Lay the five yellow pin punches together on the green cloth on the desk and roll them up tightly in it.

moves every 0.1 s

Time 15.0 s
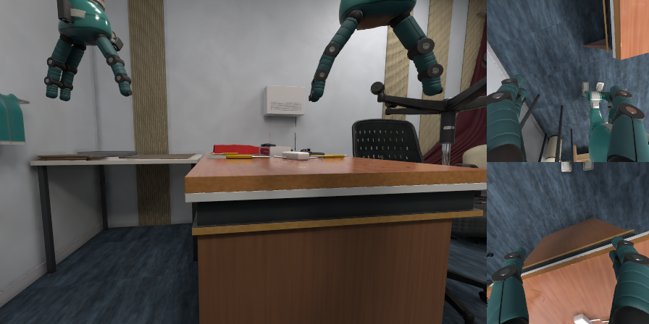C505 R543479324500600500401500517126t500425646i512574647m488574647e606433284 L427475347499600500599501483126t500575645i512426647m488426647e382441293

hold
R500497500e501503502 L500497500
R500491499e501508507 L500491499e500500503
R500484499e500507509 L500483499e500497505
R500478500501500500500e498502508 L499478500500500500500e501491505
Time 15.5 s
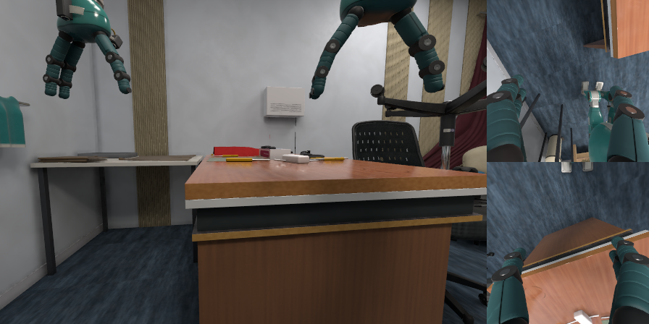C505 R543478324500600500401500517126t500425646i512574647m488574647e606438286 L427474347500600500599500483126t500575645i512426647m488426647e382443294

R500473500e496498508 L500473500501500500500e503488505
R500475500e495495506 L500475500e503488505
R500479500e495492504 L500479500e502487504
R500480500e496491503 L500480500e502486503
R500480500e495490503 L500480500e502485502
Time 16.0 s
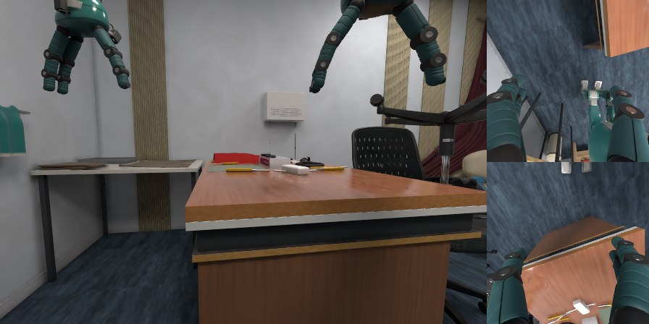C505 R543476324500600501401499517126t500425646i512574647m488574647e604447288 L427472346500600501599500483126t500575645i512426647m488426647e383448295

R500482500e496491503 L500481500e502484501
R500482501e496491503 L501482500e502482500
R500482501e495493504 L500482501e502481499
R500485500e495495504 L500485501e501484500
R500492500499500500500e498494501 L500492501499500500500e500487499
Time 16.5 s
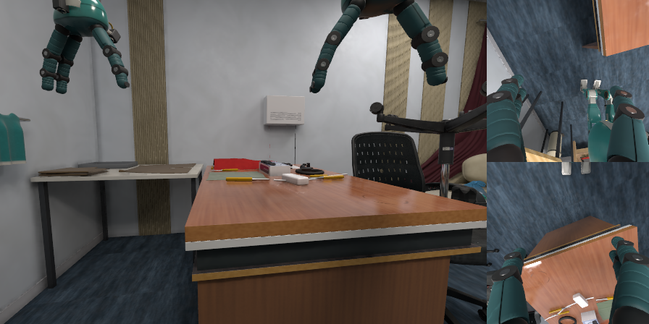C505 R543476323500600501401499517126t500425646i512574647m488574647e601453289 L427472346500600501599500483126t500575645i512426647m488426647e384449295

R500499501
L500501500
hold
hold
hold
hold
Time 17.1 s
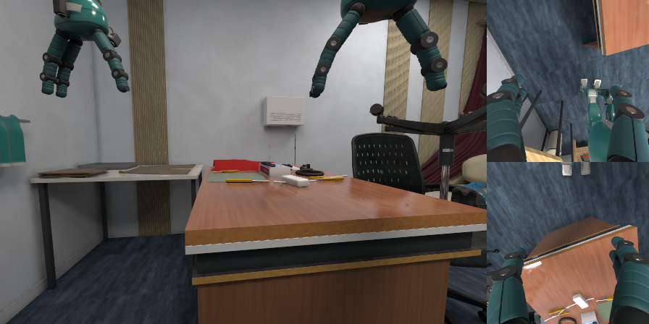C505 R543478323500600500401500517126t500425646i512574647m488574647e601453289 L427473346500600500599500483126t500575645i512426647m488426647e384448294

B502502500
B503505499
B505509499
B507511498
B509514498
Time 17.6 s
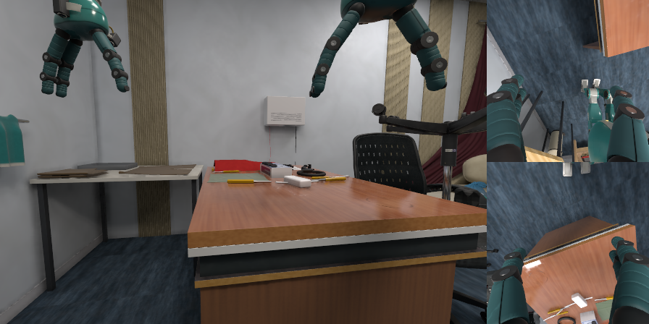C505 R543478323500600500401500517126t500425646i512574647m488574647e601453289 L427473346500600500599500483126t500575645i512426647m488426647e384448294

B510516497
B511518497
B513521497
B514523497
B516525496
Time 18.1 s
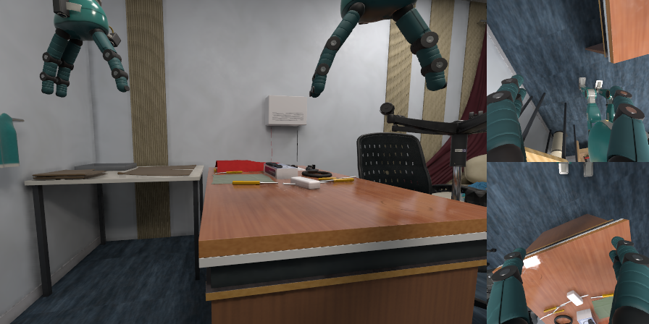C505 R543478323500600500401500517126t500425646i512574647m488574647e601453289 L427473346500600500599500483126t500575645i512426647m488426647e384448294

B517527496
B518530496
B519532495
B521533495
B522534495
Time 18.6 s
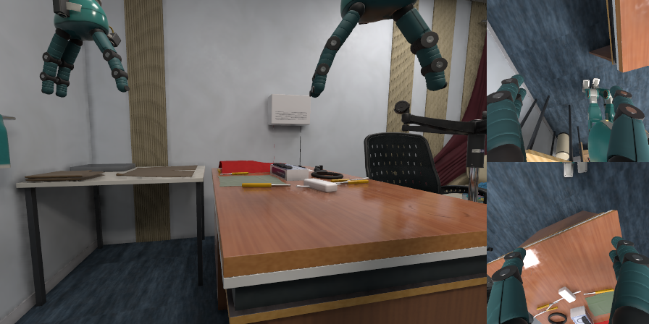C505 R543478323500600500401500517126t500425646i512574647m488574647e600453290 L427473346500600500599500483126t500575645i512426647m488426647e382448296

B522535495
B522536494
B523537494
B524538494
B525539494
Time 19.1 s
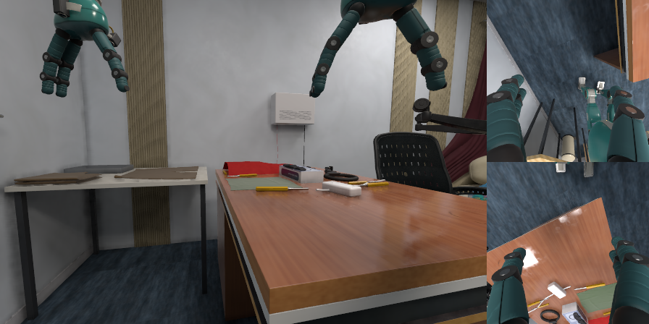C505 R543478323500600500401500517126t500425646i512574647m488574647e600453290 L427473346500600500599500483126t500575645i512426647m488426647e382448296

B525540494
B525540494
B524539494
B524539494
B524539494
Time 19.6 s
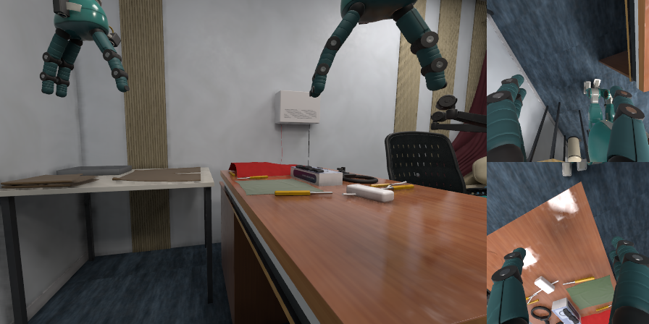C505 R543478323500600500401500517126t500425646i512574647m488574647e600453290 L427473346500600500599500483126t500575645i512426647m488426647e382448296

B524538494
R500500500 B524538494
B523537495
B522535495
B521534495
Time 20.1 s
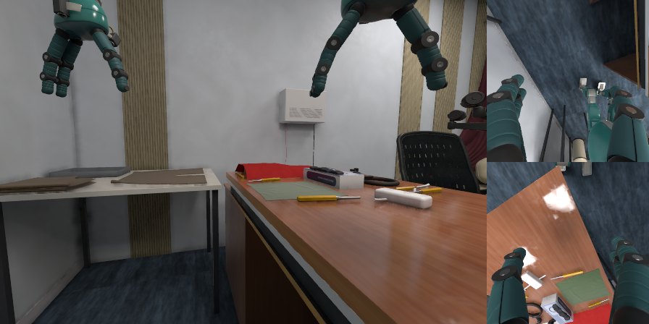C505 R543478323500600500401500517126t500425646i512574647m488574647e602453288 L427473346500600500599500483126t500575645i512426647m488426647e384448294

B520533495
B520531495
B519529495
B517527496
B515525496
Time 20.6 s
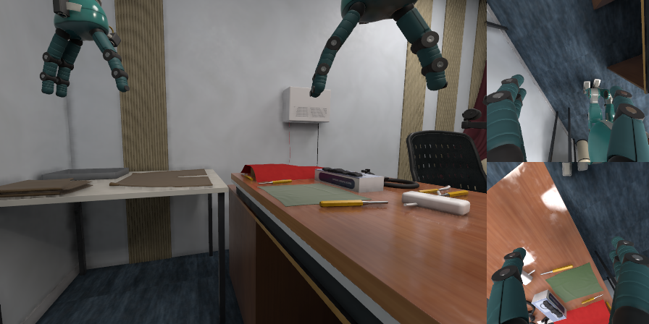C505 R543478323500600500401500517126t500425646i512574647m488574647e601453288 L427473346500600500599500483126t500575645i512426647m488426647e384448294

B514523497
B513521497
B512518497
B510516497
B508513498
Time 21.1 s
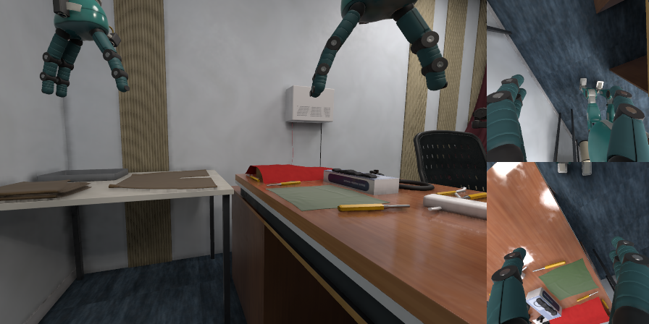C505 R543478323500600500401500517126t500425646i512574647m488574647e601453288 L427473346500600500599500483126t500575645i512426647m488426647e384448294

B506511499
B505508499
B503505499
L501500500 B502502500
hold
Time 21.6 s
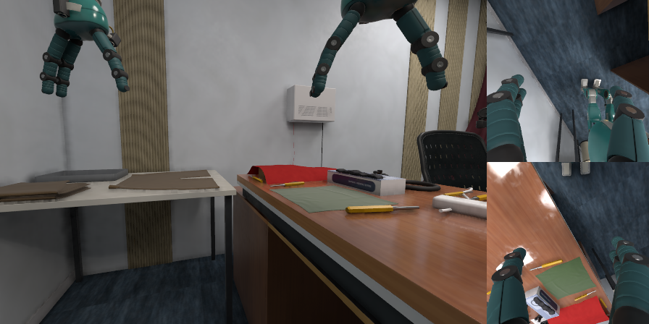C505 R543478323500600500401500517126t500425646i512574647m488574647e601453288 L427473346500600500599500483126t500575645i512426647m488426647e384448294

hold
hold
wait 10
B501500500
B506502498
B514504495
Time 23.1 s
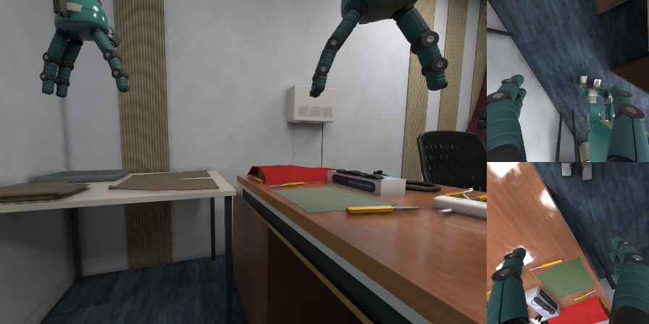C505 R543477323500600501401500517126t500425646i512574647m488574647e601453289 L427473346500600500599500483126t500575645i512426647m488426647e384448295

B523507491
B532510488
B540512486
B546513483
B552515481
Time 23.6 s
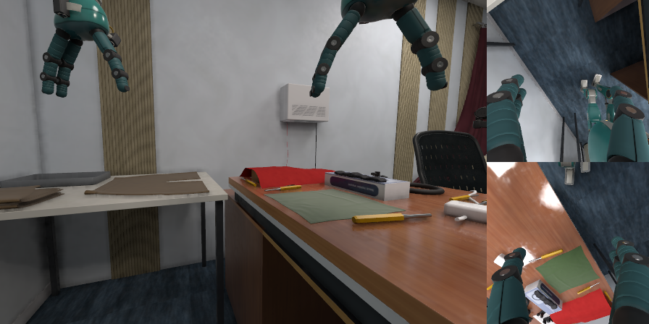C505 R543477323500600501401500517126t500425646i512574647m488574647e602453291 L427473346500600500599500483126t500575645i512426647m488426647e384448298

B557517479
B561518478
B564519476
B566519476
B566519476
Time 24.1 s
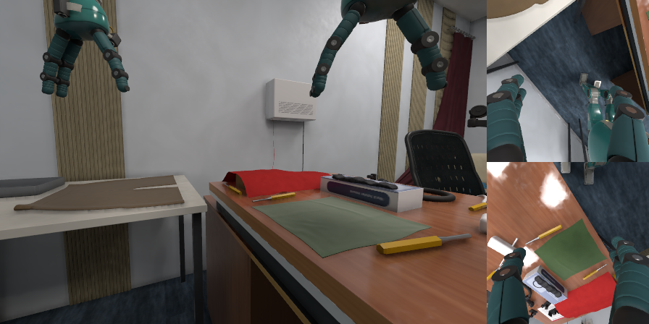C505 R543478323500600500401500517126t500425646i512574647m488574647e601453289 L427473346500600500599500483126t500575645i512426647m488426647e384448294

B565518476
B563518476
B560517478
B555516480
B550515482
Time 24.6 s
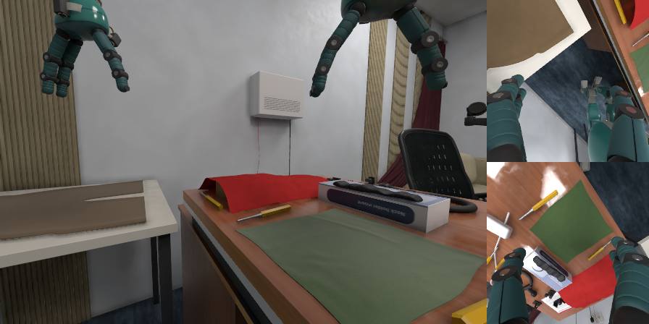C505 R543478323500600500401500517126t500425646i512574647m488574647e601453288 L427474346500600500599500483126t500575645i512426647m488426647e384448294

B544513484
B536511486
B528509489
B520506492
B512503496
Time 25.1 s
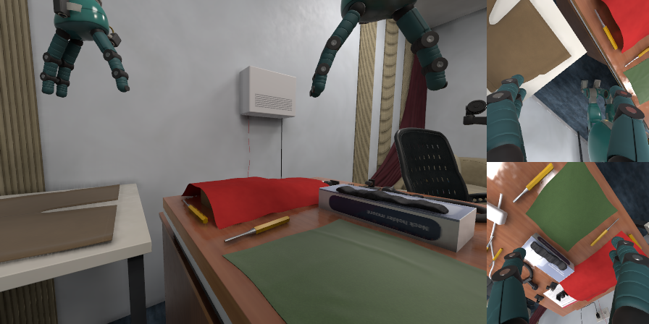C505 R543478323500600500401500517126t500425646i512574647m488574647e601453288 L427474346500600500599500483126t500575645i512426647m488426647e384448294

hold
hold
hold
hold
hold
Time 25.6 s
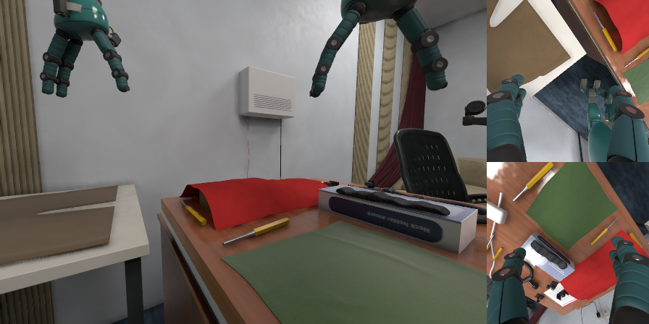C505 R543478323500600500401500517126t500425646i512574647m488574647e601453289 L427473346500600500599500483126t500575645i512426647m488426647e384448294

hold
hold
R493511504500504500500t500502500i500498500m500498500e498495500
R485523510500509500500t500511500i500489500m500489500e495492501
R480530513500512500500t500512500i500488500m500488500e491490503
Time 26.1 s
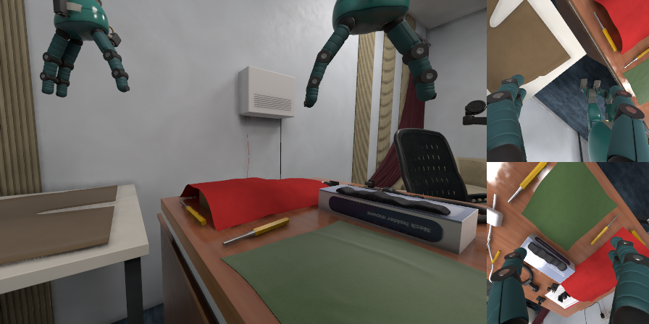C505 R540482325500600500403500523125t500428646i512570647m488570647e600451289 L427473346500600500599500483126t500575645i512426647m488426647e384448294

R478533514500514500500t500511499i500489499m500489499e488494506
R478534515500514500500t500508499i500490499m500490499e486506510
R479535515500514501500t500506500i500489500m500489500e485513512
R478535515500514501500t500506500i500488500m500488500
R478533515501514500500t500506500i500487499m500487499
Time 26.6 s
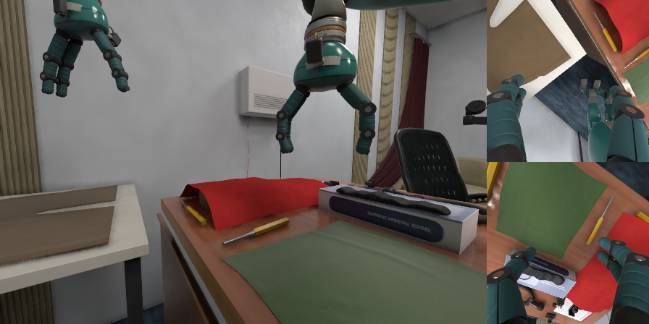C505 R528501333500600500412500548092t500443646i512552647m488552647e592454294 L427473346500600500599500483126t500575645i512426647m488426647e384448294

R478535515501514500500t500507500i500488495m500488495
R478534515501514500500t500508500i500488489m500488489
R478535514500514500500t500508500i500487486m500487486
R478534514500514500500t500509496i500489489m500489489
R480534514501513500500t500509492i500490494m500490494
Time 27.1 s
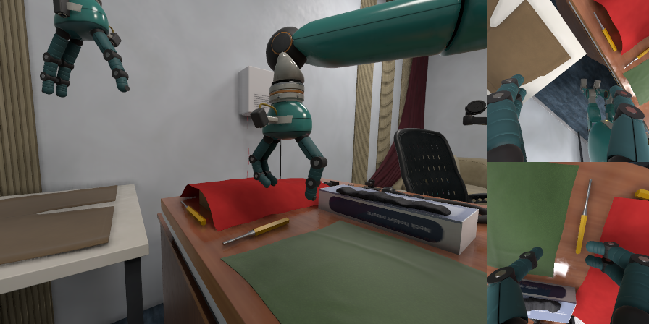C505 R517518340500600499427501568063t500453645i512533635m488533635e579464301 L427473346499600500599501483126t500575645i512426647m488426647e384448294

R482531512501511500500t500510489i500491498m500491498
R488528507500507500500t500512487i500494499m500494499
R494522503501504500500t500511491
R499512501t500508495i500498500m500498500
Rt500506499i500499500m500499500
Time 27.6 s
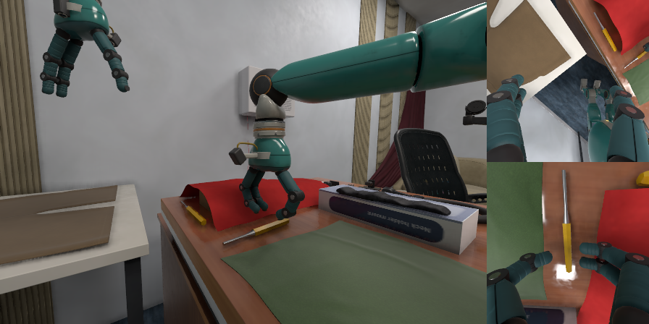C505 R510533344501600500438500578036t500470630i512523631m488523631e572471302 L427473346500600500599500483126t500575645i512426647m488426647e384448294

R500500500t500505500
Rt500504500
R500502500
R501509501
R501517502
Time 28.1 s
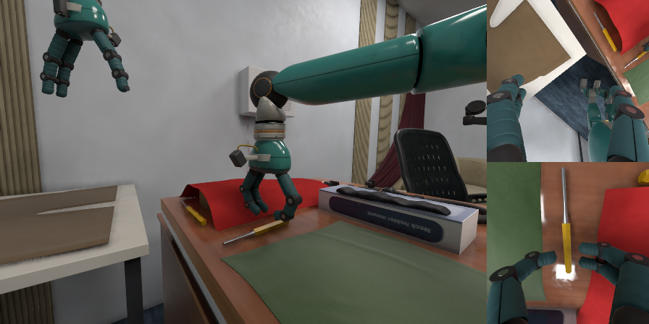C505 R510535345501600500437500578030t500476630i512523631m488523631e572472302 L427473346500600500599500483126t500575645i512426647m488426647e384448294

R500518501
R500514500
R500509500
R500506500
hold
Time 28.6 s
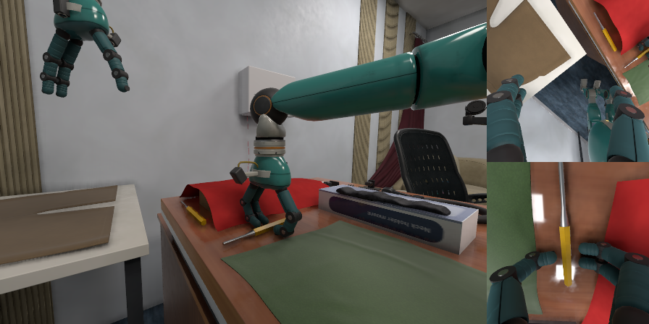C505 R511541345500600501438500578029t500476629i512522630m488522630e572476302 L427473346500600500599500483126t500575645i512426647m488426647e384448294

R500503500
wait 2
R500500500t500504500i500496500m500496500
R500497500
R500496500i500495500m500495500
Rt500503500i500496500m500495500
Rt500503500i500496500m500496500
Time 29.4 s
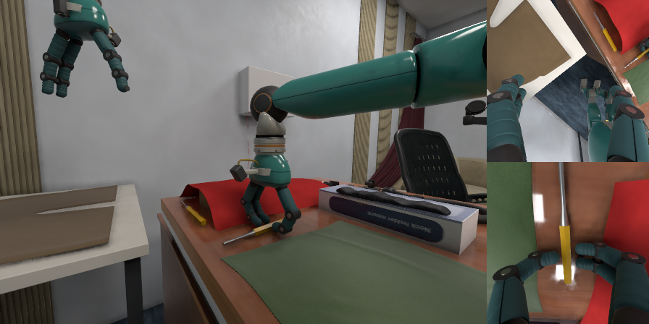C505 R511540345500600500437500578020t500480629i512517630m488517630e572476302 L427473346500600500599500483126t500575645i512426647m488426647e384448294

Rt500503500i500496500m500495500
Rt500503500i500496500m500495500
Rt500504500i500496500
Rt500504500i500496500m500495500
Rt500504500i500496500m500495500
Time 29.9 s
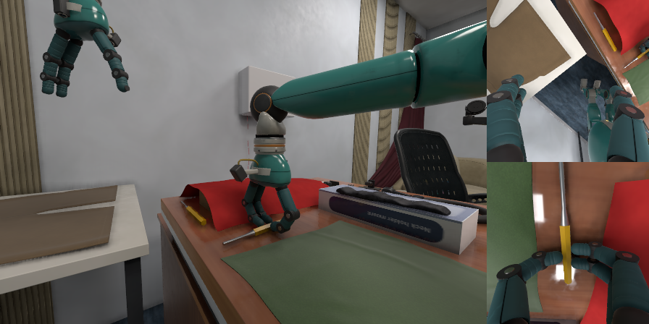C505 R511540345500600500437500578010t500485630i512512630m488511630e572476302 L427473346500600500599500483126t500575645i512426647m488426647e384448294

Rt500499499i500496500m500501500
Rt500502498i500499499m500498499
Rt500508495i500495497m500494496
R500499499t500514491i500491494m500489493
R500488499t500514491i500490494m500489493
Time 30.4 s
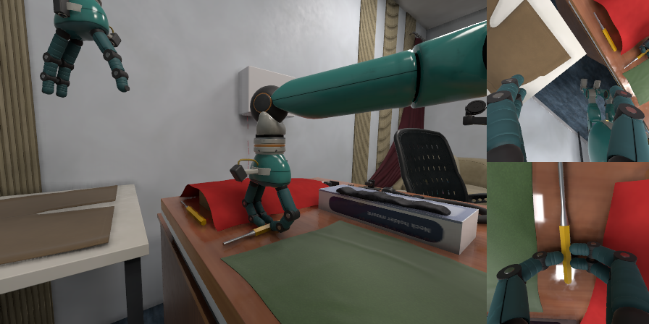C505 R511540345501600500437500578008t500486629i512510630m488510630e572476302 L427473346500600500599500483126t500575645i512426647m488426647e384448294

R501476498500496501500t500515491i500488494m500487493
R507476490500482501500
R513482480500468500500i500488493
R516490475500460500500t500515490e526491493
R516496474499458500500
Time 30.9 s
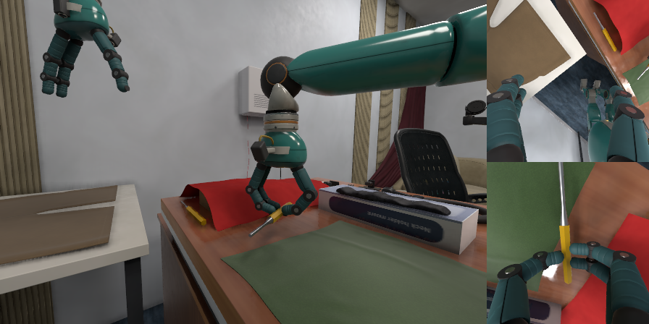C505 R515530338500600501411499546007t500486630i512510631m488510631e581470300 L427473346500600500599500483126t500575645i512426647m488426647e384448294

R516499474499458500500
R516500474500458500500
R516501474500458500500
R515502475499459499500e519498491
R511507481499468499500e514500493
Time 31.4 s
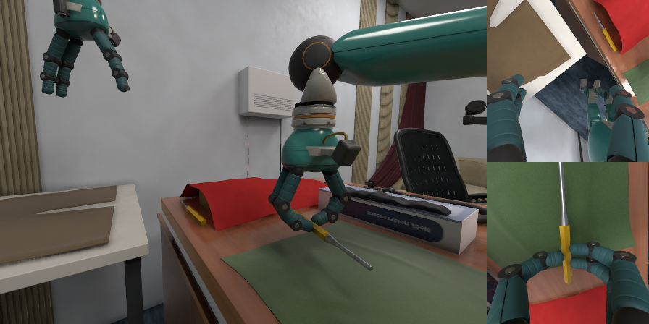C505 R524531323500600501405500469007t500486630i512510631m488510631e594470295 L427473346500600500599500483126t500575645i512426647m488426647e384448294

R507511488499479500500e509504495
R504509494499490500500
hold
hold
hold
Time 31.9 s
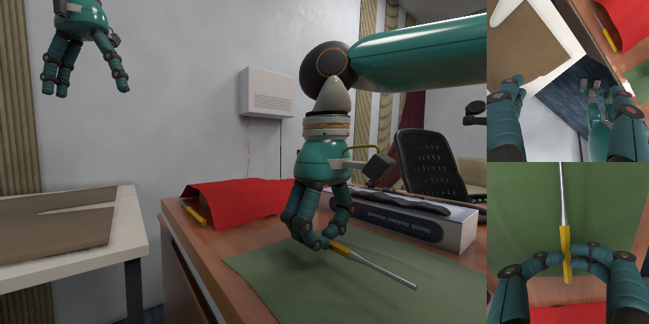C505 R526534320500600500413500451007t500486630i512510631m488510631e596472294 L427474346500600500599500483126t500575645i512426647m488426647e384448294

R499506500
R499512500
R500514500
R500512500
R500507500
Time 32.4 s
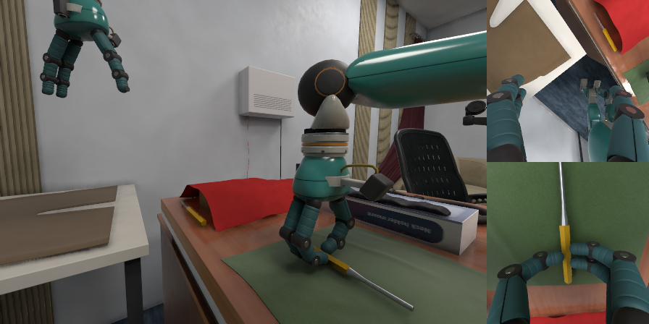C505 R526540320500600500413500451007t500486630i512510631m488510631e596475294 L427474346500600500599500483126t500575645i512426647m488426647e384448294

hold
hold
Rt500508495i500494496m500493496 L505508503501496496500t500495500i500505500m500505500
R500499500t500500499i500499500m500499500 L510516505501493492500
Rt500498500i500501500m500501500 L511519506502491491500t500495500i500505500m500505500
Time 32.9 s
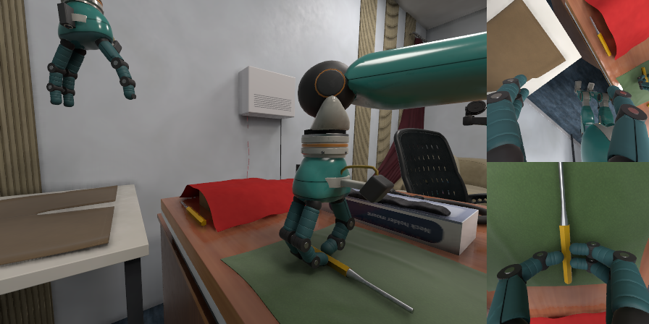C505 R526540320500600500413500451008t500485630i512510631m488510631e596475294 L430478347507600501599493490122t500571646i512431647m488431647e383449293

R500496500t500497500i500503500m500503500 L512519506502490490500t500496500i500504500m500504500
R500485500t500496500i500505500m500505500 L513520506502490490500t500496500i500505500m500505500
R500472500t500493500i500509500m500509500 L513521506502490490500
R500462500t500495500i500508500m500508500 L513521506502490490500t500497500i500504500m500504500
R501458500 L513521506502491489500i500504500m500504500
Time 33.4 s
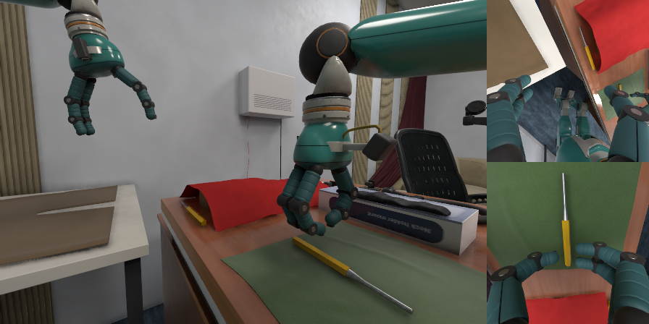C505 R526527320500600500413500451023t500479630i512519631m488519631e596469294 L437489350524597508597475508111t500565646i512437647m488437647e379452290

R509458502500503500500e506475495 L512521507502491489500t500497500i500504500m500504500
R520463504500508500500e513477490 L513521507503490490500t500497500i500504500m500504500
R538480507500515500500e525487482 L513520506503490490500t500497500i500504500m500504500
R552496510500520500500 L513520506502490490500t500497500i500504500m500504500
R559503511500522500500 L514521506502490489500t500497500i500504500m500504500
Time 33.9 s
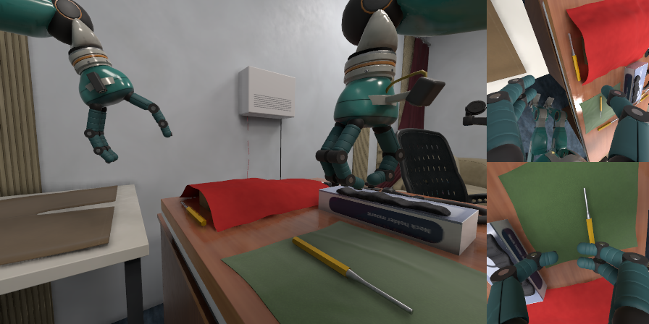C505 R541514323500600500405500470025t500478630i512520631m488520631e607461286 L444499354538591517588458522102t500561646i512442647m488442647e375455286

R561504511500523500500 L513522506502490489500t500497500i500504500m500504500
R560504511500523499500 L512521506502490490500t500497500i500504500m500504500
R559504511500523499500e523497474 L513521506502491490500t500497500i500504500m500504500
R559504511500523500500e520497475 L513521506502491490500t500496500i500504500m500504500
R559504511500522500500e516500479 L512521507502491491500t500496500i500505500m500505500
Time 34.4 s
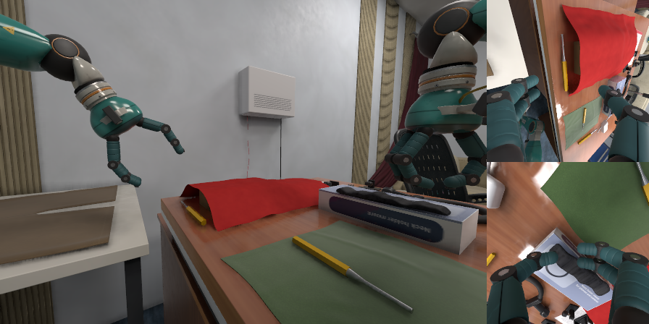C505 R577517330499600500402499518025t500478630i512520631m488520631e622460271 L452512358552580530572440536090t500556646i512448647m488448647e373457284

R560504511500522499500e513499481 L513520506502492493500t500496500i500505500m500505500
R560504511500523499500 L512518506502494494500t500496500i500505500m500505500
R560504511500523499500 L511517505501496496500t500496500i500505500m500505500
R559505510500523500500 L510516506501498497500t500496500i500505500m500505500
R559504510500523500500 L510516506500499498500t500496500i500505500m500505500
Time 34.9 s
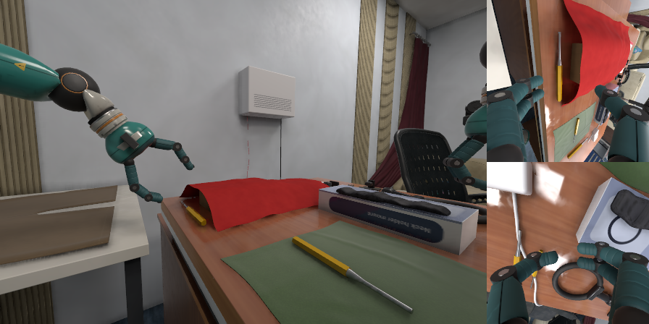C505 R610519336499600500418499558025t500478630i512520631m488520631e627462263 L458521361556575536563433540077t500550646i512456647m488456647e375462287

R559504511500522499500 L510515505500499499500t500496500i500505500m500505500
R558506511501522499500 L510513505t500496500i500505500m500505500
R554509510501521499500e495504511 L509513506t500496500i500505500m500505500
R538519507500515499500 L508513505t500496500i500505500m500505500
R520529505500508499500 L508512504t500496500i500505500m500505500
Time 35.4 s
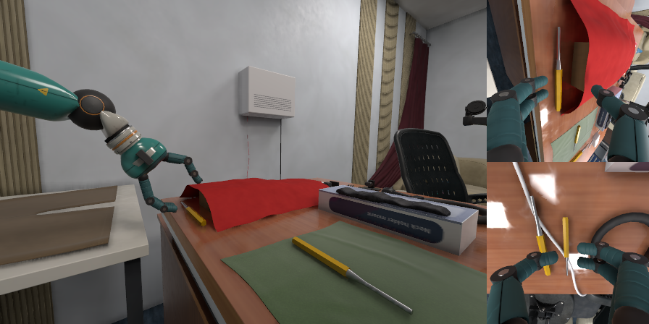C505 R636524341499600500442500582025t500478630i512520631m488520631e625465267 L463528364557574536562433540066t500545646i512462647m488462647e378467292

R508532502 L505507503t500496500i500505500m500505500
R502526501 Lt500495500i500505500m500505500
R499515500 Lt500495500i500505500m500505500
Lt500495500i500505500m500505500
Lt500495500i500505500m500505500
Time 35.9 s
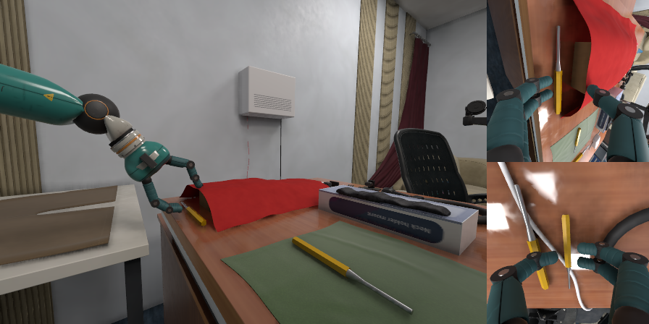C505 R638535342500600500444500583025t500478630i512520631m488520631e625470268 L465530364557574536562433540053t500539646i512469647m488469647e379469294

Lt500495500i500505500m500505500
Lt500495500i500505500m500505500
Lt500495500i500505500m500505500
Lt500494500i500505500m500505500
Lt500494500i500505500m500505500
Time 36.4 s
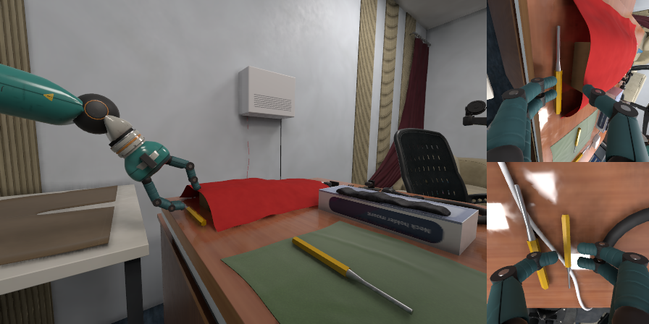C505 R638535342500600500444500583025t500478630i512520631m488520631e625470268 L465530364557574536562433540037t500530646i512476647m488476647e379469293

Lt500494500i500505500m500505500
Lt500494500i500505500m500505500
Lt500494500i500505500m500505500
Lt500494500i500505500m500505500
Lt500494500i500505500m500505500
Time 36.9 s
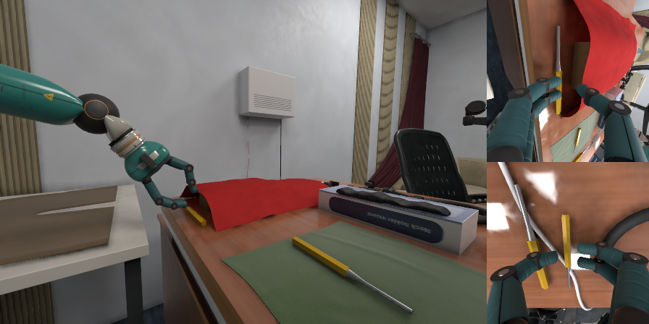C505 R638535342500600500444500583025t500478630i512520631m488520631e625470268 L464530364556574536562433540021t500521646i512483647m488483647e379469293

Lt500494500i500506500m500506500
Lt500494500i500506500m500506500
Lt500494500i500506500m500506500
Lt500494500i500506500m500506500
Lt500494500i500506500m500506500
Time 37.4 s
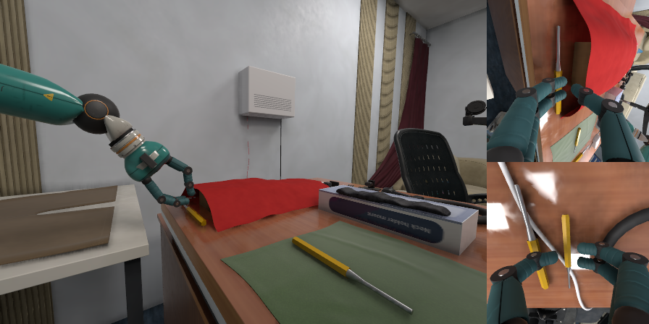C505 R638535342500600500444500583025t500478630i512520631m488520631e625470268 L464530364556574536562433540006t500513646i512491647m488491647e379469293

Lt500494500i500506500m500506500
R499504500499500499500t500506500i500495500m500495500 Lt500494500i500504500m500504500
R497512498497500498500 L500501500t500496499i500503499m500503499
R496515497496501497500t500506500i500495500m500495500 L501501500500500501500t500490495i500508496m500508496e501496502
R498510498i500495500m500494500 L501501501t500489495i500509496m500509496
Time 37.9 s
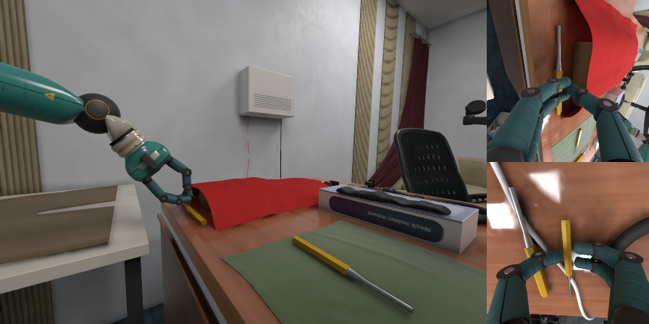C505 R637539341503600496445505583016t500483630i512516631m488516631e624472269 L465530364556575536563433540000t500506645i512497646m488497646e379468294

R499504500t500502500i500495500m500495500e499499502 L501500501t500481490i500514493m500514493
R500501500t500502500i500495500m500494500 L500501500t500486493i500510495m500510495
Rt500503500i500495500m500494500 L501502500499499501500t500495497i500503498m500503498
Rt500504500i500495500m500494500 Lt500502500i500499500m500499500
Rt500499500i500495500m500500499 L501501500
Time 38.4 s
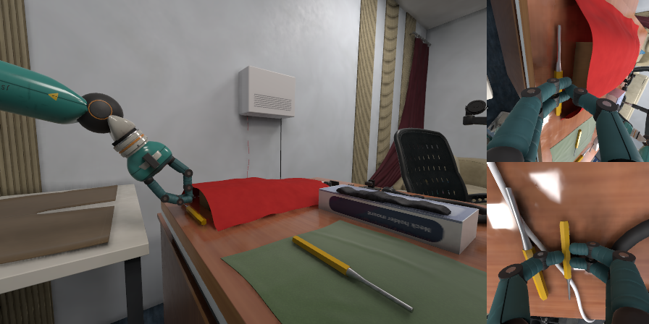C505 R637540341503600496445505583006t500486631i512510631m488509632e624471269 L465530365555575536563434541000t500505644i512497646m488497646e380467295

Rt500502498i500498499m500497498 L501501500t500500499
Rt500508494i500494496m500493495 Li500501500m500501500
Rt500514491i500491493m500489494 L501501501
R500494500t500516490i500489493m500488493 L501501500t500498500
R500481500t500516489i500488492m500487493 L501501500499500501500i500502499m500502499
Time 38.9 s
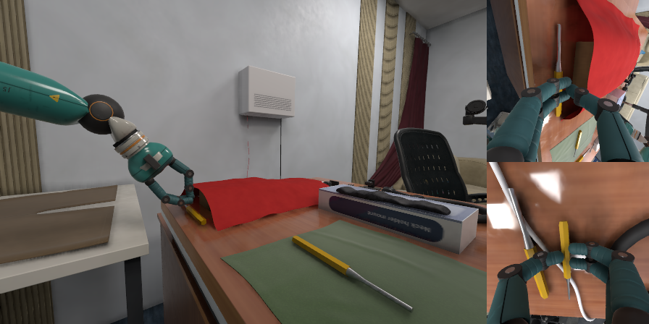C505 R637539341503600496445505583006t500486630i512509631m488509631e624471269 L466531365555575536563434541000t500506644i512497646m488497646e380468295

R499467500t500517489 L501501500
R496459500500501500500 L501501500
R485461498501506500500 L501501500
R466473494502513500500 L501501500
R451485490502519499500e507487486 L500501500e500501500
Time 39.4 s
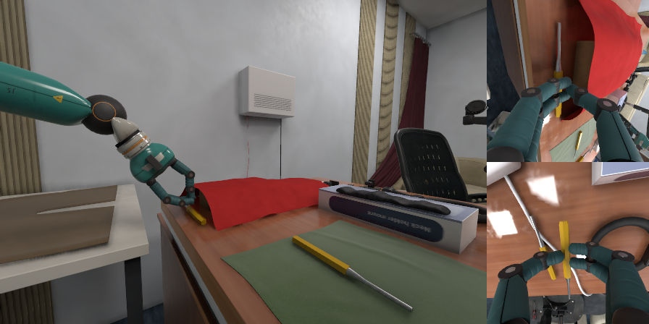C505 R626521339503600498457503590006t500486631i512509631m488509631e626463266 L466532365554576535564435542000t500506645i512497646m488497646e380468296

R443492489503522499500e504489491 L500501500
R441496489503524500500e502493495
R441498489503524500500e499495500 L500501500
R441496490504524500500 L500500500
R440496489503524500500 L500501500
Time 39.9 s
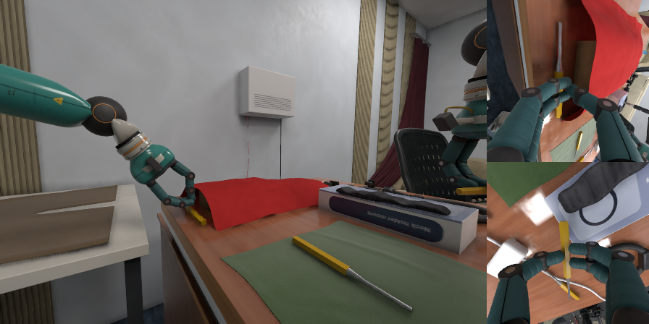C505 R594518333505600503499497600006t500486631i512509631m488509631e626459264 L466532365554576535564435542000t500506645i512497646m488497646e380469296

R440496490503523500500 L500501500
R441496490503523499500
R441496490504524499500 L500501500
R441496489504524500500e478495526 L500501500
R441496489503524500500 L500501500500500501500
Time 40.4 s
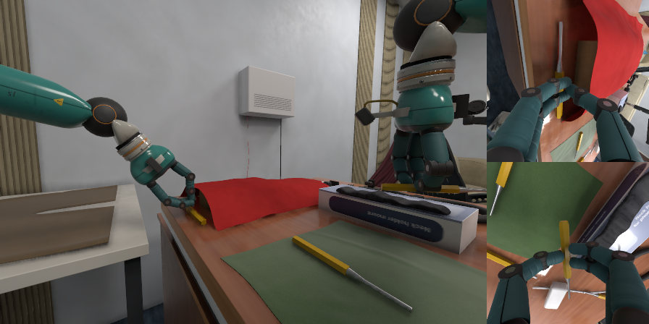C505 R562516326509599507542490590006t500486631i512509631m488509631e618458275 L466533365554576535564435542000t500506645i512497646m488497646e380469296

R440496489503524500500 L501501500
R441496490503524500500 L501501500
R441497490504524499500 L500501500
R441497490504523499500e452494530 L500501500
R441498490503523500500e451492526 L500501500
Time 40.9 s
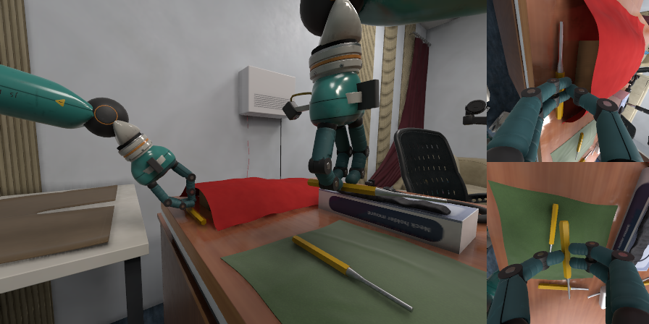C505 R529514320514599509576484563006t500486631i512509631m488509631e596456292 L466533365554577535564436542000t500506645i512497646m488497646e381469296

R451503491503520500500 L500501500
R467513494502514500500
R483521497501507500500 L500502500
R494521499
R499519499
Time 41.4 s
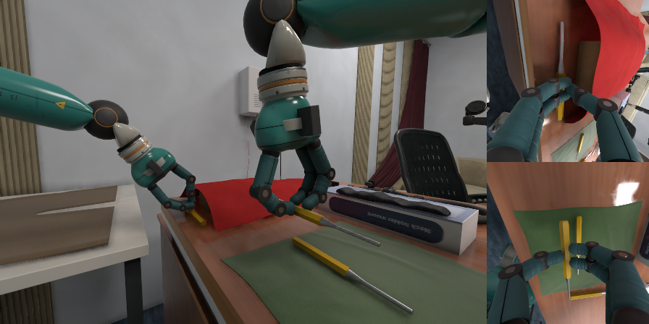C505 R517523318516598508586482548006t500486631i512509631m488509631e581459299 L466534365554577535564436542000t500506645i512497646m488497646e381470296

R500519499500500501500 L500501500
R500519500
R500519500t500517487m500487493 L500501500
R500518500 L500501500
R500518500
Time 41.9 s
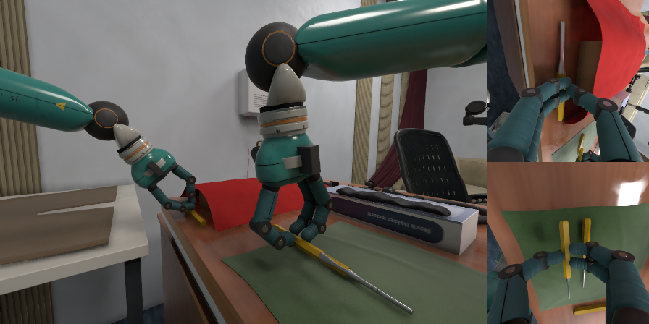C505 R517533318515599508586483548006t500486631i512509631m488509631e581466300 L466535365554577535564436542000t500506645i512497646m488497646e381470296

R500519500 L500501500
R500518500
R501514500 L500501500
R500507500
hold
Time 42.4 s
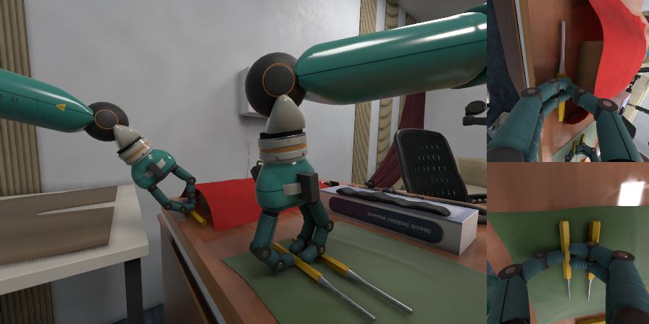C505 R517540318515599509586483548006t500486630i512509631m488509631e581470300 L466535365554577535564436542000t500506645i512497646m488497646e381470297

hold
R500500500t500514490i500490494m500490495 L500501500
Rt500506497i500496498m500496499 L500502500
Rt500499500i500501500m500501500 L500503500
R500497500t500498500i500502500m500502500e500494500 L500503500m500501500
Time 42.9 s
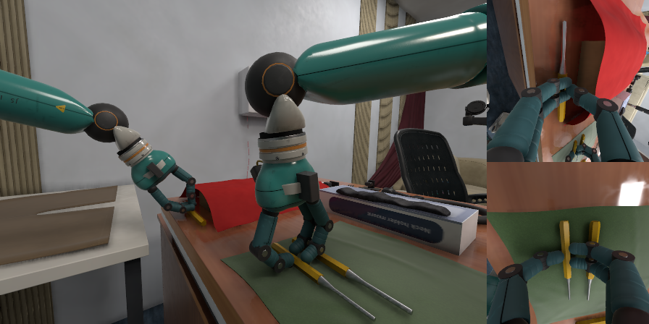C505 R517540318515599508586483548007t500486630i512510631m488510631e581470300 L466535365554577535564436542000t500506645i512498646m488498645e381470297

R500485500t500496500i500504500m500504500 Li500501500
R500472500t500495500i500506500m500506500 L501502499
R500463500t500491499i500512499m500511499 L503502495
R502458501t500493499i500510499 L505502490
R509458501499497499500t500496499 L506502488
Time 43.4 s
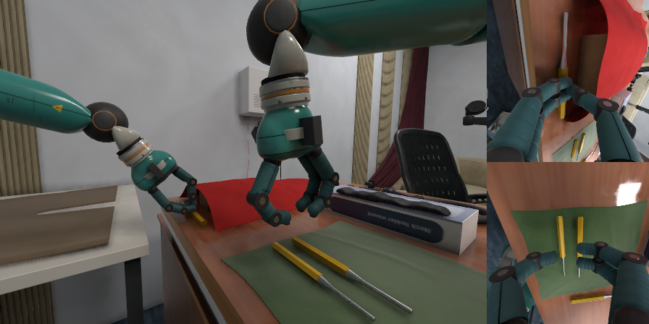C505 R517522318515599509585483549027t500477630i512521631m488520631e582461299 L468535362554576536564436542000t500506645i512498646m488498646e381470296

R520462502499493500500 L506502488
R537479505498487500500i500501500e535487483 L507502488
R553495507498482500500 L507502488
R560502508497480501500 L507502488
R561504508497479501500 L507502488
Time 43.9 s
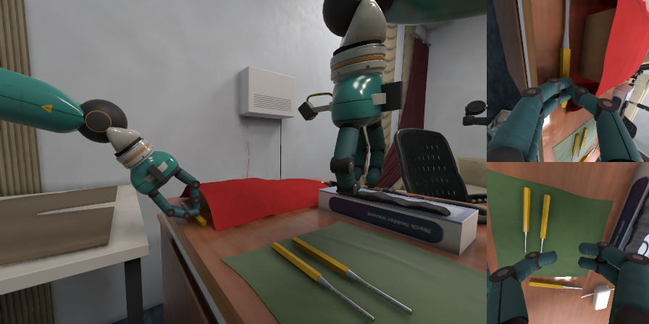C505 R542515321511599509568486572029t500477629i512522630m488522630e602457289 L471535356554576536564436542000t500506645i512498646m488498646e380470295

R559504508498479500500 L507502488t500498499i500499500m500499500
R559503508498479500500 L507502488
R560503508497479500500e532498464 L507501488i500499500
R560504508497479500500 L506501488i500501500e500499500
R559503508498479500500 L506501488e500498500
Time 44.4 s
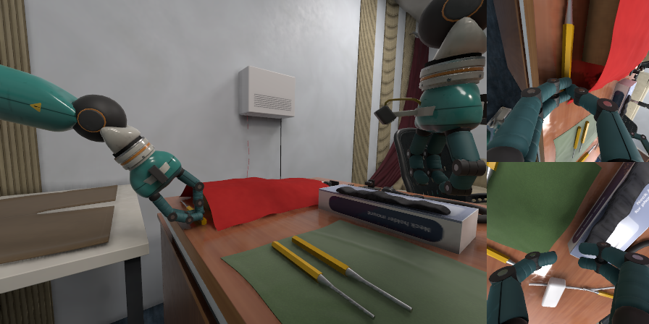C505 R575516326507599508535490593029t500477629i512522630m488522630e622457270 L475535350554576535564436542000t500506645i512497646m488497646e380470295

R560503508498478500500 L507501488
R560504507497478500500 L507502488i500501500m500501500
R560503508498479500500 L506501489
R560503508498479500500 L506501489
R559503508498478500500 L506501488
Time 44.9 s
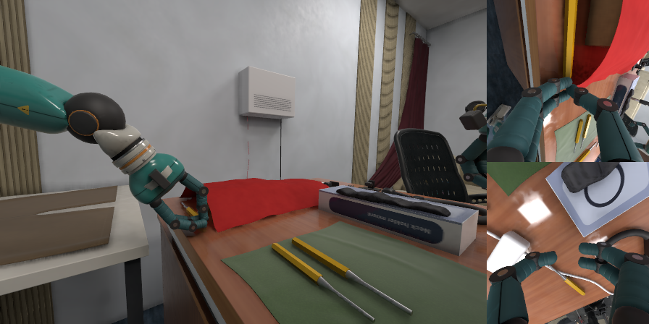C505 R608519331503600506496494600029t500477629i512522630m488522630e630459257 L478536343554577535564436542000t500506645i512498646m488497646e380471295

R559504508498478500500 L506501488
R560504508498479500500 L506500490i500500499
R559503508497479500500 L504499494
R558503508497478500500
R555504508498480500500 L500500500i500501500
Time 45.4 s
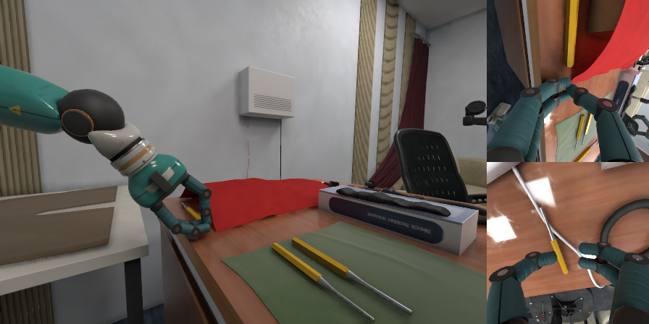C505 R637520335500600502461498592029t500477629i512522630m488522630e629462259 L480536340554577535564436542000t500506645i512497646m488497646e380472296

R551506508499482500500
R538515505499486500500
R523526503499490499500
R511531502e495511510
R504528502
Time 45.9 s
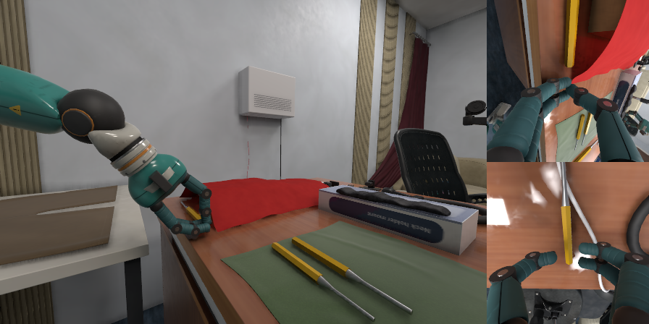C505 R655532337500600500441500581029t500477629i512522630m488522630e624469269 L480536340554577535564436542000t500506645i512497646m488497646e380472296

R501518501 Lt500498499i500502499
hold
hold
hold
R496508498500499500500t500502500i500498500m500498500 L498498505
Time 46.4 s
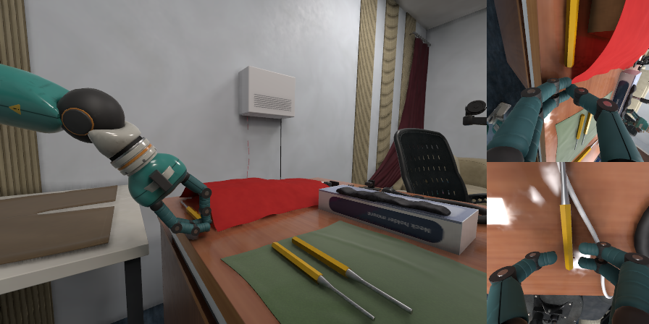C505 R655535337500600500441500581029t500477629i512522630m488522630e624471269 L480536340554577535564436542000t500505645i512497646m488497646e380472296

R494515496t500505500i500495500m500495500 L495496510
R496513496t500505500 L494496513
R499506499t500504500i500495500m500495500 L494497514
Rt500503500i500495500m500495500 L493499515
R499501500i500495500m500495500 L493500515
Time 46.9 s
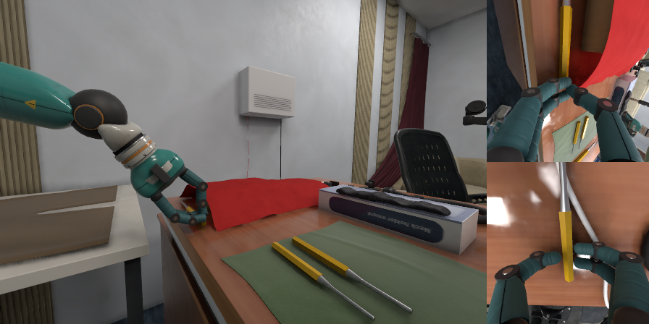C505 R653539336500600500441500580017t500482629i512516630m488516630e626472267 L477534347554577535564436542000t500505645i512497646m488497646e380470295

Rt500503500i500495500m500495500 L493500516e502495502
Rt500503500i500495500m500495500 L493500516
Rt500504500i500495500m500500501 L494501516
Rt500499500i500499500m500499500 L494502515
Rt500505496i500496497m500496497 L494502514
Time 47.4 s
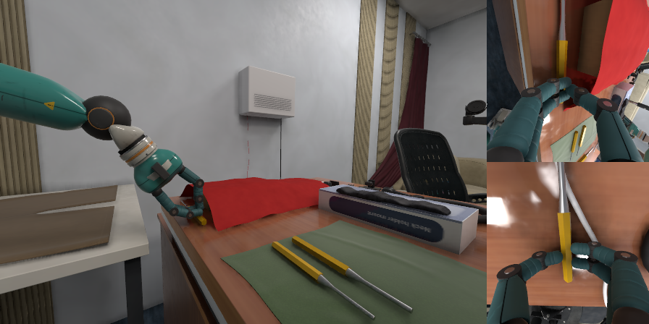C505 R653539336500600500441500581011t500484630i512512631m488512631e626472267 L473534356554577535564436542000t500505645i512497646m488497646e381469296

R501498500t500510493i500492494m500491494 L495503512
R501487500t500514491i500489493m500488493 L497504508
R499472500 L498506505i500501500
R496460499500501500500t500516490i500487493m500487493 L498508503t500494498i500504499m500504499
R490458498500504500500 L498509501t500484492i500511495m500510495
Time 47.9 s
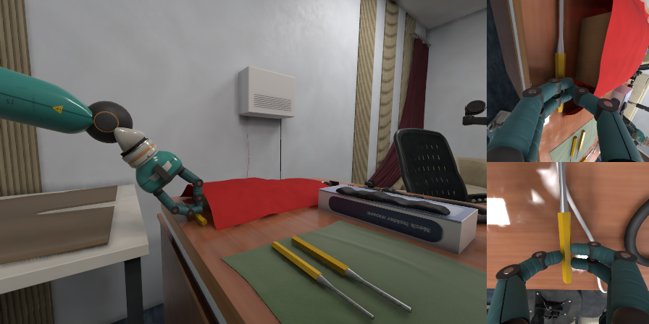C505 R652526336500600500442500581010t500484630i512511630m488511630e626468266 L472535360554576536564435541000t500507645i512501645m488501645e382470297

R475469493500511500500 Lt500476486i500516492m500516492
R460483487500518500500t500516489e512483473 Li500515492m500515492
R450491482500523500500e512486472 L499506498t500477486
R444494481500526500500e509489475 L501506496
R441496481500526501500e505489483 L503506494
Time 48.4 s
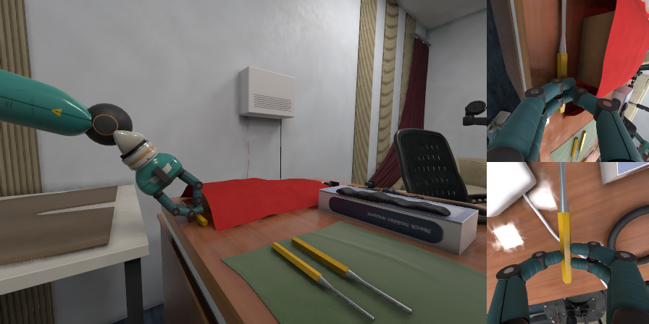C505 R628519327501600501476500597010t500484631i512511631m488511630e632460253 L472536359554576536564435541000t500505644i512503644m488504644e382470297

R440496481500526501500e503492488 L504506491t500489495i500502498m500502498
R441496480499527501500e502496492 L504505489t500493497i500499500m500498500
R442496480499527501500e500496498 L505506488t500496498i500496501m500496501
R441496480500527501500e498495503 L505507488t500498498i500496501m500496501
R441497480500527501500 L505507489t500499499i500495502m500495502
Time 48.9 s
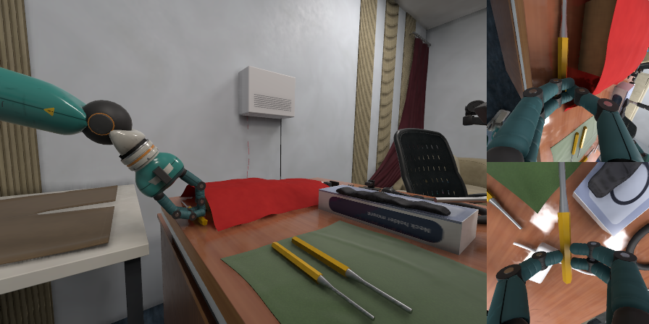C505 R596517315501600501526499597010t500484631i512511631m488511630e632456249 L474536355554576536564435541000t500507645i512501644m488502644e381470297

R441496481500526501500 L505507489
R441496481499526501500 L505507488
R441495481500527501500t500517488i500488493m500488494 L504507488t500499499i500494502m500494502
R442496481500527501500e486496527 L504507488
R442496480500527501500e481495532 L505506488
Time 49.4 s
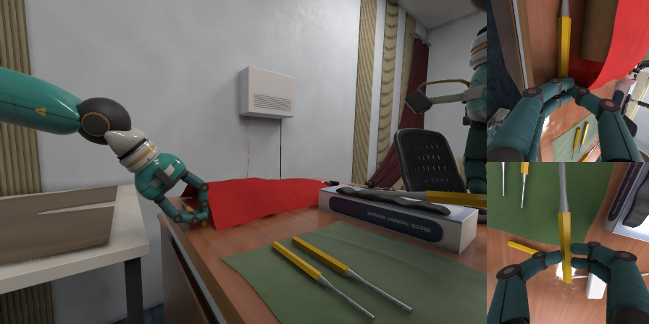C505 R564514304501600500569499573010t500485630i512511631m488511631e627455261 L477536350554576536564435541000t500508644i512502643m488501643e381470297

R443496481500526501500e476496536 L505506489
R453504484500522501500e477499532 L505505490m500496502
R467515489499516501500 L505505489i500492504
R482520494499509501500 L506505489t500499500i500492504m500500501
R494520498 L506504489m500501500
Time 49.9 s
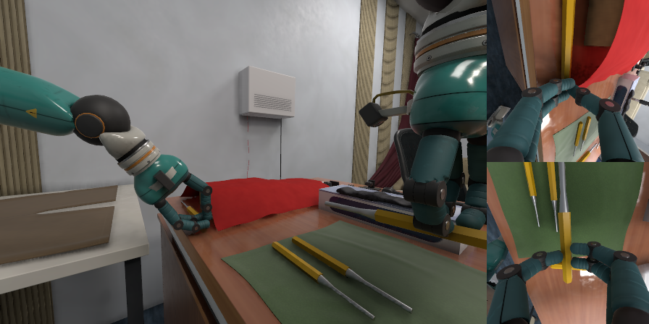C505 R546519298500600500587500549010t500485630i512511631m488511631e617456276 L479536345554576536564435541000t500508644i512502642m488496646e381472297

R500520500 L506504490
R500519500 L505503491t500500499
R500519500 L505501491t500499499m500502499
R500519500 L505500491t500489494i500507496m500509496
R500519500 L505499491t500481489i500515492m500516492
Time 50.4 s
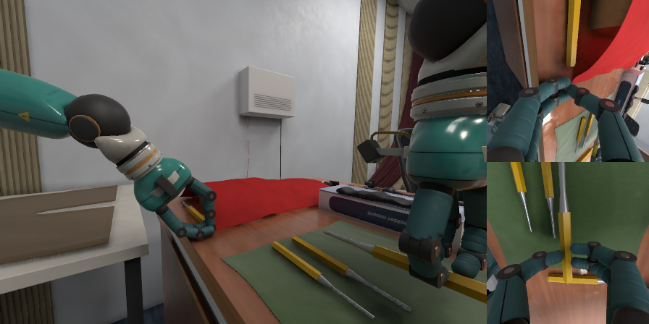C505 R545531298500600500587500549010t500485630i512511631m488511631e617462277 L482537340554577535564436542000t500505643i512497645m488498645e382473297

R500518500 L504500491t500480488i500516491m500517491
R500518500 L504500491t500488494i500510496m500511495
R500518500 L505500491t500495498i500504499m500505498
R500512500 L503500494t500502501i500499501m500499500
R501505500 Lt500504501i500497501m500498500
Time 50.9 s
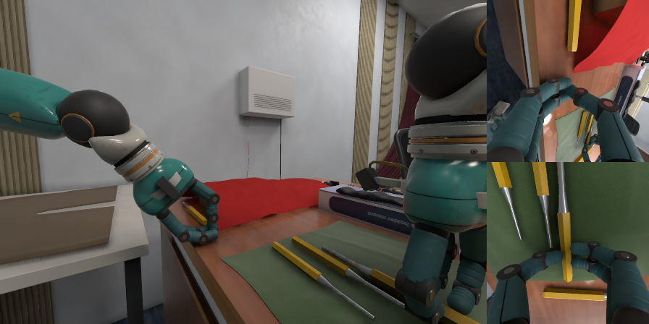C505 R545539298500600500587500549010t500485630i512511631m488511631e617468278 L484537336554576535564436542000t500505643i512497645m488498645e382475298

Lm500499501
hold
Rt500515490i500489494m500489494
Rt500507496i500495498m500495498 L498496499499498500500t500505501i500495501m500495500
R500502500t500499500i500500501m500501500 L495491497498495500500t500518503i500482503m500481502
Rt500498500i500502500m500502500 L493488497497493500500t500529502i500473501m500475501
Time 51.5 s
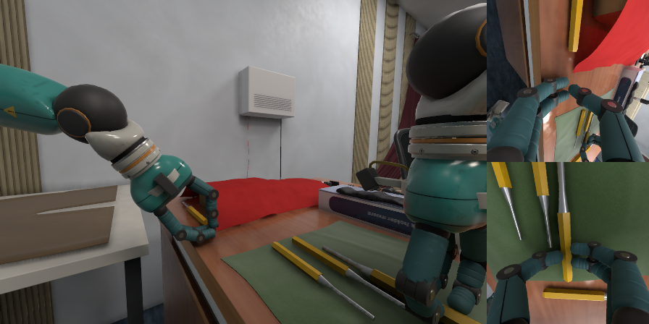C505 R545539298500600500587500549010t500485630i512511631m488511631e617468278 L483536335553577536563436544000t500509644i512493646m488495646e381473297

R501501500t500496500i500503500m500503500 L493488499496491499500t500527501i500474500m500472500
R501491500t500495500i500505500m500505500e500491499 L491490502494487499500i500482499m500480499
R500478500t500492500i500509500m500509500 L490492504493484498500t500507499
R498473501500488500500t500495500 L490493507492483498500t500501500m500495500e501494500
R497476504500472500500t500498500 L490496509492482498500e503495502
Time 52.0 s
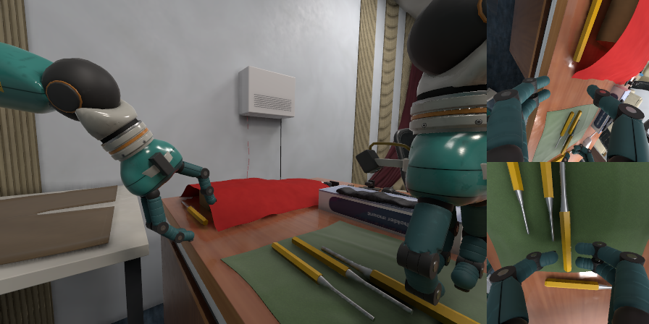C505 R545532298500600500583500555025t500477630i512519631m488519631e617463277 L478531337545580539547441566057t500538645i512464647m488464647e380470295

R496482506500462500500 L491498511492482499500
R496488506500458500500m500501499 L491500511492482499500
R495492506500458500500 L491499511492482498500t500499500
R496494506500458500500 L491499511492482498500i500501500
R495495507500457500500 L491498511492482499500
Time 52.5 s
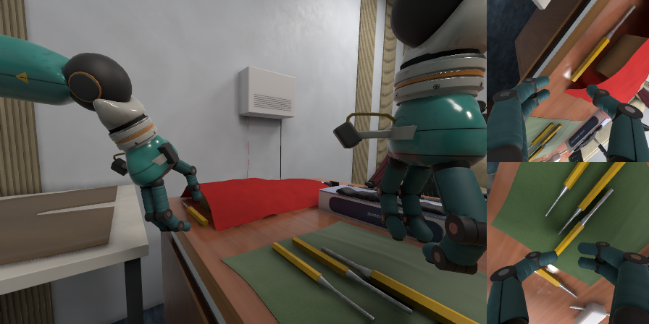C505 R543526301500600500530500595027t500477630i512521631m488522630e615461279 L473530342535584540522451584056t500537646i512464647m488464647e382470297

R495497506500457500500i500500499e495497505 L491499511491482499500
R495497506500457500500 L491499511492482498500
R495496505500458500500 L491498512492482498500e505497505
R494497505500458500500 L492498512492482499500
R493498505500457500500 L493500512492482499500
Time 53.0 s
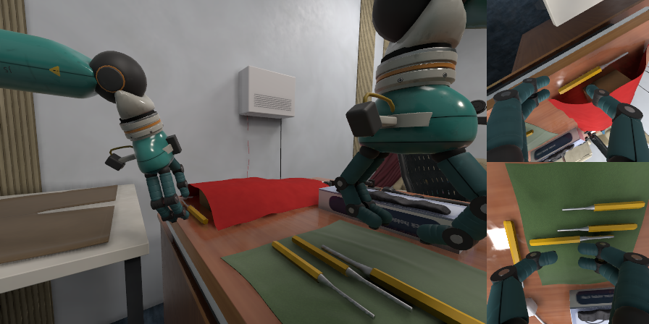C505 R540523304500600500452500588027t500477630i512521630m488522630e612461282 L468529348524590537489465593056t500537646i512465647m488464647e384469300

R493498505500457500500 L494501513492482498500
R493498505500458500500 L495501513492483498500
R492498505500458500500e493499506 L497501513493484499500
R492498504500458500500 L500502513494486499500
R492499504500458500500 L502504513495488499500
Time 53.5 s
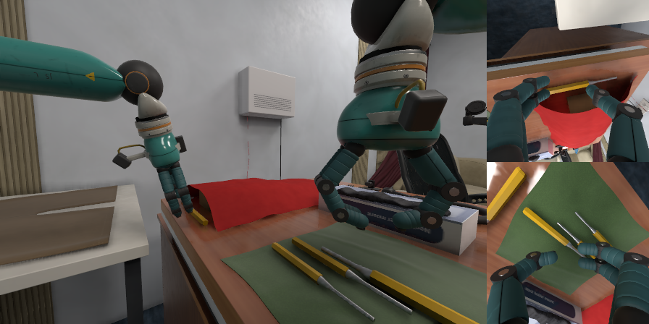C505 R536522307500600500402500519027t500477630i512521630m488522630e608462286 L465530356516594529457480588056t500537646i512465647m488464647e389471305

R492500504500458500500 L503505511496490500500
R491499504500457500500 L504503511496491500500
R492499503500458500500 L504503510497492499500
R494499503500470500500e495500504 L503502507498495499500
R497499501500487500500e499496501
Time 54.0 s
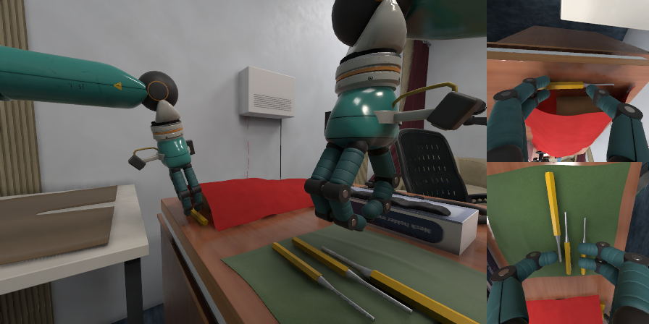C505 R532522309500600500414500448027t500477630i512521630m488522630e604464289 L466532361513596525443487581056t500537646i512465647m488464647e395473309

L500500500
R501500500
hold
hold
L504501504499500502500
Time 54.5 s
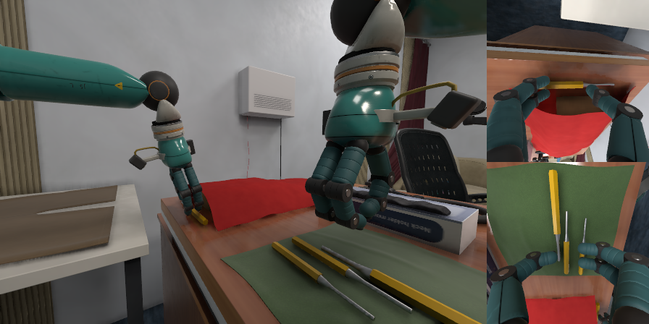C505 R532522309500600500416500446027t500477630i512521630m488522630e604463289 L466532361513596525443487581056t500537646i512465647m488464647e395473309

L507502507498500504500
R500500500 L507505506498500503500
L504507503
L501508501
L500508500
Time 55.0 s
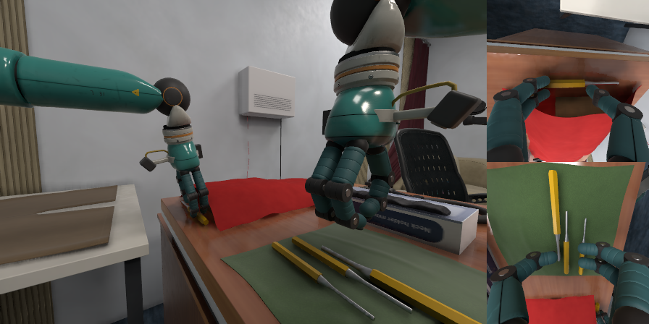C505 R531521309500600500415500447027t500477630i512521630m488522630e604463289 L469534363509597522444487581055t500537646i512465647m488464647e399475312

hold
Li500499500
Li500498500m500499500
L499506501
hold
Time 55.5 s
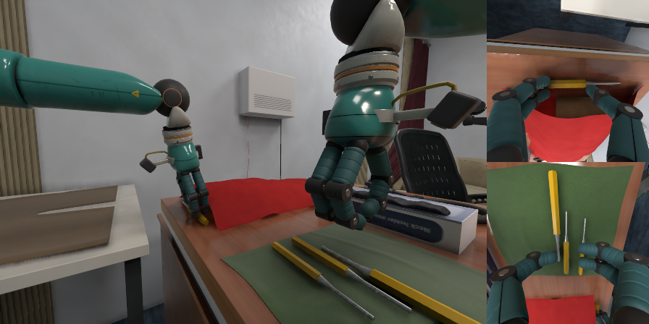C505 R531522309500600500416500447027t500477630i512521630m488522630e604463289 L469535363510597522444487582055t500537646i512466646m488465646e399475312

L500505497i500498501
L500505493m500499501
L500505491i500496502
L500504490
L501504489i500493502m500495502
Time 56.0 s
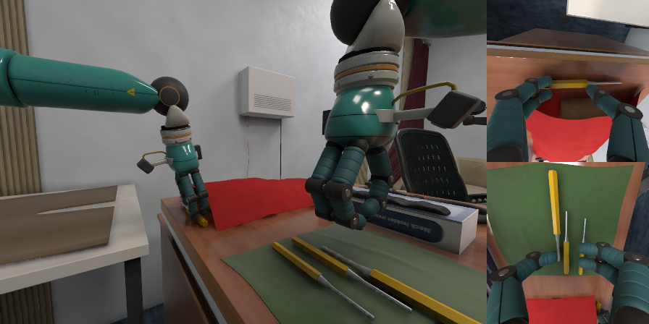C505 R531522309500600500416500447027t500477630i512521630m488522630e604463289 L469535360510597523443487581052t500537646i512467647m488468646e398475311

L501504490m500494502
L501504493i500493501
Lm500493501
Li500493500m500493501
Li500493500m500493501
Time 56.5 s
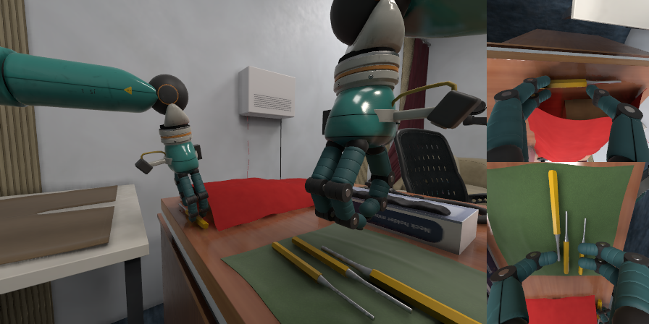C505 R531521309500600500415500447027t500477630i512521630m488522630e604463289 L470535358510597523443487581054t500537646i512465647m488466647e398475311

Li500493500m500493501
hold
Lm500493501
L502505493
L504505488
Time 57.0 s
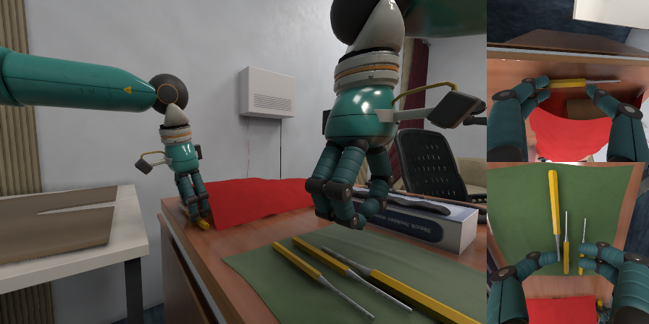C505 R531521309500600500415500447027t500477630i512521630m488522630e604463289 L470535358510597523443487581056t500537646i512464646m488465646e398475311

L505504485
L506504485
L506504485
L507504485i500497501
L508505485e503499502
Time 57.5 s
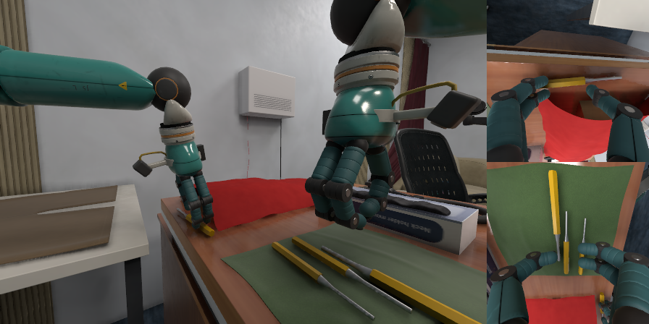C505 R531521309500600500415500447027t500477630i512521630m488522630e604463289 L474535350510597523443487581056t500537646i512463647m488465647e398475311

L508505484
L508504484i500498501
L509504484m500493501
L509504484
L508504484i500499500m500492501
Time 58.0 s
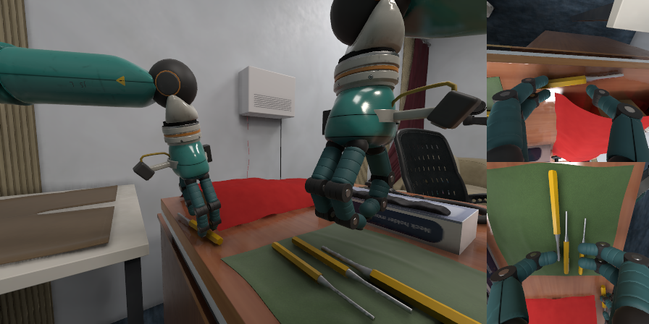C505 R531522309500600500415500447027t500477630i512521630m488522630e604463289 L478535342510597523443487581056t500537646i512462647m488466646e399475312

L508504484
L508504485500500501500i500500499
L505504489
Li500501500m500491501
hold
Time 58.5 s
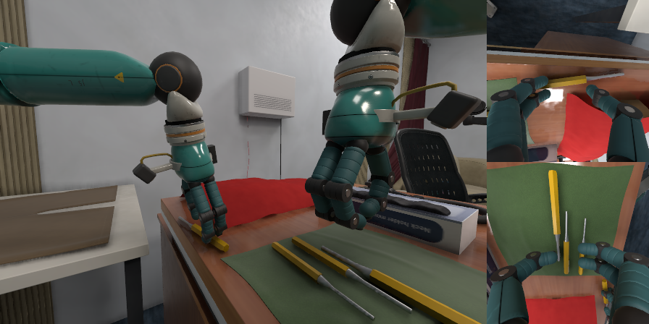C505 R531522309500600500415500447027t500477630i512521630m488522630e604463289 L481535337510597523443487581056t500537646i512462646m488466646e401476313

Li500502501
Lm500490501
L500504499
Li500503500
hold
L500503499t500493500i500507500m500503501
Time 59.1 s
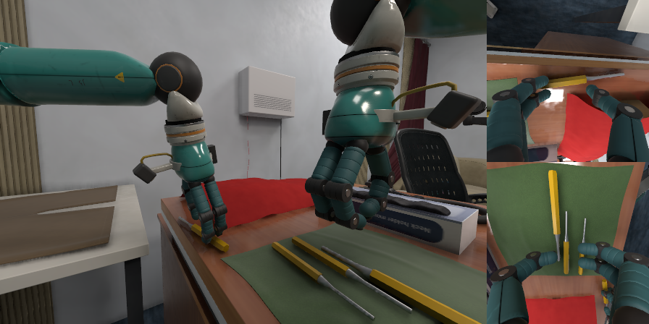C505 R531522309500600500415500447027t500477630i512521630m488522630e604463289 L481535337510597523443487581055t500537646i512463647m488466646e401476313

L500501499t500488500i500512500m500511501
L499494499t500488500i500512500m500511501
L498484499t500488500i500513499m500512500
L495475497500501501500t500495500i500506500m500506500
L489469494499503501500t500496500i500506500m500505500
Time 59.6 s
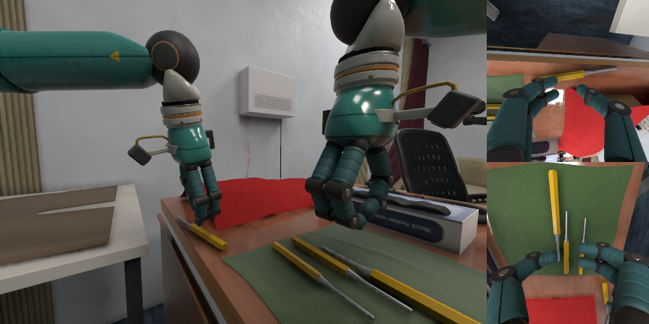C505 R531521309500600500415500447027t500477630i512521630m488522630e604463289 L479527336509597522444487582027t500522646i512477647m488479647e401473313

R496500502 L482468490498508502500t500498499i500502499m500503499
R484501508500498500500 L470471485497514503500t500492498i500506498m500506498
R474502513500497500500 L462475480495518504500t500499500i500503500m500501500
R468503516500497500500 L458478479494520505500m500499500e467477469
R466503517500496500500 L458478478495521505500i500500501
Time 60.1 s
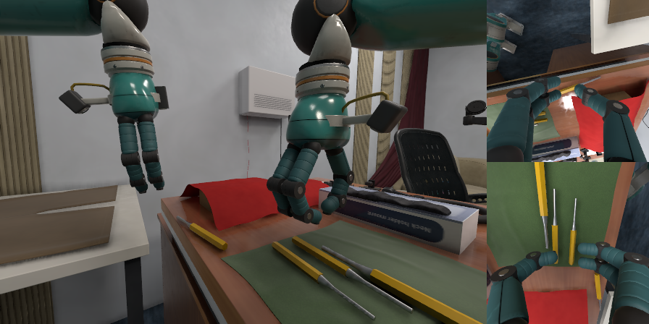C505 R522522313500600500417500444027t500477630i512521630m488522630e595465295 L463513328508599514468489594019t500519645i512481646m488482646e387461301

R466503517500496500500 L458477478495521505500
R466503517500497501500 L458477478494521505500
R466503517500496501500 L459478479494521505500
R467503517501496500500 L462479480495519505500
R467503517501497500500e464499508 L468483484496516504500
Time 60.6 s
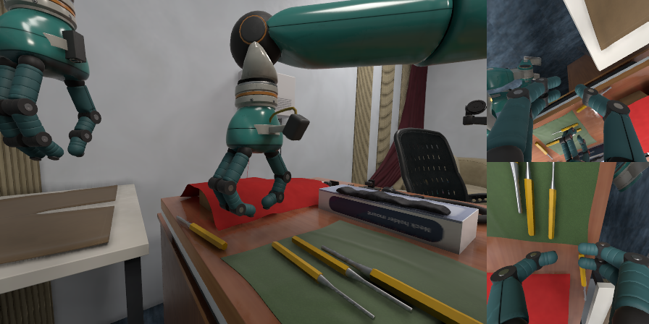C505 R501524324500600500422500437027t500477630i512521630m488522630e575467302 L439500315502600502510498600022t500520645i512481647m488481646e373451281

R467503517501497500500e464498506 L478489489497511502500
R466503518501496501500 L490495495498505501500
R469506517500496501500 L498499499499502501500
R474512515500497500500
R481517512
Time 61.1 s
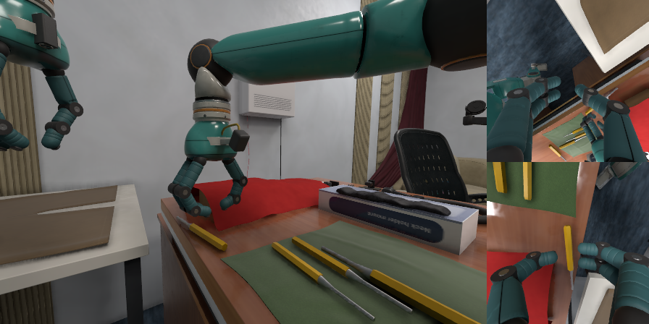C505 R485528332500600499426500433027t500477630i512521630m488522630e556469304 L435498313500600500517500598022t500520645i512481647m488481646e371449275

R490520509
R496518506
R499510502
R500503500
hold
hold
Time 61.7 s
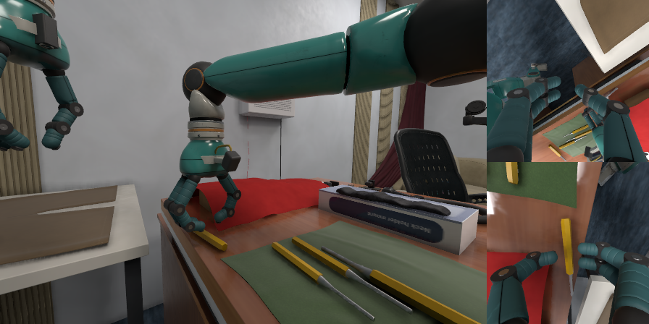C505 R483534334500600500426500433027t500477630i512521630m488522630e551473304 L435498313500600500517500598022t500520645i512481647m488481646e371449275

R500509501500499500500t500505499i500495500m500495500
R499518501500498500500
R499515500500498500500
R500507500t500503500i500495500m500495500
R500502500i500495500m500495500
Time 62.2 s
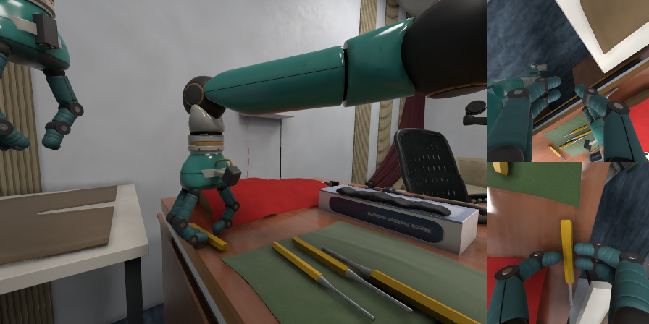C505 R483540334500600500428500431017t500482629i512516630m488517630e551476303 L435498313500600500517500598022t500520645i512481647m488481646e371449275

Rt500503500m500495500
Rt500503500i500495500m500495500
Rt500504500i500495500m500495500
Rt500504500i500495500m500495500
Rt500502498i500499499m500498499
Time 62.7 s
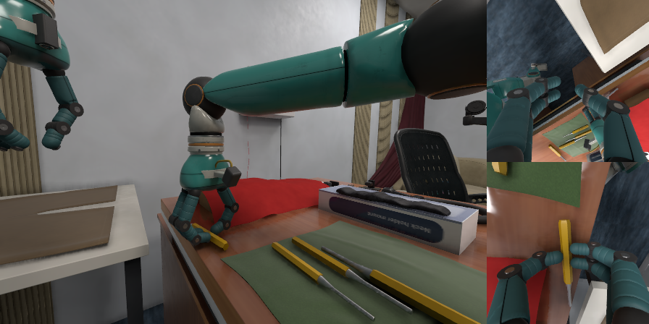C505 R483540335500600500428500431009t500485630i512511631m488511631e551476303 L435498313500600500517500598022t500520645i512481647m488481646e371449275

Rt500503497i500498498
R500499500t500506497i500496498m500496498
R500487500
R502475498t500506497i500495498m500495498e504483501
R514473488501502499500e520480501
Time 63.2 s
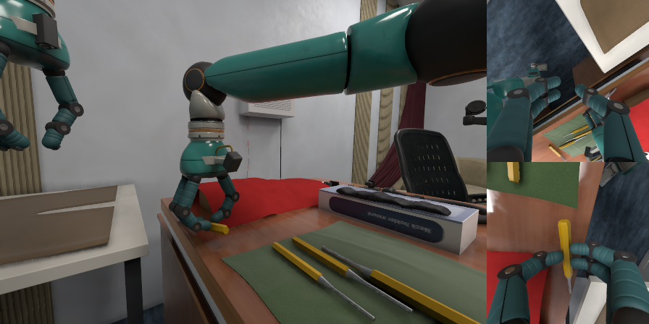C505 R484533334500600500427500431005t500487629i512510630m488509630e552473304 L435498313500600500517500598022t500520645i512481647m488481646e371449275

R528478477502504497500t500507496i500493497m500494497e535483500
R539488470503505496500t500504498m500496498e543489498
R543496465503506496500t500504499i500496499m500496499e546492495
R545500463502506496500t500501503i500499502m500499502
R546501462502506496500t500501503
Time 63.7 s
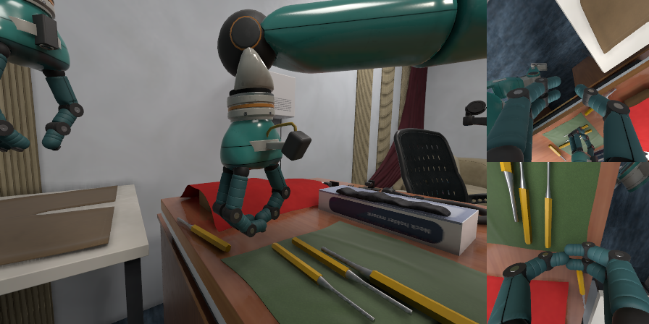C505 R506528316507600506421509439000t500493628i512504629m488504629e574467302 L435498313500600500517500598022t500520645i512481647m488481646e371449275

R543501464502506496500i500502502m500502502
R526501478501504497500t500505497i500496498m500496498
Rt500510493i500491494m500491494
R500501500t500512490i500488492m500488492
R499500501500500500500t500509493i500491494m500491494
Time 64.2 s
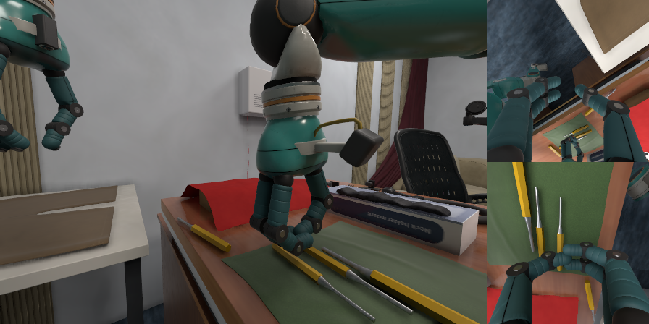C505 R515529309510599507419513443000t500497626i512501628m488501628e584466299 L435498313500600500517500599022t500520645i512481647m488481646e371449275

R493500506500499501500t500504496i500496497m500496497
R483500514499497502500t500492501i500509501m500509501
R471500524498495502500t500482504i500515502m500515502
R463500531497494503500t500481504i500519502m500519502
R460500534497494503500i500515502m500515502
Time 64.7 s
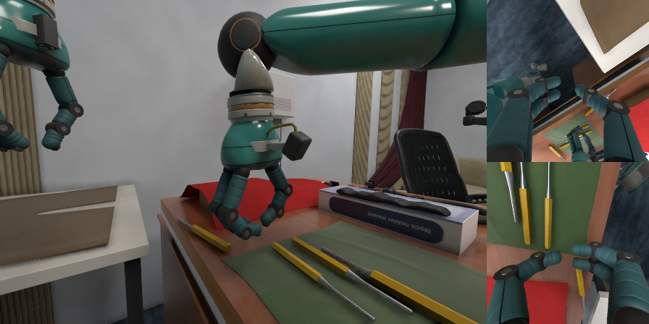C505 R501529320506600504423507437019t500480629i512516630m488516630e574468302 L435498313500600500517500598022t500520645i512481647m488481646e371449275

R459501535497494504500
R459503534498494504500t500499500i500503500
R462505531498494504500i500501500m500501500
R474512521499496503500e469506500
R489518510
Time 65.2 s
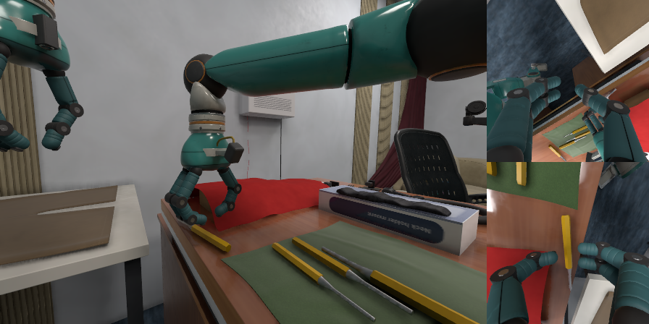C505 R483532334500600499429500430027t500478629i512521630m488522630e552471304 L435498313500600500517500598022t500520645i512481647m488481646e371449275

R498515503
hold
hold
hold
R501509499500499500500t500505500i500495500m500495500
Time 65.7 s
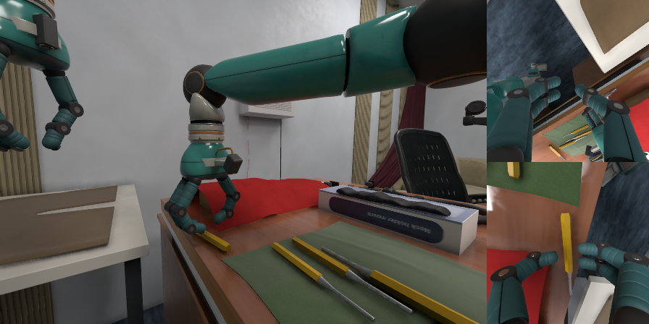C505 R483535335500600500429500430027t500478629i512521630m488522630e551473304 L435498313500600500517500598022t500520645i512481647m488481646e371449275

R502517498
R502514498m500495500
R500506499t500503500i500495500m500495500
R500502500i500495500m500495500
Rt500503500i500495500m500495500
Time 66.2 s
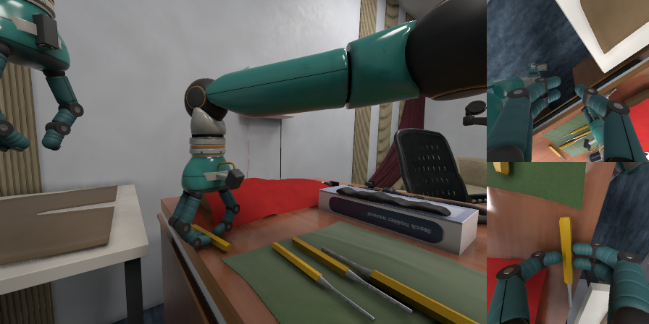C505 R483540334500600500429500429013t500484630i512514630m488514631e552476303 L435498313500600500517500598022t500520645i512481647m488481646e371449275

Rt500503500i500495500m500495500
Rt500504500i500500501m500499500
Rt500504497i500497498m500496498
Rt500509493i500492495m500492495
Rt500513490i500488492m500488492
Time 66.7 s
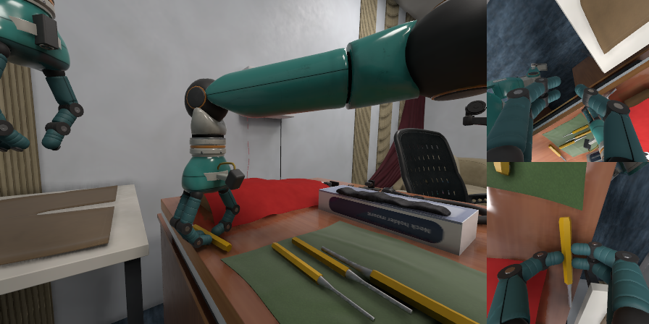C505 R484541334500600500429500429009t500486629i512512630m488512630e552476303 L435498313500600500517500598022t500520645i512481647m488481646e371449275

R500498500t500512492m500489493
R500486500t500513492i500488494m500488494
R502474498
R513472489501502499500
R526476479502504497500e531482500
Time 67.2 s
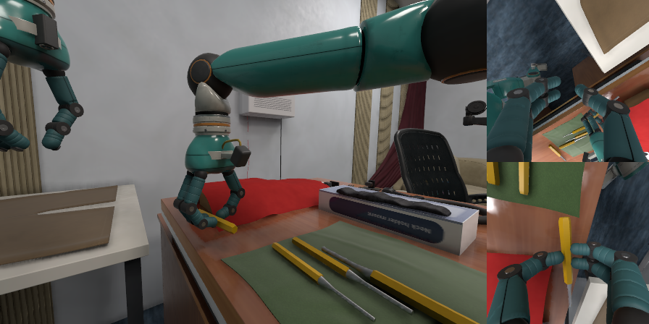C505 R487531331501600501428502431008t500486629i512511630m488511630e556472304 L435498313500600500517500598022t500520645i512481647m488481646e371449275

R536485471503506496500e540485498
R543495465502507496500e545490495
R545501462502507496500
R545501462502507496500
R545501462502507495500
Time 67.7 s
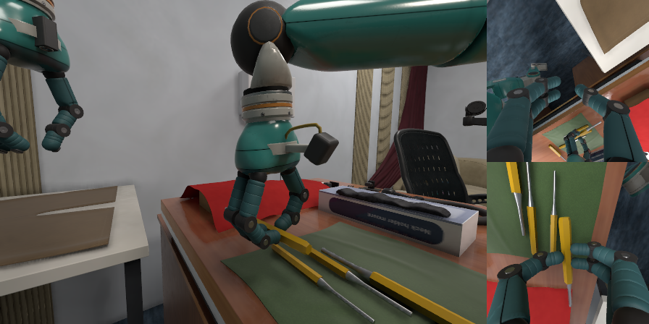C505 R508529314508600506421510439008t500486629i512511630m488511630e578467301 L435499313500600500517500598022t500520645i512481647m488481646e371449275

R546500463502507495500
R546500463502507495500
R544501464502506495500e534492484
R537508469502505496500
R528514476501505497500
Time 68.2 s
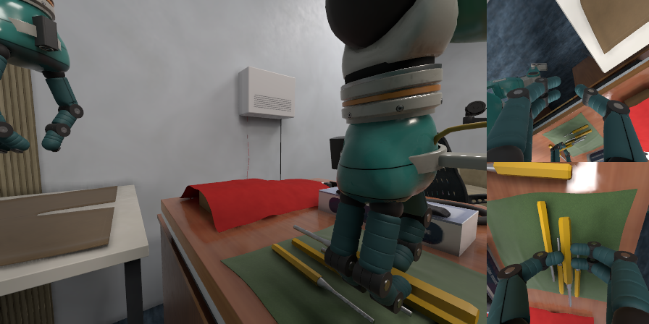C505 R534531294517598510415520451008t500486629i512511630m488511630e597465293 L435498313500600500517500598022t500520645i512481647m488481646e371449275

R516518486500503498500
R506519495
R501519499
R500516500
R500509500
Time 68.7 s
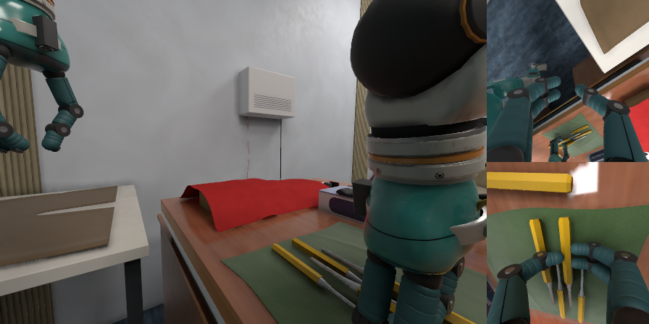C505 R536540292518598510415521452008t500486629i512511630m488511630e600471292 L435498313500600500517500598022t500520645i512481647m488481646e371449275

R500503500
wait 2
R499500500
R500501500
R500501500
Rt500515491i500487493m500487493
R500501500
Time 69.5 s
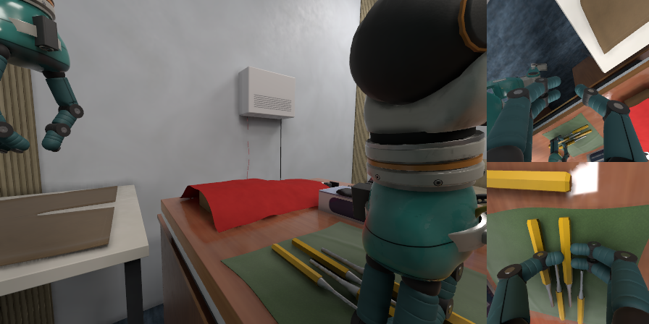C505 R536541292518598510415521452008t500486629i512511630m488511630e600472292 L435498313500600500517500598022t500520645i512481647m488481646e371449275

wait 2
Rt500509494i500492496m500492496
R500500500t500500498i500502499m500502499
Rt500493500i500509500m500509500
R500497500t500491501i500511500m500511500
R500486500t500491501i500510500
R500472500500500501500t500496500i500504500m500504500
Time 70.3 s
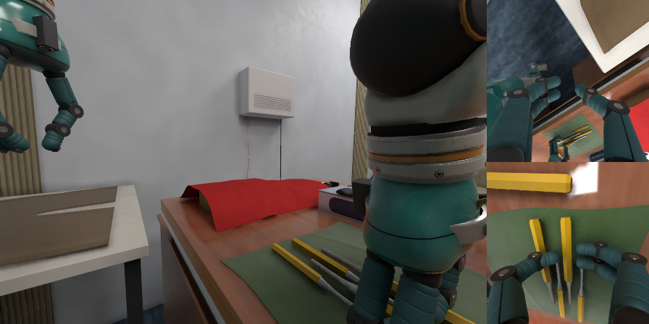C505 R536538292518598510415521452025t500478630i512520630m488520630e600470292 L435498313500600500517500598022t500520645i512481647m488481646e371449275

R501459501497500505500m500501500
R501453501494500510500t500501500
R502458501493500512500
R501469500494500511500
R500484500496500507500e511492489
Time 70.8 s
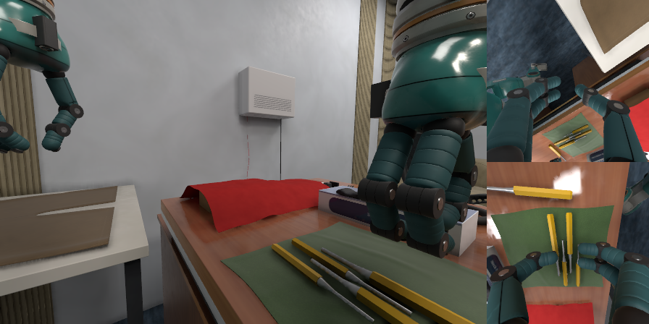C505 R536517292502600501413502451027t500478629i512522630m488521630e610459283 L435498313500600500517500598022t500520645i512481647m488481646e371449275

hold
hold
hold
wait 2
B500501499
B499504494
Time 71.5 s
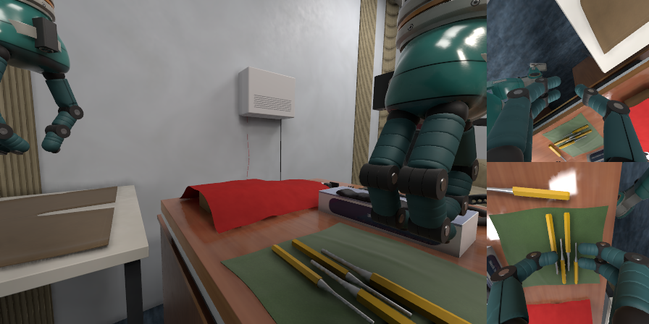C505 R536516292500600500413500451027t500478629i512522630m488521630e611459282 L435499312500600500517500598022t500520645i512481647m488481646e371449275

B499508488
B499512481
B498516475
R500500501 B497519469
B497523464
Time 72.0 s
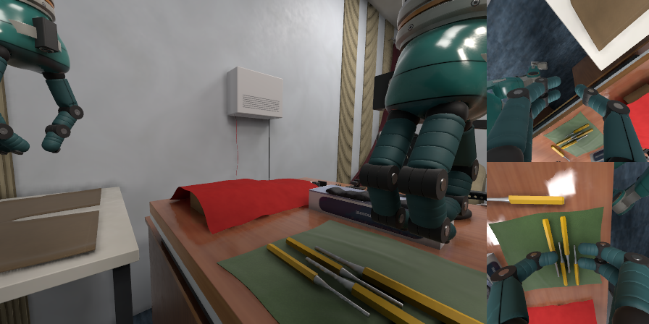C505 R536516292500600500413500451027t500478629i512522630m488521630e611459282 L435499312500600500517500598022t500520645i512481647m488481646e371449275

B497526459
B497529454
B497532450
B497534447
B497535444
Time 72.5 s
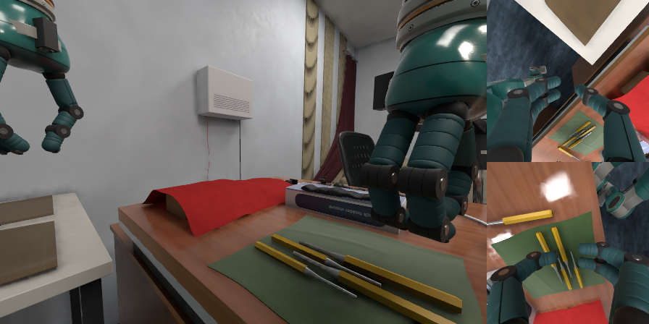C505 R536516292499600500413500451027t500478629i512522630m488521630e611459282 L435499312500600500517500598022t500520645i512481647m488481646e371449275

R500500500 B496537442
B496538440
B497538440
B497538440
B496537441
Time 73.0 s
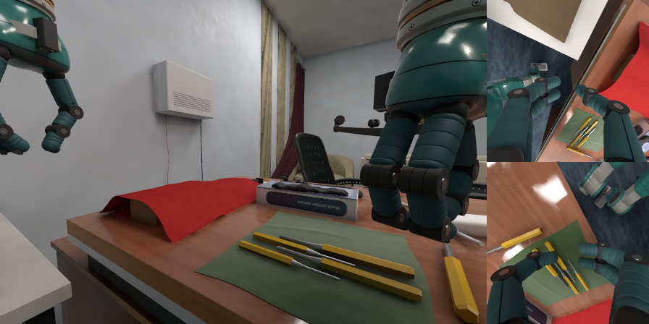C505 R536516292499600500413500451027t500478629i512522630m488521630e611459282 L435499313500600500517500598022t500520645i512481647m488481646e371449275

B496537441
B497536443
B497534446
B497531450
B497529454
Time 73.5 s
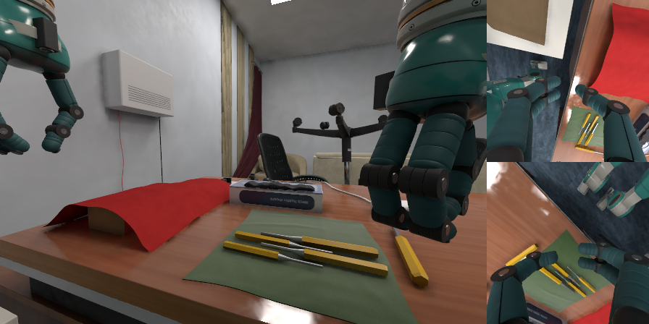C505 R536516292500600500413500451027t500478629i512522630m488521630e611459282 L435499313500600500517500598022t500520645i512481647m488481646e371449275

B497527459
B497523464
B497519469
B498516474
B499513480
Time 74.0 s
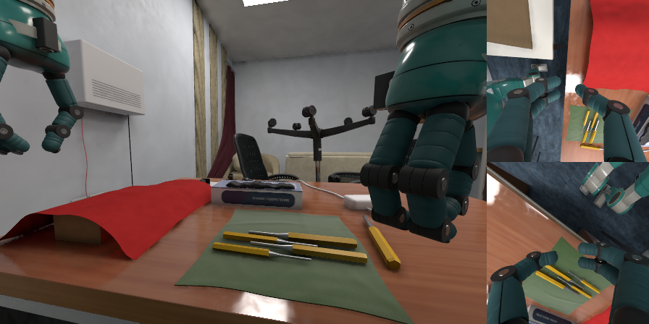C505 R536516292500600500413500451027t500478629i512522630m488521630e611459282 L435499313500600500517500598022t500520645i512481647m488481646e371449275

B499508487
B499504494
hold
hold
hold
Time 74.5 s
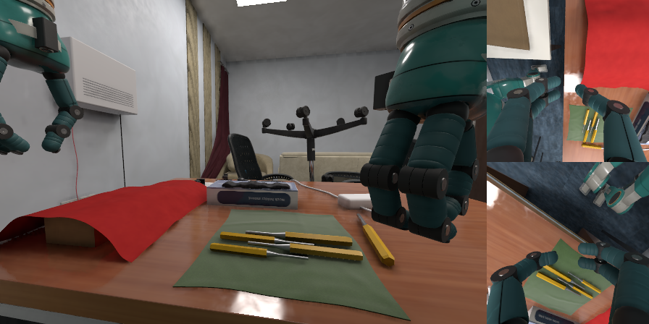C505 R536516292500600500413500451027t500478629i512522630m488521630e611459282 L435499312500600500517500598022t500520645i512481647m488481646e371449275

R501501502500501500500t500499500i500501500m500501500
R506504513500507502500
R512508527500515503500
R518513540499523505500
R522516549499528506500
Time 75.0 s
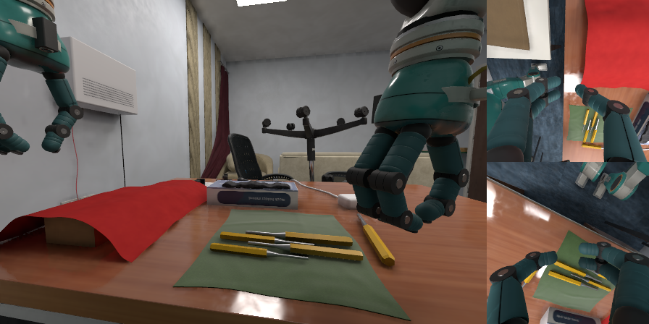C505 R541520303495600500405495470028t500477629i512522630m488522630e615462279 L435499312500600500517500598022t500520645i512481647m488481646e371449275

R524517552500530506500
R524517553500531506500e506509495
R523518551500529506500e502509499
R521519546501526505500e499511502
R513522530501518503500
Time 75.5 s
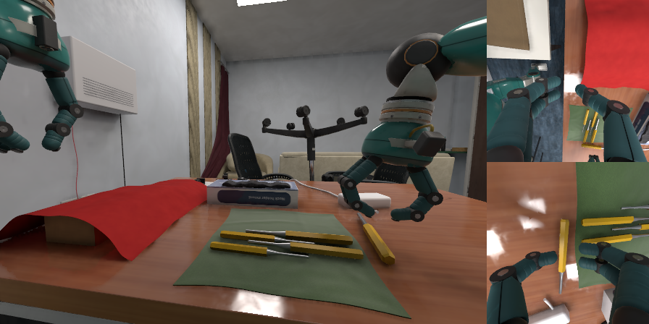C505 R553529331484599504404484524029t500477629i512522630m488522630e617468277 L435498313500600500517500598022t500520645i512481647m488481646e371449275

R506523513501508501500
R501515504
hold
hold
hold
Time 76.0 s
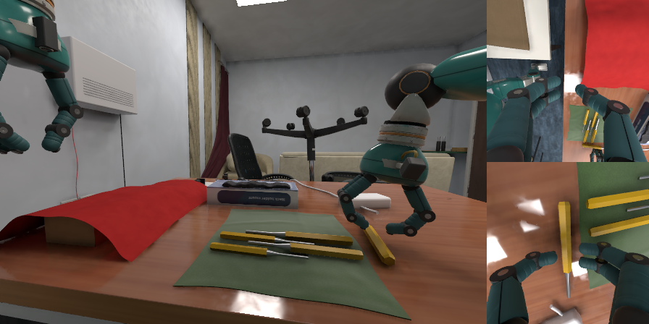C505 R555536334484599506406483531029t500477629i512522630m488522630e617471278 L435499313500600500517500598022t500520645i512481647m488481646e371449275

R499508500500501500500t500505500i500496500m500496500
R499515499m500495500
R499514499t500505500i500495500
R500507500t500503500i500495500m500495500
R500502500t500502500i500495500m500495500
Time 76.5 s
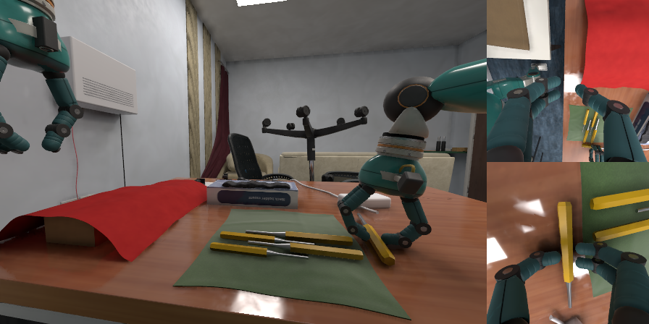C505 R554540334484599506407483532019t500482629i512518630m488518630e616474278 L435499313500600500517500598022t500520645i512481647m488481646e371449275

Rt500502500i500495500m500495500
Rt500503500i500495500m500495500
Rt500501500i500495500m500498500
Rt500502498i500499499m500498499
Rt500507495i500495497m500494496
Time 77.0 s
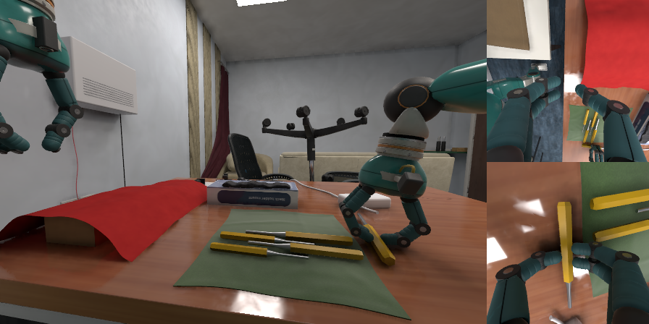C505 R554540334484599506407483532013t500483630i512513631m488513631e617474278 L435499313500600500517500598022t500520645i512481647m488481646e371449275

Rt500513492i500491494m500490494
R500498500t500513492i500489494m500489494
R499488500t500514492i500488494m500488494
R497477499501496500500t500515491
R488476493502482496500m500488494
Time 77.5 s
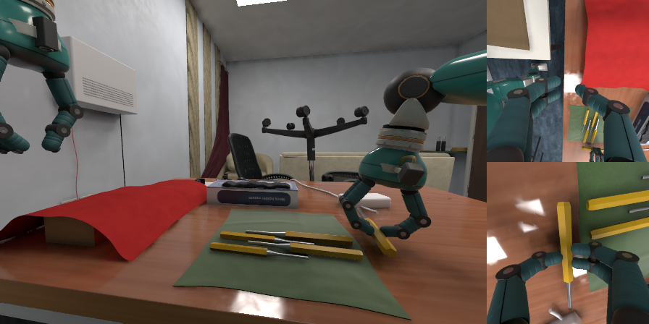C505 R554536334484599506406483529011t500484629i512512630m488512630e617472278 L435499313500600500517500598022t500520645i512481647m488481646e371449275

R479482488504468493500e490488510
R474490486505461491500e484491515
R473496485505460491500e485495514
R473500484505460491500e483498515
R474500485505459491500e483497514
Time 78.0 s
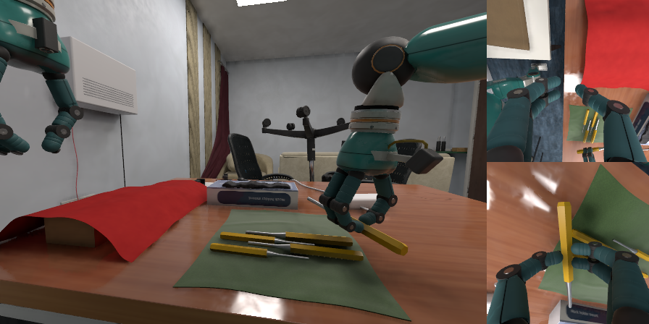C505 R542531327494600507405497468011t500485630i512512630m488512631e609468285 L435499312500600500517500598022t500520645i512481647m488481646e371449275

R474499485505459491500e482496514
R474499485505460491500e480495514
R474500484505460491500
R475501485504461491500
R480507487503470493500
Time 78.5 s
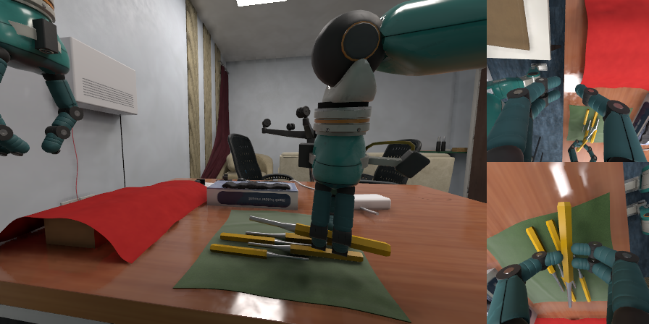C505 R528532318503599516455516412011t500485630i512512630m488512631e598467292 L435499312500600500517500599022t500520645i512481647m488481646e371449275

R487511492502480496500
R494508496501490498500
hold
hold
R500500500500500501500
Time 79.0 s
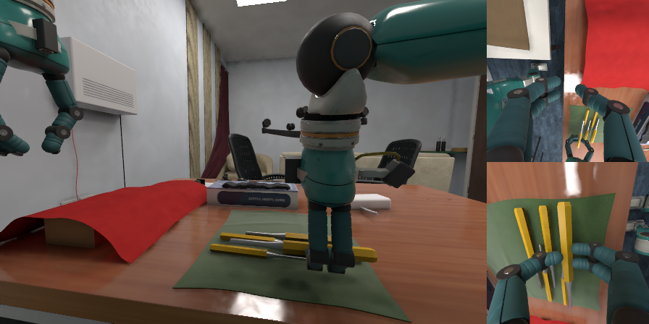C505 R524535316505598520480521404011t500485630i512512630m488512631e595469294 L435499312500600500517500598022t500520645i512481647m488481646e371449275

hold
hold
R500505499
R500511499
R500514500
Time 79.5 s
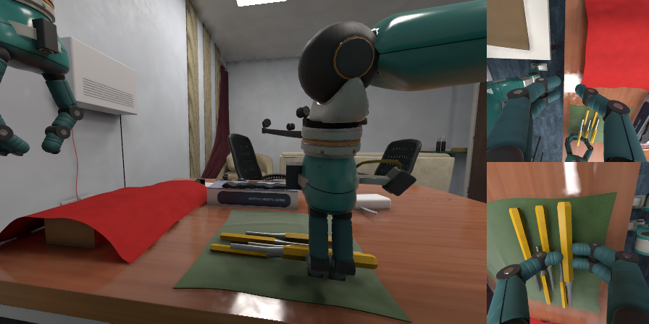C505 R524538315504598520480520404011t500485630i512512630m488512631e595470294 L435499312500600500517500598022t500520645i512481647m488481646e371449275

R500512500
R500506500
R500501500
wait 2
Rt500508496i500493497m500493497
R500500500t500500499i500499500m500499500
Rt500498500i500501500m500501500
R500498500t500497500i500503500m500503500
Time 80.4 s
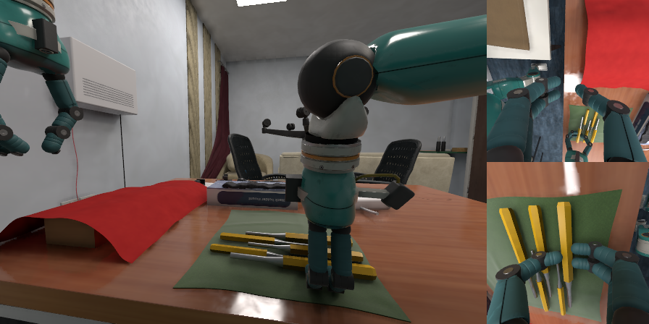C505 R524541315504598520480520404012t500483630i512513631m488513631e595472294 L435499312500600500517500598022t500520645i512481647m488481646e371449275

R500491500t500496500i500505500m500505500
R500483500499501500500t500494500i500508500m500508500
R500476501494501501500t500496500i500506500
R501473502489500502500m500504500
R500475502487500503500
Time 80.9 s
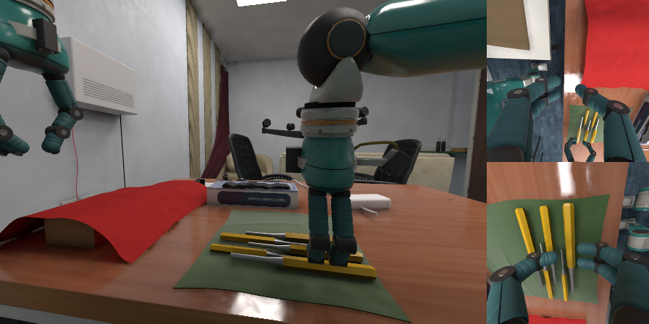C505 R524531316502599512479512403026t500478630i512520631m488521631e596467294 L435499312500600500517500598022t500520645i512481647m488481646e371449275

R500482501488500503500e499492500
R500490501492500501500e500493500
hold
R500500500500500500500
hold
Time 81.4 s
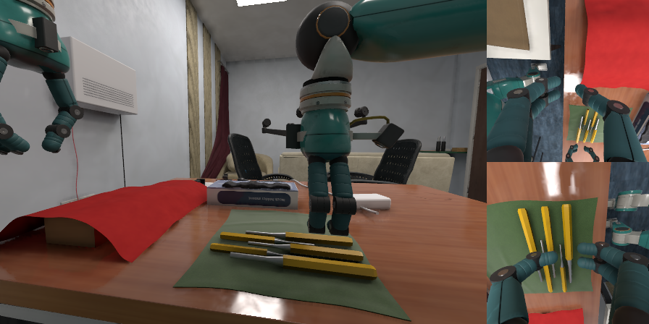C505 R524526316500600500479500402026t500478630i512521631m488521631e596464294 L435499313500600500517500598022t500520645i512481647m488481646e371449275

hold
hold
hold
hold
hold
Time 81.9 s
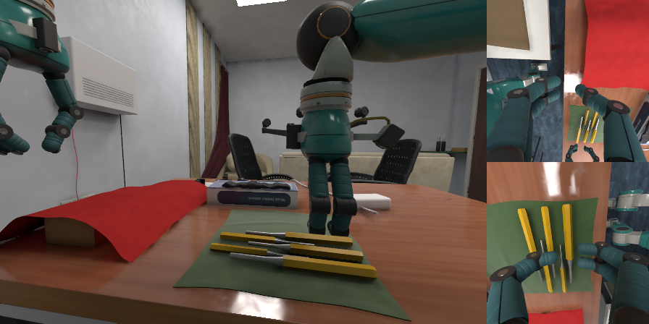C505 R524526316500600500479500402026t500478630i512521631m488521631e596464294 L435499312500600500517500598022t500520645i512481647m488481646e371449275

hold
hold
hold
Rt500494506i500506506m500506506
Rt500479515i500523515m500522515
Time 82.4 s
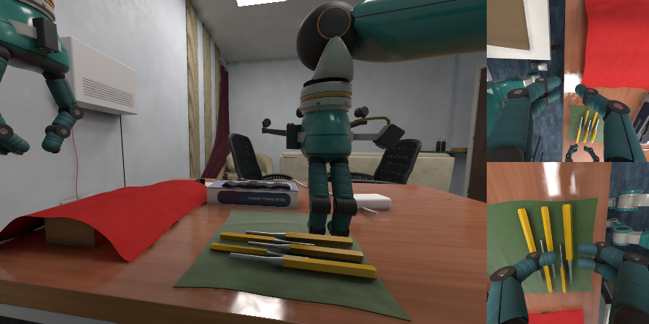C505 R524526316500600500479500402028t500477631i512522632m488522632e596464294 L435499312500600500517500598022t500520645i512481647m488481646e371449275

Rt500464517i500541517m500541517
Rt500458510i500546509m500546509
hold
Rt500481498i500516498m500516498
Rt500491498
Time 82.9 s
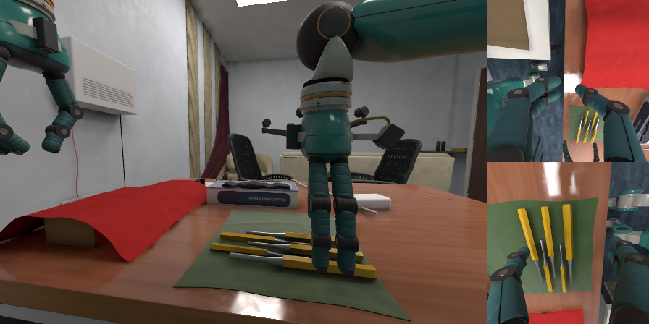C505 R524526316500600500479500402126t500429647i512572647m488572647e596464294 L435499312500600500517500598022t500520645i512481647m488481646e371449275

hold
Rt500504500i500495500m500496500 L502500501t500502500i500498500m500498500
R501501498t500513500i500488500m500488500 L511503503
R502502495i500488500 L521506507
R503502494t500510499i500489499m500490499 L532508511500501500500
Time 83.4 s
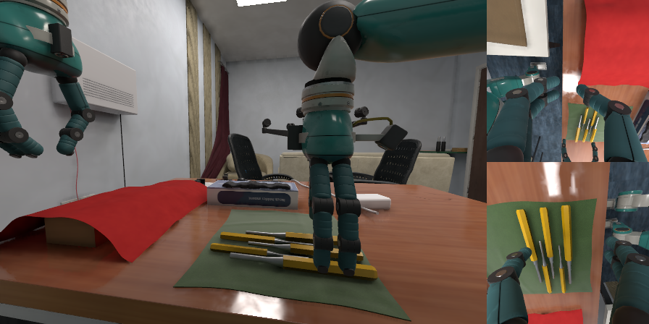C505 R524526315500600500479500402110t500436646i512563647m488564647e596464293 L440500314500600500517500598025t500522645i512480647m488479646e373452281

R503502494t500506500i500489500m500490500 L540510513
R503502494t500505500i500488500m500489500 L545512511
R503502494t500505500i500488500m500488500 L547513508
R504502493t500506500i500488500m500489500 L547514502501501500500e539513538
R504502491t500507500i500488500m500489500 L546514496e538510532
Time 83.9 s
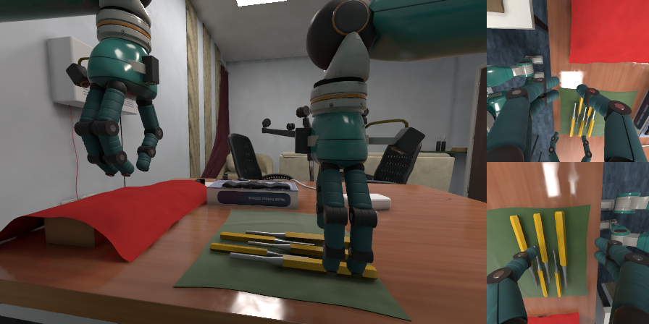C505 R526527311500600500479500402085t500445646i512547647m488548647e599465292 L464507319500600500519500598025t500522645i512479647m488479646e391461305

R504503490t500508500i500488500m500488500 L545514489500501500500e538509528
R504503490t500509500i500488500m500488500 L542516485500501500500
R505503490t500509500i500488500m500488500 L536519484
R505503491t500509500i500488500m500488500 L529520485
R504502492t500509500i500488500m500488500 L519522490
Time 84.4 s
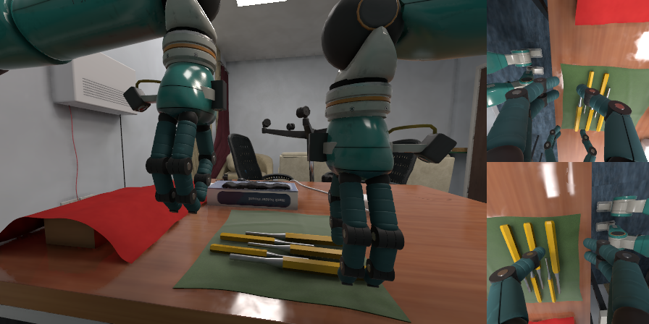C505 R528529306500600500479500402056t500457646i512529647m488532647e602466290 L485517311500600500520500598025t500522645i512479647m488479646e411467317

R503502494t500511500i500495500m500493500 L510524495500501499500
R502502495t500512500i500495500m500494500 L503524498
R502502495t500512500m500496500 L500523500
R502501495t500503500i500498500m500498500 L500521500
R502502495t500508498i500492498m500491498 L501519500
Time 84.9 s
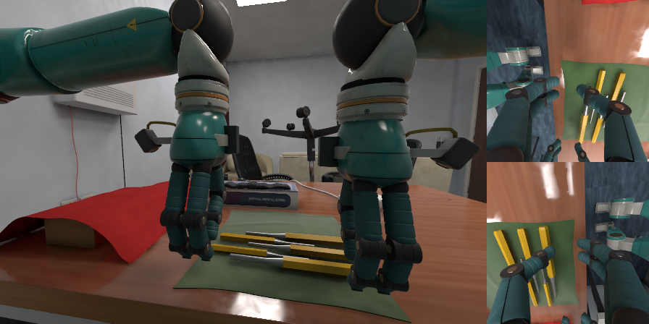C505 R530530303500600500479500402032t500472646i512522647m488522647e604466289 L488529310500600500521500598025t500522645i512479647m488479646e413475318

R501508497t500504500i500499500m500499500 L500518500
R500514499t500508498i500496499m500495499 L499517501
R500516500t500515495i500491497m500491497 L500516500
R500514500t500501500i500503500m500502500 L500514500
R500511500i500505501 L500511500
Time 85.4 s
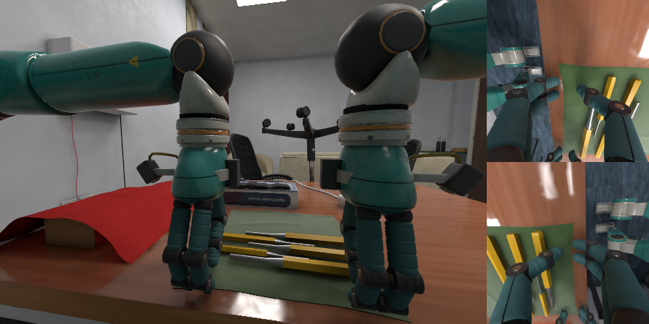C505 R530536302500600500479500402013t500484643i512514645m488514645e604470289 L488538310500600500521500598025t500522645i512479647m488479646e413480318

R500509500t500493503i500507502m500507502 L500508500
L500505500
hold
Rt500498501
Rm500502501
Rt500502501i500497501m500497501 Lt500497500i500504500m500503500
R501502502t500503501i500496501m500496501 L500503501t500496500m500504500
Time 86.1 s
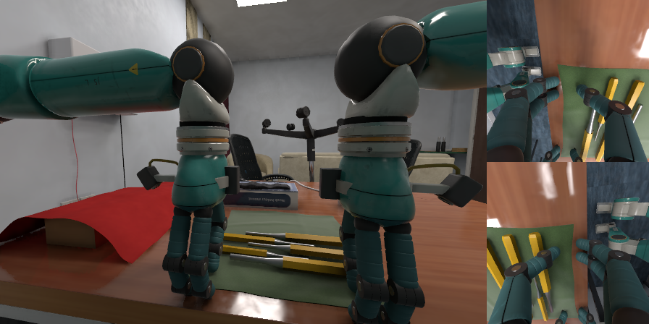C505 R530538302500600500479500402023t500480645i512520646m488519646e604471289 L488539310501600500521500598025t500521645i512479646m488479646e413481318

R501502503t500504500 L500502503
R501503504t500505500i500494500m500494500 L501502504t500496500i500504500m500504500
R501503505t500505500i500494500m500494500 L501502504t500497500i500504500m500504500
R502503505i500494500m500494500 L501502504t500497501m500504501
R502503504t500504501i500494500m500494500 L501502505t500497501i500504500m500504500
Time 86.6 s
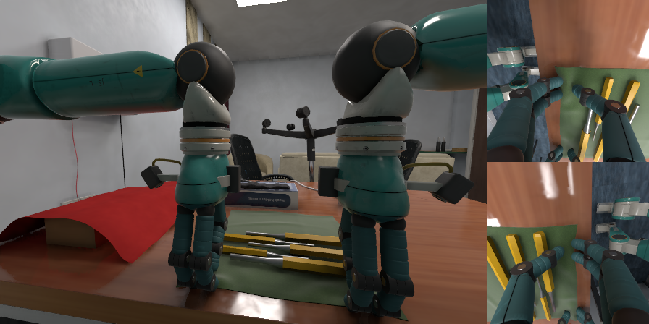C505 R530538304500600500479500402010t500486645i512514647m488513647e604471289 L488539312500600500521500598013t500515644i512485646m488485646e413481318

R502503505t500504501i500494500m500494500 L501502505t500497501i500504500m500504500
R502503505t500504501i500494500m500494500 L501502505t500497501i500504500m500505500
R501503504t500504501i500494500m500494500 L501502504t500497501i500504500
R501503504t500504501i500494500m500494500 L500502503t500497501i500504500m500504500
Rt500504500i500494500m500494500 L500502502t500497501i500504500m500504500
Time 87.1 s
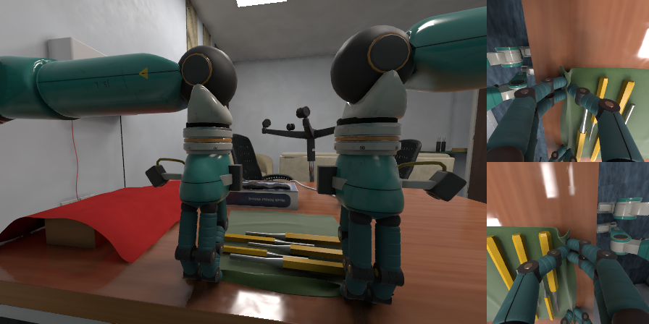C505 R531538306500600500479500402000t500493646i512507647m488506647e604471289 L488539314501600500521500598001t500508645i512490646m488490646e413481318

R501502502t500502499i500497499m500498499 L500501503t500497500i500504500m500505500
R502497507498500500500t500506497i500494497m500494497 L501495507498500501500t500496500i500504500
R504490513497500501500t500510496i500491496m500492496 L503488513497500501500t500496500i500505500m500505500e505490503
R504485516495500501500t500510496i500490496m500492497 L504484517496500501500i500505500m500506500
R504484518494500501500 L504485519494500502500t500499499i500507499m500507499
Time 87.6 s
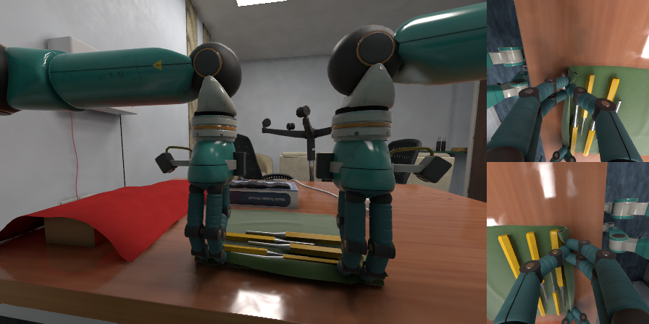C505 R532534310499600495479495402000t500495646i512506648m488501646e604469289 L489535319499600496521504598000t500506646i512493648m488493648e415477319

R504489522491500502500e494495504 L505489523490500502500t500497498i500504498m500504498
R506494525488500503500e491499506 L506493526488500502500t500492497i500506497m500506497
R506497525487500503500 L506496526487500503500t500488495i500508496m500508496
R505499525486500503500 L506498526486500503500
R505501524486500503500 L506500525487500503500
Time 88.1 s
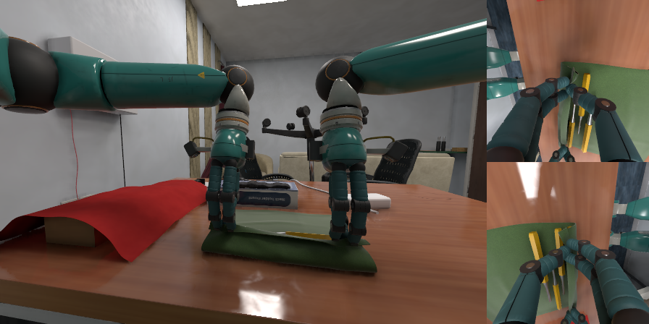C505 R535530323494596473480473406000t500495646i512506648m488500646e598470293 L492531332494596473520527594000t500506646i512494647m488494648e425477322

R505503522488500503500 L505502523488500503500e527497504
R504504518490500502500 L504504520490500502500e527494504
R503504515492500501500 L504504517492500501500e523492502
R503504514494500501500 L503504514494500501500e522495502
R503504511496500501500 L503503512496500501500e519497501
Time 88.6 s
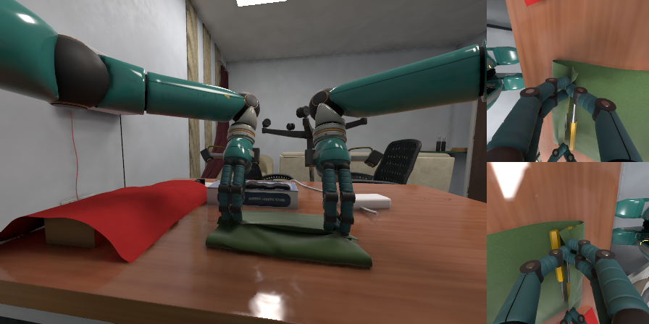C505 R537532332491589456482455413000t500495646i512506648m488500646e587474298 L494533342491589456519545587000t500505646i512494647m488494648e439475324

R502503506498500500500 L502502507498500501500
hold
hold
hold
hold
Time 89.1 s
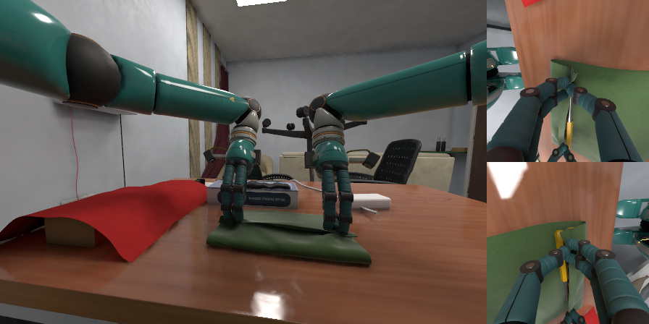C505 R537533334491588454482453414000t500495646i512506648m488500646e585475299 L495533343490588454518547586000t500505646i512494647m488494648e442475324

R500499501
Rt500504497i500495497m500500499 L500499500t500494497i500504498m500505497
R499498500t500492499i500506498m500511500 L500498500t500506499i500493499m500494499
R500497500502500500500t500481500i500516499m500516500 L500497501502500500500t500518499i500483499m500483499
R501497504511500498500t500479500i500519499m500522501 L500498503511500498500t500521499i500481499m500481499
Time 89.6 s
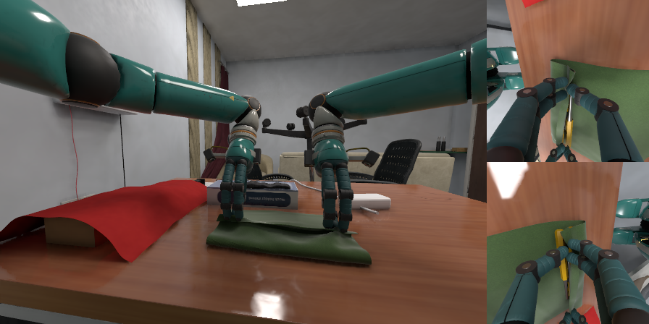C505 R537532334491589455482454413003t500489645i512510646m488507646e585474298 L495533344490589455518546587004t500511645i512489646m488490647e442474324

R502498509521500495500m500518501 L501498506520500495500t500516500
R504498516525500494500t500493500i500508500 L502498513525499494500i500493500
R505499524525500495500i500503500e513486494 L504498521525499495500m500497500
R506499530524500495500 L506499529524500495500
R508499533523500495500 L507500533523500495500
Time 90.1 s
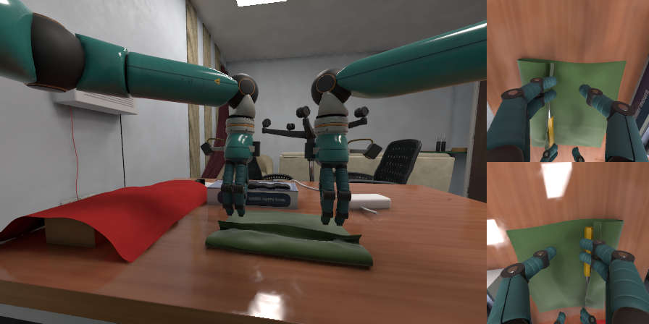C505 R539531344499600492479492402034t500474645i512525646m488525647e593468295 L496532352498600492520508598034t500526645i512475646m488475646e430469323

R508501533521500496500 L507501533521500495500
R507503531519500496500 L507503530519500496500
R505508524513500497500 L505508523513500497500
R503512516507500499500 L503512515507500498500
R502513508 L501513508
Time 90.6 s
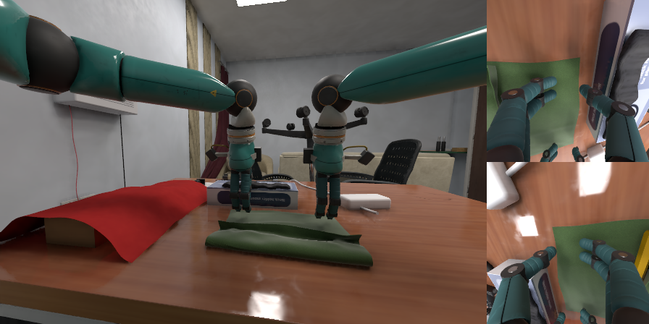C505 R542534361505597525480525405035t500474645i512525646m488525647e594469295 L500535369505597525520475595034t500526645i512475646m488475646e429470323

R501512502499500500500 L500512502499500500500
R500508498492500501500 L500508499492500502500
R499506497485500503500 L499505497485500504500
R499507496481500504500 L499504496482500504500
R499506495481500504500i500501501 L500504496482500503500
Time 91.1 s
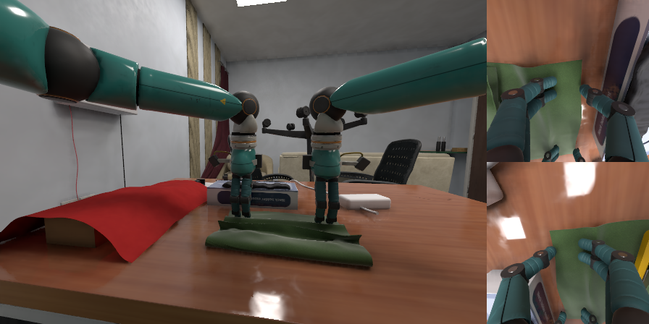C505 R542537360502599511479511403033t500474645i512524646m488523646e588473298 L499539368502599510520490597034t500526645i512475646m488475646e436473324

R499505496488500503500i500502501m500503501 L500502497489500502500
L500501499
Rm500501500 Lt500499500
hold
Rt500502500
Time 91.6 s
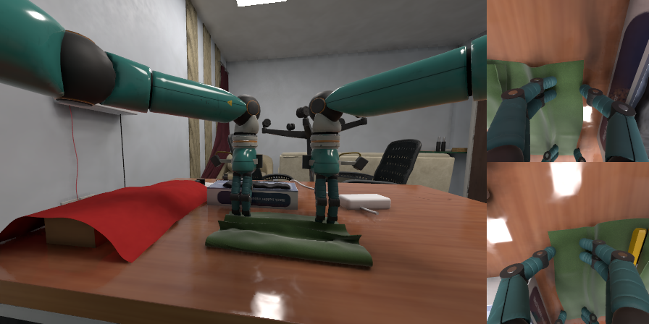C505 R542538359499600498479498402036t500473645i512525647m488525646e585474299 L499539367500600497520503598034t500527645i512475646m488475646e440474324

L500501500
L500499500
Rt500502500 L500497500
L500497498
Rt500503500 L499499496
L499503497
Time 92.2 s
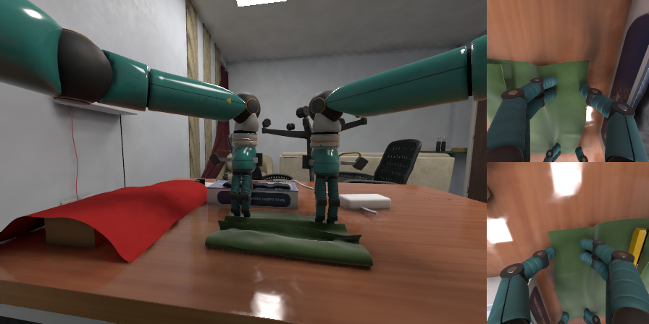C505 R542538359499600498479498402035t500473645i512525647m488525646e585473299 L499539366499600497520503598033t500526645i512475646m488475646e439473324

L500505499
R500504498 L500504500
hold
Rt500502501 Lt500501500
hold
Rt500505500i500496500m500496500 Lt500497500i500504500m500504500
R499504497t500506500i500495500 L500503498
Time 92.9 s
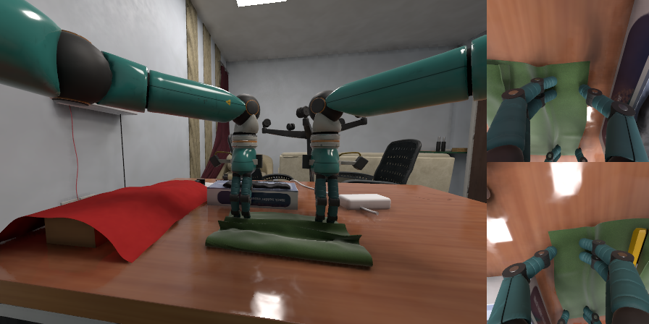C505 R542538359499600498479498402032t500475646i512524647m488524646e585473299 L499539366500600498520502598031t500525645i512477646m488476646e439474324

R499504495i500495500m500496500e501498500 L499503497i500504500m500504500
R499504494t500506500i500495500m500496500 L499503497t500497500i500504500m500504500
R500504495t500506500i500495500m500496500 L498503497t500497501i500504500m500504500
R499504495t500506500i500495500m500496500 L498503496t500497501i500504500m500504500
R499504495t500506500i500495500m500496500 L499503496t500497501i500504500m500504500
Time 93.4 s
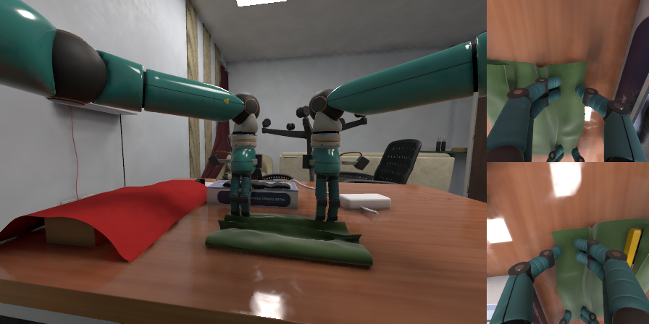C505 R542538357499600498479498402017t500483646i512517647m488518646e586472298 L499539364500600498520502598020t500520645i512482646m488482646e437474324

R499503494t500506500i500495500m500496500 L499503496t500496500i500504500m500504500
R499503495t500505500i500495500m500496500 L499503496t500496500i500504500m500504500
R499503495t500505500i500495500m500496500 L498503496t500496500i500504500m500504500
R499503495t500505500i500495500m500496500 L498503496t500496500i500504500m500504500
R499503495t500505500i500495500m500495500 L499503496t500497501i500504500m500504500
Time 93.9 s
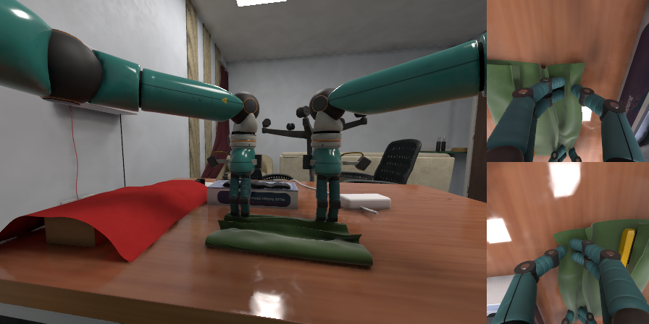C505 R541538355499600497479497402004t500490646i512510647m488513646e587472298 L498539362500600498520502598008t500513645i512488646m488488646e436474324

R499503496t500505500i500495500 L499503497t500497501i500504500m500504500
Rt500505500i500495500m500495500 Lt500497501i500504500m500504500
R500503498t500505500i500495500m500495500 Lt500496500i500504500m500505500
Rt500505500i500495500m500495500 Lt500496500i500505500m500505500
Ri500495500m500495500 Lt500496500i500505500m500505500
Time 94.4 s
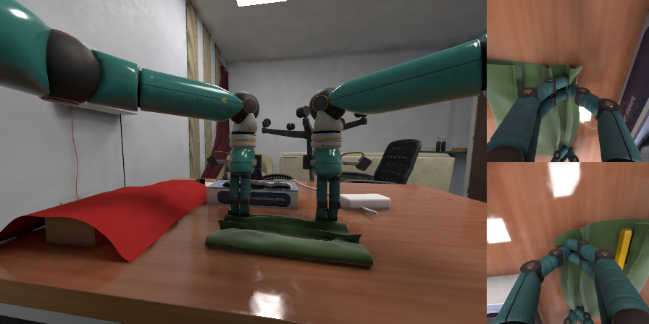C505 R541538355499600497479497402000t500496646i512504647m488507647e588472298 L498539361500600497520503598000t500508645i512493646m488493647e435474324

Rm500495500 Lt500497501i500505500m500505500
Rm500494500 Lt500496501i500505500m500505500
Rt500502499i500498499m500499499 Lt500499499i500502499m500502499
R500501500t500497499i500504499m500505499 Lt500494497i500506497m500506497
R500497500500500500500t500486500i500514500m500515500 Lt500490495i500509496m500509496
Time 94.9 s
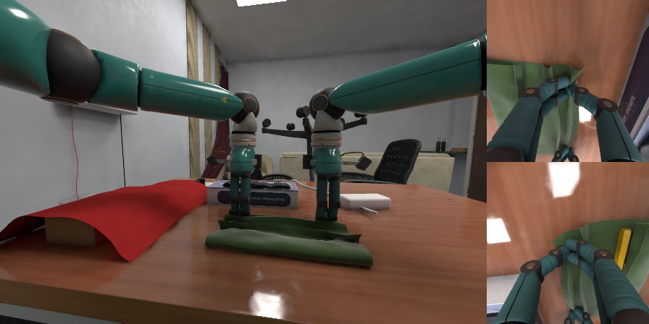C505 R541537355499600497479497402000t500494646i512505647m488506647e588472298 L498539361500600497520503598000t500507645i512495647m488495647e435473324

R500494500t500482499i500520499m500519500
R500493501t500482500i500519500m500517500
R501494504t500489499
R502496507499500500500i500506500
R501499505
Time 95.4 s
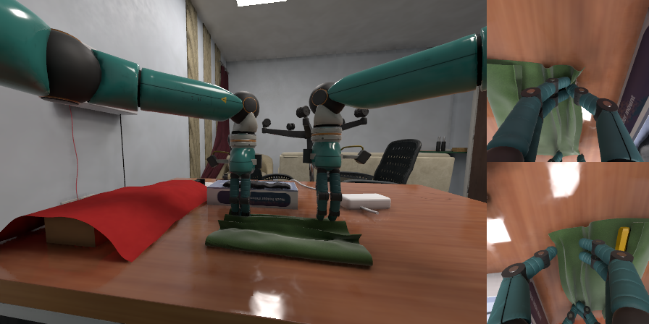C505 R542534356499600497479497402033t500475646i512525647m488525647e587471298 L498539361500600497520503598000t500506646i512496647m488495647e435473324

R500502501
hold
hold
hold
R500501500499500500500t500505500i500494500m500495500
R500501499497500501500
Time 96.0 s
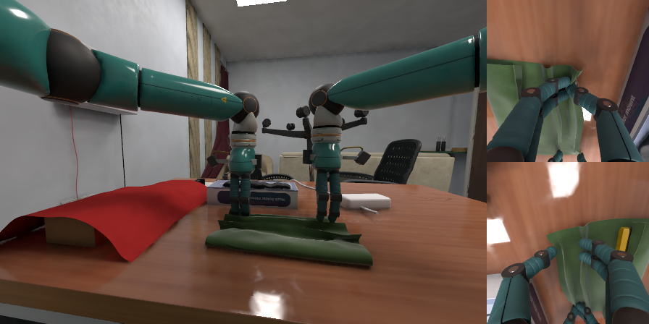C505 R542535356499600495479495402030t500476645i512523647m488524647e587471298 L498539361500600497520503598000t500506646i512496647m488495647e435473324

R499503499m500495500
R500506500i500499500m500498500
R500508500t500507498i500494498m500494498
R500508500t500502500i500498500m500497500
R500505500t500506498i500494498m500495498
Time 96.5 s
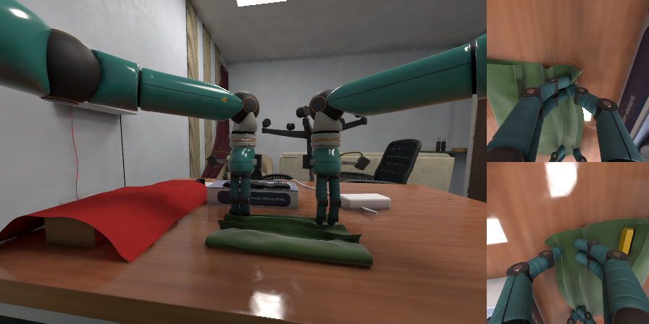C505 R542538356498600494479494402017t500483644i512517646m488517646e586473298 L498539361500600497520503598000t500506646i512496647m488495647e435473324

R500503500t500512496i500489497m500490497
Rt500515494i500487495m500487496
Rt500510496i500491497m500492497
Rt500502500i500497500m500497500
Rt500496503i500502502m500502502
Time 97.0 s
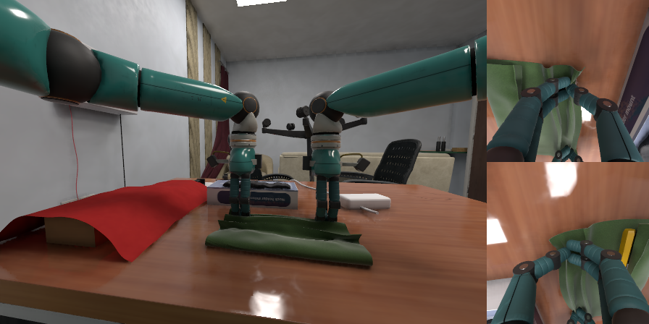C505 R541538356498600494479494402000t500495640i512506643m488507642e586473298 L498539361500600497520503598000t500506646i512496647m488495647e435473324

Rt500486506i500511504m500511504
Ri500511503
Rt500489503
Rt500490503i500505501m500504501
R500500500t500486502i500507500m500507500
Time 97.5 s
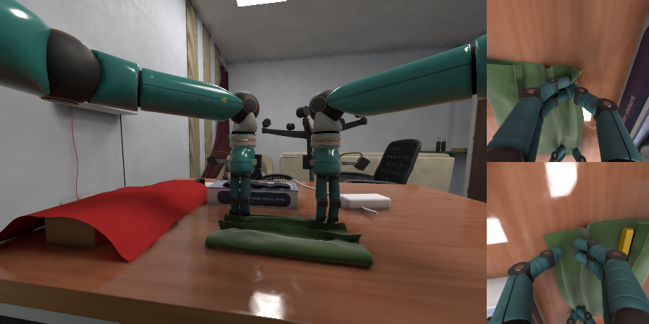C505 R541538356498600494479494402016t500484644i512517646m488517646e586473299 L498539361500600497520503598000t500506646i512496647m488495647e435474324

R500497500t500485502i500506500m500506500
R500494500t500487501
R500492500t500494500
R500494498t500501499
R500499497t500510498i500495499m500495499
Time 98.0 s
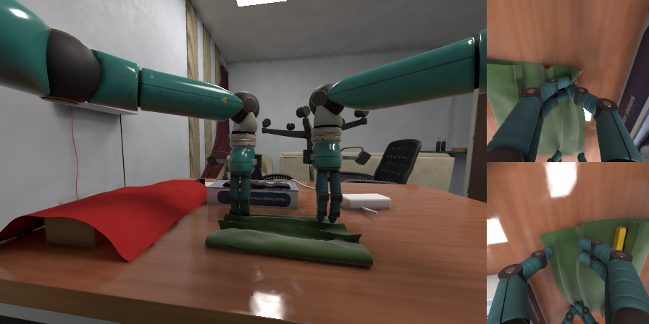C505 R541535355498600494479494402035t500471645i512523646m488523646e587472298 L498539361500600497520503598000t500506646i512496647m488495647e435473324

R500504498t500503500i500501500m500500501
R500507500t500501500i500499500m500499500
R500508501t500500501i500502501m500502501
R500508500
R500505500t500502500
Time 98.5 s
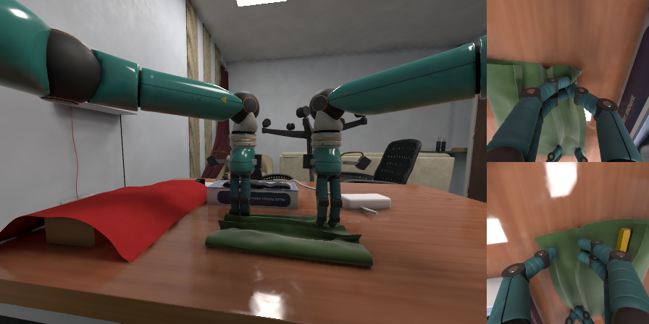C505 R541537355498600494479494402030t500475645i512522647m488522647e587473298 L498539361500600497520503598000t500506646i512496647m488495647e435473324

Rm500501500
hold
hold
R499503498t500504501i500494500m500494500
R499503496
R499503496i500494500e502497499
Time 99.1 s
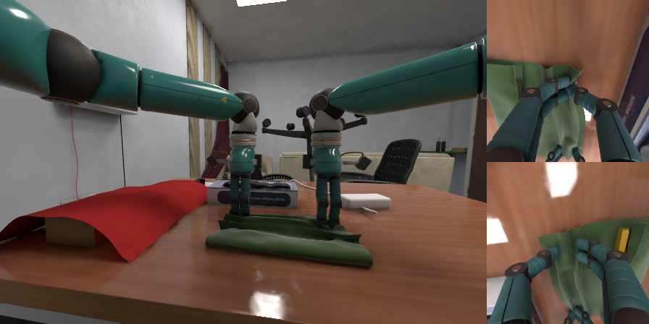C505 R541537354498600495479494402021t500480645i512518647m488518647e587473298 L498539361500600497520503598000t500506646i512496647m488495647e435473324

R500503496t500505500i500494499m500494499
R500503496t500505500i500494500m500494500
R500503495t500505500i500495500m500494500
R499503495t500504500i500495500m500495500
R499503496t500504501i500495500m500494500
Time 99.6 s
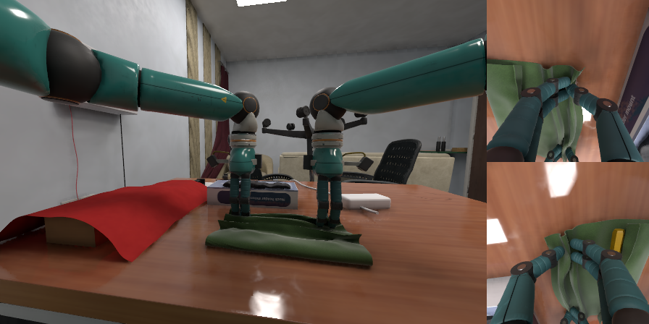C505 R541538352498600494479494402007t500487645i512511647m488511647e589472297 L498539361500600497520503598000t500506646i512496647m488495647e435473324

R499502496t500503501i500495500m500494500
R500502496t500503501i500495500m500494500
Rt500504501i500494500m500494500
Rt500504501i500494500m500494500
Rt500505500i500494499
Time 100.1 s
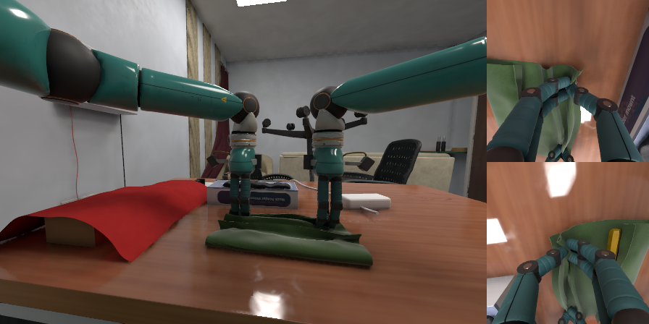C505 R540537351498600494479494402000t500492646i512505647m488505648e589472297 L498539361500600497520503598000t500506646i512496647m488495647e435473324

Rt500502499i500497499m500496499
Rt500507497i500494497m500493497
Rt500510495i500491496m500490495
L499503500t500491497
L499499500t500497498i500502498m500502498
Rm500491496 L500495501t500509499i500490499m500490499
L501492506498500500500t500517499i500483499m500483499
L502493509497500501500t500518500i500481500m500482500
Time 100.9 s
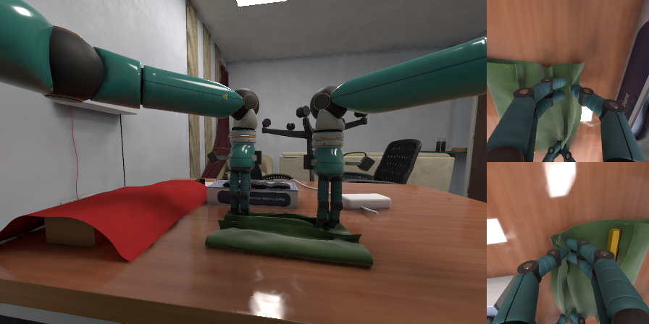C505 R540537351498600494479494402000t500492646i512504647m488504648e589472297 L498537362499600496520504598007t500513645i512489646m488489646e436473324

Lt500512501i500488501m500488501
L500500500t500504500m500495500
L499504498t500501500
L500507499
L500509500
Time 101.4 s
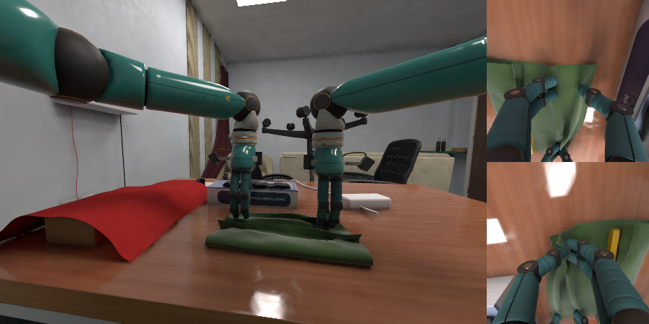C505 R540537351498600494479494402000t500492646i512504647m488504648e589472297 L499538363499600494520506598029t500524645i512477647m488477646e438473324

L500508501
L500505501
Lt500501501
L500503499499500500500
hold
Lt500498501i500505500m500504500
L499504498t500496501i500506500
L499503497m500504500
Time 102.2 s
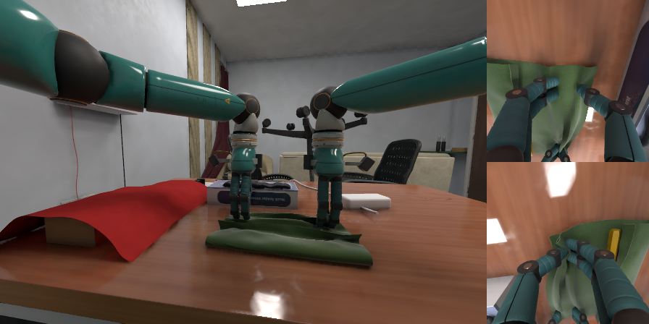C505 R540537351498600494479494402000t500492646i512504647m488504648e589472297 L499539363499600495520505598026t500522645i512479647m488479646e438474324

L499503496t500496500i500506499m500504500
L499504496t500495500i500506499m500504500
L498504496i500506500m500504500
L498503496t500496500i500505500m500504500
L499503495t500497500i500504500m500504500
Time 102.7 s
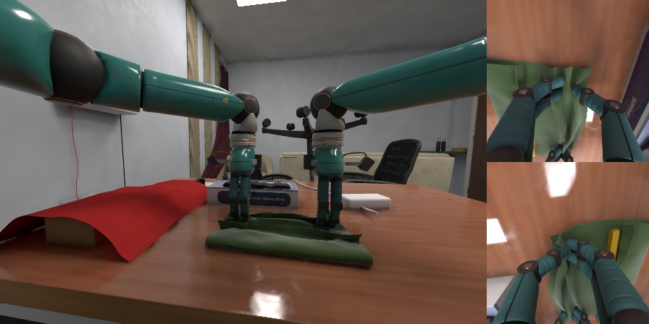C505 R540537351498600494479494402000t500492646i512504647m488504648e589472297 L498539361499600495520506598011t500514645i512487647m488484646e436474324

L499503496t500497501i500505500m500504500
L499503496t500497501i500505500m500504500
L499503497t500497501i500505500m500504500
L499503498t500497501i500505500m500505500
Lt500496501i500505500m500505500
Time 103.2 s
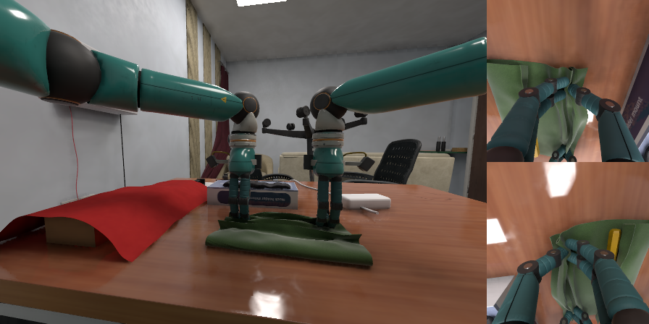C505 R540537351498600494479494402000t500492646i512504647m488504648e589472297 L498539359499600494520506598000t500508645i512494647m488490647e435474324

Lt500496500i500505500m500505500
Lt500495500m500505500
Lt500500499i500505499m500506500
Li500503499m500506500
Lt500495498i500505498m500504498
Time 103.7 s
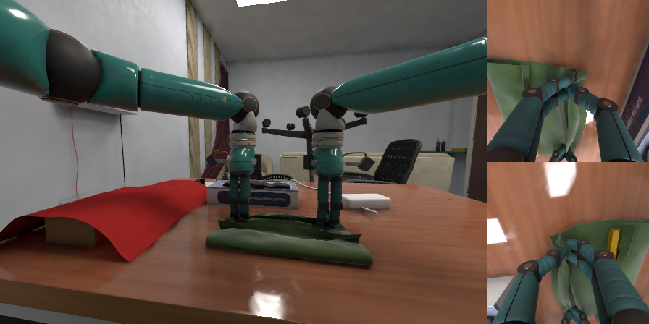C505 R540537351498600494479494402000t500492646i512504647m488504648e589472297 L498539359499600494520506598000t500508646i512497648m488496648e435474324

Lt500491497i500507497m500505497
Lt500489496i500508496m500506496
hold
R499498497501500499500 L499498497501500500500
R498490491502500499500 L497489492502500500500
R498481486504500499500 L497480488504500499500e484485498
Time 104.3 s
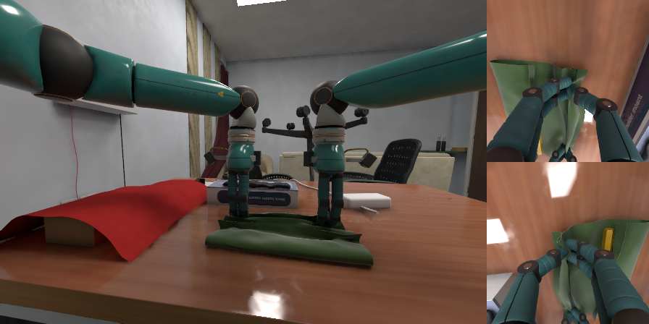C505 R540536349499600496479496402000t500492646i512504647m488504648e591471296 L497537357499600496520504598000t500506646i512497647m488495647e433472323

R497477483506500499500 L497476484506500499500e482482497
R496478480507500498500 L496477481507500499500e480484496
R495481477507500498500 L494480477507500498500m500507497e478486495
R494486474507500498500 L493485474507500498500
R493491472507500499500 L493491471507500499500
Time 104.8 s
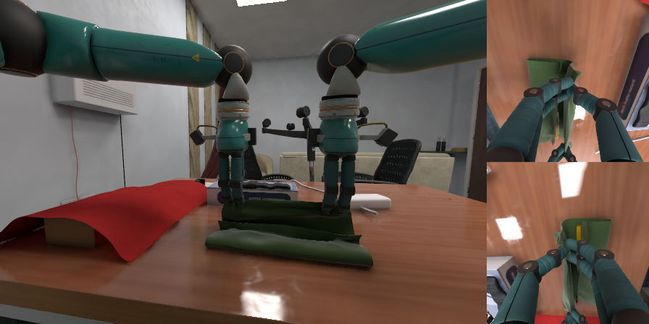C505 R538525338502600509479510403000t500492646i512504647m488504648e599463291 L495526347502600509520490597000t500505645i512500646m488495647e422464321

R494498472506500499500 L494499471506500499500
R494503473506500499500 L495504473506500499500
R495507476506500499500 L495508476506500499500
R496510480505500499500 L495510479505500499500
R496511484504500499500 L496511482504500499500
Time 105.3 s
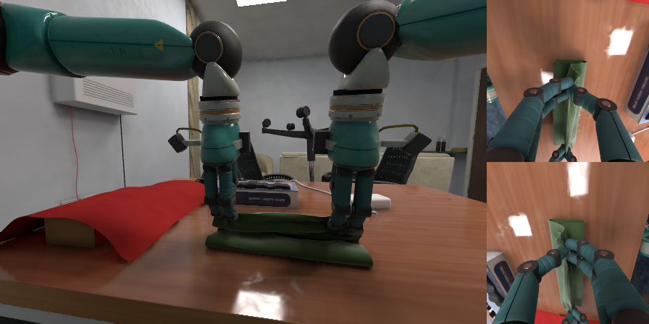C505 R535528324504597522480522405000t500492646i512504647m488504648e604463288 L492528332505597522520478595000t500505645i512500646m488495647e415464319

R497510486e498502501 L496510485
R497509486e498501501 L496509487501500500500
R497507487500500500500 L497508488
R498506491 L498506490
R500503496
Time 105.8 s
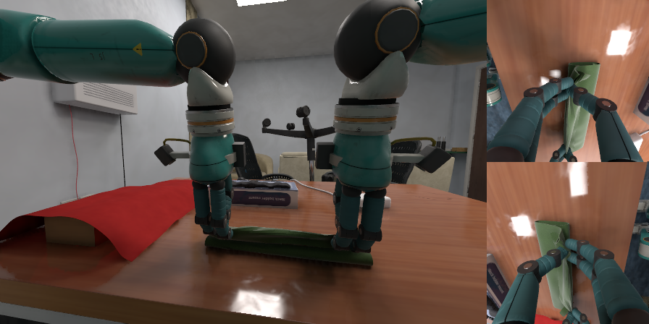C505 R533531317505597523480524405000t500492646i512504647m488504648e604464289 L491532325505597524520476595000t500505645i512500646m488495647e414466319

L500501499
R500500500
hold
hold
hold
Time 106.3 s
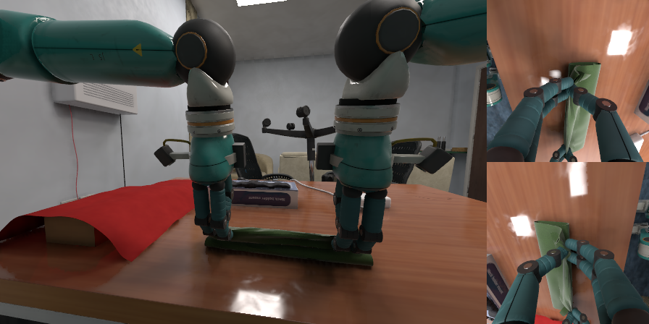C505 R534531317505597523480524405000t500492646i512504647m488504648e604464289 L491532325505597524520476595000t500505645i512500646m488495647e414466319

Rt500508496i500493496m500492496 Lt500493497i500503499m500506497
Rt500502498i500500498m500499498 Lt500500498i500496500m500500498
Rt500494499i500508499m500508499 Lt500508499i500488500m500493499
Rt500491500i500511500m500511499 Lt500511500i500485500m500490499
Rt500490500i500511500m500512499 Lt500511501
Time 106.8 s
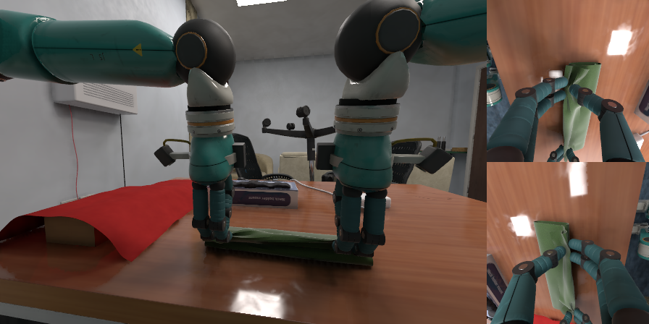C505 R534531317505597523480524405008t500486645i512512646m488511646e604464289 L491532325505597524520476595007t500513645i512489646m488488646e414466319

Rt500495500i500506500m500507500 Lt500506501i500493501m500494501
Rt500498500 Lm500498501
hold
R499501497501500499500 L500501498501500500500
R498504492503500499500 L498504493503500499500e500499499
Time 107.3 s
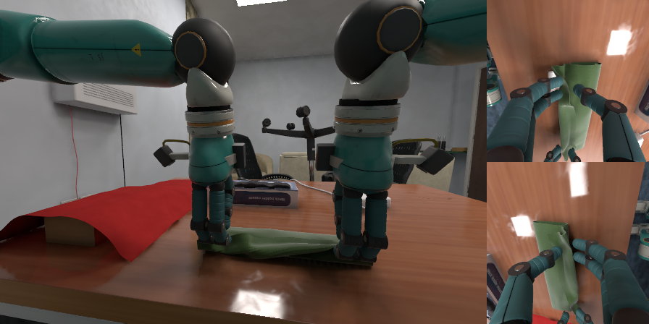C505 R533532316505597524480525405016t500483645i512515646m488516646e603464289 L491533325505597525520475595015t500517645i512485647m488485647e414467319

R497505487503500499500 L497506488503500499500
R497505485502500500500 L497506486
R497505484500500500500 L497506485499500501500
R497504484497500501500 L497503485497500501500
R496499485495500501500 L497498486495500501500
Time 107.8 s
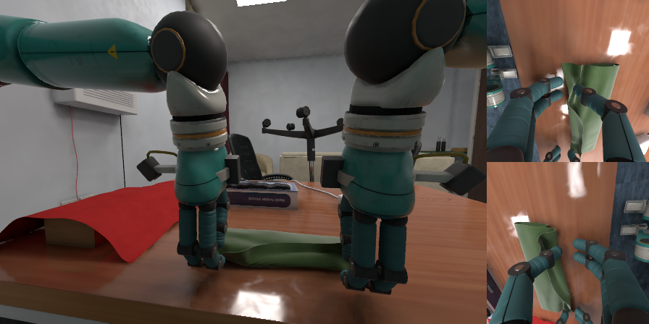C505 R532535309505597525480526405016t500483645i512515646m488516646e603466289 L489536317505597525520475595015t500517645i512485647m488485647e414468319

R497490488 L496490490494500501500
R496483496502500500500 L495482496495500500500
R493481507508500498500 L495475503496500499500
R488486516513500497500 L494475514495501496500
R484494522517500496500 L491480527493501492500
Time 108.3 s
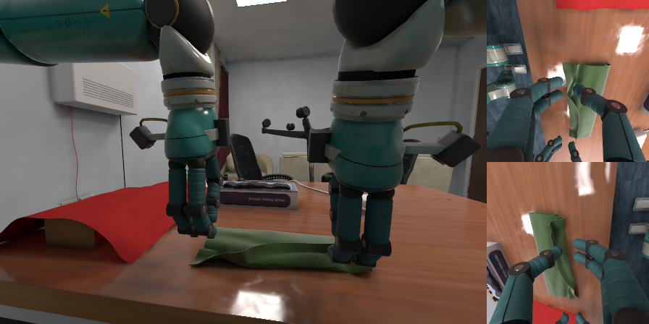C505 R527527311507593536481537409016t500483645i512515646m488516646e599462292 L486525319509599514520484597015t500517645i512485647m488485647e408463316

R483500526519500496500 L489486535492501489500e469495483
R482502527520500496500 L488488538492501487500e471497483
R486505524517500496500 L488488539493501487500
R492509520511500497500e483506507 L488487539493502487500
R498511514506500499500e493504503 L489488539493502486500
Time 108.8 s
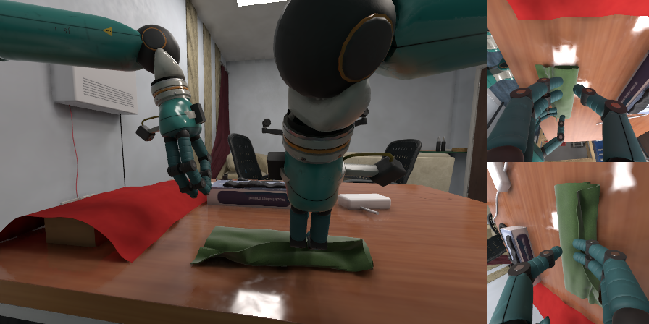C505 R521528323513579560484561423016t500483645i512515646m488516646e585465298 L481518337529596501520493598015t500517645i512485647m488485647e395462308

R500507506e498502501 L489489539493501486500
R500502501e500502500 L489491535493501488500
L491490531495501490500
L494494521497501493500
L497498510498501496500
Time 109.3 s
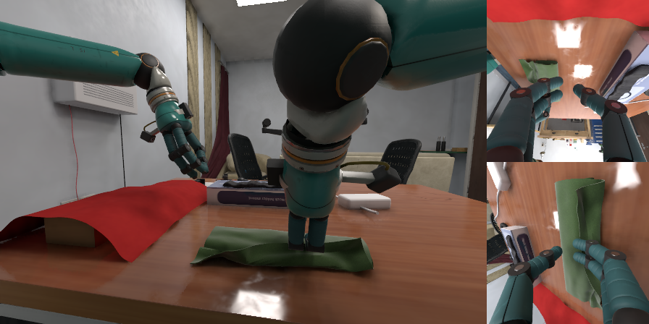C505 R521530325513578562484563424016t500483645i512515646m488516646e585465298 L475513355549587490521500598015t500517645i512485647m488485647e394466308

hold
R500500500
hold
hold
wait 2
R506499500488500502500t500494500i500507500m500507500
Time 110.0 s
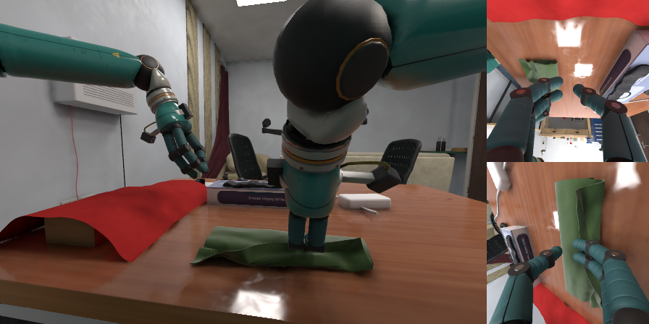C505 R521530325513579560484561422016t500483645i512516646m488516646e585465298 L476513355549586489521500598015t500517645i512485647m488485647e395466308

R511497500476500505500t500491500i500510500m500509500
R514496500471500506500
R514498499471500506500 L500500500
R515501498472500507500
R517503497473500507500
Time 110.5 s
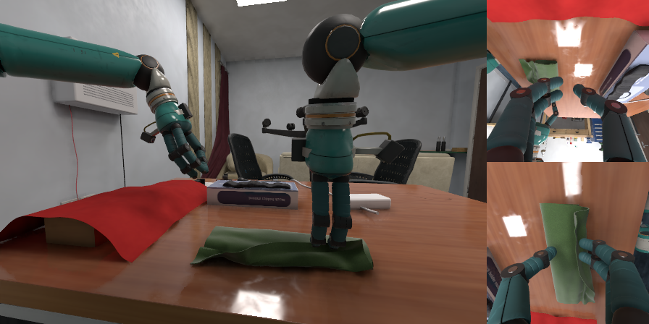C505 R528530323503599511480512403034t500474645i512525646m488525646e597463293 L475513355549586489521500598015t500517645i512485647m488485647e395466308

R517505496476500506500
R515506494480500505500
R508505488487500502500
R501502483
R497500482499500500500
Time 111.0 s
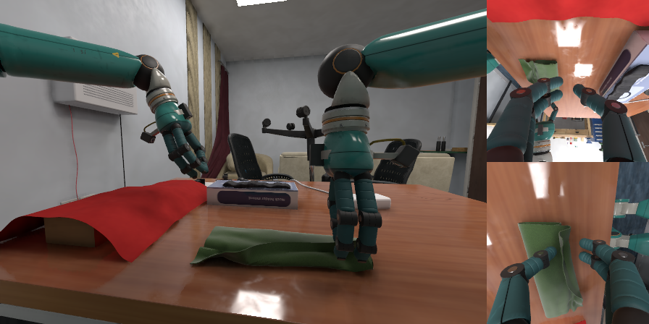C505 R533532317497599486480486403034t500474645i512525646m488525646e601468291 L475513355549586489521500598015t500517645i512485647m488485647e394466308

R496500482
R496501482
R496502483501500500500e503498498
R496504484e503497498
R497505484501500499500
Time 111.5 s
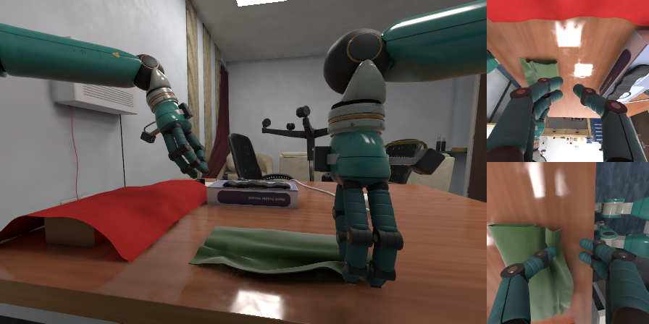C505 R531533308497599487480487403034t500474645i512525646m488525646e603467290 L475513355549586489521500598015t500517645i512485647m488485647e394466308

R497505484502500499500
R496503485503500499500
R494493491507500499500
R491482497512500498500
R491478501513500497500
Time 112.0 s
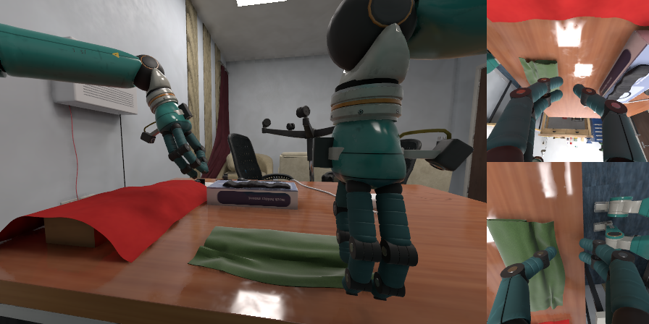C505 R528529302500600502479501402034t500474645i512525646m488525646e602464290 L475513355549586489521500598015t500517645i512485647m488485647e394466308

R493480503512500497500
R496488502507500498500
hold
hold
hold
R497501508506500499500t500504500i500496500m500495500
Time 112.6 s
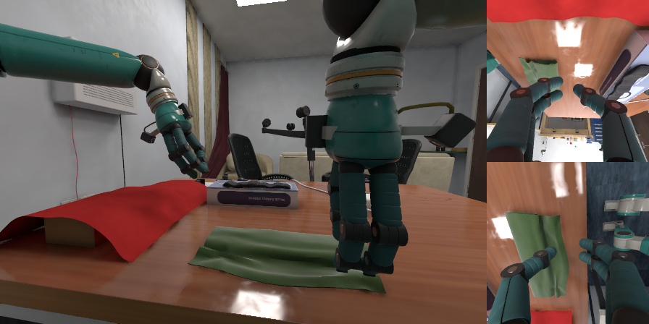C505 R526525303502599510479510403034t500474645i512525646m488525646e599460291 L475513355549586489521500598015t500517645i512485647m488485647e394466308

R495502515513500497500
R495503518515500496500t500504500i500496500
R494503519516500497500t500504500i500496500m500495500
R494503519517500497500t500504500i500496500m500495500
R494502519516500496500t500504500i500496500e483499508
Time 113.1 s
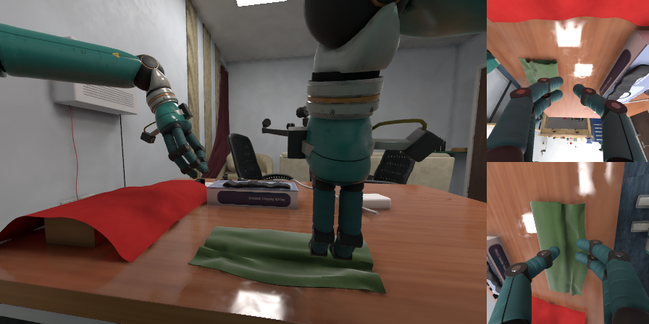C505 R523526313508593537481538409022t500480645i512520646m488518646e593460295 L475513355549586489521500598015t500517645i512485647m488485647e394466308

R494503519516500497500t500504500i500496500m500495500e485498507
R495504518515500497500t500504500i500496500m500495500e484504507
R495506516513500497500t500504500i500496500m500495500e486507507
R496507514511500498500t500504500i500496500m500495500
R498509510508500499500t500504500i500496500m500495500
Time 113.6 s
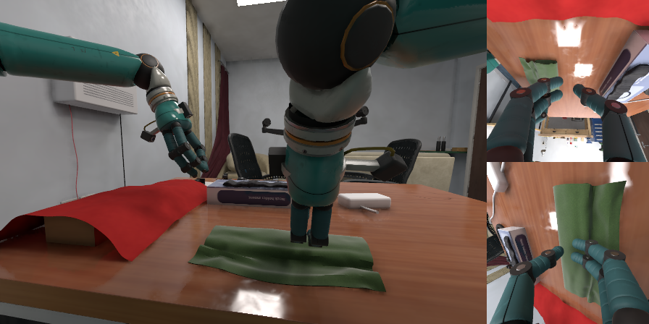C505 R521528324513580559483561422010t500486645i512514646m488511647e585462298 L475512355549586489521500598015t500517645i512485647m488485647e394466308

R500514505t500504500i500496500m500495500
R500512502t500504500i500495500m500495500
R500509500t500504500i500495500m500496500
R500507500t500504500i500496500m500495500
R500507500t500504500i500497501m500495500
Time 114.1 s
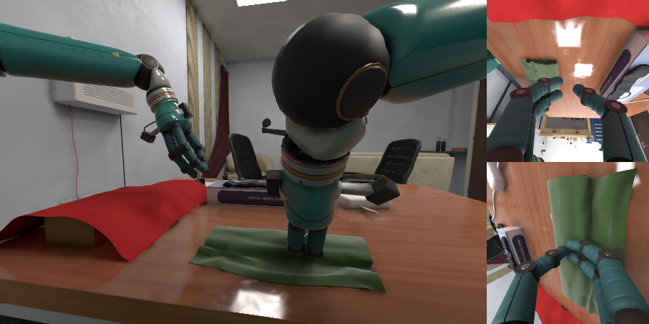C505 R520533325513578562484563424000t500492645i512505645m488503646e584466299 L475513355549586489521500598015t500517645i512485647m488485647e395466308

Rt500504500i500498501
Rt500505500i500499502m500499501
Rt500506500i500499502
Rt500507499i500499502
Rt500507497i500500501m500498499
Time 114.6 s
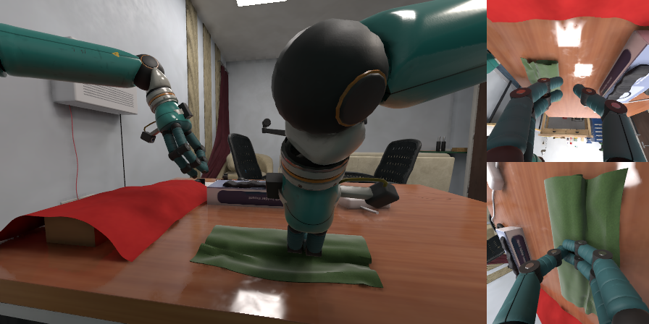C505 R520534325513578562484563424000t500492647i512500646m488500646e584466299 L475513355549586489521500598015t500517645i512485647m488485647e394466308

Rt500511495i500497499m500495498
Rt500512494i500496498m500494497
Ri500496498
R502503508
R505503519
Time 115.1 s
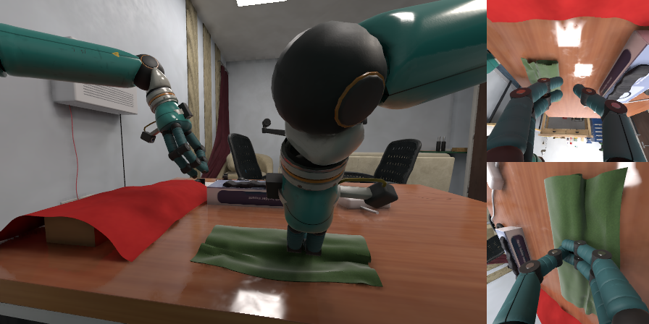C505 R520534326513578562484563424000t500494647i512499646m488499646e584466299 L475513355549586489521500598015t500517645i512485647m488485647e395466308

R507502526
R507502528
R508503529
R508503530
R507502530
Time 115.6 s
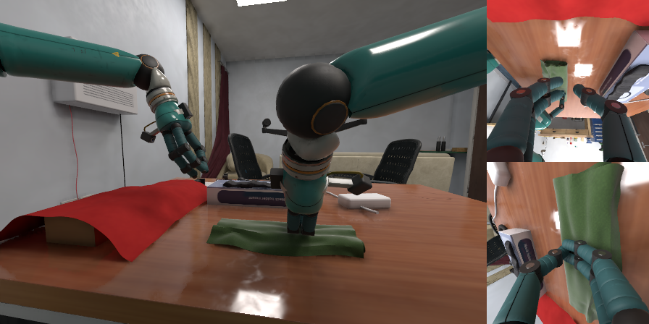C505 R524534341513578561484563424000t500494646i512500646m488499646e587466298 L475513355549586489521500598015t500517645i512485647m488485647e394466308

R507501529
R507498525
R506492520
R501489501e500490499
R495490477
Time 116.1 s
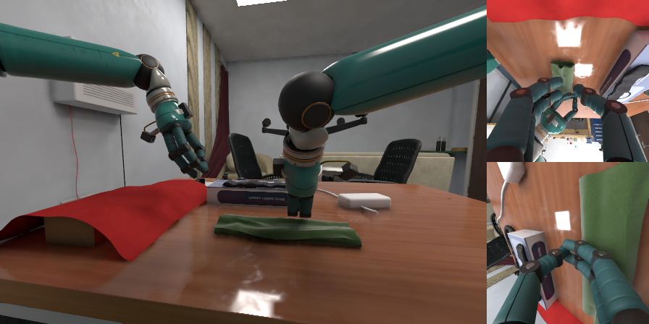C505 R526532352513578561483563424000t500494646i512500646m488500646e588464297 L475513355549586489521500598015t500517645i512485647m488485647e394466308

R493494466
R493497469
R495499480t500501499i500504500m500503500
R498500492m500504500 L500500500
Rt500500499m500504500
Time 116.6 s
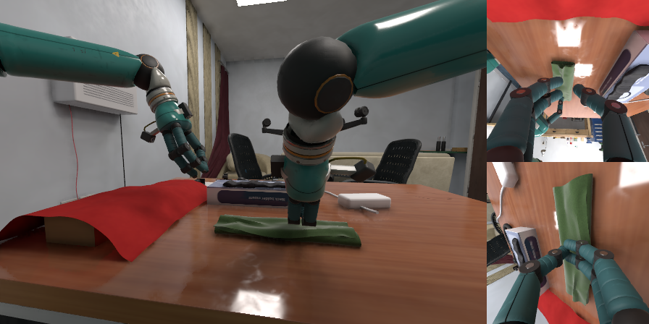C505 R523530338513578562484563424000t500494646i512503646m488502646e588462297 L475513355549586489521500598015t500517645i512485647m488485647e394466308

Rt500501499m500502500
Rt500502499i500499500m500500499
Rt500504499i500498500m500498500
Rm500498500
Rt500503499m500499500
R500503501t500501499i500499500m500500499
R500510503i500500501m500501500
R502515508i500499500m500499500
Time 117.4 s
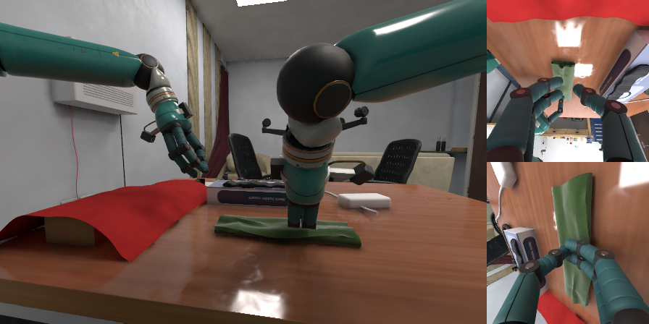C505 R523532339513578561484563424000t500494646i512503646m488504646e587464298 L475512355549586489521500598015t500517645i512485647m488485647e394466308

R504510517t500502499
R506504524t500508497i500494498m500492498
R507504527t500511496i500494498m500492498
R507504528
R507502529
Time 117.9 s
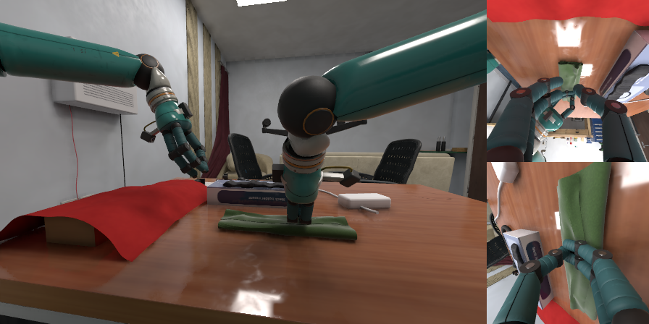C505 R526534351513578561483563424000t500495646i512500646m488500646e588466298 L475512355549586489521500598015t500517645i512485647m488485647e394466308

R507503528
R507502528
R507500526e497499501
R505494520e496493501
R502489508e498491500
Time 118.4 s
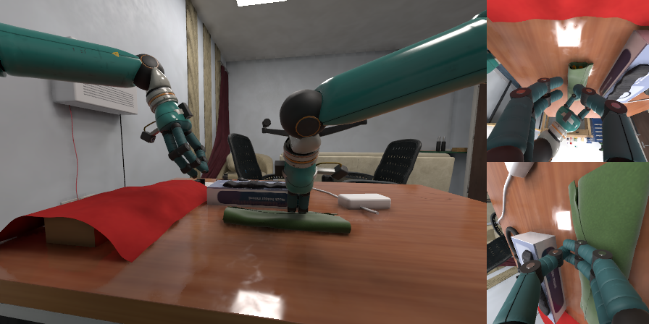C505 R529534364513578561484562424000t500495646i512501646m488501647e586465298 L475513355549586489521500598015t500517645i512485647m488485647e394466308

R497489485e504494498
R494493468e506494497
R493497467
R494498475t500500499i500503500m500503500
R497501487
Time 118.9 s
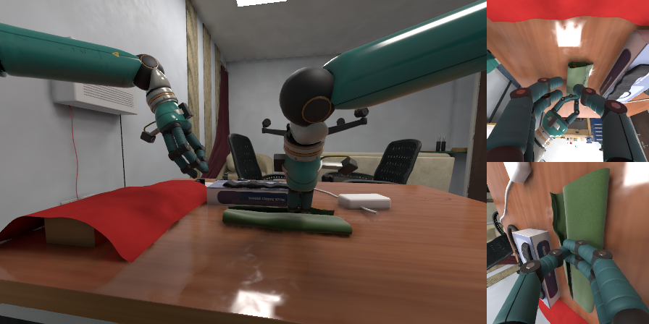C505 R526530352513578562484563424000t500495646i512502647m488501647e588462297 L475513355549586489521500598015t500517645i512485647m488485647e394466308

Rt500499499m500503500
Rt500500499
Rt500502499i500499500m500500499
Rt500503499m500499499
Rt500504499i500498499
Rt500503499i500499499
Rt500502499
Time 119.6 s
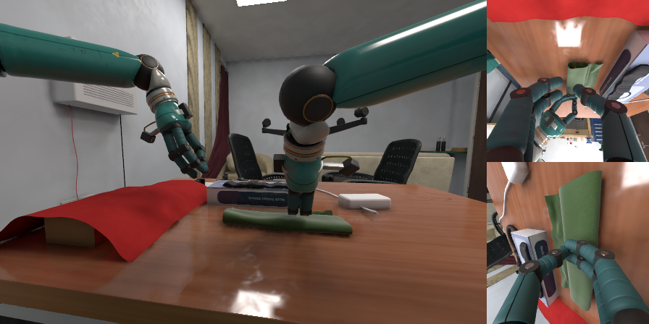C505 R526530351513578561484563424000t500495645i512503646m488503646e588462297 L475513355549586489521500598015t500517645i512485647m488485647e394466308

R499505498i500499500
R498513495t500502499
R500514501
R504509514
R506505523t500507498i500495499m500493499
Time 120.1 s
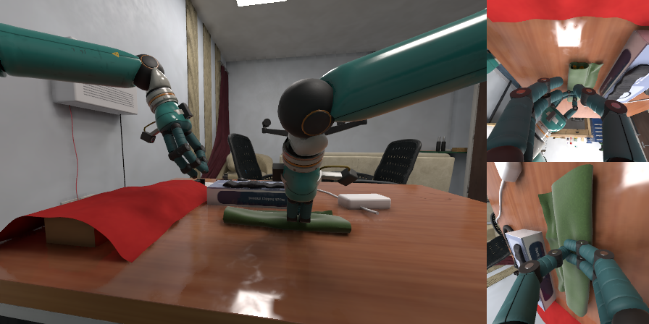C505 R526534353513578562484563424000t500494645i512502646m488502646e587465298 L475513355549586489521500598015t500517645i512485647m488485647e394466308

R507505527t500510496i500494498m500492498
R507505528i500494498
R507503527
R507500525
R506497523
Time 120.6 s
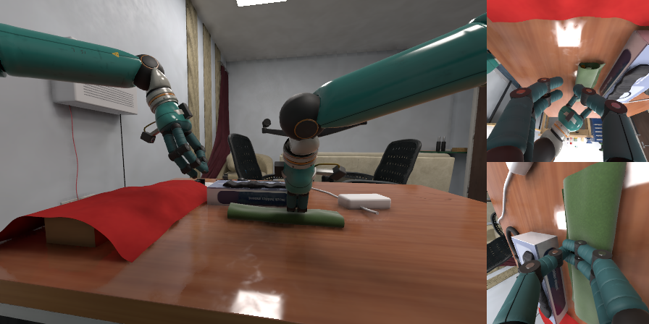C505 R529534367513578561484563424000t500495646i512500646m488500646e586467298 L475513355549586489521500598015t500517645i512485647m488485647e395466308

R502492508
R497487486
R494489474
R494495473e503491498
R496500481e501494499
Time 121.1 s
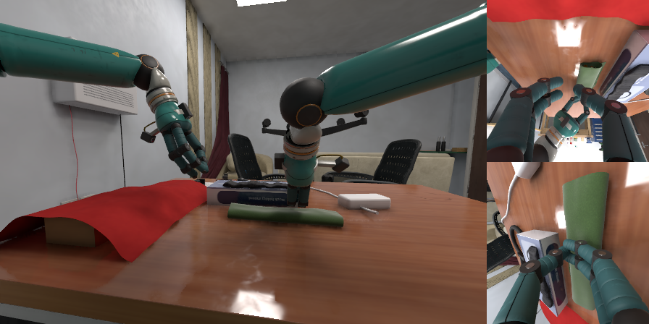C505 R528530362513578562484563424000t500495646i512501646m488501647e587463298 L475513355549586489521500598015t500517645i512485647m488485647e394466308

Rt500500499i500503500m500503500e502498499
hold
Rt500499500i500503500m500503500
R500500500t500501500i500501500m500501500
Rt500503499i500499499m500499499
hold
Rt500502499
R500501500i500499500
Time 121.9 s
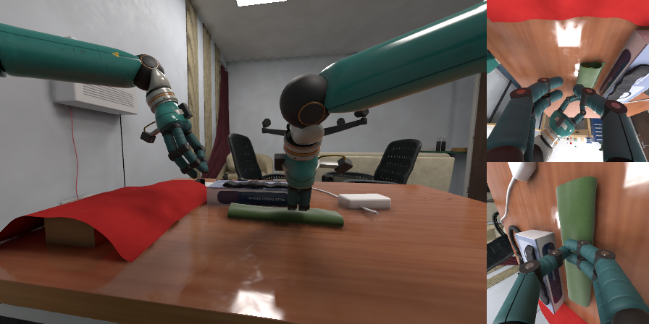C505 R528530359513578561484563424000t500495645i512504646m488503646e587463297 L475513355549586489521500598015t500517645i512485647m488485647e394466308

R500508500t500502499
R500514501
R502512509
R504507518t500506498i500494499m500493499
R505506522t500510496i500493498m500491498
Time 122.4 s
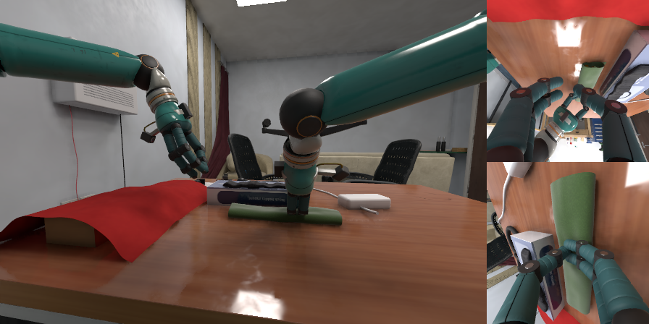C505 R528534363513578562484563424000t500495646i512502646m488502646e586466298 L475513355549586489521500598015t500517645i512485647m488485647e395466308

R506504522t500510496
R504495513
R501485501
R498484490
R497491483
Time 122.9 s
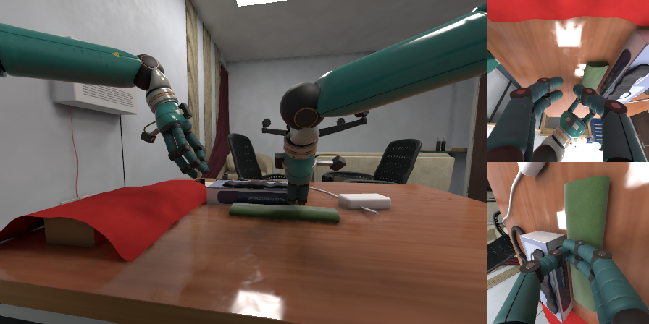C505 R529530367513578561484563424000t500495646i512501647m488501647e586464298 L475513355549586489521500598015t500517645i512485647m488485647e394466308

R498497488
Rt500499500i500503500m500502500
Rm500504500
Ri500503500
hold
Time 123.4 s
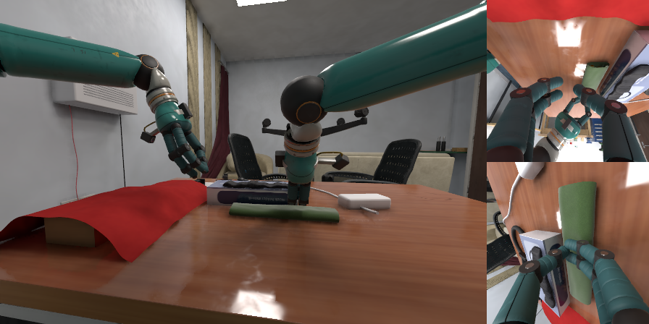C505 R529529363513578561484563424000t500494646i512504647m488503647e587463297 L475513355549586489521500598015t500517645i512485647m488485647e394466308

Rt500501499i500500499m500500499
Rt500502499
Rt500502499i500498500m500499500
R504496496497500500500t500499500i500501501m500502501
R512490490492500501500t500488501i500513501m500513501
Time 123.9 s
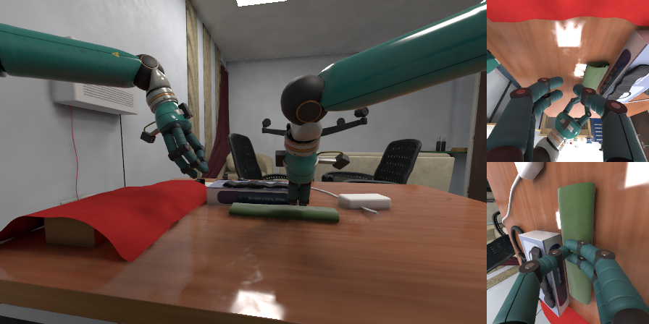C505 R529528363513579560484561423000t500495645i512504647m488504647e588462297 L475513355549586489521500598015t500517645i512485647m488485647e394466308

R519485486487500503500t500476501i500525501m500525501
R523482483484500504500t500473500i500523500m500523500
R524481482483500504500i500520499m500519499
R524481482483500504500i500511499e518485486
R525481482483500503500
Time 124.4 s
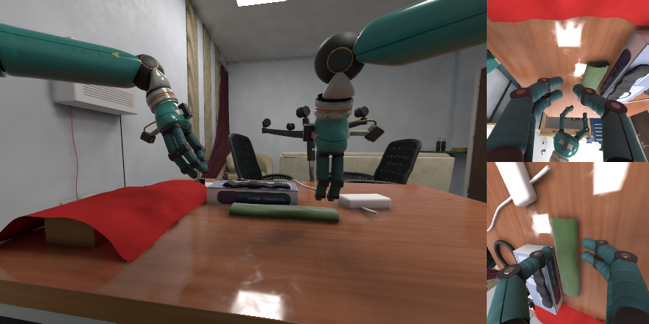C505 R541520353507593536481536409047t500467646i512531646m488530647e599455290 L475513355549586489521500598015t500517645i512485647m488485647e394466308

R524481482483500503500
R523483483483500503500
R520484485485500503500
R514489489490500502500
R506495495496500501500
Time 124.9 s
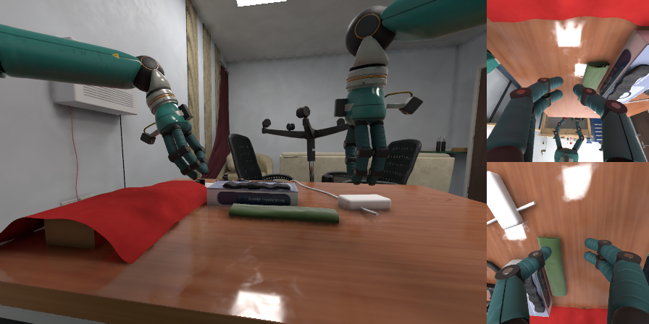C505 R552511344502600510480510403050t500466646i512533646m488533646e604452286 L475513355549586489521500598015t500517645i512485647m488485647e394466308

hold
hold
hold
hold
hold
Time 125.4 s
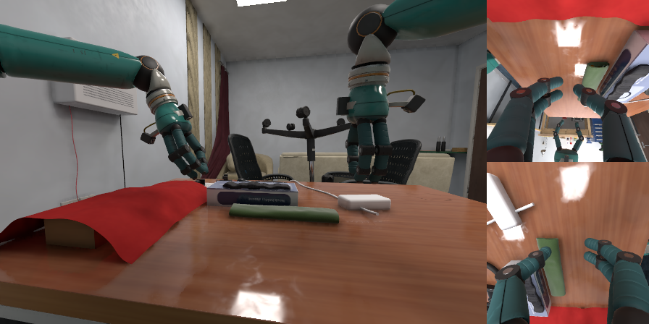C505 R553511344502600509480509402050t500466646i512533646m488533646e605452285 L475513355549586489521500598015t500517645i512485647m488485647e394466308

hold
hold
hold
hold
hold
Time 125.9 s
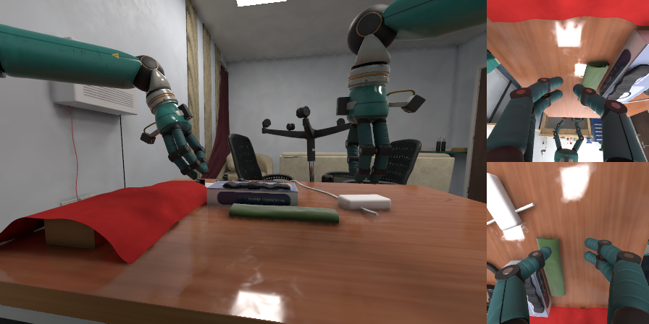C505 R553511344502600509480509403050t500466646i512533646m488533646e605452285 L475513355549586489521500598015t500517645i512485647m488485647e394466308

done
